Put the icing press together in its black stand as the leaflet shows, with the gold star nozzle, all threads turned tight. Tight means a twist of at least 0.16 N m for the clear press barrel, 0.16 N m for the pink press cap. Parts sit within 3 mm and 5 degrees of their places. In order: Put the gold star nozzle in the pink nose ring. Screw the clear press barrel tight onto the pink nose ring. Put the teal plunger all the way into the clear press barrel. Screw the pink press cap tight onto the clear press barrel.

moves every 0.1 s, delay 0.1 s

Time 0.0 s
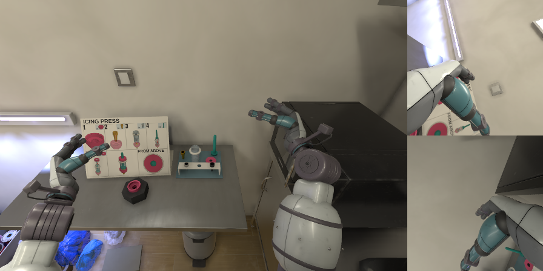C537 R551576391425482564562513577119t521486652i530630654m506630655e545658252 L406599369544483588588486454119t521513652i530370654m506370654e403653206

hold
Li499500500m500502500
Li497500500m500524498
Li494500500m500554482
Li493500499m502566454
Lm503548449
Lm502521463
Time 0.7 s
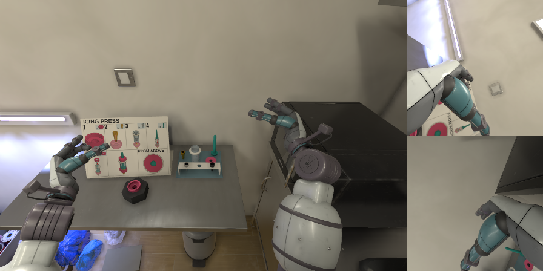C537 R551577391425482564562513577119t521486652i530630654m506630655e545658252 L406598369544483588588486454086t521514652i522374654m507440613e403653206

Lm501505485
Lm500502492
Li499501500m500500494
Lt500497501i499504500m500500496
L499500499t500493501i500507500
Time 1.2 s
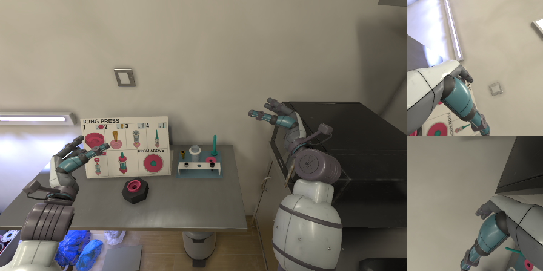C537 R551577391425482564562513577119t521486652i530630654m506630655e545658252 L406598369544483588588486454081t521513652i521379655m508446593e403653206

Lt500490501i500507499
L500500499t500489501i500507499
Lt500490500i500507499
Lt500490500i500508500
Lt500489500i500510500
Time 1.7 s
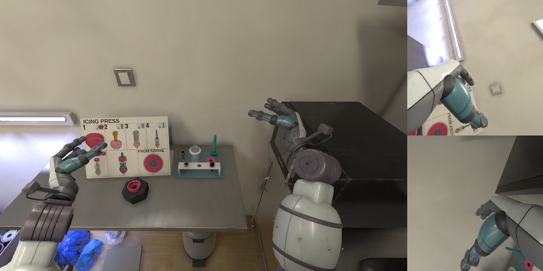C537 R551577391425482564562513577119t521486652i530630654m506630655e545658252 L405598369544483588588486454058t522497653i521391655m508446593e403653206

Lt500489500i500511500
L501500501t500489500i500511500
L503501503t500490500i500505500
L506502505499501501500t500501500i500501500
L509503508499502501500t500495499i501508499m500500498
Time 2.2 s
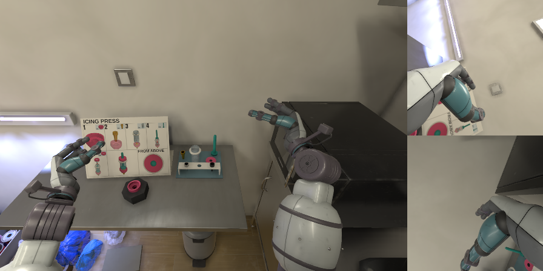C537 R551577391425482564562513577119t521486652i530630654m506630655e545658252 L407599370544483588587486453038t522483654i521403655m508446593e403653207

L512503511499503502500t500501500i500502500m500500499e498502512
L516504514498503502500t500496500m500500501e500503516
L520504517497504502500t500494500i500503500m500500501e498503519
L523503519498505503500t500497500i500499500e498503522
L526506520497505504500e497503523
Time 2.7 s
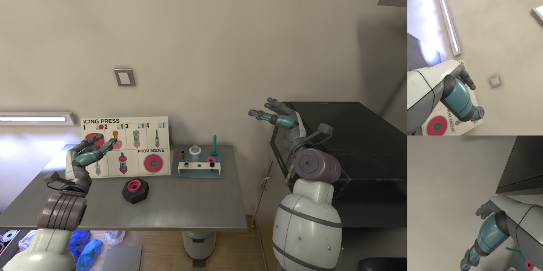C537 R551577391425482564562513577119t521486652i530630654m506630655e545658253 L416601378550488585585488448031t522478653i522408654m508446593e402655216

L530506522497506505500e497503526
L534504524497507506500e497502530
L537504525497508507500e496501532
L540505525496508508500e496500534
L543506524496509509500e496499535
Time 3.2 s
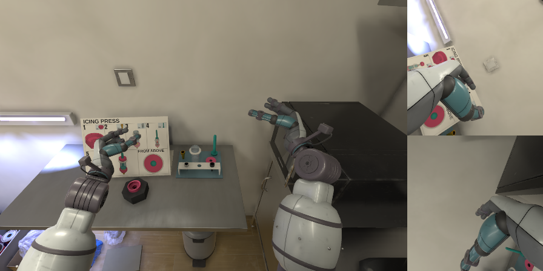C537 R551577391425482564562513577119t521486652i530630654m506630655e545658252 L435604391561499579579494439033t522479653i522405655m508446593e402657232

L546504524497510510500e495497538
L547504524497511511500e495496540
L549504523497511512500e495494541
L550504521497511513500e494491542
L550504519497512515500e494489543
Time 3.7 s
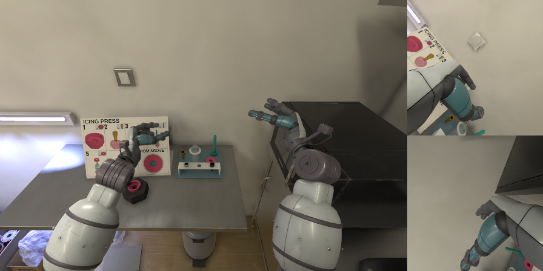C537 R551576391425482564562513577119t521486652i530630654m506630655e545658253 L462607403574516566566505425033t522479653i522405655m508446593e401655253

L550507518497512516500e494488544
L549507516498512517500e494486544
L546507515499513519500e494483544
L543507513499513519500e494481544
L540510511499513520500e493479542
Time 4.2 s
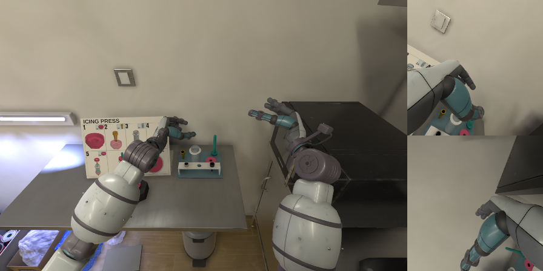C537 R551576391425482564562513577119t521486652i530630654m506630655e545658253 L488612411577543548543521412033t522479653i522405655m508446593e399647277

L536512510500512521500e493477541
L531510510500512521500e493475540
L526513509500512522500e493474539
L520514508500512522500e493472537
L515514509500512522500
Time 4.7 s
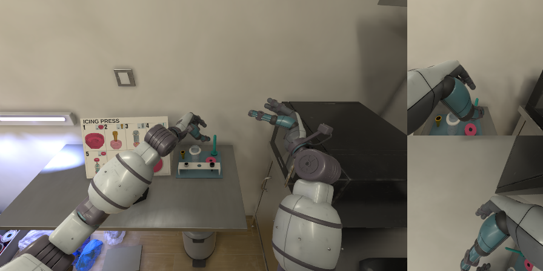C537 R551577391425482564562513577119t521486652i530630654m506630655e545658252 L503620415563571533513532406033t522479653i522405655m508446593e397635297

L509512509500511522500
L504514509500510522500e493470530
L499513509500510521500e492470528
L494511510500509520500e493469525
L490511511500509520500e493470523
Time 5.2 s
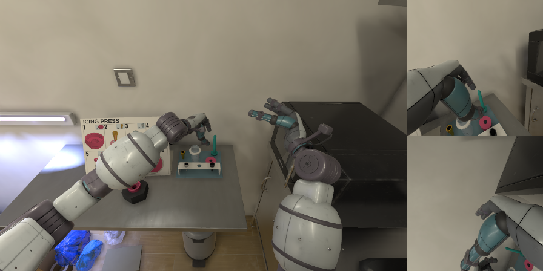C537 R551577391425482564562513577119t521486652i530630654m506630655e545658252 L504628420536590524483531407033t522479653i522405655m508446593e393619312

L487509511500508520500e493470521
L484510510499507519500e494472518
L481506510499506517500e494473516
L478504511499506516500e493474514
L478506510499506516500e494476512
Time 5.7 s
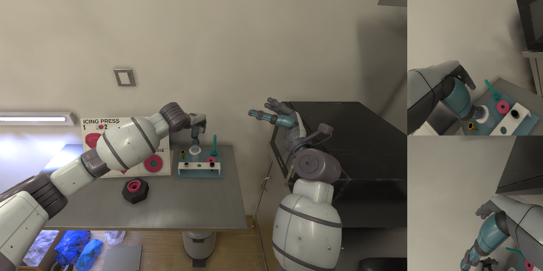C537 R551577391425482564562513577119t521486652i530630654m506630655e545658252 L494633426506598520461521410033t522479653i522405655m508446593e390605322

L478502510499505515500e494477511
L478500509499504513500e495478509
L478503507498503512500e495481508
L479500507498503511500e495482507
L481499506498503509500e496485505
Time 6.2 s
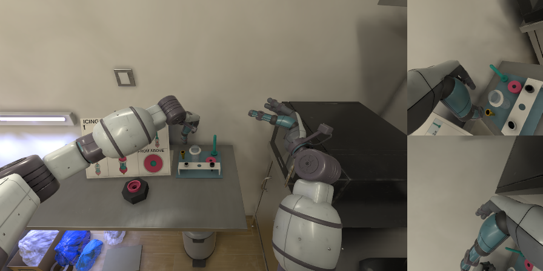C537 R551577391425482564562513577119t521486652i530630654m506630655e545658252 L481634430484597518451508413033t522479653i522405655m508446593e387593326

L483499506499502508500e496487504
L485499505499502507500e497488503
L488500503499501505500e498491502
L491498503499501504500e498493502
L494499502e499495502
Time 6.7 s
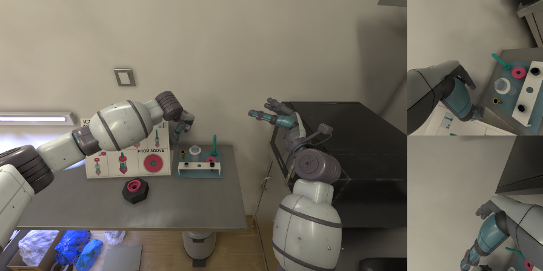C537 R551576391425482564562513577119t521486652i530630654m506630655e545658253 L473633433473595518448501415033t522479653i522405655m508446593e385588328

L497501500
L499499500500500501500
hold
L501501500500500500500
hold
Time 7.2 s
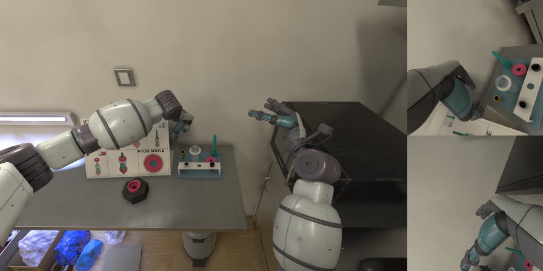C537 R551577391425482564562513577119t521486652i530630654m506630655e545658252 L473633432472595517447500415033t522479653i522405655m508446593e385587328

L500501501
L500505501
L500512503
L500522505
L500532508
L501540510501500499500
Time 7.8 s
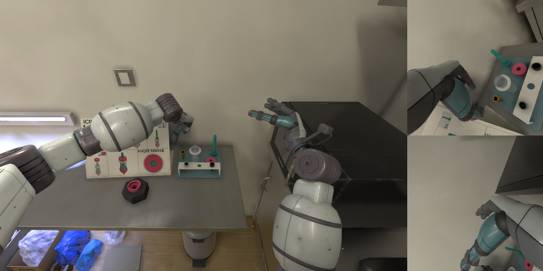C537 R551577391425482564562513577119t521486652i530630654m506630655e545658253 L473640434472595517447500415033t522479653i522405655m508446593e387591328

L501542511
L501540510
L500531509e509509500
L501521505
L500512503
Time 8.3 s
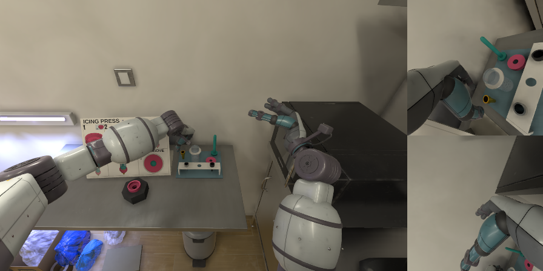C537 R551576391425482564562513577119t521486652i530630654m506630655e545658253 L473660439473595517448501415033t522479653i522405655m508446593e393598327

hold
hold
hold
hold
L500505500t500498500i500502500
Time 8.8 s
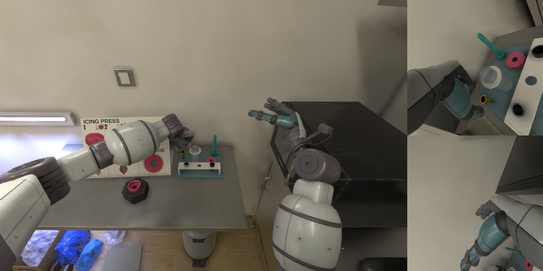C537 R551577391425482564562513577119t521486652i530630654m506630655e546658253 L473662440473595518448501415033t522479653i522405655m508446593e393598328

L499509500t500495500i500504500
L499514499i500504500
L500515499t500496500i500505500
L500514499i500503500
L500510500t500490498i501510498m500500497
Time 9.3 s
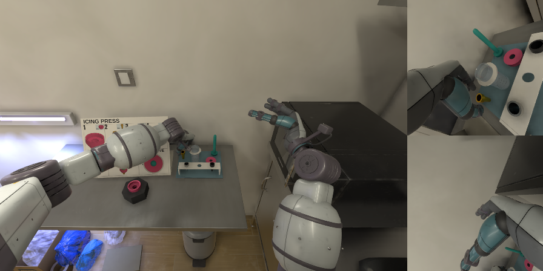C537 R551577391425482564562513577119t521486652i530630654m506630655e546658253 L473668439473595517448501415026t522474653i522410655m508446593e394601326

L500505500t500498500i500501500m500499500
L500502500t500495499i501506499m500500499
Lt499504501i499496501m500500502
hold
Lt500501501i500498501
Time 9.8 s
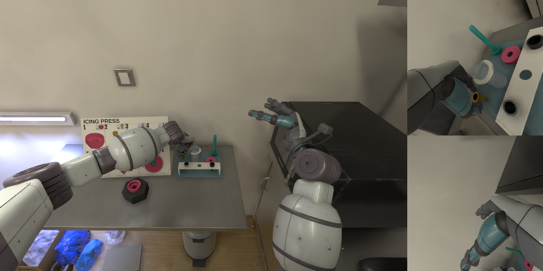C537 R551577391425482564562513577119t521486652i530630654m506630655e545658253 L473670440473595518448501415020t521470653i523414654m508446592e394602326

Lt500496500i500504500
Lt500494500
Lt500494500i500505500
Lt500495500i501504500
Lt500496500i501504500
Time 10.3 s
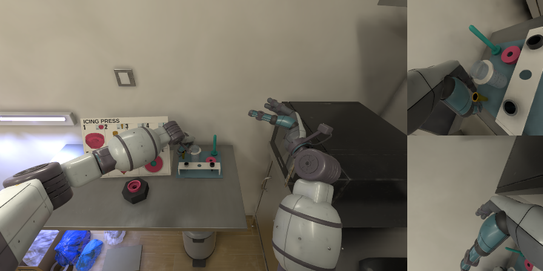C537 R551577391425482564562513577119t521486652i530630654m506630655e545658253 L473670440473595518448501415014t521466653i523417655m508446593e394602326

Lt500496500i501505500
Lt500496500i500504500
Lt500499500i500501500
Lt500495498i500504498m500500498
Lt501491497i501508497m500501496
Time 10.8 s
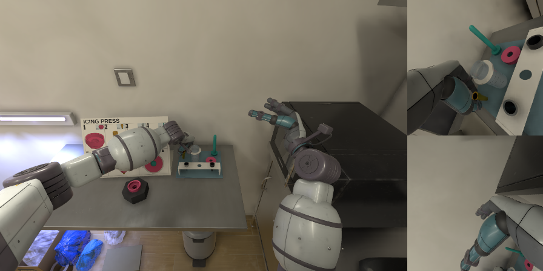C537 R551577391425482564562513577119t521486652i530630654m506630655e545658253 L473670440473595518448501415009t521463653i523421655m508446593e394602326

Lt501490497i501509497
L500499500m500500496
L500494500i501509498m500500496
L500486500499501500500m500500496
L499473499499502500500m500500496
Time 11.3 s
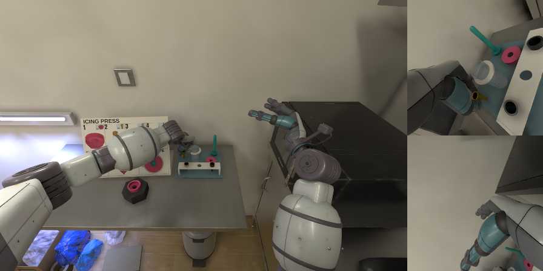C537 R551577391425482564562513577119t521486652i530630654m506630655e545658253 L473667439473595517447501415007t521461653i523421654m509446586e394601326

L498463497500503500500e486482502
L494459486500505499500t501490498m500500496
L488462473499506500500m500500496
L482474460499507500500t501490497i502510497
L479488451500508500500m500499498
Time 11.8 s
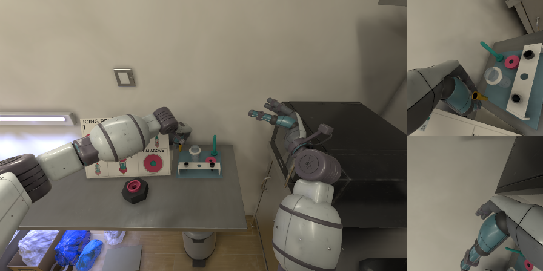C537 R551576391425482563562513577119t521486652i530630654m506630655e545658252 L468648429475595521439501421007t521461653i523421654m509446580e380591322

L476499447499508499500
L474501448499508499500e455482465
L469502451499509500500
L464502454499509500500
L458503459498508500500
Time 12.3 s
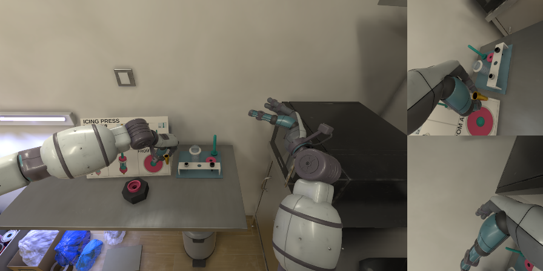C537 R551577391425482563562513577119t521486652i530630654m506630655e546658252 L454648403479594525428502431007t521461653i524422654m509445579e356582303

L454503464498508499500
L451503468499508499500
L450504470499507500500
L455507473499505500500
L463510478499504499500
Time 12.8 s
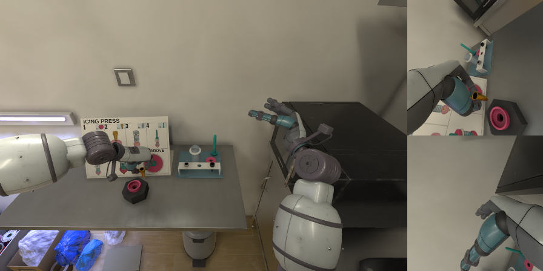C537 R551576391425482563562513577119t521486652i530630654m506630655e546658253 L430650386482595527419502441007t521461653i524422654m509445579e339564282

L477512487
L490512495499501500500
L498509498
L500504500
hold
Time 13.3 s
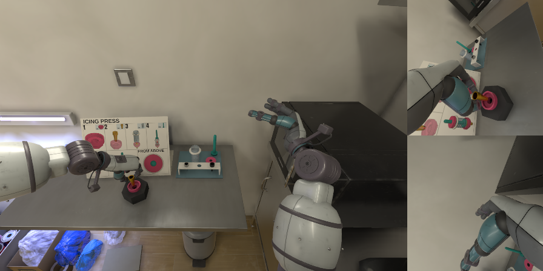C537 R551577391425482564562513577119t521486652i530630654m506630655e545658252 L423654382483595527418501443007t521461653i524422654m509445579e337561277

hold
L498504501502500499500
L497510503504500499500
L498516502
L500519501
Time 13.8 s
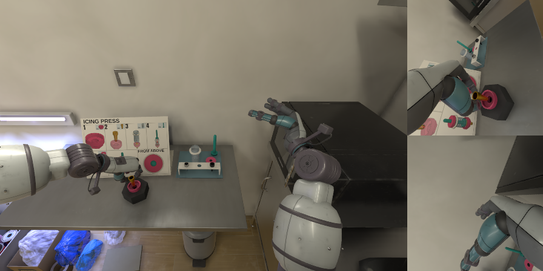C537 R551577391425482564562513577119t521486652i530630654m506630655e545658253 L423658383484594530418504443007t521461653i524422654m509445579e337562278

L500517500
L500513500
L500507500
L500503499
hold
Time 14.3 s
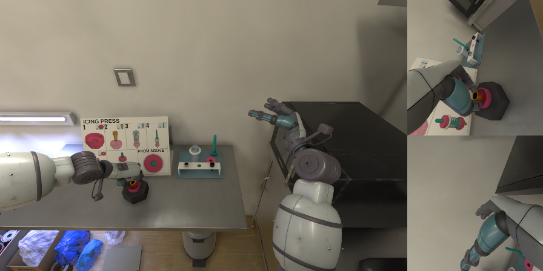C537 R551576391425482564562513577119t521486652i530630654m506630655e545658253 L423664383484594530418504443007t521461653i524422654m509445579e338565279

hold
Lt502490498i501509498m500499499
Lt502496500i500501501m500501504
Lt501514503i500483503m499502525
Lt499535503i506462502m498481560
Lt499544500i507462500m499442568
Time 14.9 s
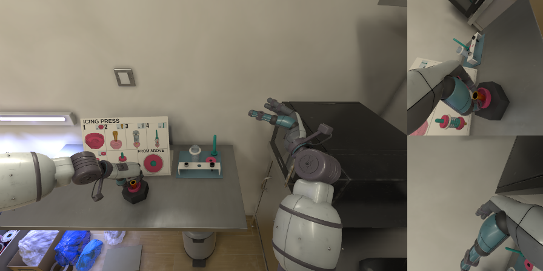C537 R551577391425482564562513577119t521486652i530630654m506630655e545658253 L423664383484594530418504443017t522468655i524412657m508449595e338565279

Lt500539496i507470497m501424546
Li506483496m502443515
Li503491498
Li502496499m501492499
hold
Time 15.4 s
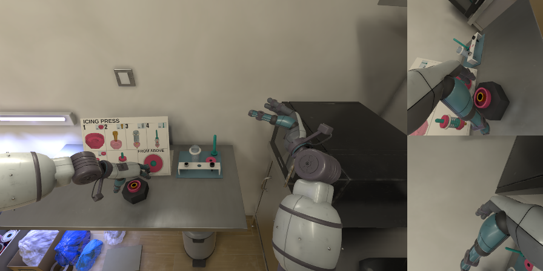C537 R551577391425482564562513577119t521486652i530630654m506630655e545658253 L423664383484594530418504443119t522513652i533371654m509372654e338565279

hold
hold
L503497503t499494501i500502500m500503500
L508492507t499490501i500506501m500507500
L516485512t500488501i500508500m500510500
L523480517t500489500i500509500m500510500
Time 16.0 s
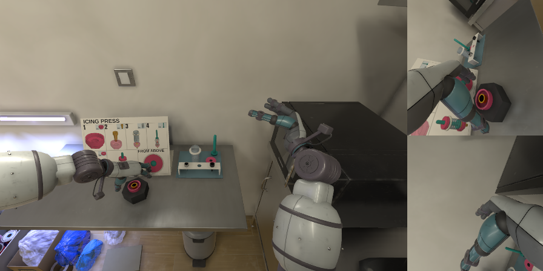C537 R551576391425482564562513577119t521486652i530630654m506630655e546658253 L425662385484594530418504443110t521506653i534375655m509375654e339567281

L530476523t500489500i500510500m500510500e512510522
L535475527500499499500t500489500i500510500m500511500
L539476531499493498500t500493500i500510500m500511500
L540480531496485498500t500494500i500510500m500511500
L541484533495478497500t500496500i500505500m500505500
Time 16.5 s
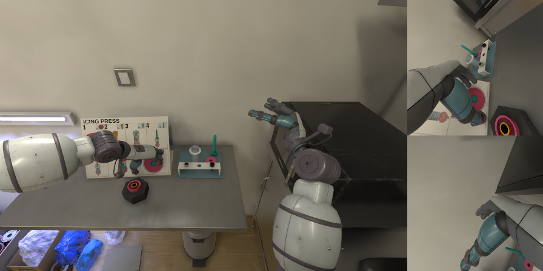C537 R551577391425482564562513577119t521486652i530630654m506630655e545658253 L443649399484595527422505437078t522491653i533391654m509392654e349576296

L542486534495473495500t500496500i500505500m500504500
L542487535495469494500i500502500m500501500
L542488535496467493500t499500500i500501500
L542491534497467492500t500499500i500501500m500501500e554525540
L542496534497467492500t500494500i500503500m500503500e557522537
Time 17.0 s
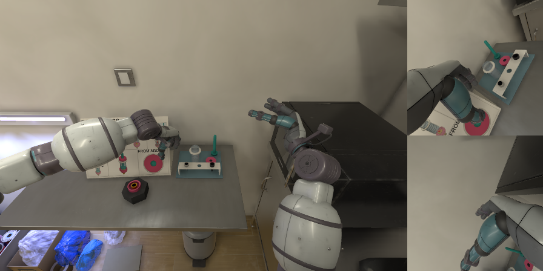C537 R551576391425482564562513577119t521486652i530630654m506630655e545658253 L464643416487599507465502406070t521487653i533397655m509397654e374592318

L541502534499468492500t500499500i500501500m500501500e559522533
L540509532500471493500t500501500e559521527
L535516527501477494500e552519520
L529515523501483496500e543514515
L519513516501489498500e530509509
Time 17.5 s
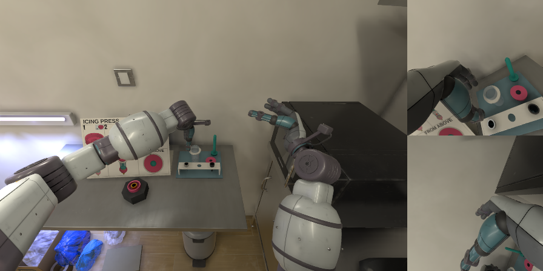C537 R551577391425482564562513577119t521486652i530630654m506630655e545658252 L485646431499600500515500401067t521486653i533398655m509398654e403601331

L511509509502494499500
L504504504
L501503501
L500501500500500500500
hold
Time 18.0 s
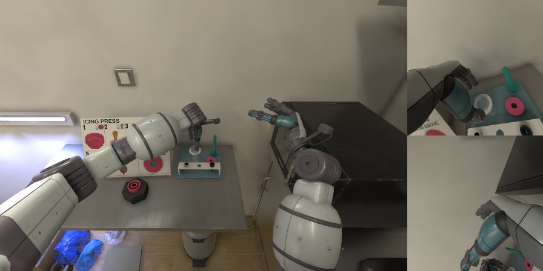C537 R551576391425482564562513577119t521486652i530630654m506630655e545658252 L490649435501600501523501403067t521486653i533398655m509398654e408603332

L500501500t500498500i500502500m500502500
L500506499t500495500i500505500m500505500
L499510499500499500500t500496500i500502500m500502500
L499514498t500499500
L499517498i500501500m500501500
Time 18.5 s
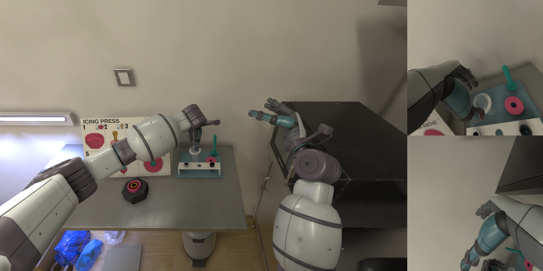C537 R551577391425482564562513577119t521486652i530630654m506630655e545658252 L490652435501600501523500403061t521482653i533401655m509401654e408604332

L500517499499500500500t500496500i500503500m500503500
L500513500t500499500i500501500m500501500
Lt500498500i500501500m500501500
Lt500501500
L500500500
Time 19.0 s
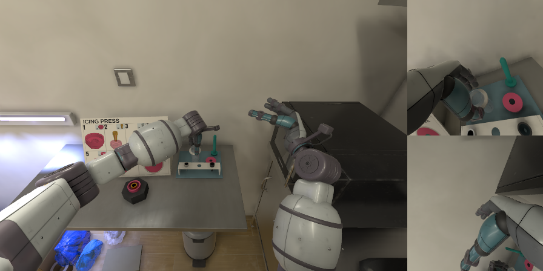C537 R551576391425482564562513577119t521486652i530630654m506630655e545658252 L490658434501600500523499403058t521481653i533403655m509403654e409606331

hold
Lt500498500i500502500m500502500
Lt500495500i500505500m500505500
hold
Lt500495500i500505500m500505500
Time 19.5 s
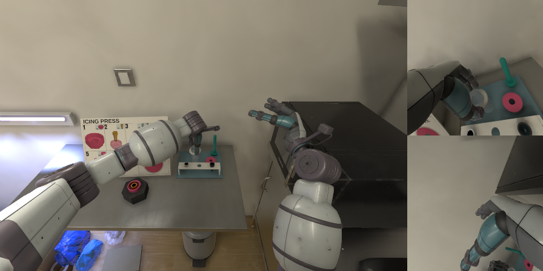C537 R551576391425482564562513577119t521486652i530630654m506630655e545658252 L490658434501600500523499403050t521478653i533407655m509407654e409606331

Lt500496500i500505500m500505500
Lt500496500i500505500m500505500
Lt500496500i500505500m500505500
Lt500496500i500505500m500505500
Lt500501500i500502500m501500500
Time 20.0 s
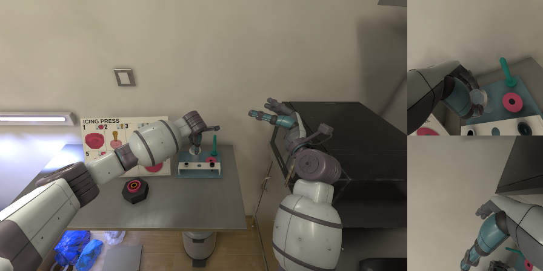C537 R551576391425482564562513577119t521486652i530630654m506630655e545658252 L490658434501600500523499403040t522474654i534414655m509413655e409606331

Lt500493498i500502499m500502499
Lt501485497i499505499m500505498
Lt501479495i499508498m499508497
L500499500t501482496i499509498
L500494500500498500500t501482496i499510497m500510497
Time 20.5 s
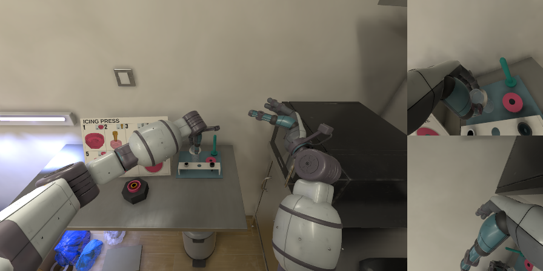C537 R551576391425482564562513577119t521486652i530630654m506630655e545658252 L490658434501600500523499403037t522471653i534414655m509413654e409606331

L499487500500496500500i499510498
L499475500500492500500e503491506
L498465498500488500500e505488509
L492459493500482500500e504488508
L482462486500477501500e500492505
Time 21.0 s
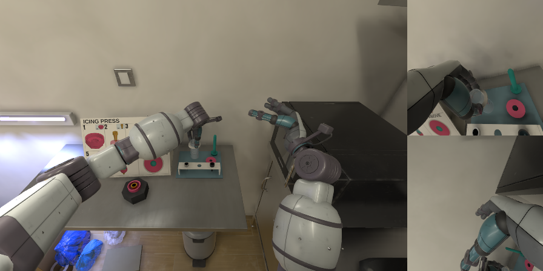C537 R551577391425482564562513577119t521486652i530630654m506630655e545658252 L488644433502600500541500409037t522471653i534415655m509414654e410602333

L471472478500474501500e494497499
L463485471499471501500e489504493
L458495467499469501500e487508490
L458500467499469500500e482502492
L463502471499474501500e470472502
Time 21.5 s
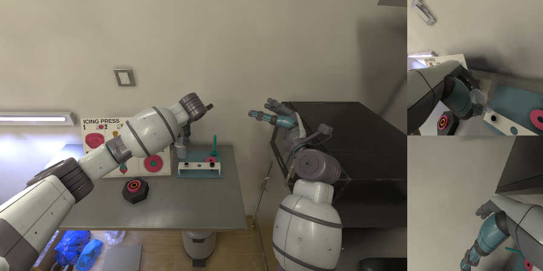C537 R551577391425482564562513577119t521486652i530630654m506630655e546659252 L469636418502600502581499442037t522471653i534415655m509414654e403603330

L468500476498479501500e465447509
L468500478498480501500e467442508
L463502473498479500500e467448502
L458503468498480500500e465455495
L455500466498485500500e462459488
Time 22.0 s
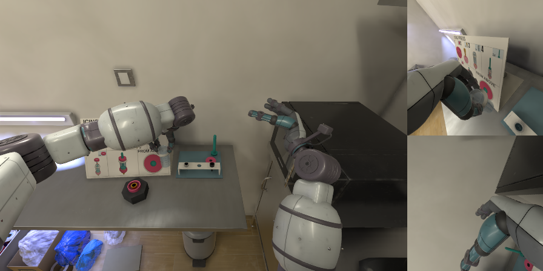C537 R551577391425482564562513577119t521486652i530630654m506630655e545659252 L451637404501600502597500476037t522471653i534415655m509414654e384577331

L454500466498491500500e460460482
L454502465e459467476
L456503465498498500500e460480470
L461506469e466491470
L468509475e473496473
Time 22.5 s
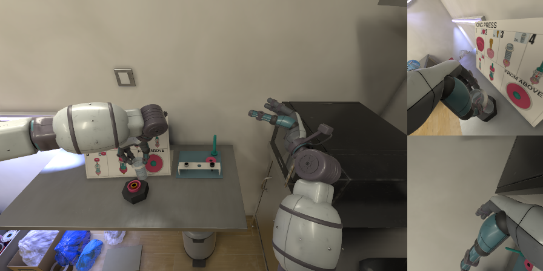C537 R551576391425482563562513577119t521486652i530630654m506630655e546658253 L428638387501600501599499484037t522471653i534415655m509414654e364564318

L480512484e484499483
L491512493
L498508499
hold
hold
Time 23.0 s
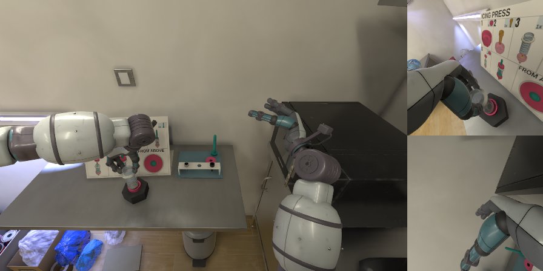C537 R551577391425482564562513577119t521486652i530630654m506630655e545658252 L423643383501600500599499484037t522471653i534415655m509414654e359564313

L500500499
hold
hold
L501499501501500500500
L503499501502500501500
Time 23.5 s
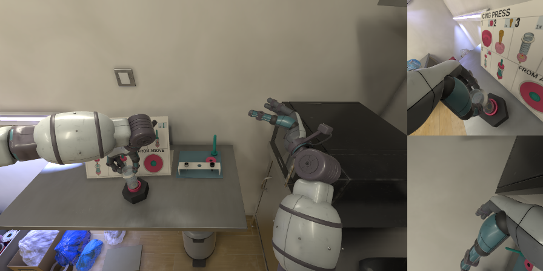C537 R551577391425482564562513577119t521486652i530630654m506630655e546658253 L423643383501600501599499484037t522471653i534415655m509414654e360564313

L503500500502500502500
L502502500
L500504500
L500505500
L500505500
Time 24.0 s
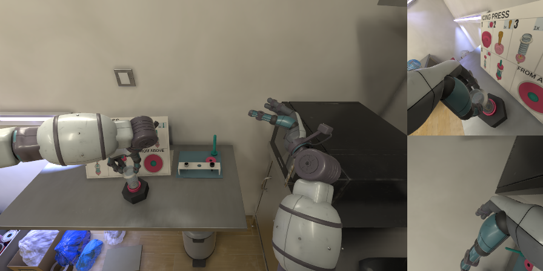C537 R551577391425482564562513577119t521486652i530630654m506630655e545658253 L424644383499600502599501484037t522471653i534415655m509414654e360565314

L500504500
L500503500
L500503500
L500503500
L500503500t502482497
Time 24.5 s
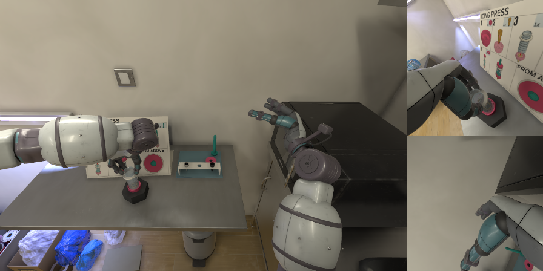C537 R551577391425482564562513577119t521486652i530630654m506630655e545658253 L424646383499600502599501484037t522471653i534415655m509414654e361566314

L500503500
L500499500
hold
hold
hold
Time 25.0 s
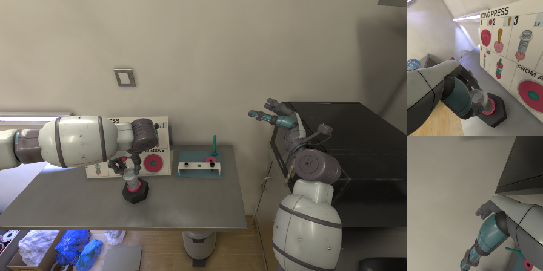C537 R551577391425482564562513577119t521486652i530630654m506630655e546658252 L424646383499600502599501484037t522472653i534415655m509414654e361566314

hold
hold
L500499500500512500500
L500499500500525500500
L499500499500539500500
L499501499500550499500e468482462
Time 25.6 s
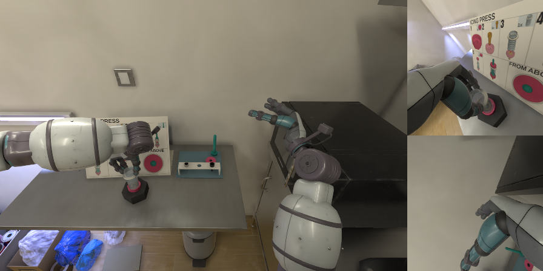C537 R551577391425482564562513577119t521486652i530630654m506630655e545658252 L424645383499600502588501453037t523472653i534414655m509414654e355564308

L499501499500556499500
L499502499501556499500
L499502499501553499500
L500502499500550498500
L500502499500544498500
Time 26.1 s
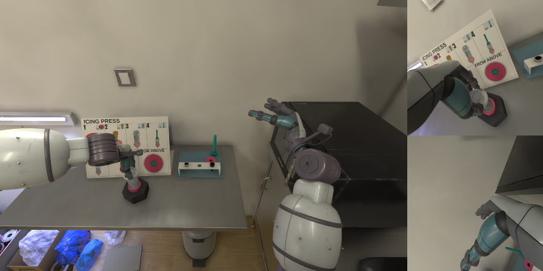C537 R551577391425482563562513577119t521486652i530630654m506630655e546659253 L424646384500600501510501401037t523471653i534414655m509414654e340555287

L500502499500536498500
L499502499500531498500
L500502500499529499500
L499502500499528499500
L500502500499526499500
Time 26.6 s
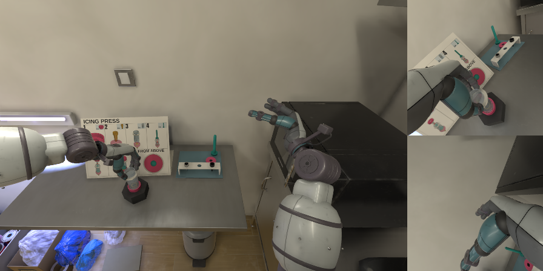C537 R551577391425482564562513577119t521486652i530630654m506630655e545659253 L424645383501600500453501412037t523472653i534414655m509414654e337553280

L499502500500525499500
L500502500500525499500
L500502500499526499500e504499510
L500502500499527499500
L500502500499529500500t500482496m499508498
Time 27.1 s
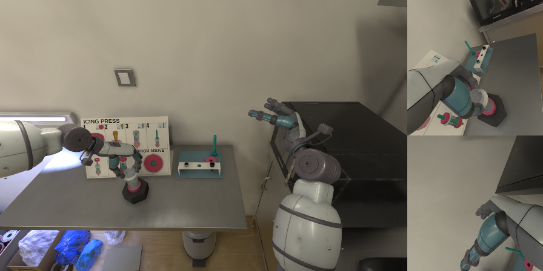C537 R551577391425482564562513577119t521486652i530630654m506630655e545658253 L423645383502600500418502442037t523472653i534414655m509415654e339553283

L501501500499529500500
L501501500499532499500
L501501500499539499500
L500501501499545500500
L501501501499551501500
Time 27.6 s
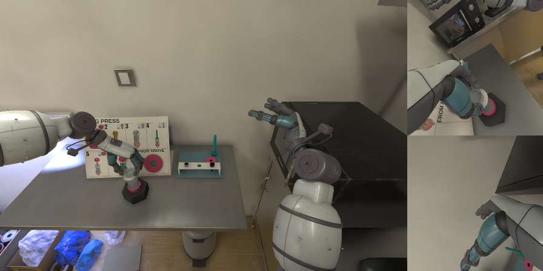C537 R551576391425482564562513577119t521486652i530630654m506630655e546658253 L423646383501600500400501504037t522471653i534414655m508414654e346557296

L501501501498555501500
L501500501498557501500
L501500501498557501500e538508543
L501500500499554501500e535499539
L501500500499550502500
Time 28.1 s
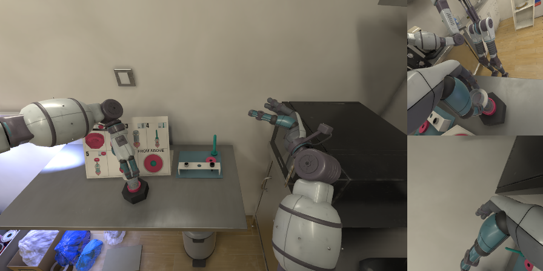C537 R551576391425482564562513577119t521486652i530630654m506630655e545658252 L424646383500600500451500587037t522471653i534414655m508414654e362562317

L500500500499541502500
L501499500499531502500e517497516
L500499500499518502500
L500499501499507501500
L500500500
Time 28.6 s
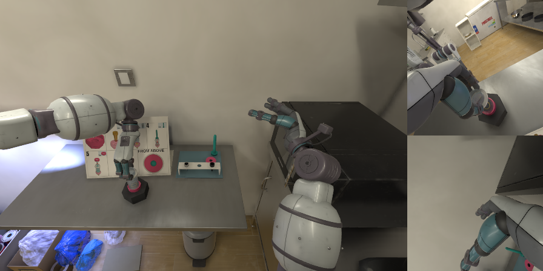C537 R551577391425482564562513577119t521486652i530630654m506630655e545658253 L424646383498600499496501600037t522471653i534414655m508414654e370561324

hold
hold
Lt499482496
hold
L500502499
hold
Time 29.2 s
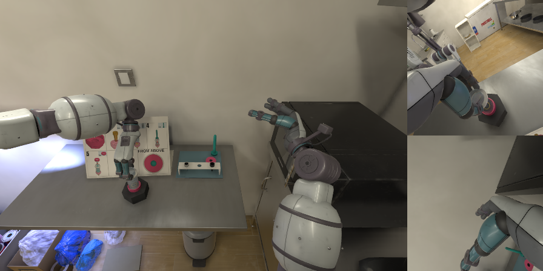C537 R551577391425482564562513577119t521486652i530630654m506630655e546658253 L424646384498600499496501600037t522471653i534414655m508414654e370561324

hold
L500501500500499500500t500485497i499508498m500507498
L500501500500498500500t500494499i500503499m500503499
Lt500501500i500499500m500499500
L500501500500497500500
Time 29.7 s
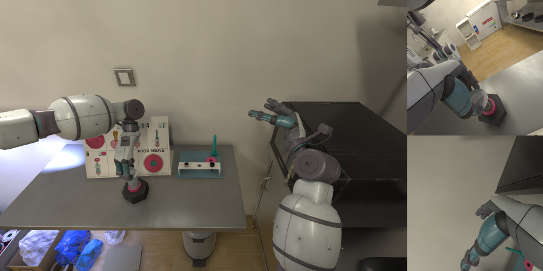C537 R551577391425482564562513577119t521486652i530630654m506630655e546658253 L424646383498600499494501600039t521473653i534414655m508414654e369561324

L500500499501487499500i500499500m500499500
L499499499501474498500t500501500i500499500m500499500
L499499499501459498500t500502500i500498500m500498500e477499479
L499499500501449499500t501505500i499493500m500494500
L499499499501444499500t501509500i499490500m500492500
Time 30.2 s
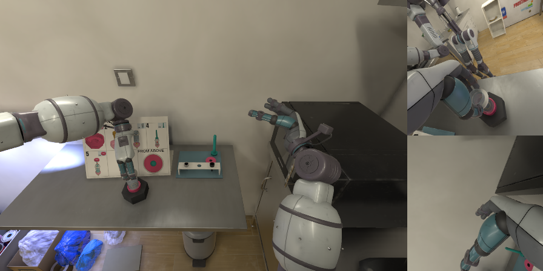C537 R551577391425482564562513577119t521486652i530630654m506630655e545658252 L424646383499600500442499581045t521476653i534410655m508410654e361561315

L499499499501443499500t500506500i500493500m500492500e465493458
L499500499501443499500t500502500m501496500
L500499500501444499500
L500501499501450498500
L500499500502457498500
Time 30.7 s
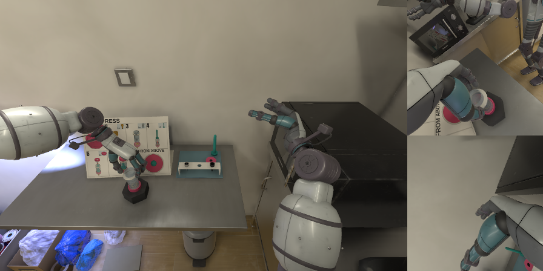C537 R551577391425482563562513577119t521486652i530630654m506630655e546659253 L423646383499600499401499487057t522481653i534403655m509403654e345557295

L500499500502462499500
L501499500501467499500
L501500500501471500500
L500500499501473500500
L500500499501474500500
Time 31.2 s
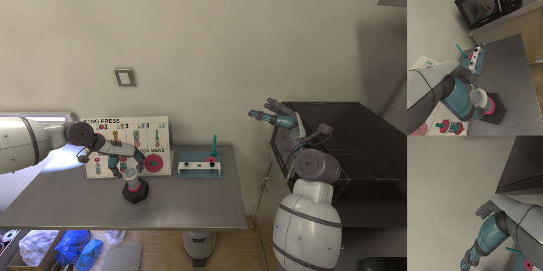C537 R551577391425482564562513577119t521486652i530630654m506630655e546658253 L423646383499600499421499439057t522481653i534403655m509403654e339554284

L500500500501474500500
L501500500501474500500
L500500500501474500500
L500499500501474500500
L500499501501472501500
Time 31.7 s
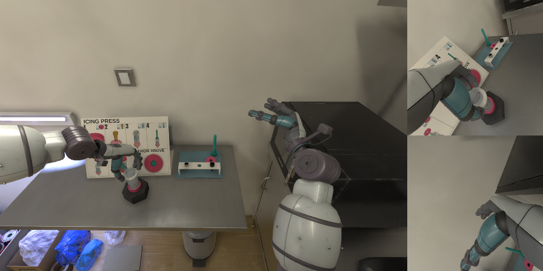C537 R551577391425482564562513577119t521486652i530630654m506630655e546658253 L423646383501600499458500409057t522481653i534403655m509403654e338554281

L500500500501469501500
L500500500501467501500e506503513
L501499501501464501500
L501499501500456501500
L500500500500449501500
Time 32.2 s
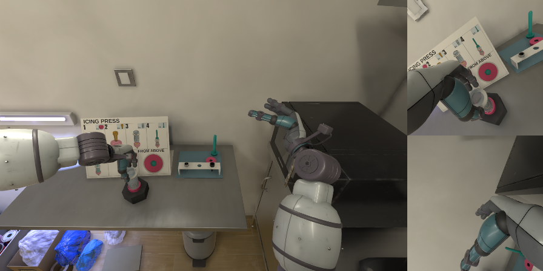C537 R551576391425482564562513577119t521486652i530630654m506630655e545658253 L423646383501600500522500403057t522481653i534403655m509403654e341557288

L501500501500446502500e528517546
L501500500499445502500
L501500501499448502500
L501500500499453502500e532515538
L501501499498464502500
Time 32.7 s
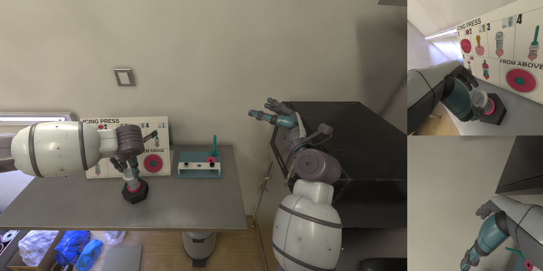C537 R551576391425482564562513577119t521486652i530630654m506630655e545658252 L423646383502600502592499462057t522481653i534403655m509403654e355565308

L500501499498476502500
L500502498498488502500
hold
hold
L500500500
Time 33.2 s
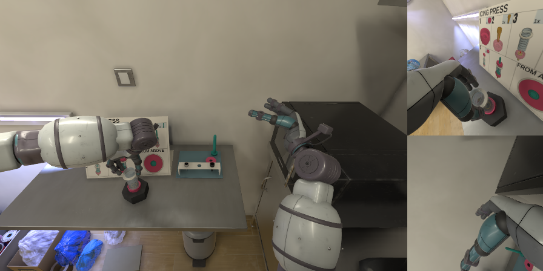C537 R551577391425482564562513577119t521486652i530630654m506630655e545658253 L423646383500600500599500484057t522481653i534403655m509403654e360568314

L500500500500501500500t500497500i500502500m500502500
L500500500500502500500t500494500i500505500m500505500
L500500500500502500500t500494500i500505500
Lt500495500i500505500m500505500
L500500500500501500500t500496500i500505500m500505500
Lt499496500i500505500m500505500
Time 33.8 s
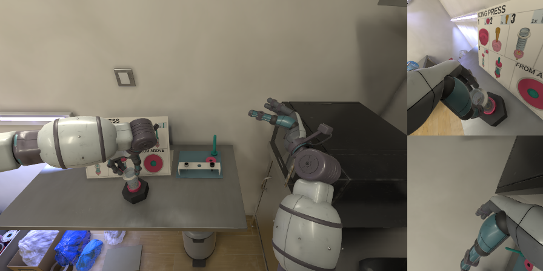C537 R551577391425482564562513577119t521486652i530630654m506630655e545658253 L424646383500600500598500481045t522474654i534409655m509409654e360567313

Lt499496500i500505500m500505500
Lt500501500i500506500m500505500
L500500500500501500500t500495499i500502499m500502499
L500501500500504500500t501487497i499504498m499504498
L500501500500510500500t502479495i499506498m499506497
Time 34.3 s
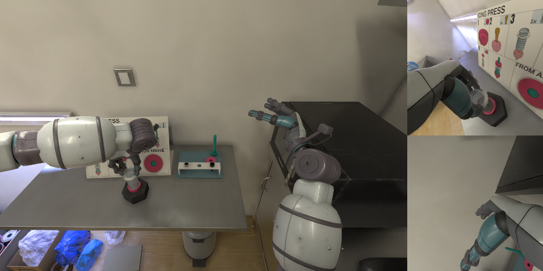C537 R551577391425482564562513577119t521486652i530630654m506630655e545658253 L424646383500600500598500479039t521473654i534414655m509414654e360567313

L500500500500522499500i499509498m499507497
L500501500500534499500t501482496i499510498m500508498
L499502499500545499500e472483467
L499502499500553499500
L500502499500557498500
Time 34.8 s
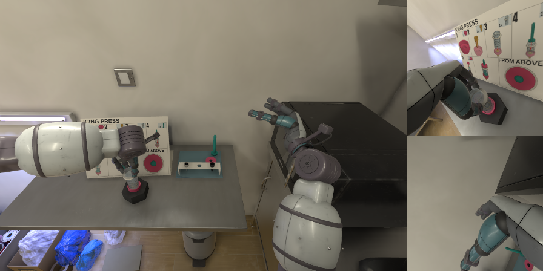C537 R551577391425482563562513577119t521486652i530630654m506630655e546658253 L423646384499600500571500429037t522470653i534413654m509413654e348561300

L500503499500556498500
L499503499500549498500
L500503499499543497500
L500503500499538497500
L500503500499533498500
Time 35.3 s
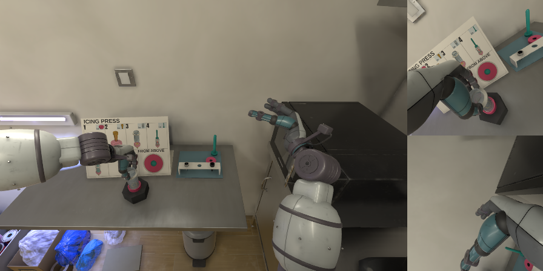C537 R551577391425482564562513577119t521486652i530630654m506630655e546659253 L423646384499600500488500401037t522471653i534413654m509414654e339555283

L500503499499528498500
L500503499499527498500
L500503499498526499500
L500503500498526499500
L501503500498526499500e503498508
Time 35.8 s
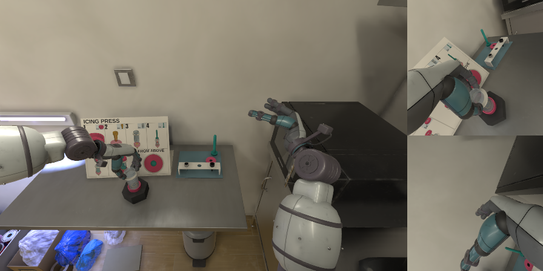C537 R551577391425482564562513577119t521486652i530630654m506630655e546658253 L423646384499600500440500420037t522471653i534413654m509414654e338554281

L501503500498526499500
L501503500498526499500
L500503499498528499500
L500502499498532499500
L501502500498535499500
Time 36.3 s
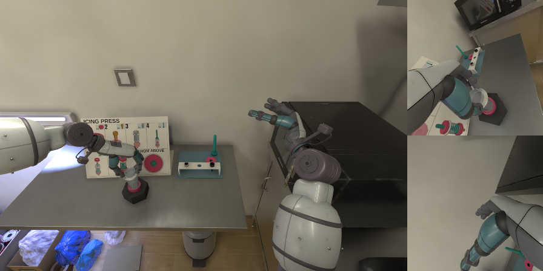C537 R551577391425482564562513577119t521486652i530630654m506630655e545658253 L423646384500600500409500458037t522471653i534413654m509414654e341555288

L501502500498539500500
L501502500499547500500t500482496
L501502500499554500500
L501502500498557501500
L502501500498557501500
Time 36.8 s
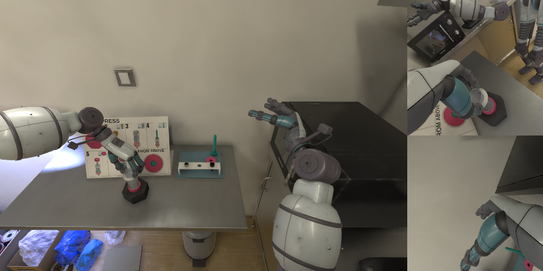C537 R551577391425482564562513577119t521486652i530630654m506630655e545658253 L423647384501600501408501539037t522471653i534413654m509414654e353562306

L502501500498557501500e537508542
L501501500498553502500e534500537
L501501500499543502500
L500501500499530502500e518497518
L500501499499515501500
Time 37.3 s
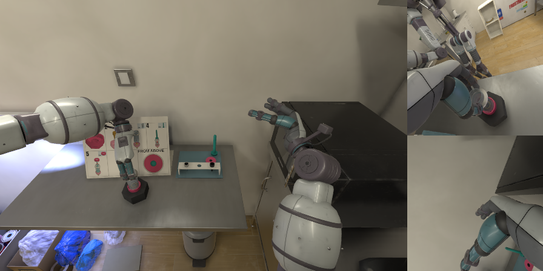C537 R551577391425482564562513577119t521486652i530630654m506630655e545658252 L423647383501600500474500597037t522471653i534413654m509414654e366563321

L500501500499505501500
hold
hold
L500501500500498501500t500489498i499506499m500505499
L500501500500497500500t500498500i500501500m500501500
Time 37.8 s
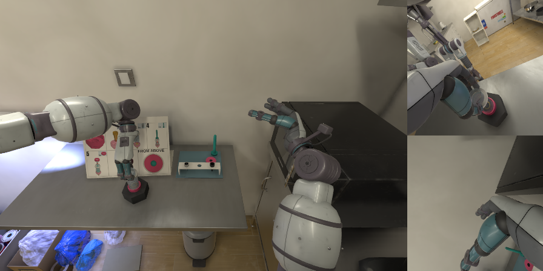C537 R551577391425482564562513577119t521486652i530630654m506630655e545658253 L424647383500600499482501598037t522471653i534413654m509413654e368563322

L500501499500498500500t500501500i500499500m500499500
L500501499500497500500
L500499500500487500500t501500500i500499500m500499500
L500498500501474501500t501500500i500498500m500498500
L499499499501460501500t501503500i500495500m500495500e477497478
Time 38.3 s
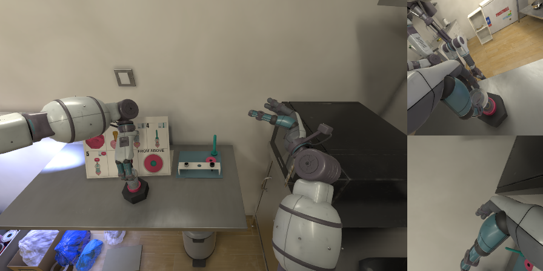C537 R551577391425482564562513577119t521486652i530630654m506630655e545658252 L424647383499600499468500595041t521473653i534412655m509412654e364563319

L499499499501449500500t500508500i500491500m500492500
L499500499501444499500t500509500i500493500
L500499499501443499500t500505500i500497500e465490456
L500499499501444499500t500501500
L500500499502446499500
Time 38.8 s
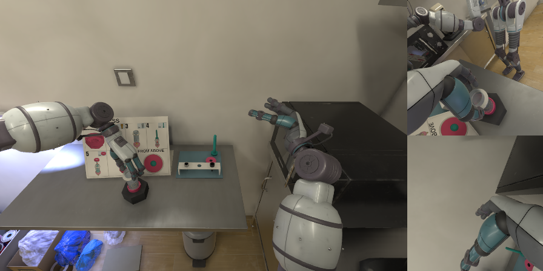C537 R551576391425482563562513577119t521486652i530630654m506630655e546658253 L424647383498600499404498529057t521481653i534403655m509404654e349559300

L500501499502453499500
L500500499502461499500
L500499500501465499500
L500500500501467499500
L500500500502471499500
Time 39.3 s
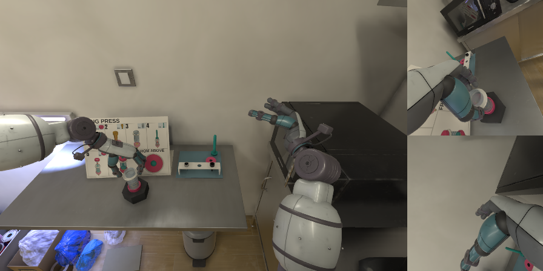C537 R551577391425482563562513577119t521486652i530630654m506630655e546658253 L423647383499600499411498454057t521481653i534404655m509404654e340555285

L500500499502473500500
L500499500501474500500
L501499500501474500500
L501500500501473500500
L500500500501473500500
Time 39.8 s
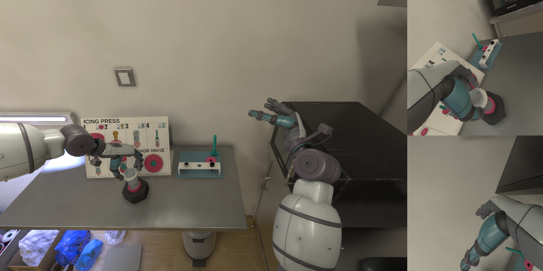C537 R551577391425482564562513577119t521486652i530630654m506630655e546658253 L424646383500600499444499417057t521481653i534404655m509404654e338554281

L500500501501473501500
L500500501501472501500
L500500500501468501500
L500499500501463501500e509506518
L501500500501458501500
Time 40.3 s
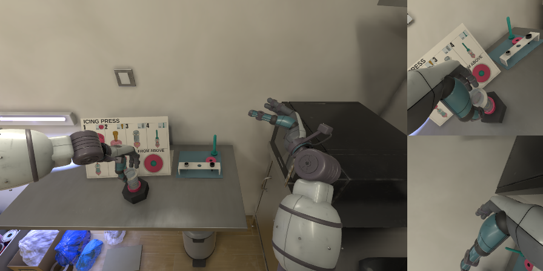C537 R551577391425482564562513577119t521486652i530630654m506630655e546658253 L423646383500600500496500400057t521481653i534404655m509404654e340556285

L501500501500451502500
L500501501500447502500
L501501501500447502500e531519546
L501501500500453502500
L501500499499464503500
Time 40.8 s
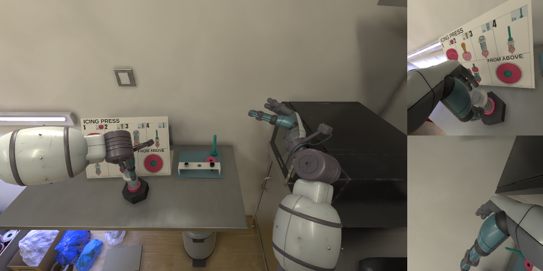C537 R551577391425482564562513577119t521486652i530630654m506630655e545659252 L423647383502600501576500435057t521481653i534404655m509404654e352565304

L500501499498476502500
hold
L500500499499497501500
hold
hold
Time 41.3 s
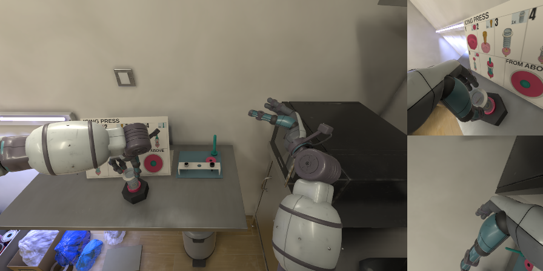C537 R551576391425482564562513577119t521486652i530630654m506630655e545658253 L424647383500600500592500460057t521481653i534404655m509404654e356568309

L500501500500502500500t500497500i500503500m500502500
L500501500500503500500t500494500i500505500m500505500
hold
L500500500t500495500i500505500m500504500
Lt500496500i500505500m500504500
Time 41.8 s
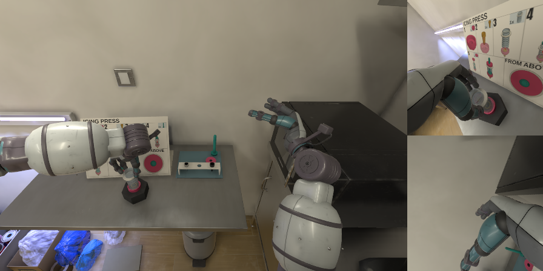C537 R551577391425482564562513577119t521486652i530630654m506630655e546658253 L424647383500600500591500458047t521476653i534408655m509408654e356568308

Lt500496500i500505500m500499500
Lt500501500i500505500m500499500
L500500500500501500500i500505500
L500500500500504500500t500493498i499503499m500504499
L500500500500509500500t501484497i499505498m500507498
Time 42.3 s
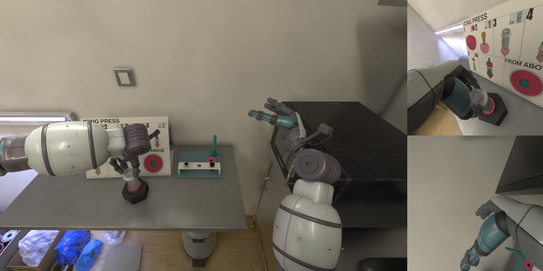C537 R551577391425482564562513577119t521486652i530630654m506630655e545658253 L423647383500600500590500457044t521475653i534414655m509408654e356567308

L500501500500520500500t501479496i499507498m500509498
L500501499499532499500i499509498m500509498e480485477
L500501499499543499500t501483496
L500502499499551498500m500511497
L500502499500552498500
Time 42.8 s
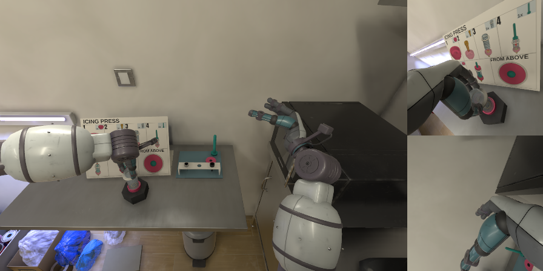C537 R551577391425482563562513577119t521486652i530630654m506630655e545658253 L424647383498600499555500416040t521471653i534413655m509408655e345561295

L499502498500550498500
L499502499499544498500
L499503499499537498500
L500503499499533498500
L499503499498531498500
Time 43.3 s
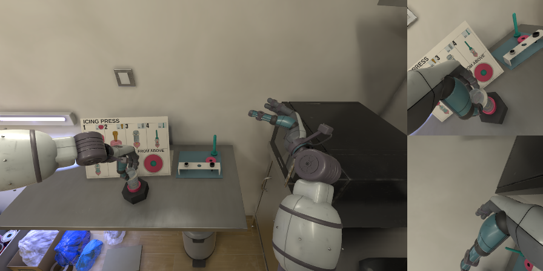C537 R551577391425482564562513577119t521486652i530630654m506630655e545659253 L423647383498600501477500403040t521471653i534413655m509408654e338555282

L499502499498529498500
L499503500498527499500
L499503500498526499500
L500502499498527499500e504498509
L500502499498527499500
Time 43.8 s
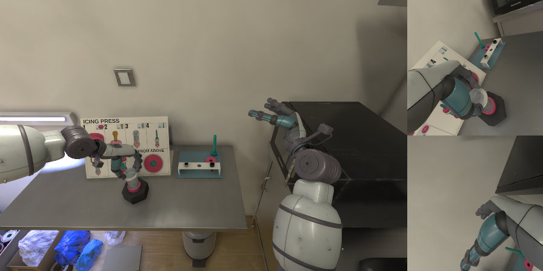C537 R551577391425482564562513577119t521486652i530630654m506630655e545658253 L423647383499600500432500427040t521471653i534413655m509408654e338554282

L500502500499527500500
L500502500498528500500
L500502500498529500500
L500502500498535500500e513514522
L500501500498541500500
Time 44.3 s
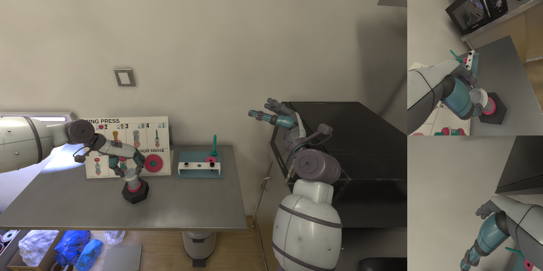C537 R551577391425482564562513577119t521486652i530630654m506630655e545658253 L423647384500600501405500470040t522471653i534413655m509408654e342557290

L500501500498543500500
L500501501499541500500
L500501500499536500500
L500501500498527501500e518505525
L501500500498517501500
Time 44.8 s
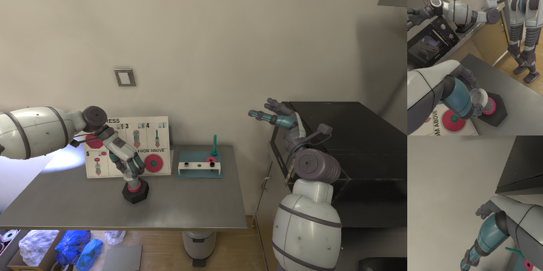C537 R551577391425482564562513577119t521486652i530630654m506630655e545659253 L424648384501600501408501540040t522471653i534413655m509409655e352564305

hold
hold
L500501499500500501500
hold
hold
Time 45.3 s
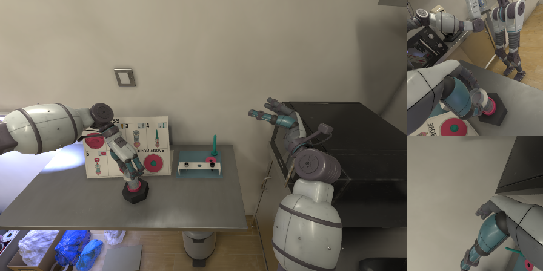C537 R551576391425482564562513577119t521486652i530630654m506630655e546658253 L424647383500600500413500549040t522471653i534413655m509409655e354564306

L500501500499506500500t502478495i498512497m500513496
L500501500499512500500t502477495
L500501501500514500500t502476494i498513497m499515495
L500501500500514500500
L500501500500514500500
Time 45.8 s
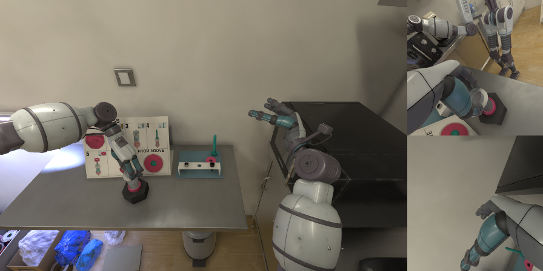C537 R551577391425482564562513577119t521486652i530630654m506630655e545658253 L424647383500600500422500562040t522471653i534413655m509409655e357565310

L500500500500514500500
L500500500500514501500
L501500501500514501500
L500500501500515500500e510499511
L500501500500514500500
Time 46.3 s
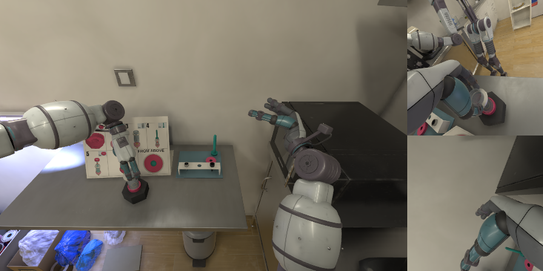C537 R551577391425482564562513577119t521486652i530630654m506630655e545658253 L424648383500600500441500581040t522471653i534413655m508409655e361566315

L500500500500514501500
L500500500500514501500
L500501500500514500500
L500501500500514500500t499476494m501514495
L500500500500515501500
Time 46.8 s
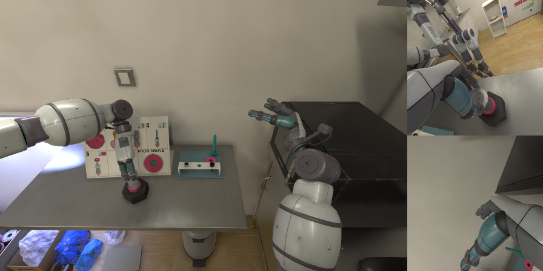C537 R551577391425482564562513577119t521486652i530630654m506630655e545658253 L424648384500600500463500593039t524471653i534413655m508410655e365566319

L500500500500514501500
L500500500500511500500
L500500500500507500500t497476494
L500500500500506501500e503496504
L500500500500506501500
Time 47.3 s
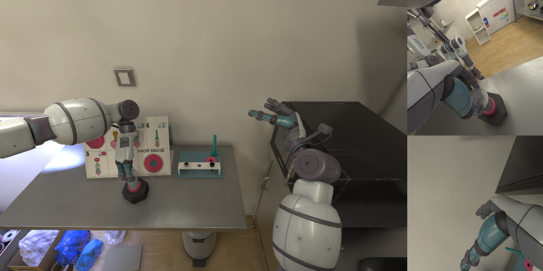C537 R551577391425482564562513577119t521486652i530630654m506630655e545658253 L424648383500600500481500598039t524471653i534413655m508409655e367566321

L500500500500505500500
L499500500500505500500
L499500500500506500500t496476494
L500500500500506501500
L500501500500505501500
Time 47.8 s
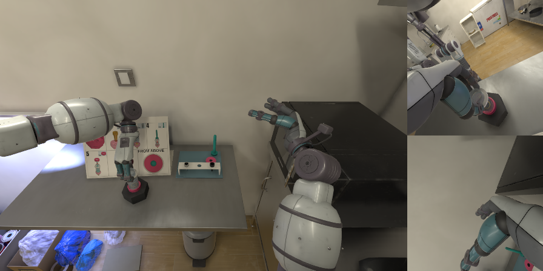C537 R551577391425482564562513577119t521486652i530630654m506630655e545658253 L424648383500600500490500599039t524471653i534413655m508409655e368566322

R500500500 L500500500500500500500t495477494
hold
hold
hold
Lt494477494
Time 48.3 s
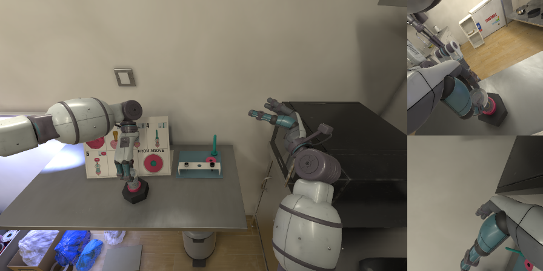C537 R551577391425482564562513577119t521486652i530630654m506630655e545658253 L424648383500600499490501599039t524471653i534413655m508409655e368566322

Lt496480496i499511498m501512496
L500499500500500500500t498492498i500505499m500505498
L500499500500498500500t500500499i500499500m500499500
L500499500t500501500
Li500499500m500499500
Lt500501500i500499500m500498500
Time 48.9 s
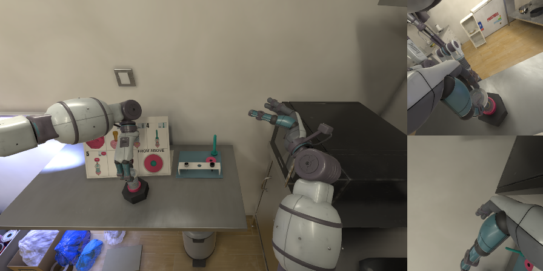C537 R551576391425482564562513577119t521486652i530630654m506630655e546658253 L424647383500600499488501599043t524473653i534412655m508409655e368566322

Lt500502500i500497500m500497500
Lt499506500i500493500m500494500
L500499500m500496500
L500495500t498504500m500499500
L500488501
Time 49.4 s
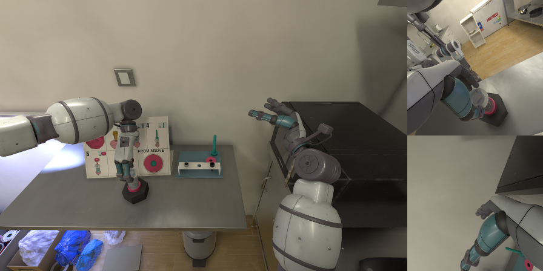C537 R551577391425482564562513577119t521486652i530630654m506630655e546658253 L424646383500600499488501599054t523479653i534405655m509403655e368565322

L505478504501496500500
L512469508501492500500
L524473517500487500500
L537484525499483500500e523498520
L545495532500480500500e530501524
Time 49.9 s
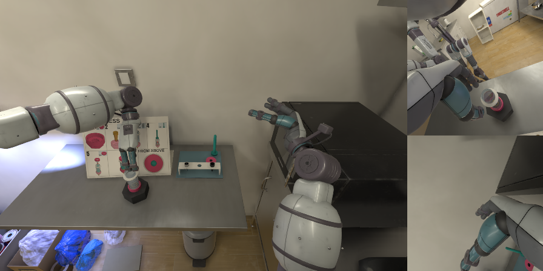C537 R551577391425482564562513577119t521486652i530630654m506630655e546659253 L434635390500600500470500595054t522479653i534405655m509404655e373563327

L548499535501478500500e531504523
L548501534501475500500e530506520
L548503533501474500500e529507518
L548502533501473499500e527505516
L549502533501472499500
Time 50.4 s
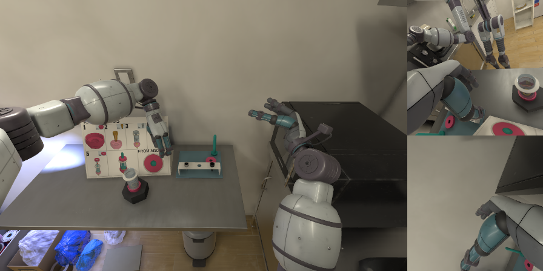C537 R551576391425482564562513577119t521486652i530630654m506630655e545658253 L459635408500600499431500573054t522479653i534405655m509404655e389566337

L549503534502472500500
L549502535502472500500
L548503534502472499500e524502511
L548503534502472499500
L548502534502473500500
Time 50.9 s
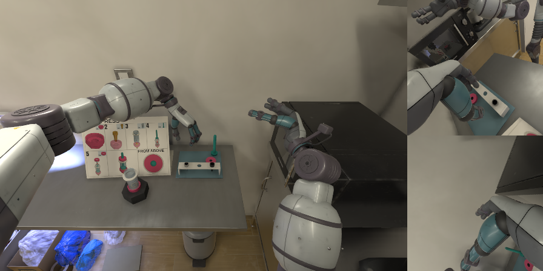C537 R551577391425482564562513577119t521486652i530630654m506630655e545658253 L485636426500600499404500529054t522479653i534405655m509404655e404567344

L548502534502475500500
L548502534502477499500e535499511
L548503534502479499500e539497511
L544505531503482500500
L539510527502486500500
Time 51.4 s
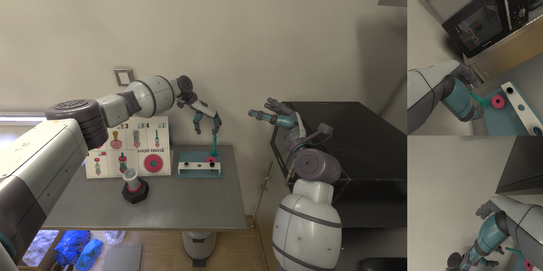C537 R551577391425482564562513577119t521486652i530630654m506630655e545658253 L510637444500600499401500489054t522479653i534405655m509404655e426567351

L525512519502491500500
L512513509502495500500
L502510503502497500500
L499505500
L499500500501500500500
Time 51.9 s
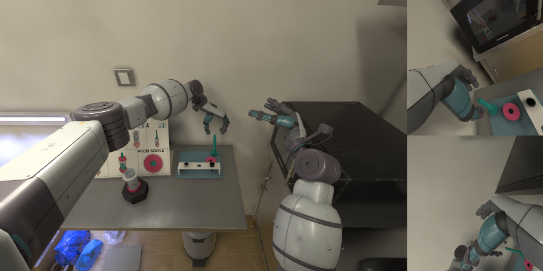C537 R551576391425482564562513577119t521486652i530630654m506630655e546658253 L517642449500600500402500479054t522479653i534405655m509404655e435569351

hold
hold
hold
L500500501
L500501501
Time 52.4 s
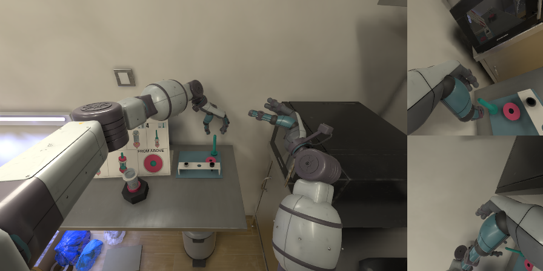C537 R551576391425482564562513577119t521486652i530630654m506630655e545658253 L517642449500600501402500479054t522479653i534405655m509404655e434569351

hold
hold
hold
hold
L499505501t500496500i500504500m501503500
L498511501499499500500t500493500i500507500m501506500
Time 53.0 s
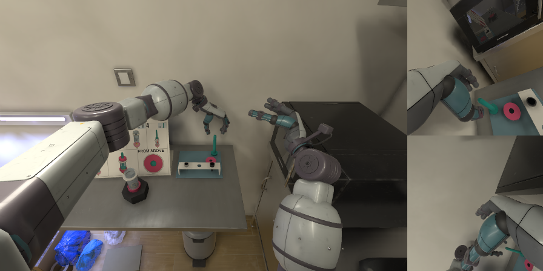C537 R551576391425482564562513577119t521486652i530630654m506630655e545658253 L517643449500600501402500479053t522479653i534406655m509405655e435570352

L498517501t499490500i500510500m500509500
L499519501t499490500i500506500m500511500
L500517501t500497500i500506500m500505500
L500512500t500498500m500504500
L500506500i499503499m500502499
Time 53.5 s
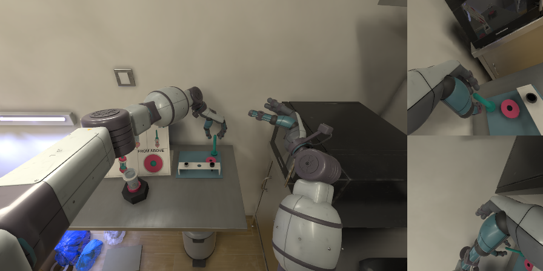C537 R551576391425482564562513577119t521486652i530630654m506630655e545658252 L516651449500600499402500479032t521469653i534417655m509416655e439575351

Lt501491498i499505498m500505498
Lt500499500i500501500m500501500
L500500500t500497499i500501500m500501500
Lt499503501i500498501m500499501
Lt500498501i500502501m500503501
Li500504501m500504501
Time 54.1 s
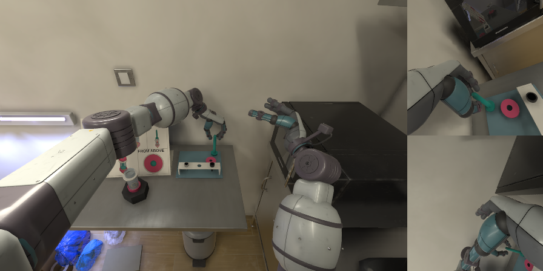C537 R551576391425482564562513577119t521486652i530630654m506630655e545658253 L516652449500600500402500478026t521465653i533419654m509419654e439575351

Lt500496500i500505500m500505500
Lt500495500i500507500m500506500
Lt500495500i500507500m500506500
Lt500496500i500507500m500506500
Lt500495500i500507499m500506499
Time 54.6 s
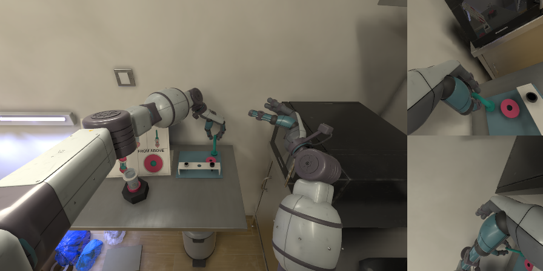C537 R551576391425482564562513577119t521486652i530630654m506630655e545658253 L516652449500600500402500478011t522459653i534428655m509427655e439575351

Lt499500500i500502499m500506500
Lm500505500
Lt501494498i499504499m500501499
Lt502485496i499507498m499503497
L500499500t502482495i498509498m499505497
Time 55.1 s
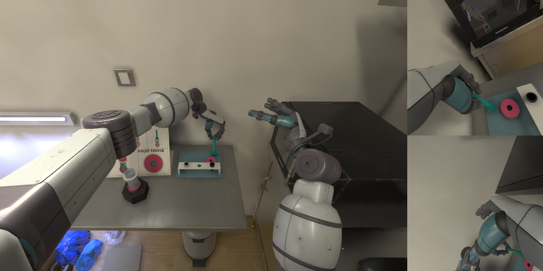C537 R551576391425482564562513577119t521486652i530630654m506630655e545658253 L516652449500600500402500478007t521459653i534431655m509432655e439575351

L500494500i498509497m499505497
L500486500500499500500i498511496m500505498e493489502
L499472500500498500500e486482502
L496459497500497500500m500504498e478477502
L487455491500496499500e462476498
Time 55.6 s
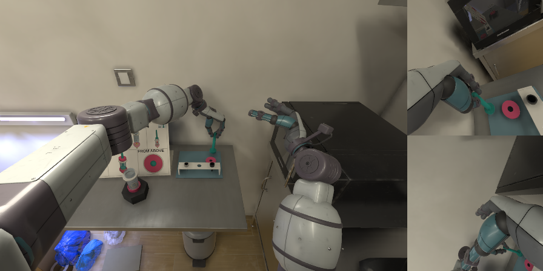C537 R551576391425482564562513577119t521486652i530630654m506630655e545658252 L516643449500600500403500477003t521456653i535431655m509434653e432568351

L477458483500496499500t503485495e449476495
L465470475499495500500t503483494i496511496m499505498
L458480470499494500500t503481493i496513495m499506497
L453486468499494499500t503480493
L452488466499494499500i497515494e436488473
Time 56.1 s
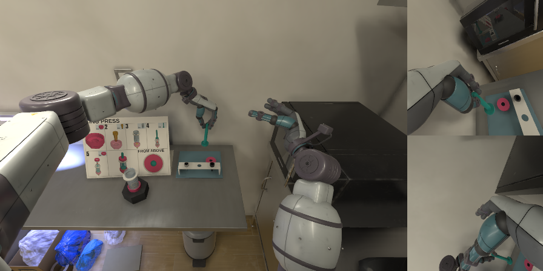C537 R551577391425482563562513577119t521486652i530630654m506630655e546658253 L500626438500600501405500468002t520455652i534430655m508435653e401559344

L452490465499493499500e440487471
L453490466499493499500e445489468
L453491466499493500500e448491466
L453490466499493500500i496512496m500505498e451491464
L453491466498493500500e454492461
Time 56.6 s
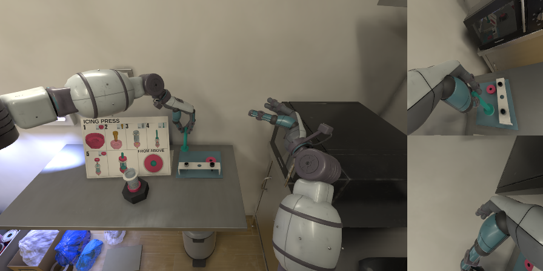C537 R551576391425482563562513577119t521486652i530630654m506630655e546659253 L475620420501600501410501456000t519453652i536431655m508436652e371553326

L453489467499493499500e457492459
L453489466499493500500t504482494i496515495m500505498e459492457
L452492465499494500500e462494456
L453489467499494500500
L453488467499494500500
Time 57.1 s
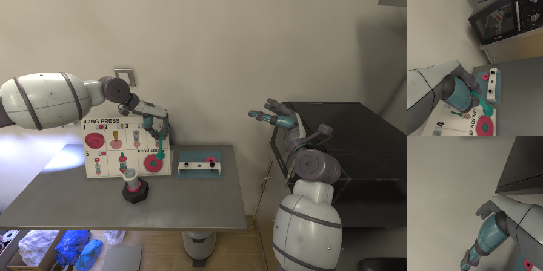C537 R551577391425482563562513577119t521486652i530630654m506630655e546658253 L450615402501600501417501445000t519453652i535430656m508437652e349549302

L453490466499495500500
L454491467499495500500
L459494471499496500500
L466500476499497500500
L479507485
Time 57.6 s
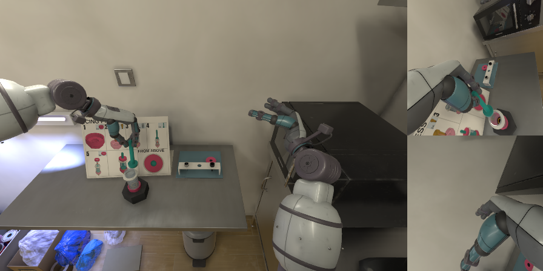C537 R551576391425482563562513577119t521486652i530630654m506630655e546658253 L427611385502600500422502437000t520453652i536430656m508438652e336547278

L491510494
L498507500
hold
hold
hold
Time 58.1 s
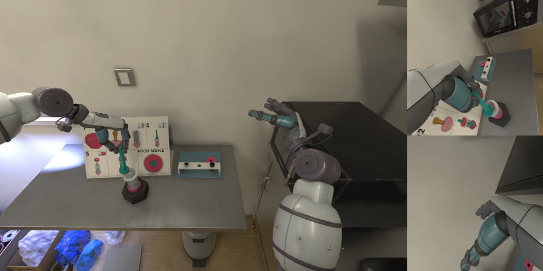C537 R551577391425482564562513577119t521486652i530630654m506630655e545658252 L422614382501600500422501437000t520453652i536430656m508438652e335548275

L500500499500499500500
hold
L500500500500500499500
L499499501500500497500
L498498500501500494500
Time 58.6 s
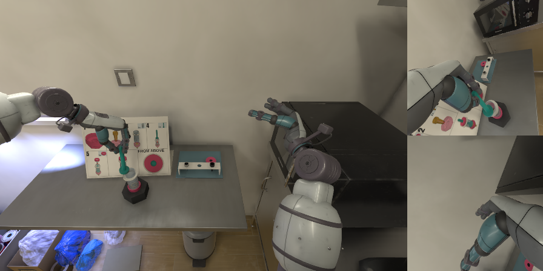C537 R551577391425482564562513577119t521486652i530630654m506630655e545658253 L422614382502600500423502436000t520452652i536430656m508438652e335548275

L497498499501500491500
L497498499501500491500
L498498500500500493500
L499498500500500495500
hold
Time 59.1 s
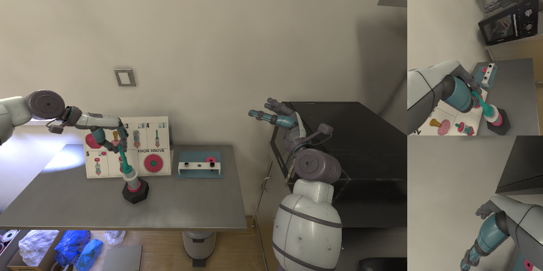C537 R551576391425482564562513577119t521486652i530630654m506630655e546658253 L422612382516599501424513436000t520452652i536430656m508438652e334547271

L500500500
hold
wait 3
L500499500
hold
hold
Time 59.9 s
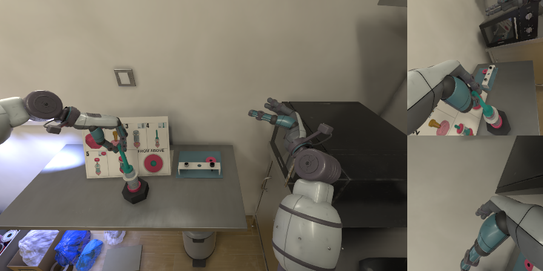C537 R551577391425482564562513577119t521486652i530630654m506630655e545658253 L422612382517599501424514436000t520452652i536430656m508438652e334547271

hold
L499504501499501500500
L499508502498501500500
L500510503498500500500
L500509502
L500509500
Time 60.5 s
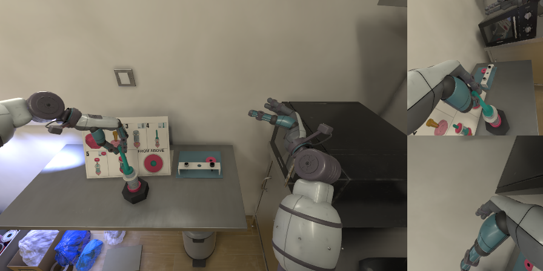C537 R551577391425482564562513577119t521486652i530630654m506630655e545658253 L422615382517599499424512437000t520452652i536430656m508438652e334548273

L500510499
L500511499
L500512500
hold
hold
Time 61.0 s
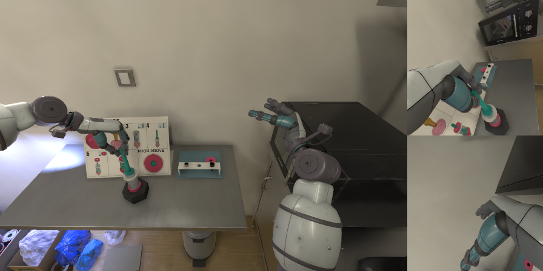C537 R551577391425482564562513577119t521486652i530630654m506630655e545659253 L422618383517599499424513437000t519451652i536429656m508439651e334548274

L499507500
hold
Lt500504499i501495500m500501500
Lt500508500m500501500
Lt501507499i500495500m500501500
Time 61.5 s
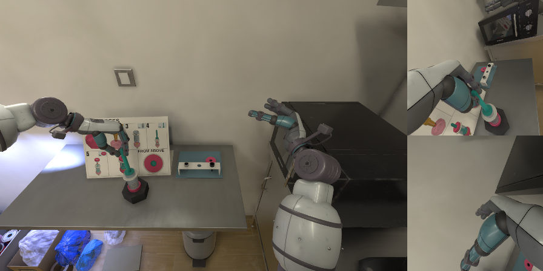C537 R551577391425482564562513577119t521486652i530630654m506630655e545659253 L421619383517599499424512437002t520455651i537426656m508440651e334548273

Lt500510500i499494500m500499500
Lt498512501i501493501
Lt497511501i502492501
Lt498506500
Lt499502500
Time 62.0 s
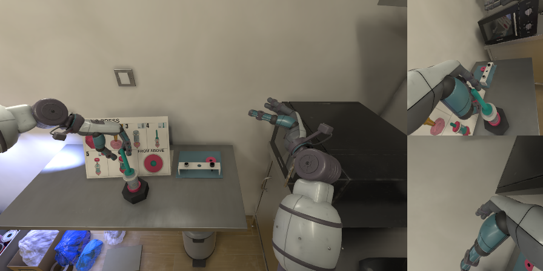C537 R551576391425482564562513577119t521486652i530630654m506630655e545658253 L421620383517599499424512437021t518469652i538416657m508439651e335548273

Li501500500
hold
hold
hold
L500495500
L501489500500500502500
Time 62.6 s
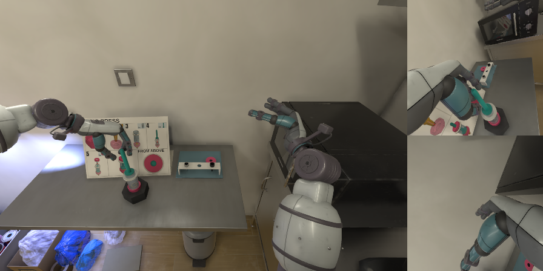C537 R551576391425482564562513577119t521486652i530630654m506630655e545658253 L421620382517599499424512437022t517470652i539416657m508439651e335548273

L502482501500500507500
L504478501501499512500
L506481502501499511500
L507487501501500508500t500501500i497498500
Li498494499
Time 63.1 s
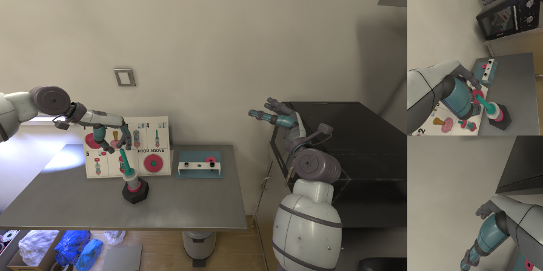C537 R551576391425482564562513577119t521486652i530630654m506630655e545658253 L423611383503600500423502436022t517470652i539416657m508439651e335547276

L501498501t500502500i498494499
Lt500502501i497494499
L500500500500500500500i497498499
Li497500499
Lt501504501i498495501m500503497
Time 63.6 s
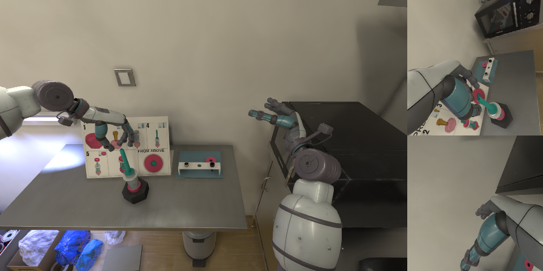C537 R551576391425482564562513577119t521486652i530630654m506630655e546658253 L423610383501600500423501436028t517472653i534409656m508439651e336547277

Lt502516503i496483502m499511482
Lt503525502i495469500m499513461
Lt503535498i492473497m500504452
Li493483496m501495463
Lt502516497i494491497
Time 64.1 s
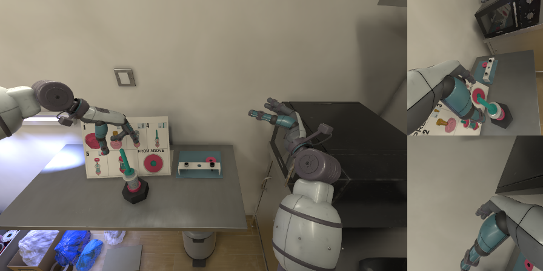C537 R551576391425482564562513577119t521486652i530630654m506630655e546658253 L423610383501600500423501436069t520504654i526379656m507450604e336547277

Lt501506498m501497494
hold
hold
Lt500495502i500502501
Lt500492502i500506501
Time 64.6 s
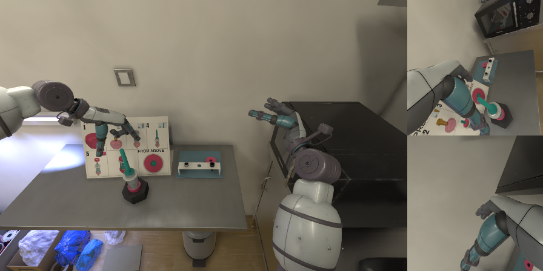C537 R551577391425482564562513577119t521486652i530630654m506630655e545658253 L423610383501600500423501436084t522514652i522373654m509445593e336547277

Lt500489501i500509501
Lt500489500i500510500
Lt500491500i500510500
Li500510500
Lt500498498i500510500
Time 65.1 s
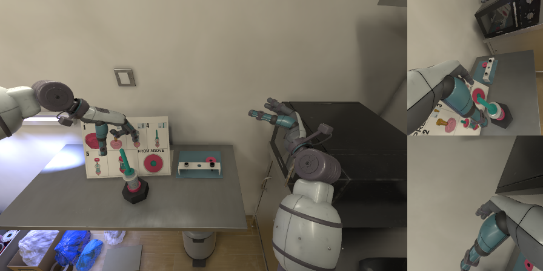C537 R551577391425482564562513577119t521486652i530630654m506630655e545658253 L423610383501600500423501436061t522498654i522388655m509445593e336547277

Lt500495500i500510500
Lt500492500i500510500
Lt500490500i500511500
Lt500489500i500511500
Lt500489500i501511500
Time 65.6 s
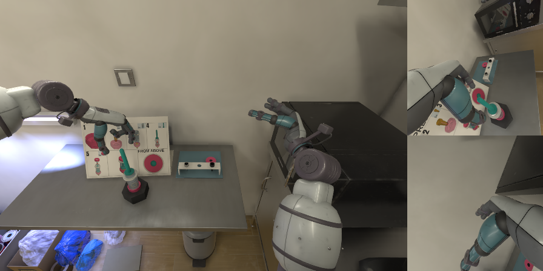C537 R551577391425482564562513577119t521486652i530630654m506630655e545658253 L423610383501600500423501436043t522488653i522404655m509445593e336547277

Lt500489500i501511500
Lt500490500i501511500
Lt500490500i500505500
Lt499490500i500505500
Lt500489500
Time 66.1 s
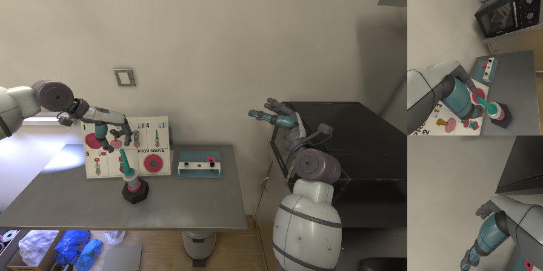C537 R551577391425482564562513577119t521486652i530630654m506630655e545658253 L423610383501600500423501436020t521473653i523418655m509445593e336547277

Lt500499499i500504499
Lt501493498i502510498m500500498
Lt500498500i500501500m500501500
Li500498501m500500501
Lt500499501i499495501m500500501
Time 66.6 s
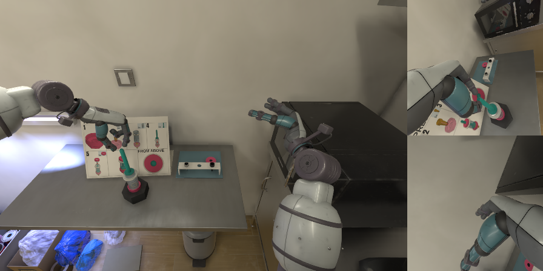C537 R551577391425482564562513577119t521486652i530630654m506630655e545658253 L423610383501600500423501436008t522464653i524425654m509446592e336547277

Lt500495499i500505499m500500499
Lt500498500i500499500m500500499
Lm500500501
Lm500500501
hold
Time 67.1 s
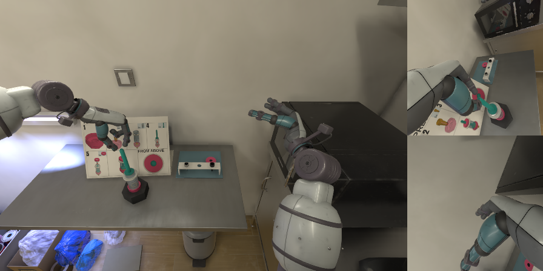C537 R551577391425482564562513577119t521486652i530630654m506630655e545658253 L423610383501600500423501436008t522462653i524422655m509446593e336547277

Lt500499500i500501500
Lt500495500i500505500
hold
Lt500495500i501505500
Lt500496500i501505500
Lt500496500i501505500
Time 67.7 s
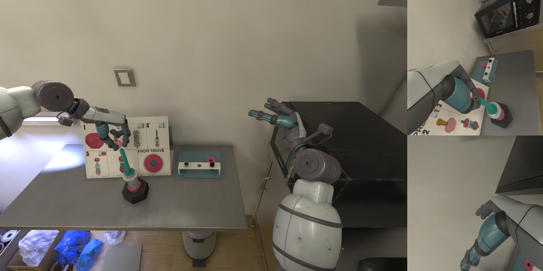C537 R551577391425482564562513577119t521486652i530630654m506630655e545658253 L423610383501600500423501436000t522456653i524428655m509446593e336547277

Lt499496500i500505500
Lt499496500i500505500
Lt499495500i500504500
L499504501t500498499i500503499
L499508502500500501500t501490497i502511497m500500498
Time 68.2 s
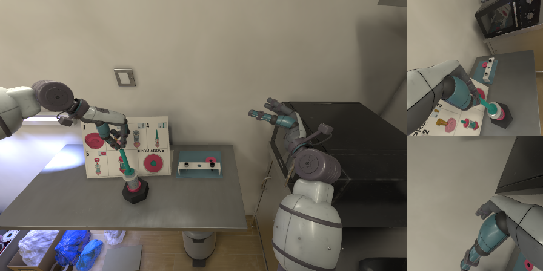C537 R551576391425482564562513577119t521486652i530630654m506630655e545658253 L423610383501600500423501436000t521451654i525434655m509446593e336548277

L499513502t502486495i503515495m500501496
L500517501t501493498i501507498
L499523499m500500496
L499527500t501491498m500500496
L498527501t501489497i501506498
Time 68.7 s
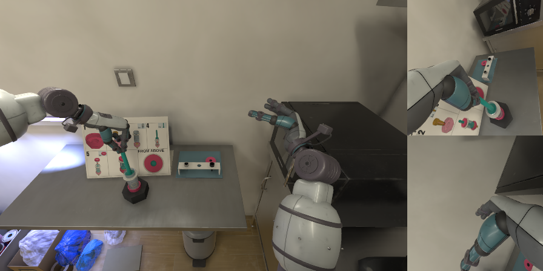C537 R551577391425482564562513577119t521486652i530630654m506630655e545659253 L423617384500600501423500436000t521452653i525437655m509446587e336549279

L498526500t501490498i501505499m500500498
L498525499t501495499i500501500m500499501
L498525499t502491498i501505498m500499503
L498523500t503479492i504520492m500500501
L498521500t503477491i504522491m500500497
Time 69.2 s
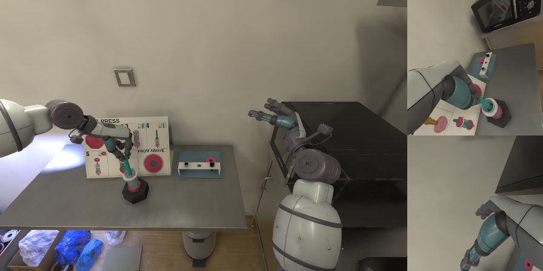C537 R551577391425482564562513577119t521486652i530630654m506630655e545659253 L423627384500600501423500436000t522449653i529436655m509445588e337550280

L498516500t502476491i500523490
Lt505482493m500500496
Lt508487496i500515494m500500496
Lt509490497i501511496m500499498
L501500499t509499501i501502500
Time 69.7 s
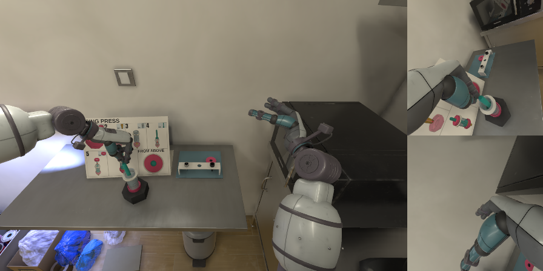C537 R551576391425482564562513577119t521486652i530630654m506630655e545658253 L423631384500600500423500436000t513445651i525439654m509445582e337551279

Lt508503502i499497501m500500505
Lt511476491i505526488m500501503
Lt508502501i499498500m500501503e501496502
Li499497501m500500503
Lt508503501i500495501m500500497
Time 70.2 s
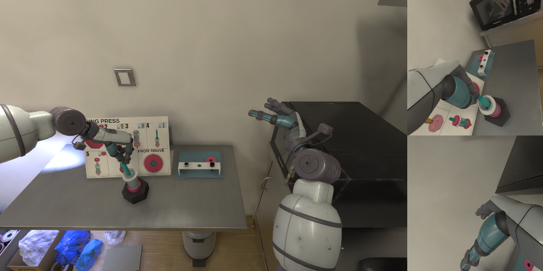C537 R551576391425482564562513577119t521486652i530630654m506630655e546658253 L423631384500600501423500436000t514447652i525437655m509446586e337550280

L500502499t507497499i501502499
Lt505498500i501502500m500500497
Lt504497499
L500497500t505491497i501508497m500500502
L500493500t506482494i503517493m500500501
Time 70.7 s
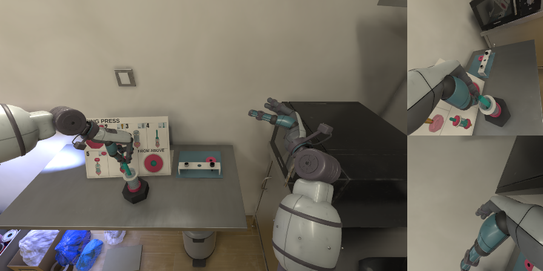C537 R551577391425482564562513577119t521486652i530630654m506630655e546658253 L423631384500600500423500436000t517448652i526436655m509446584e337550280

L501490500t507480493i503520492m500499498
L501490500t506486496i501514495m500500496
L500493496t506484494i500517493
L501497492t507487496i502513495m500499498
L501500490t507493499i501507498m500500501
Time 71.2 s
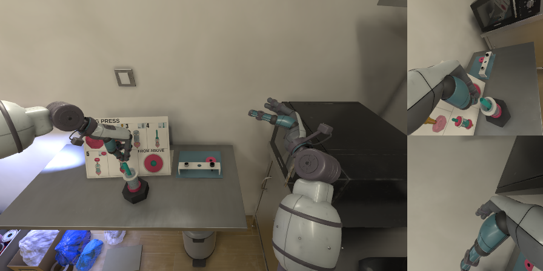C537 R551577391425482564562513577119t521486652i530630654m506630655e546658253 L424626383500600500423500436000t515447652i525438654m509445580e336549278

L501501490t508485495i503514494m500500502
L501501492
Lt507488496i502511496m500499497
Lt506490496i501510496
Lt505497499i500503499
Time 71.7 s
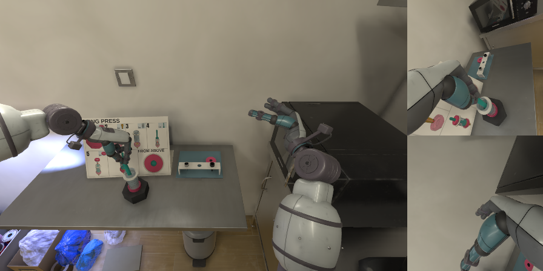C537 R551577391425482564562513577119t521486652i530630654m506630655e546658253 L424627380500600501423500436000t516446652i527437655m509444579e336549276

Lt505500500i499500500
Lt505500500i500499500m500501502
Lm500501504
Lm500501505
L500500500
Lm500500502
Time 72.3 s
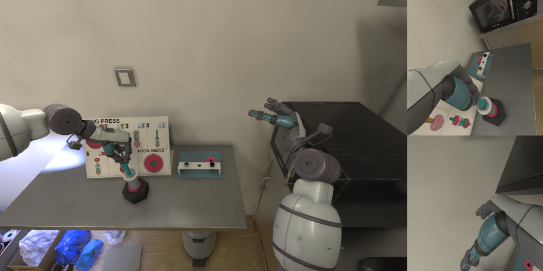C537 R551577391425482564562513577119t521486652i530630654m506630655e546658253 L424627380500600500423500436000t517448652i527436655m509445583e336549276

Lm500500501
Lt503499499m500500501
L499500500
L498500500
L498501501t503499500
L499503501
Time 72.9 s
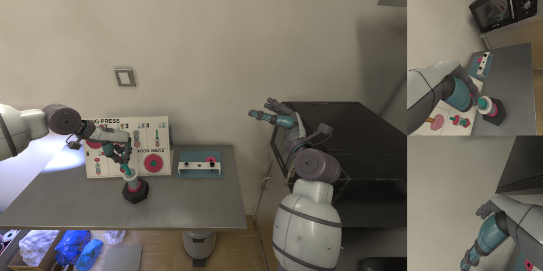C537 R551577391425482564562513577119t521486652i530630654m506630655e546658253 L423627380500600500423500436000t517449651i527436655m509445585e336549276

L499505500t503499500i501500500
L500505500
L500506500t503499500
L499507501t504492498i501507498m500500501
L499508502t505482494i502516494m500500499
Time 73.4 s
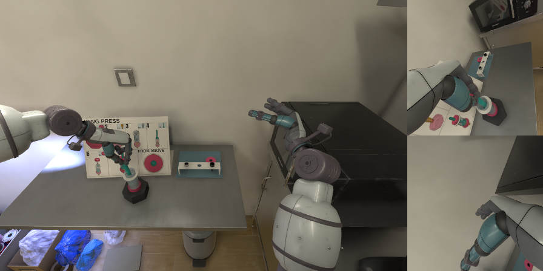C537 R551577391425482564562513577119t521486652i530630654m506630655e545658253 L423628380500600501423500436000t517449651i528437654m509445585e336549277

L499510503t506475491i502523490m500500497
L499511504t506478492m500500496
L500509504t507486495m500500497
L501505504t510490498i502512495m500499497
L500504502t510495500i501504499m500499497
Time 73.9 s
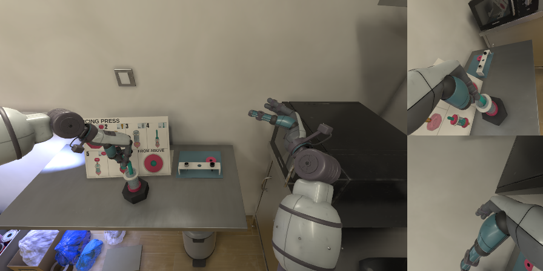C537 R551577391425482564562513577119t521486652i530630654m506630655e546658253 L423632381500600500423500436000t512441649i526444652m509445581e337550278

L500505501t509506504i499492503m500500498
L500504502t509506504m500501504
L500504502i498493502m500502508
L500504501t509500501i499499500m500501509
L500505500t510493498i501508497m500500504
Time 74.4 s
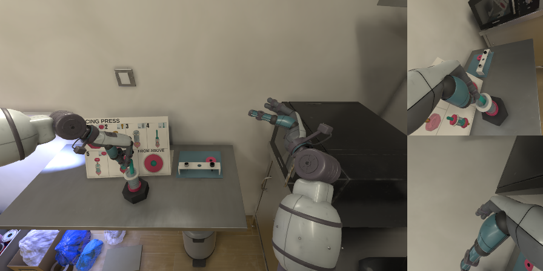C537 R551577391425482564562513577119t521486652i530630654m506630655e546658253 L423634382500600500423500436000t512443651i526441653m509446586e337550279

L500504500t511490497i502511496m500500499
L500503500t510493498i502507497m500500496
L500502500t508507503i499492503
Lt507508503i499491503m500500499
L500499500t507507502m500500503
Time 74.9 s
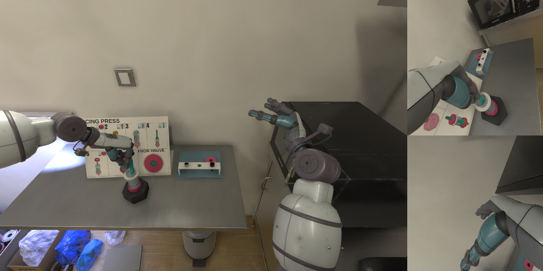C537 R551577391425482564562513577119t521486652i530630654m506630655e546658253 L423635382500600500423500436000t513444651i527441654m509445584e337550279

L501496500t507503501i501496501m500500505
L501494501t507504501i501496501m500500503
L500494500t506503501i501496501m500501500
L499494500m500500498
L500494500i500495502m500500498
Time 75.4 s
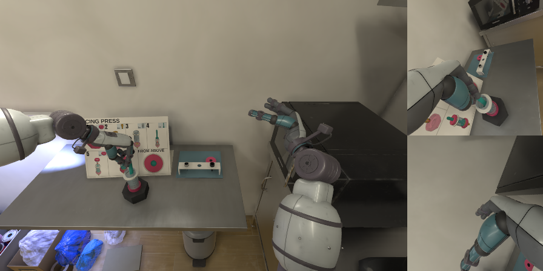C537 R551577391425482564562513577119t521486652i530630654m506630655e546658253 L423633382500600500423500436000t513444649i529441653m509446588e337550279

L500494500t505504501m500500498
L500495500i501495502
L500495500t504504501m500500499
L500494500
L499494500t503502501
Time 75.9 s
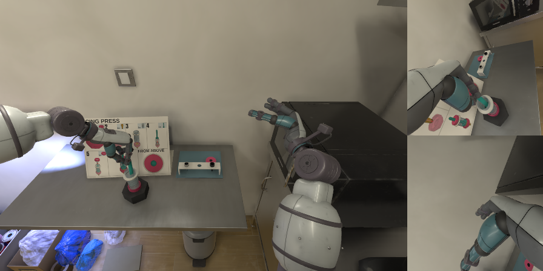C537 R551577391425482564562513577119t521486652i530630654m506630655e546658253 L423630382500600500423500436000t515447650i530437655m509446586e336550278

L499494500
L500495500
L500496500
Lt502494498i501506498
L500500500t503485495i502515494m500500499
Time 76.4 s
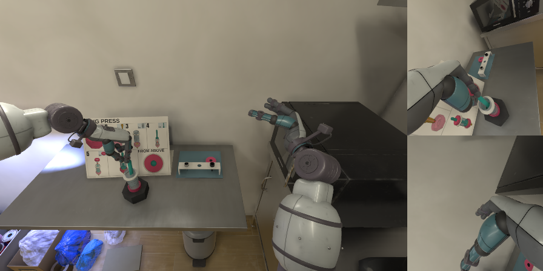C537 R551577391425482564562513577119t521486652i530630654m506630655e546658253 L423627382500600500423500436000t516447650i530437655m509446586e336549278

Lt503486495m500500496
Lt503491496i499504499
Lt508500500i497492503m500501500
Lt533488494i497468507m499501525
Lt552473480i504434502m497467565
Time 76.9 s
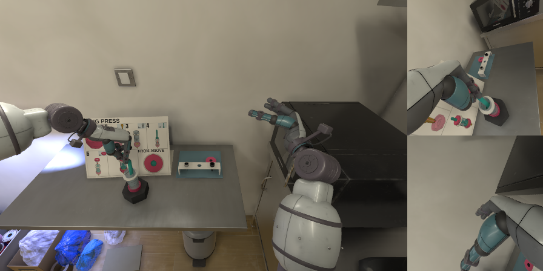C537 R551577391425482564562513577119t521486652i530630654m506630655e546658253 L423627382500600500423500436000t519437647i532437655m508448588e336549278

Lt558458463i512401481m497400563
Lt541449449i512407462m499365514
Lt506460457i504447467
Lt495476475i498479481
Lt498490490i496492492m500490490
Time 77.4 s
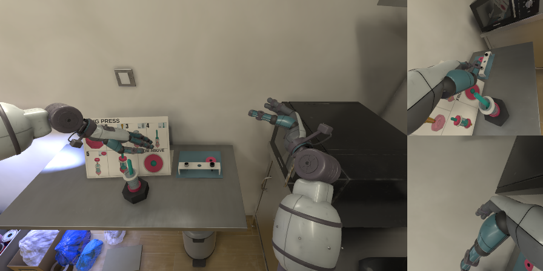C537 R551577391425482564562513577119t521486652i530630654m506630655e546658253 L423627382500600500423500436036t573378591i542330628m506313628e336549278

Lt497495498i498494494
L501501501500497499500t499497499i499495495
L502503501501493499500t500498501i499496495
L503507502502490498500t503501502i499496495
L505509503504488497500t502501502i499498497
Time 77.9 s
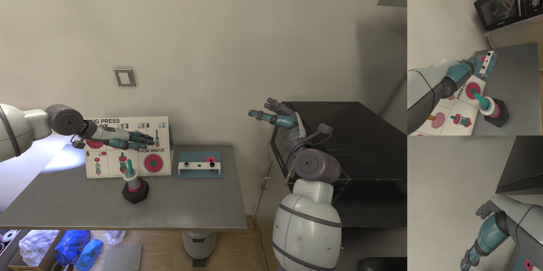C537 R551577391425482564562513577119t521486652i530630654m506630655e546658253 L424629383502600502429502430036t572373590i539322619m506311626e336549277

L506512504505486496500t501500501i499500500
L506514505506484495500t498498501i499501501
L506515506508484495500t501499500
L506515506509485496500t498498500
L506516506509485496500t499500500
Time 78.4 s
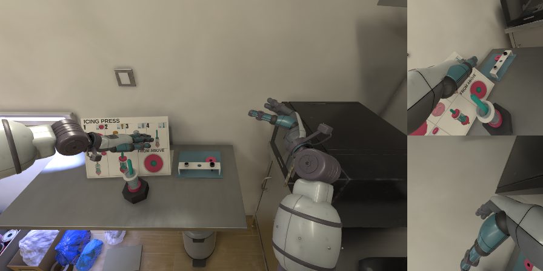C537 R551577391425482564562513577119t521486652i530630654m506630655e546658253 L427636386508599514452516414035t574372591i538323619m506311626e336551276

L506516507509485496500
L505516508509485497500
L503516508510485497500
L503516508510485497500
L502515508510486498500e507511515
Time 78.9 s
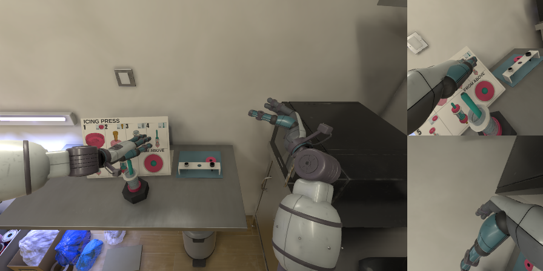C537 R551577391425482564562513577119t521486652i530630654m506630655e546658253 L429644391508595531479532408035t572372592i538323619m506311626e338556281

L500513508510488499500
L500511506508491500500
L499510504506494500500
L500507503505497500500
L500505501
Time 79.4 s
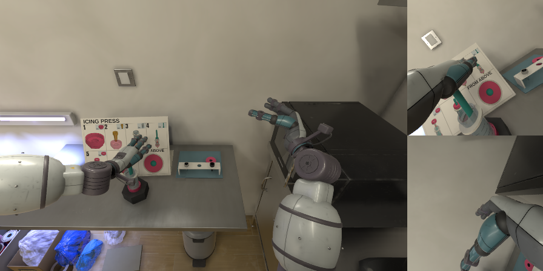C537 R551577391425482564562513577119t521486652i530630654m506630655e545658253 L429650394505590544493544411035t572372592i538323619m506311626e341561286

hold
L500500500501500500500
hold
hold
L500501500
L500503500
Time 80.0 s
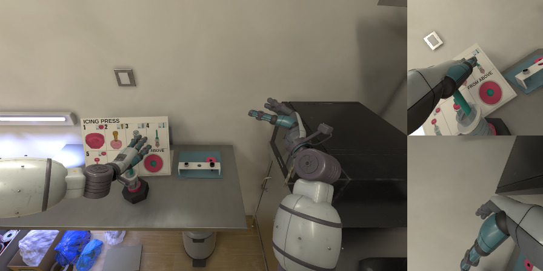C537 R551577391425482564562513577119t521486652i530630654m506630655e545658253 L429650394504589546493546411035t572372592i538323619m506311626e341561286

L500505500
L500506500
L500506500
L500505500
L500504500
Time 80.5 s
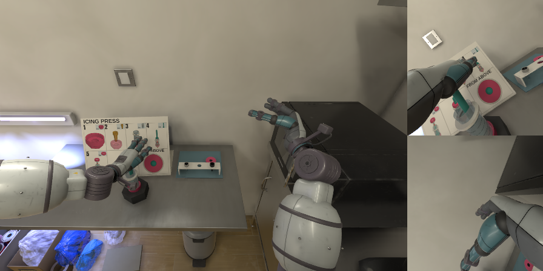C537 R551577391425482564562513577119t521486652i530630654m506630655e545658253 L429653394504589546493546411035t572372592i538323619m506311626e341562287

L499504499
L498504498
L497503498
L496504498
L496505497
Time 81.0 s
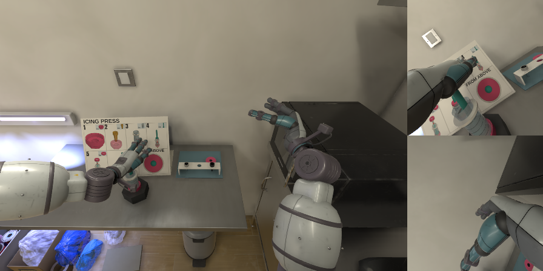C537 R551577391425482564562513577119t521486652i530630654m506630655e545658253 L428654394504589545493546411035t572372592i538323619m506311626e341562286

L497505497500500500500
L497505497
L497506498
L498507499
L499508500
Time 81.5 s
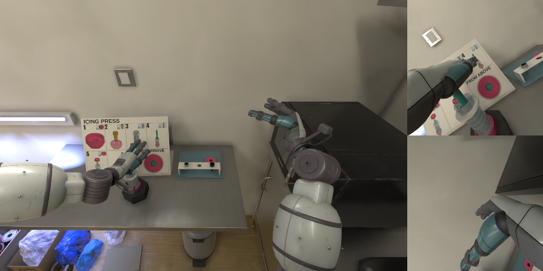C537 R551577391425482564562513577119t521486652i530630654m506630655e545659253 L427655392504589545493545411035t572372592i538323619m506311626e340562286

L499509500
L499509501
L499509501
L500508501
L500508501
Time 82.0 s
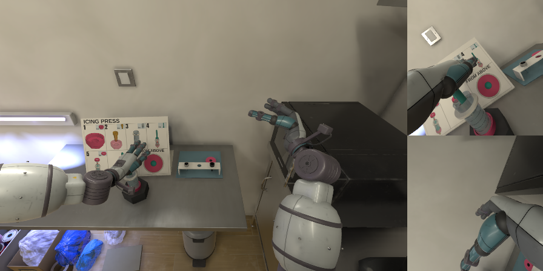C537 R551577391425482564562513577119t521486652i530630654m506630655e545659253 L427657392504590544493545411035t572372592i538323619m506311626e341563286

L500508501
L499509501
hold
L499507500
L500506500
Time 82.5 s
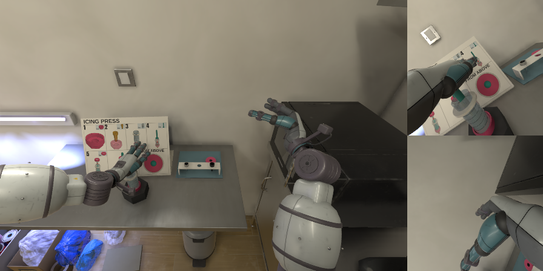C537 R551577391425482564562513577119t521486652i530630654m506630655e545659253 L427658392504590544493545411035t572372592i538323619m506311626e341563286

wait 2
L500506501
L500508501
L499509500
L499510500
L499511500
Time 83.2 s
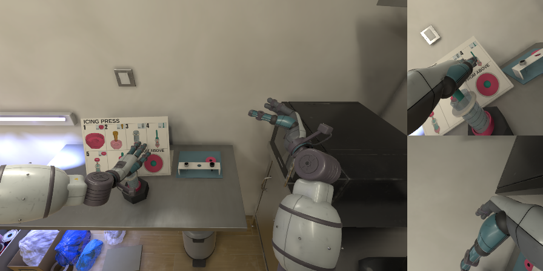C537 R551577391425482564562513577119t521486652i530630654m506630655e545658253 L427658393504590544493545411035t572372592i538323619m506311626e341564287

L500500501500500500500
L499499501501500500500
L500500502
hold
hold
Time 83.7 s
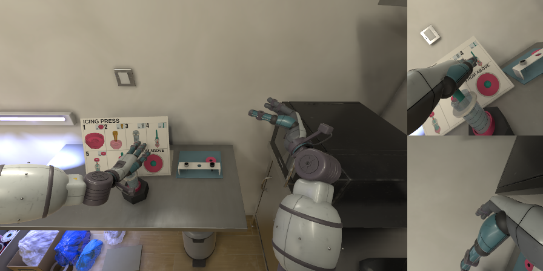C537 R551576391425482564562513577119t521486652i530630654m506630655e546658253 L427658392504589545493545411035t572372592i538323619m506311626e341563286

hold
L500500500
L500496500500500499500
L500491499499500499500
L500483497496502500500
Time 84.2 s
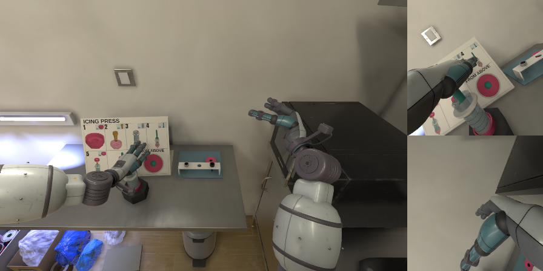C537 R551576391425482564562513577119t521486652i530630654m506630655e546658253 L427655392504590544493544410035t572372592i538323619m506311626e341562285

L501476495493505501500
L503472495491509502500
L506472495489512502500
L509474496488514502500
L514475498488515502500
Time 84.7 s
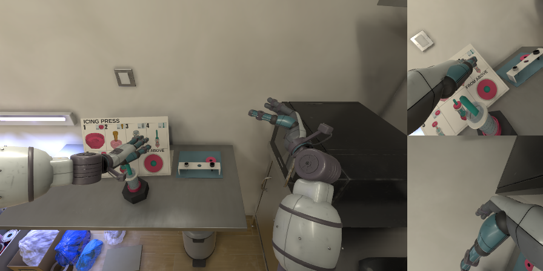C537 R551576391425482564562513577119t521486652i530630654m506630655e546658253 L429642389507596528476529407035t572372592i538323619m506311626e337555280

L517477501489516503500
L519479503489517504500
L519480505490517504500
L520479505492516504500
L519480506495514503500e509495519
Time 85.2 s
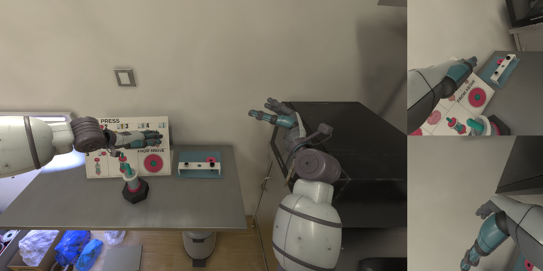C537 R551576391425482564562513577119t521486652i530630654m506630655e545658253 L439630389505599509447510416035t572372592i538323619m506311626e340552287

L518482507497512501500e509494518
L513486507498509500500
L509492504499506500500
L504496502500503500500
hold
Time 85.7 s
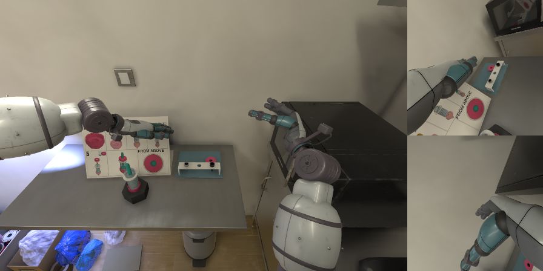C537 R551577391425482564562513577119t521486652i530630654m506630655e545658253 L445624392504600506435507424035t572372592i538323619m506311626e343551293

hold
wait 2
L500501500
L500503500
hold
hold
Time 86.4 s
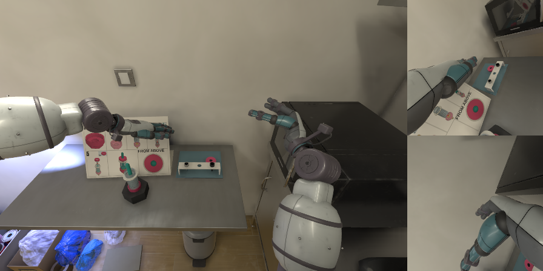C537 R551577391425482564562513577119t521486652i530630654m506630655e546658253 L445625392505600506435507424035t572372592i538323619m506311626e343551293

hold
Lt502501500i500501501
Lt519515509i499509510m501505506
Lt527547531i498523522m502522518
Lt509583551i497533526m503535522
Lt461606553i498532521m502539519
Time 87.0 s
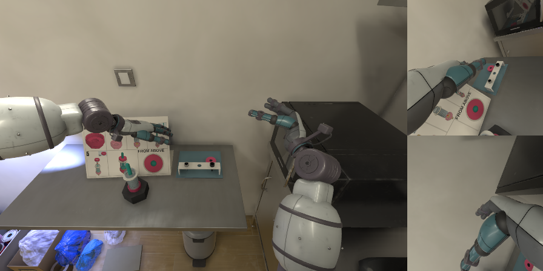C537 R551577391425482564562513577119t521486652i530630654m506630655e546658253 L445625392504600506435507424057t598416621i536344640m508332643e343551293

Lt427597531m501533510
Lm500523506
Lt470525499i499508504m500514503
Lt491510497i499507503
Lt494504498
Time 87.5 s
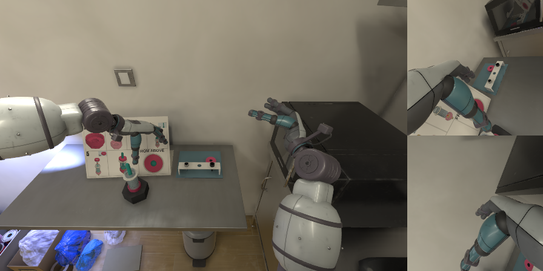C537 R551577391425482564562513577119t521486652i530630654m506630655e546658253 L445625392505600506435507424119t527511653i534368653m509369655e343551293

L501500501t494498500i500507502m500502500
L504502503t497492501i500509501m500505500
L509505506500502500500t499489502i500511501m500508500
L518511511499504500500t500489501i500510500m500510500
L526515517499506501500t500492500i500510500m500511500
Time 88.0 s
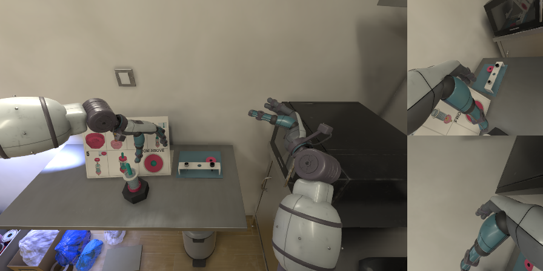C537 R551577391425482564562513577119t521486652i530630654m506630655e546658253 L449627395505600505433507426102t521503654i534383655m509378655e346552298

L535520522499508501500i500510500m500511500
L539522526500511501500t500507499i500504500m500511500
L541523526500513501500t500513498i500504500m500505500e536510542
L541522526500514501500i500503500m500505500e538510541
L542522526500514501500t500497500i500501500m501500500e541513539
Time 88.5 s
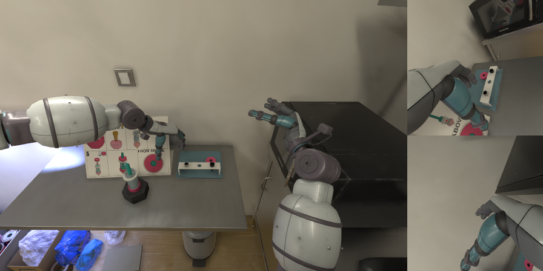C537 R551576391425482564562513577119t521486652i530630654m506630655e545658253 L470638407504600503419504442097t522509653i534392655m509391655e363557319

L541523526499514501500t500486502i500503500m500504499e544518536
L541521527500515500500t500499500i500501500m500502500e546519533
L541523526500515501500t500501499
L540528524500515501500t500500499
L539527525500514501500t500493499
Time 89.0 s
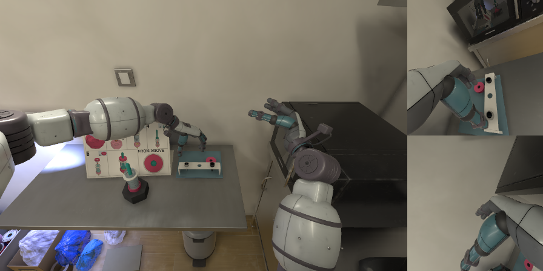C537 R551577391425482564562513577119t521486652i530630654m506630655e545658253 L492651421502600500406502466088t522502654i533394655m509394655e389569337

L537531524501513501500t500491500
L535533522501512501500t500491500
L530532518501509501500i500504500m500504500e553521514
L524527515501507501500t500501500i500500499m500499500
L516519510501504501500t500500499i500499500m500499500
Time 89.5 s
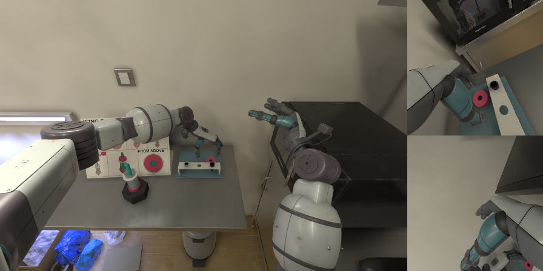C537 R551577391425482564562513577119t521486652i530630654m506630655e545658253 L509667432501600499401501485076t522492654i533396655m509396655e418581345

L510513506501502501500t500498500
Lt500497500
hold
hold
L500501500
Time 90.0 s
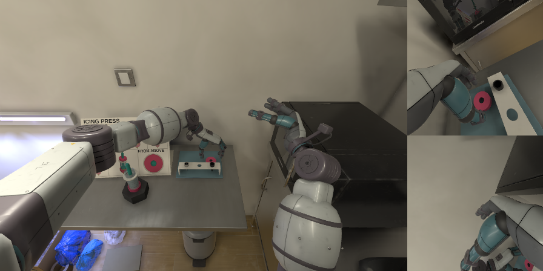C537 R551577391425482564562513577119t521486652i530630654m506630655e546658253 L512671434500600500401500487076t522490654i534394655m509394655e424583346

Li500501500m500502500
L500505500t500496500i500504500m500503500
L499509499t500495500i500502500
L499514498t499500500i500500499m500501500
L500516499t499499500i500501500m500501500
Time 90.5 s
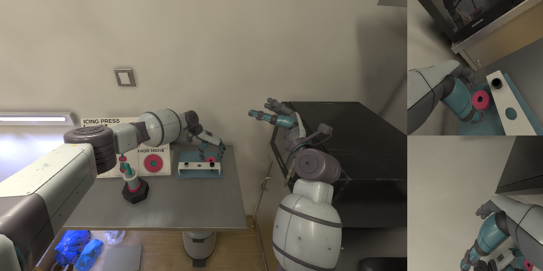C537 R551577391425482564562513577119t521486652i530630654m506630655e546658253 L511674433500600500401500487070t522487654i534396655m509396655e425586346

L501515500t500493499i500504500m500505499
L501512500t500500499i500502501m500501500
Lt500501500
Li500499500
L499502500500500500500i500498499m500498500
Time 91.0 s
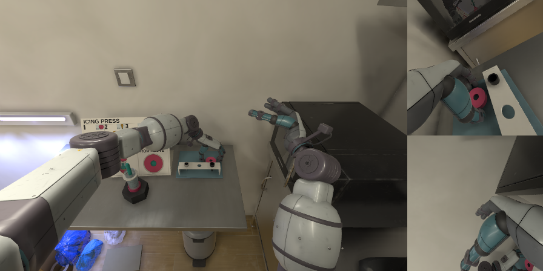C537 R551577391425482564562513577119t521486652i530630654m506630655e546658253 L512679433500600500401500487068t521487653i533399655m509398654e427589345

L500502500
Lt500498500i500501500m500501500
Lt500495500i500505500m500505500
hold
Lt500495500i500505500
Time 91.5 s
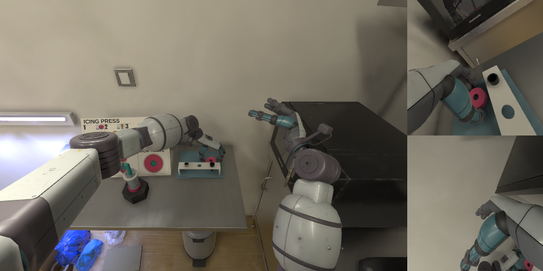C537 R551577391425482564562513577119t521486652i530630654m506630655e545658253 L512679433501600500401501487063t521485653i534401654m509401654e427589345

Lt500496500i500505500m500504500
Lt500496500i500505500m500504500
Lt500496500i500505500m500504500
Lt500495500i500504500m500504500
Li500505500m500504500
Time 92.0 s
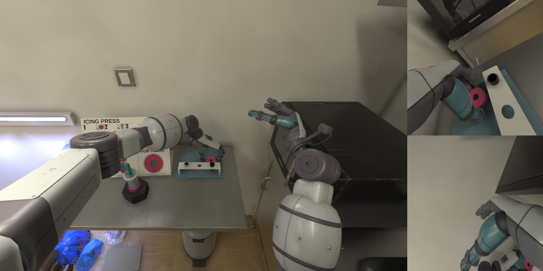C537 R551577391425482564562513577119t521486652i530630654m506630655e546658253 L512679433500600500401500487054t521481653i534407654m509407654e427589345

Lt500495499m500504500
Lt500500499i500499500m500504500
Lt500499500i500501500m500499500
Lt501492500i500503500m500502500
Lt501483498i499507499m500505499
L499501500t502479497i499510499m500508498
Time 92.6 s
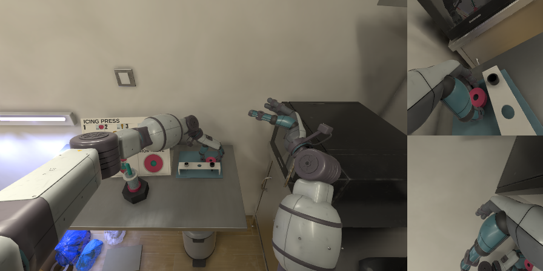C537 R551577391425482564562513577119t521486652i530630654m506630655e546658253 L512679433501600500401501487050t521479653i534408655m509410654e427589345

L499496500i499510498
L499489501t501481497i499512498m500510497e495491503
L500475501e491483504
L499463500e486478504
L496454497e479475503
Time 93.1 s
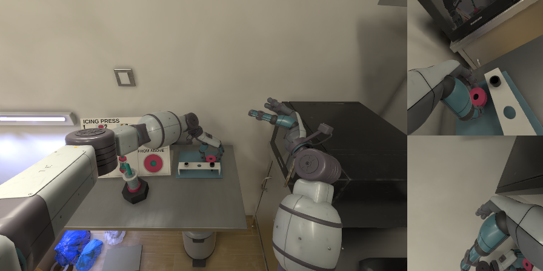C537 R551576391425482564562513577119t521486652i530630654m506630655e546658253 L511672433500600500401500487047t521478653i534409655m509411654e423582346

L490451494e473474501
L480454489499499500500e462475496
L469461484499496500500e452476490
L460474478499485500500e439476482
L456479476499475500500e434472475
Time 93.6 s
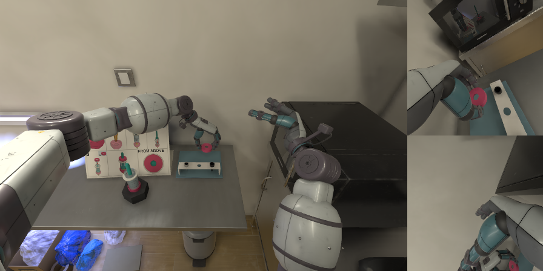C537 R551577391425482563562513577119t521486652i530630654m506630655e545658252 L501649428500600501402500482047t521478653i534409655m509411654e399568342

L459484476499471500500e442471474
L466487479499471499500e454474476
L472490482499471499500e462483477
L474490484499471500500e468490478
L474490485499471500500
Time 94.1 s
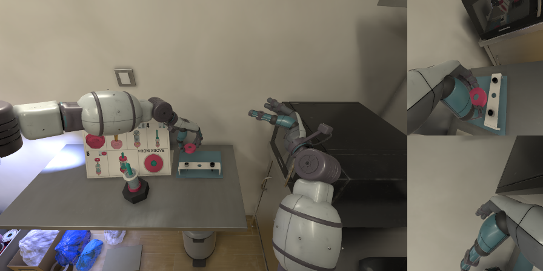C537 R551577391425482563562513577119t521486652i530630654m506630655e546658253 L482641417501600500424500435047t521478653i534409655m509411654e375557329

L474490486500471500500
L472490485500468501500
L470489483499464501500
L468487482499461501500e485497487
L465487480500457501500e489496490
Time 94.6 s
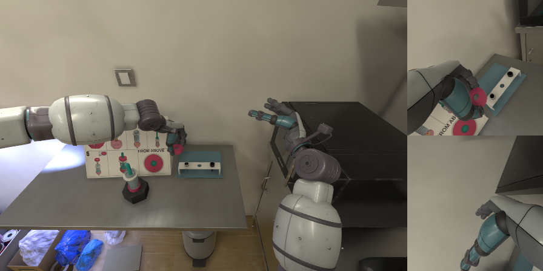C537 R551577391425482563562513577119t521486652i530630654m506630655e546659253 L467635408501600499474499403047t521478653i534409655m509411654e364556320

L462485479500453501500e494497494
L460484478499451501500e498498497
L459485476499450502500e501498501
L458485475499451503500e502498502
L457484475498453502500e500498501
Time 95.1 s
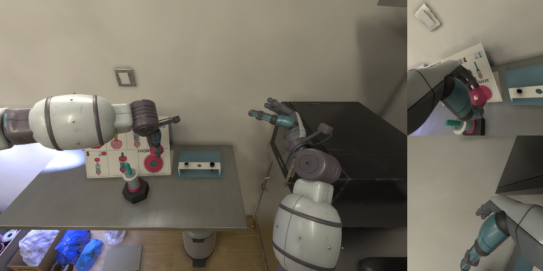C537 R551577391425482564562513577119t521486652i530630654m506630655e546658253 L446627396503600501558499418047t521478653i534409655m509411654e361555316

L456486475498456502500e497498497
L458492475498461502500e495500494
L467502481498470502500e496502495
L478515486497479502500
L489519493497487501500
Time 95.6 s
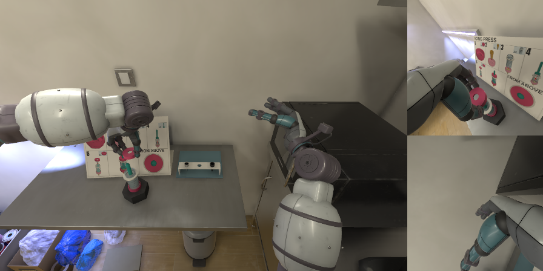C537 R551577391425482564562513577119t521486652i530630654m506630655e546659253 L426624385502600501596499473047t521478653i534409655m509411654e358555313

L497514499498492501500
L500508500
hold
hold
hold
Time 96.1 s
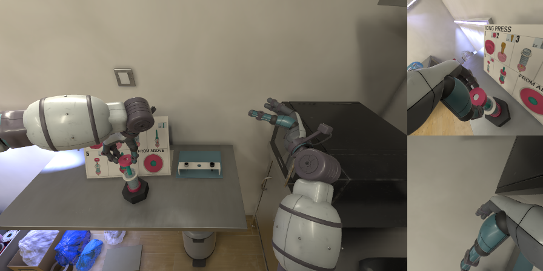C537 R551577391425482564562513577119t521486652i530630654m506630655e545658253 L424628383500600499599499483047t521478653i534409655m509411654e359557314

hold
hold
L501500501
hold
L500499501501500500500
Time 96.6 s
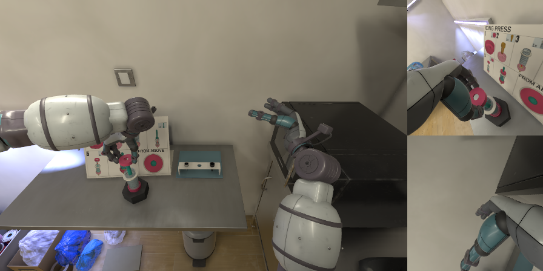C537 R551577391425482564562513577119t521486652i530630654m506630655e546658253 L424628383500600499599499483047t521478653i534409655m509411654e359557314

hold
L500500500
hold
L500503499
L500508497
L500513496
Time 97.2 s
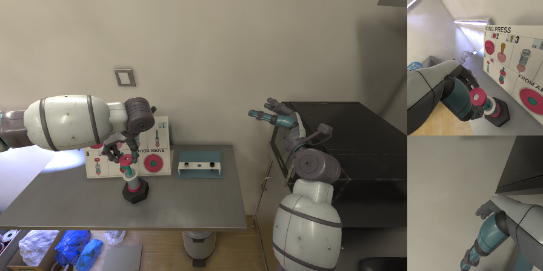C537 R551577391425482564562513577119t521486652i530630654m506630655e546658253 L424629383500600500599500483047t521478653i534409655m509411654e359558314

L499516497
L499519499
L498522501
L498521502
L498518501e502503501
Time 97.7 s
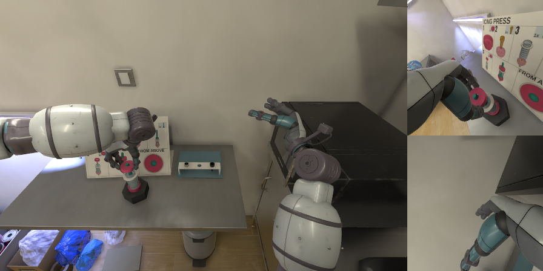C537 R551577391425482564562513577119t521486652i530630654m506630655e546658253 L424639383500600500599500483047t521478653i534409655m509411654e360561314

L499511500e501500501
hold
L499501500
hold
hold
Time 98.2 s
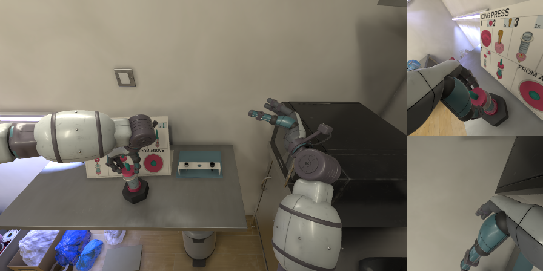C537 R551577391425482564562513577119t521486652i530630654m506630655e546658253 L423643383500600500599500483047t521478653i534409655m509411654e360561314

hold
hold
L500500499
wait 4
L499501501
L499502501
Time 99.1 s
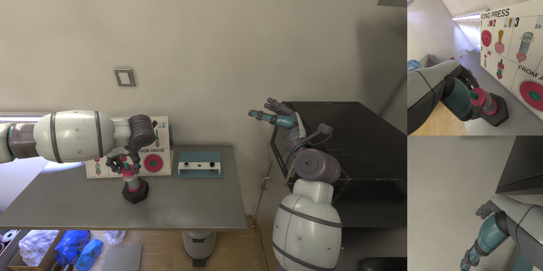C537 R551577391425482564562513577119t521486652i530630654m506630655e546658253 L423643383500600500599500483047t521478653i534409655m509411654e360562314

L499503501
L500504500
L500504500
L500500500
L499498500
hold
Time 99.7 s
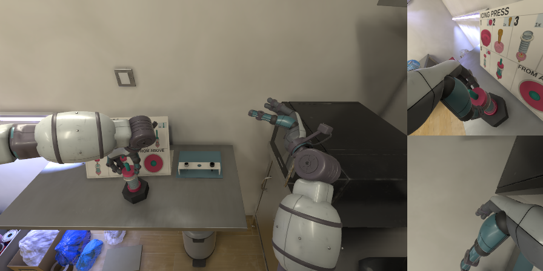C537 R551577391425482564562513577119t521486652i530630654m506630655e545659253 L423644383500600500599500483047t521478653i534409655m509411654e360562314

hold
hold
hold
L500498500500502500500
L500498500500511500500
L500499501500524500500
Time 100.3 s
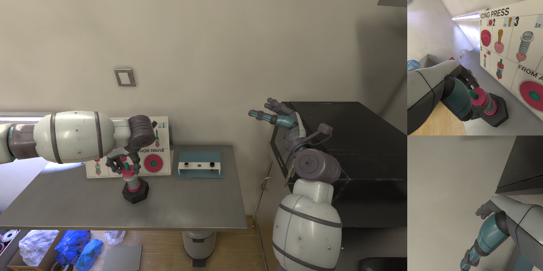C537 R551577391425482564562513577119t521486652i530630654m506630655e545658253 L423643383501600500598499480047t521478653i534409655m509411654e358561313

L500500500500539500500
L499500500501550499500e470487462
L499501500501555499500
L500501500500556499500
L500501500500553499500
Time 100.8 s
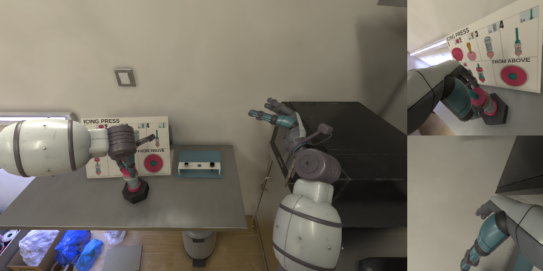C537 R551577391425482563562513577119t521486652i530630654m506630655e546658253 L423644384500600499554500416047t521478653i534409655m509411654e345556295

L501500501501550498500
L501500501501544498500
L500500500500537498500
L501500500499532498500
L501500501500530498500
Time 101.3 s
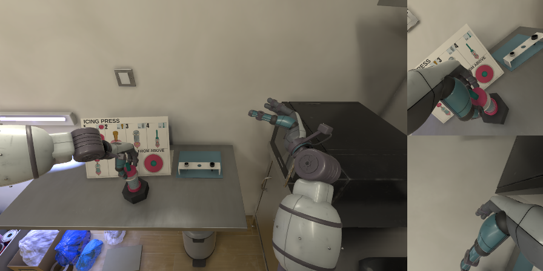C537 R551577391425482564562513577119t521486652i530630654m506630655e546658253 L423644384499600500476499403047t521478653i534409655m509411654e338553282

L501500500500529498500
L500500500499527499500
L500500500499526499500e503496507
L501500501500526499500
L501500501500527499500
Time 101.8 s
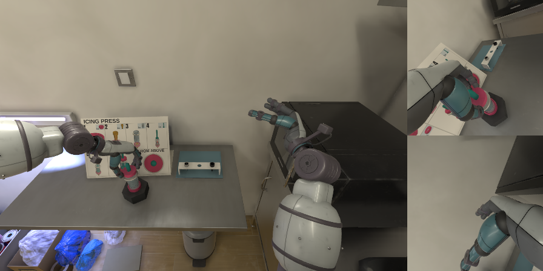C537 R551577391425482564562513577119t521486652i530630654m506630655e546658253 L423644384500600500431500427047t521478653i534410655m509411654e338551282

L501500499499528500500
L501500499499529500500
L502500500499530500500
L502500500499535500500e513511523
L501500500499542500500
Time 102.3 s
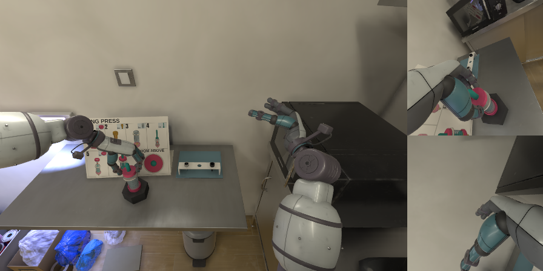C537 R551577391425482564562513577119t521486652i530630654m506630655e546658253 L424644384500600501404500472047t521478653i534410655m509412654e343554291

L501500499499547500500
L501499499499552500500
L501499499499555501500e533508545
L501499499499557501500
L501499499499556502500e535503541
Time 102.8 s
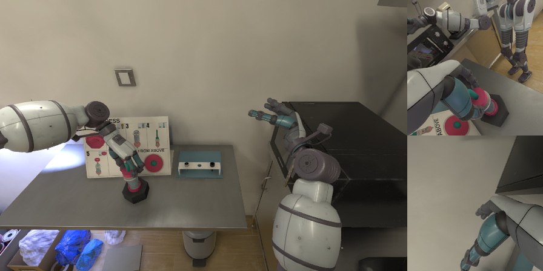C537 R551577391425482564562513577119t521486652i530630654m506630655e546658253 L424644384501600502419500559047t521478653i534410655m509412654e357560311

L500499499499554502500
L500499499499548502500e526496528
L499499499499537502500
L499499499500524502500
L499499499500511502500e506496506
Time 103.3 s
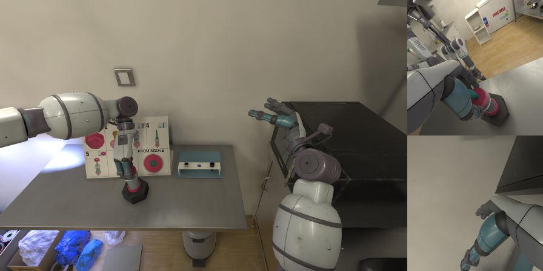C537 R551577391425482564562513577119t521486652i530630654m506630655e545658252 L424644383502600500490500599047t521478653i534410655m509412654e367559322

hold
L500499500
hold
Lt500488498i499507499m500505499
L500499500500499500500t500498500i500501500m500501500
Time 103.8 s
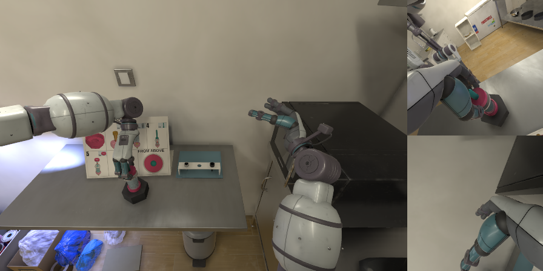C537 R551577391425482564562513577119t521486652i530630654m506630655e545658253 L424644383500600500495500600047t521478653i534410655m509411654e368558323

L500499500500498500500t500501500i500499500m500499500
hold
L499499500500495500500t500501500i500499500m500499500
L499499502500483500500i500499500m500499500
L498499502500469500500t500504500i500496500m500496500
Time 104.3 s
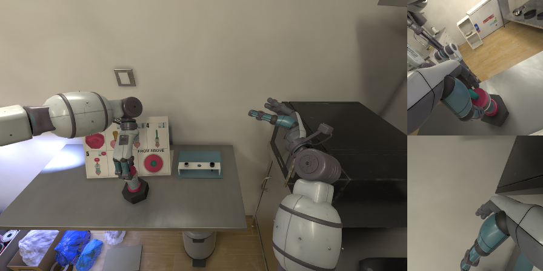C537 R551577391425482564562513577119t521486652i530630654m506630655e545658253 L424644383500600500483500598052t521481654i534408655m509409654e367558322

L498500501500456500500t500507500i500492500m500491500e479500479
L499500499500447500500i499491500m500488500
L500500499501444500500t500503500m500492500
L500501498501444499500m500497500e465494457
L500500499501443499500
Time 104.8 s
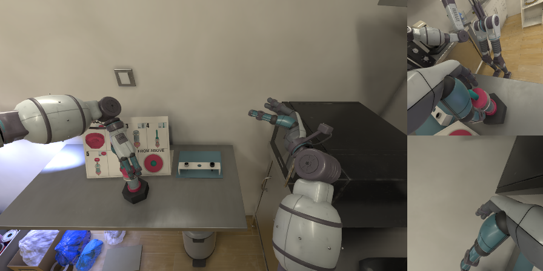C537 R551577391425482564562513577119t521486652i530630654m506630655e546658252 L424644384498600500416498554068t521487654i533398655m509398654e353557307

L500499500502446499500
L500501499502453498500
L500500499502458498500
L500500499501463499500
L501500499501468500500
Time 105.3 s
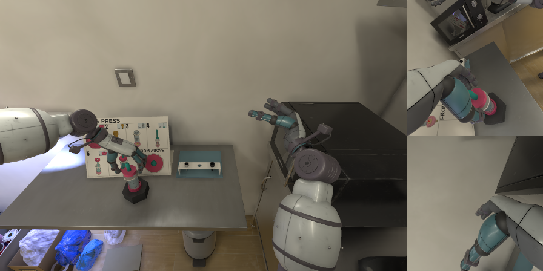C537 R551577392425482563562513577119t521486652i530630654m506630655e546658253 L423644384499600499405499469068t521487654i533398655m509398654e341554288

L501500500501472500500
L501500500502473499500
L501501499502473500500
L500500499501474500500
L501500500501474500500
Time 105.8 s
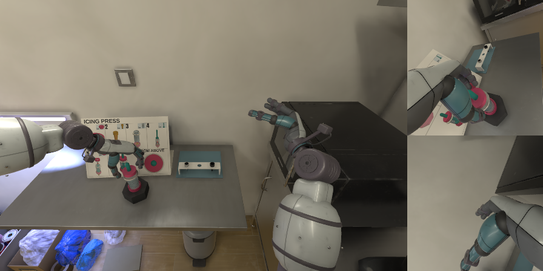C537 R551577392425482564562513577119t521486652i530630654m506630655e546658253 L424644384499600500433499426068t521487654i533398655m509398654e338552282

L500500500501474500500
L501500499501474500500
L500500500501471501500
L501500500501468501500
L501499501501466501500e507503516
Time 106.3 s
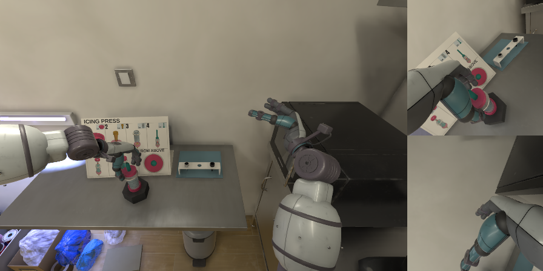C537 R551577392425482564562513577119t521486652i530630654m506630655e546658253 L423644384500600500478500402068t521487654i533398655m509398654e338554283

L501500500500462501500
L501500501500455501500
L500500500500449501500
L501500500500446502500e530513548
L501501500500446502500
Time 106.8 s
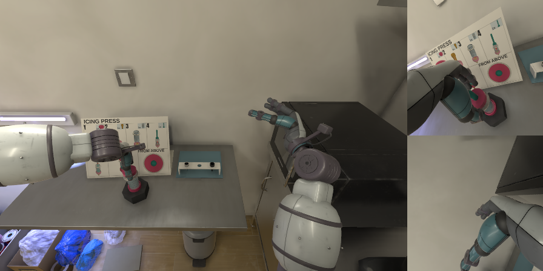C537 R551577391425482564562513577119t521486652i530630654m506630655e546658253 L423643384502600501556500417068t521487654i533398655m509398654e347558299

L501500500499449502500
L501501499498457502500e530512536
L501501499498468502500
L501501499499480502500
hold
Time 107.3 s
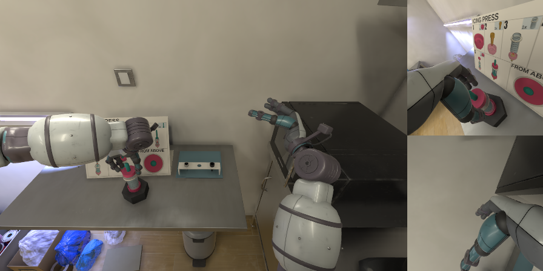C537 R551577391425482564562513577119t521486652i530630654m506630655e545658252 L423644384501600501598500479068t521487654i533398655m509398654e359564313

L500501499499498501500
hold
hold
hold
hold
L501501500
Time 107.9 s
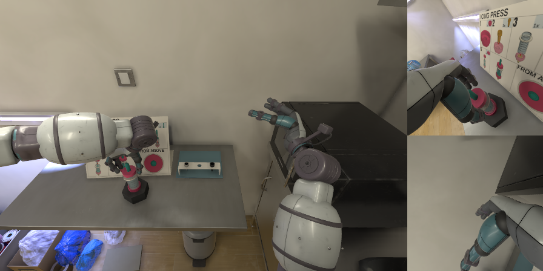C537 R551577391425482564562513577119t521486652i530630654m506630655e545658253 L423644383500600500599500483068t521487654i533398655m509398654e360564314

hold
hold
hold
L500500500500502500500t500496500i500503500m500503500
L500500500500503500500t500494500i500505500m500505500
hold
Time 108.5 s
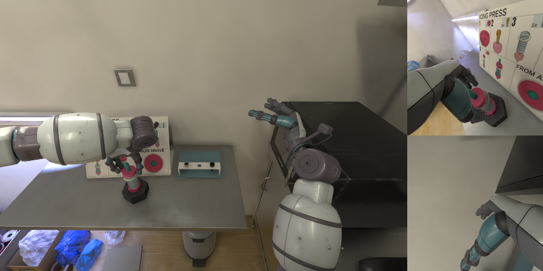C537 R551577391425482564562513577119t521486652i530630654m506630655e546658253 L424644383500600500598500481063t521484654i533400655m509400654e360564314

Lt500496500i500505500m500505500
Lt500496500i500505500m500505500
Li500505500m500505500
Lt500496500i500506500m500505500
Lt500496500i500506500m501500500
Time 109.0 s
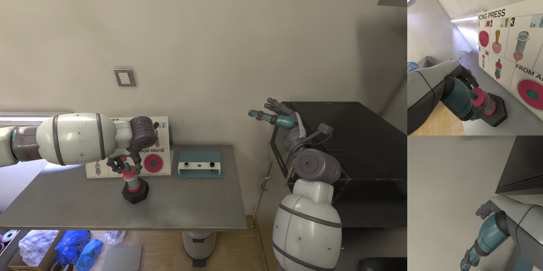C537 R551577391425482564562513577119t521486652i530630654m506630655e546658253 L424644383500600500598500481051t521479654i533407655m509407655e360564314

L500500500500504500500t500496499i500502499m500501499
L500500500500510500500t501488498i500504499m500504499
L500500499500521500500t501482497i499508498m500508498
L500500500500532499500t501482497m500509498
L500501499500544499500t501481497i499511499m500510498e472485467
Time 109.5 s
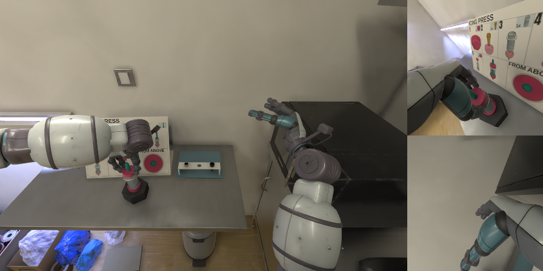C537 R551577391425482564562513577119t521486652i530630654m506630655e545658252 L424644384500600500588501453048t522476653i534408654m509408654e355562309

L499502499500553499500
L499502498500557499500
L500503498500556498500t501481496i499510498
L500502499500550498500
L500502499500543498500
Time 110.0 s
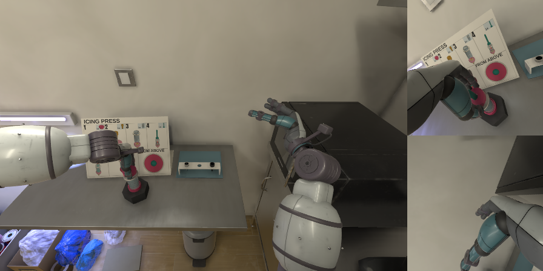C537 R551577391425482563562513577119t521486652i530630654m506630655e546659253 L424644384499600500512500401047t522476653i534409655m509408654e341555288

L500503499500539498500
L500503499500534498500
L500502499500529498500
L499503500499526498500
L499503500499526499500
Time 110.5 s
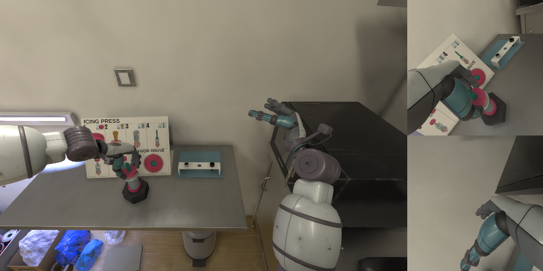C537 R551577391425482564562513577119t521486652i530630654m506630655e546659253 L424644384500600501453501412047t522477653i534409655m509408654e337553280

L500502500499526499500
L500502500499526499500e503498507
L500502500499526499500
L500502500499526499500
L500502500499528499500
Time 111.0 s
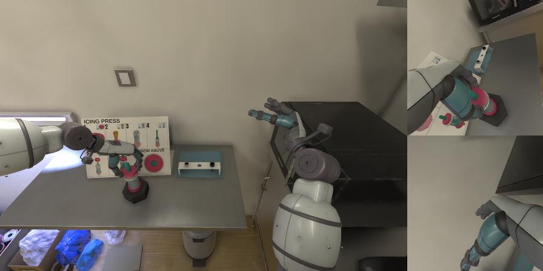C537 R551577392425482564562513577119t521486652i530630654m506630655e546658253 L423645384501600501418501443047t522477653i534409655m509409654e339553284

L500502500499531500500
L501502500499534500500
L501502500499538499500
L500502501499546500500
L500501501499554500500
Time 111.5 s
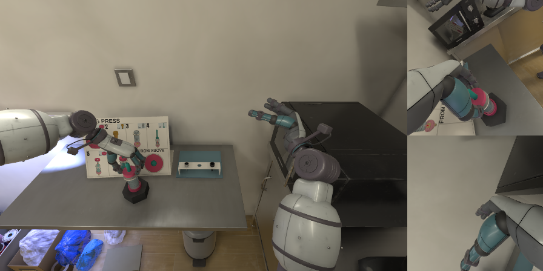C537 R551577392425482564562513577119t521486652i530630654m506630655e546658253 L423645384501600501400501507047t522477653i534409655m509409654e346557297

L501501501499557500500
L501501501499557501500e536509547
L501501501499557502500
L501501501499554502500e535500539
L501500501499544502500
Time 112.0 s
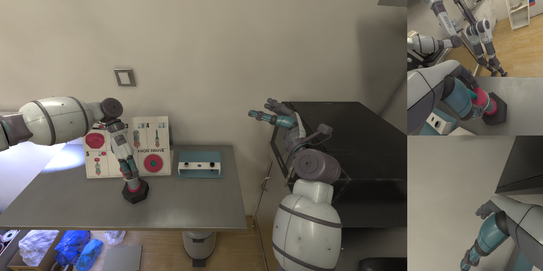C537 R551577391425482564562513577119t521486652i530630654m506630655e545658253 L423645383502600501455500589047t522477653i534409655m509409654e362561317

L500500501499531502500e519496519
L500501500499516502500
hold
hold
hold
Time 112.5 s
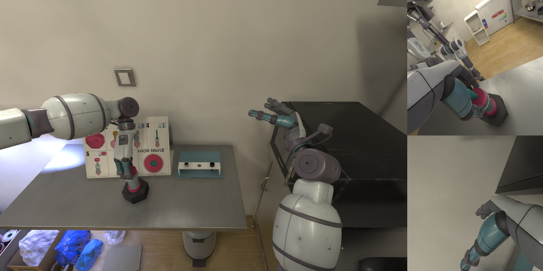C537 R551577391425482564562513577119t521486652i530630654m506630655e546658253 L424645384501600500482501598047t522477653i534409655m509409654e367560322

L500500500500499500500t500487498i499506499m500506498
L500500500500498500500t500497500i500501500m500501500
Lt500501500i500499500m500499500
L500500500500497500500
L500500501500487500500t500501500i500499500m500499500
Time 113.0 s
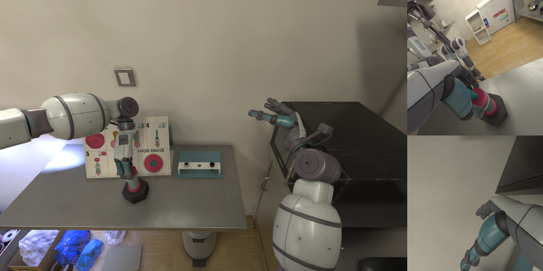C537 R551577391425482564562513577119t521486652i530630654m506630655e546658253 L424645384500600500479500598051t522479653i534408655m509407655e367560322

L500499501500474501500i500499500m500499500
L499500500500459501500t501503500i500496500m500496500e479498479
L499500499501449500500t500507500i499491500m500493500
L499500499501444499500t500507500i499491500m500492500
L499500499501444499500i500495500m500495500e465492457
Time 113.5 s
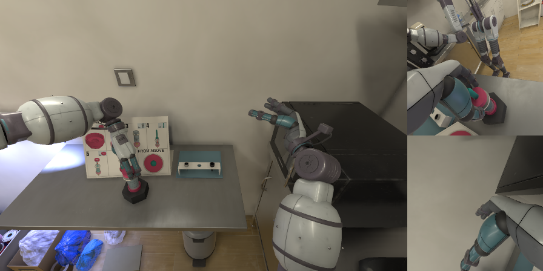C537 R551577391425482563562513577119t521486652i530630654m506630655e546658253 L424645384499600499417499556064t522484653i533399655m509400655e355560309

L499500499501445499500
L500499499501446499500
L500500499501453499500
L500500500502461499500
L500500500502465500500
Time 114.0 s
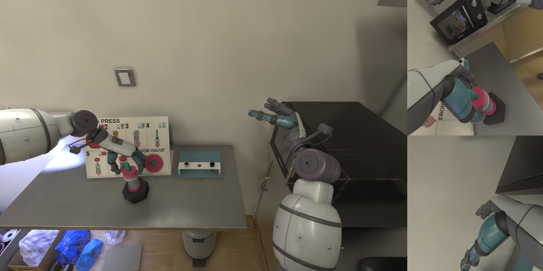C537 R551577391425482563562513577119t521486652i530630654m506630655e546658253 L423645384499600499405499470068t522486653i534398655m509398655e342555290

L500500500501468500500
L501500499501471500500
L501500499501473500500
L500499500501474500500t499500500
L500499500501474500500
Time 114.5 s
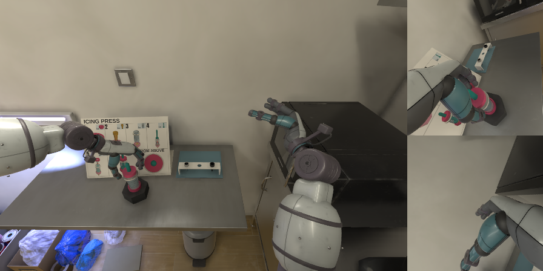C537 R551577391425482564562513577119t521486652i530630654m506630655e546658253 L423645384500600498433499425068t522486653i534398655m509398655e338553282

L500500500501474500500
L500500500501474501500
L500500500501473501500
L501500500501472501500
L501500500501467501500
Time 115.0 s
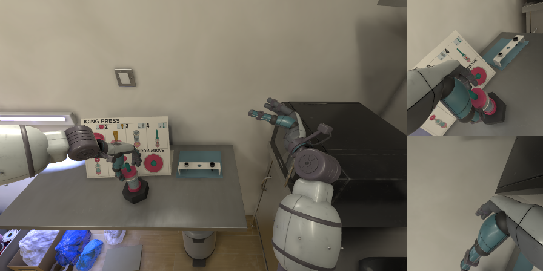C537 R551577391425482564562513577119t521486652i530630654m506630655e546658253 L423645384501600499477499403068t521486653i534398655m509398655e338554282

L500500501501462501500e509505519
L500500501500458501500
L500499501500452502500
L501500500500447502500e527515545
L501501500499447502500
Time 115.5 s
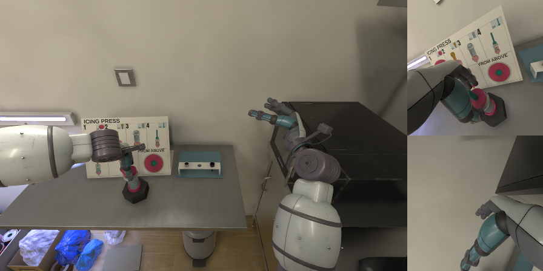C537 R551577391425482564562513577119t521486652i530630654m506630655e545658253 L423645384502600501564499423068t521486653i534398655m509398655e346559296

L501501500499452503500
L501500500499463503500
L501501499499476502500e519507522
L500501498498488502500
hold
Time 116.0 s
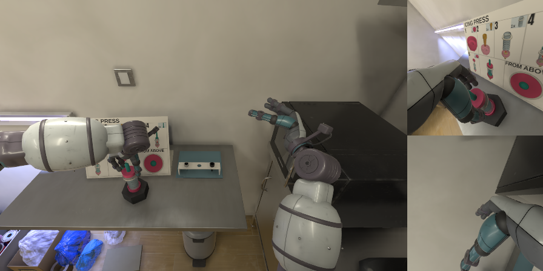C537 R551576391425482564562513577119t521486652i530630654m506630655e545658253 L424645384501600500592499462068t521486653i534398655m509398655e356564310

L500501499499500501500
L500501500
Lt500497500i500502500m500503500
L500500500500502500500t500495500i500505500m500505500
L500500500500503500500m500505500
Lt500496500i500505500m500505500
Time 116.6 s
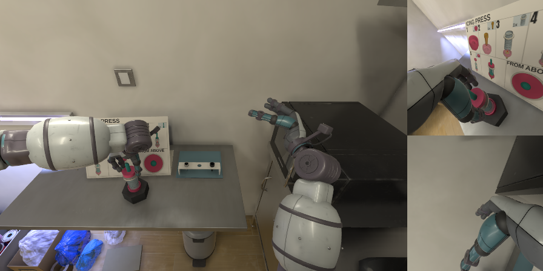C537 R551577391425482564562513577119t521486652i530630654m506630655e546658253 L424645384500600500592500460061t521483653i534401655m509401655e357564310

Lt500496500i500506500m500505500
Lt500496500i500506500m500505500
Lt500496500i500506500m500505500
Lt500501500i500506500m500505500
L500500500500501500500t500497499i500502499m500502499
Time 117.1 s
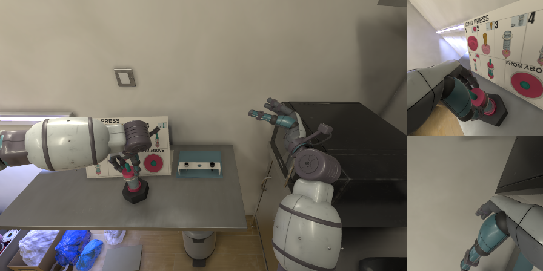C537 R551577391425482564562513577119t521486652i530630654m506630655e546658253 L424645384500600500591500460051t521480653i534409655m509408655e356564310

L500500500500505500500t501489499i499504499m500504499
L500501500500512500500t502481497i499506498m500506498
L500501500500524499500t501480497i499509499m500508498
L500501499500536499500t501480496i499511498m500510497
L499501499500546499500
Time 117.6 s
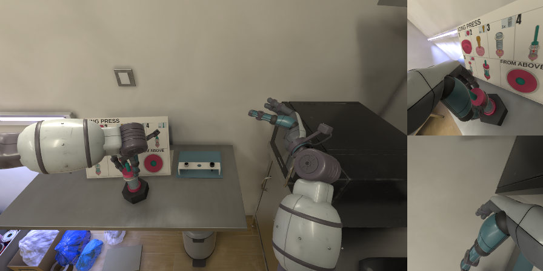C537 R551577391425482564562513577119t521486652i530630654m506630655e545658253 L423645384500600499578500437048t522478653i534410655m509409654e350561303

L499502499500552499500e471482457
L499502499500552498500
L499502499500548498500
L499502500500542498500
L499502500500536498500
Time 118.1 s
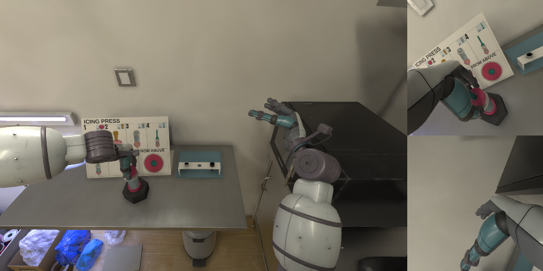C537 R551577391425482564562513577119t521486652i530630654m506630655e546659253 L424645384499600499500499400047t522478653i534410655m509409654e340555285

L499502500500532498500
L499502500500530498500
L499502500500528498500
L499502500500526498500
L499502500499526499500
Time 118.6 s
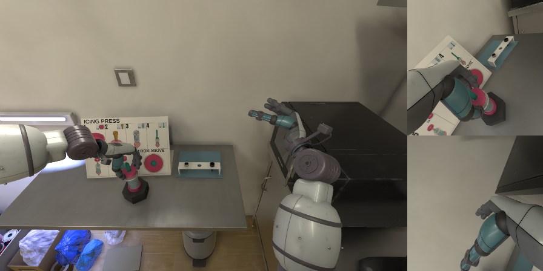C537 R551577391425482564562513577119t521486652i530630654m506630655e546658253 L424645384500600500446500416047t522478653i534410655m509409654e338553281

L499502500499526499500
L499502501499527499500
L499502501499528499500e506501513
L500502500499528499500
L500501501500529499500
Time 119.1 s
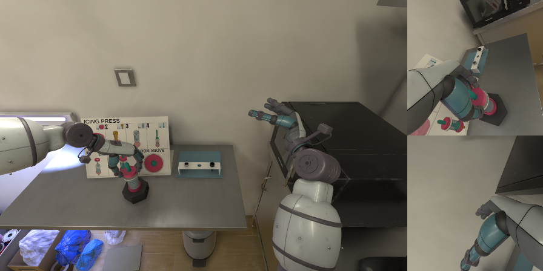C537 R551577392425482564562513577119t521486652i530630654m506630655e546658253 L423645384500600500413500451047t522478653i534410655m509410654e340554287

L500502501499535499500
L499501501499540500500t499481497m500509498
L500501501499543500500
L500501501499542500500
L500501501499536500500
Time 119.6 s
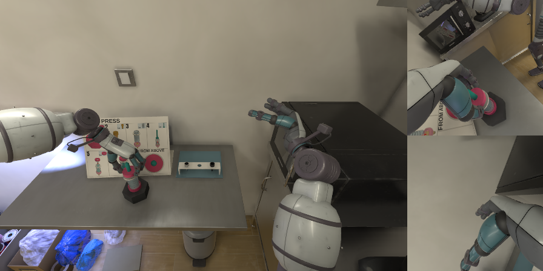C537 R551577392425482564562513577119t521486652i530630654m506630655e546658253 L423646384500600501402500517047t522478653i534410655m509409654e349559301

L500501501499527500500
L500501501499516500500
hold
L500501500499502501500
hold
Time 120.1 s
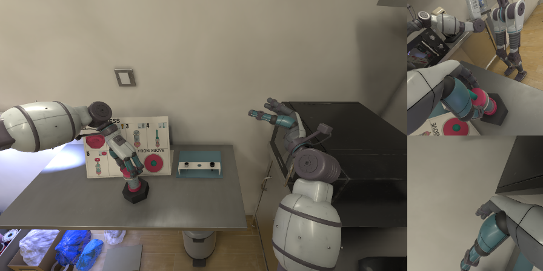C537 R551577392425482564562513577119t521486652i530630654m506630655e546658253 L423646384501600500413501549047t521478653i534410655m509409654e353561307

hold
L500501501500503500500t501475495i498513497m499511497
L500501501500509500500t501474495m499512497
L500501501499513500500t501474495
L501501501499514500500
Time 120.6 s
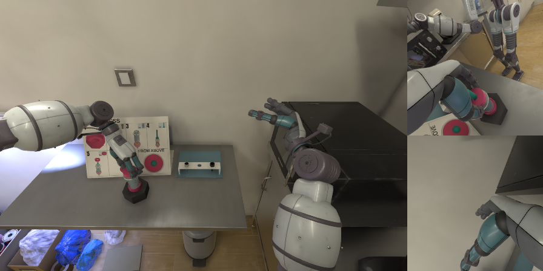C537 R551577392425482564562513577119t521486652i530630654m506630655e546658253 L423646385501600500418500557047t521477653i534411654m508410654e356562310

L500501501500514500500
L500501501500515500500
L500501500499515500500
L500501501499514500500
L500501501500514500500e509499511
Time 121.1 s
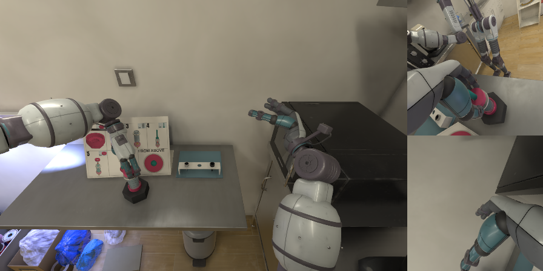C537 R551577392425482564562513577119t521486652i530630654m506630655e546658253 L423646384501600500435501576047t521477653i534410654m508410654e360564315

L500501501500514500500
L501501500499514500500
L501501501499515500500
L500501501500515500500t499474494i498514497
L500501501500515500500
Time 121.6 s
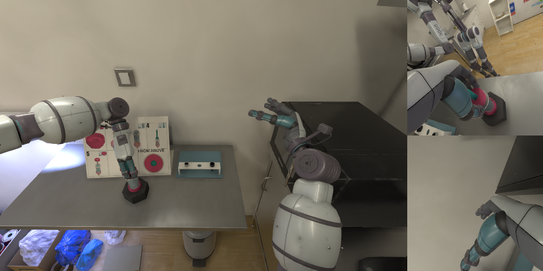C537 R551577391425482564562513577119t521486652i530630654m506630655e546658253 L423646384501600500457501590046t523477653i534410654m508410654e364563319

L500501501500515501500
L501501501499515501500
L501501500499512500500t497475494i499514497
L500501501500509500500e504497505
L500501500500506500500
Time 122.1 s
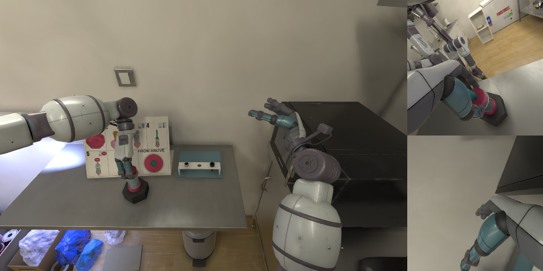C537 R551577391425482564562513577119t521486652i530630654m506630655e545659253 L423646384501600499479501598046t524477653i534410655m508410654e367563322

L500501500500506500500t495475494
L500501501500506500500
L500501501500506501500
L500501500500505501500
L500500500500499500500
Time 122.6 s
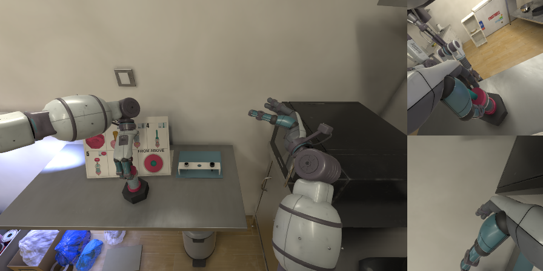C537 R551576391425482564562513577119t521486652i530630654m506630655e545658253 L423646384501600500487500599046t524477653i534410655m508410654e368563323

Lt493475494m501511497
hold
hold
hold
L500499501500500500500t495480496i499511498m501509497
L500498501500499500500t498492499i500504499m500504499
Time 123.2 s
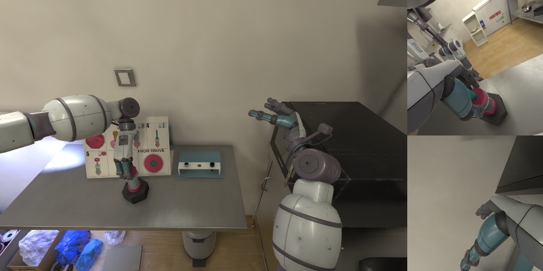C537 R551577391425482564562513577119t521486652i530630654m506630655e545658253 L423646384501600500485500599046t523477653i534410655m508410654e367563322

L500498501t500501500i499500500m499500500
Li500499500m499500500
Lt500501500m500499500
Li500500499
Lt500503500i500498500m501498500
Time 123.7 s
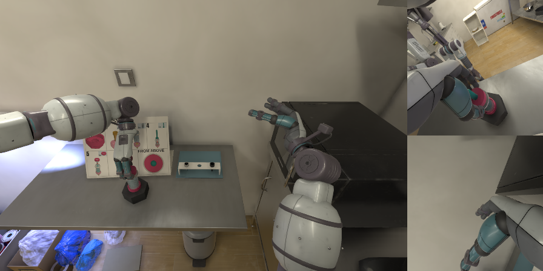C537 R551576391425482564562513577119t521486652i530630654m506630655e545658253 L423645384501600500484500599051t523479653i534407655m508407655e367563322

L499499500t499506500i499493500m501493500
L497495498501499499500t499508500i499489500m501489499
R500500500 L493489496503495498500t499510500i500489500m501489499
L486480491507486496500t499507500
L478474486510476494500t499504500
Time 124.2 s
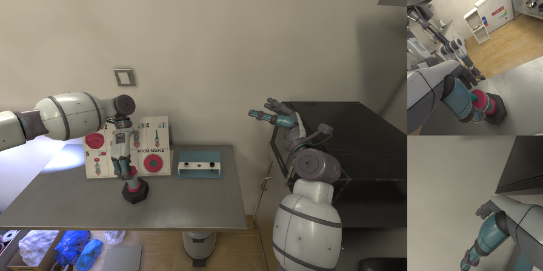C537 R551577391425482564562513577119t521486652i530630654m506630655e545658252 L420640383503600505474496597074t522489653i534395655m509395654e360560315

L471473482514469494500i500499500
L468476480516466495500
L469478479515467496500
L471480481513471498500
L477486486510480499500
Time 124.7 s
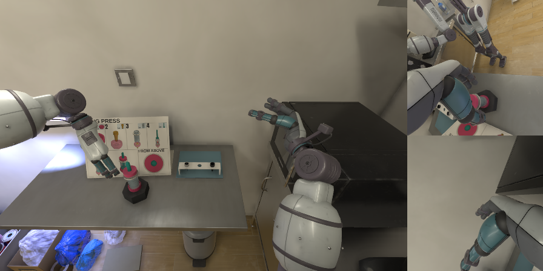C537 R551576391425482563562513577119t521486652i530630654m506630655e546658253 L403626374497594535424475560076t521491653i534394655m509394654e338551282

L484491491506489500500
L492497496502495500500
hold
hold
hold
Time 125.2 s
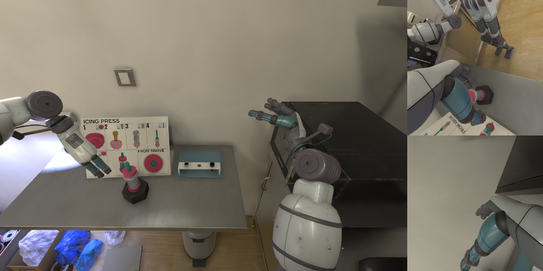C537 R551577391425482564562513577119t521486652i530630654m506630655e546658253 L400625372495593537420473554076t521491653i534394655m509394654e335548273

hold
hold
L500499500
L500498500
hold
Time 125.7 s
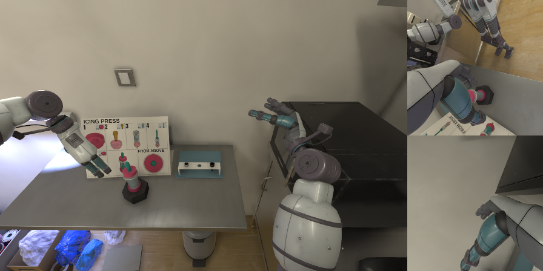C537 R551577391425482564562513577119t521486652i530630654m506630655e546658253 L400624372495593537420474554076t521491653i534394655m509394654e334548273

hold
hold
hold
hold
hold
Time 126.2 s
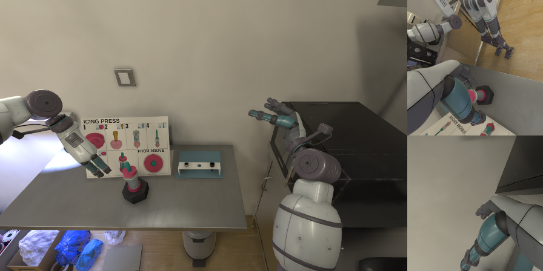C537 R551577391425482564562513577119t521486652i530630654m506630655e546658253 L400624372495593537420474554076t521491653i534394655m509394654e334548273

hold
hold
hold
hold
hold
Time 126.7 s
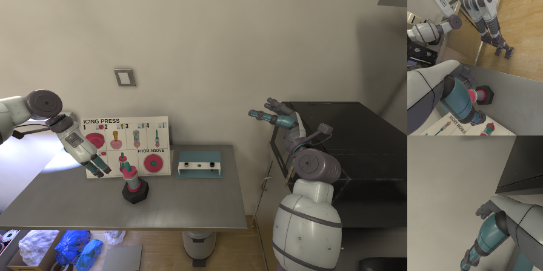C537 R551577391425482564562513577119t521486652i530630654m506630655e546658253 L400624372495593537420474554076t521491653i534394655m509394654e334548273

done
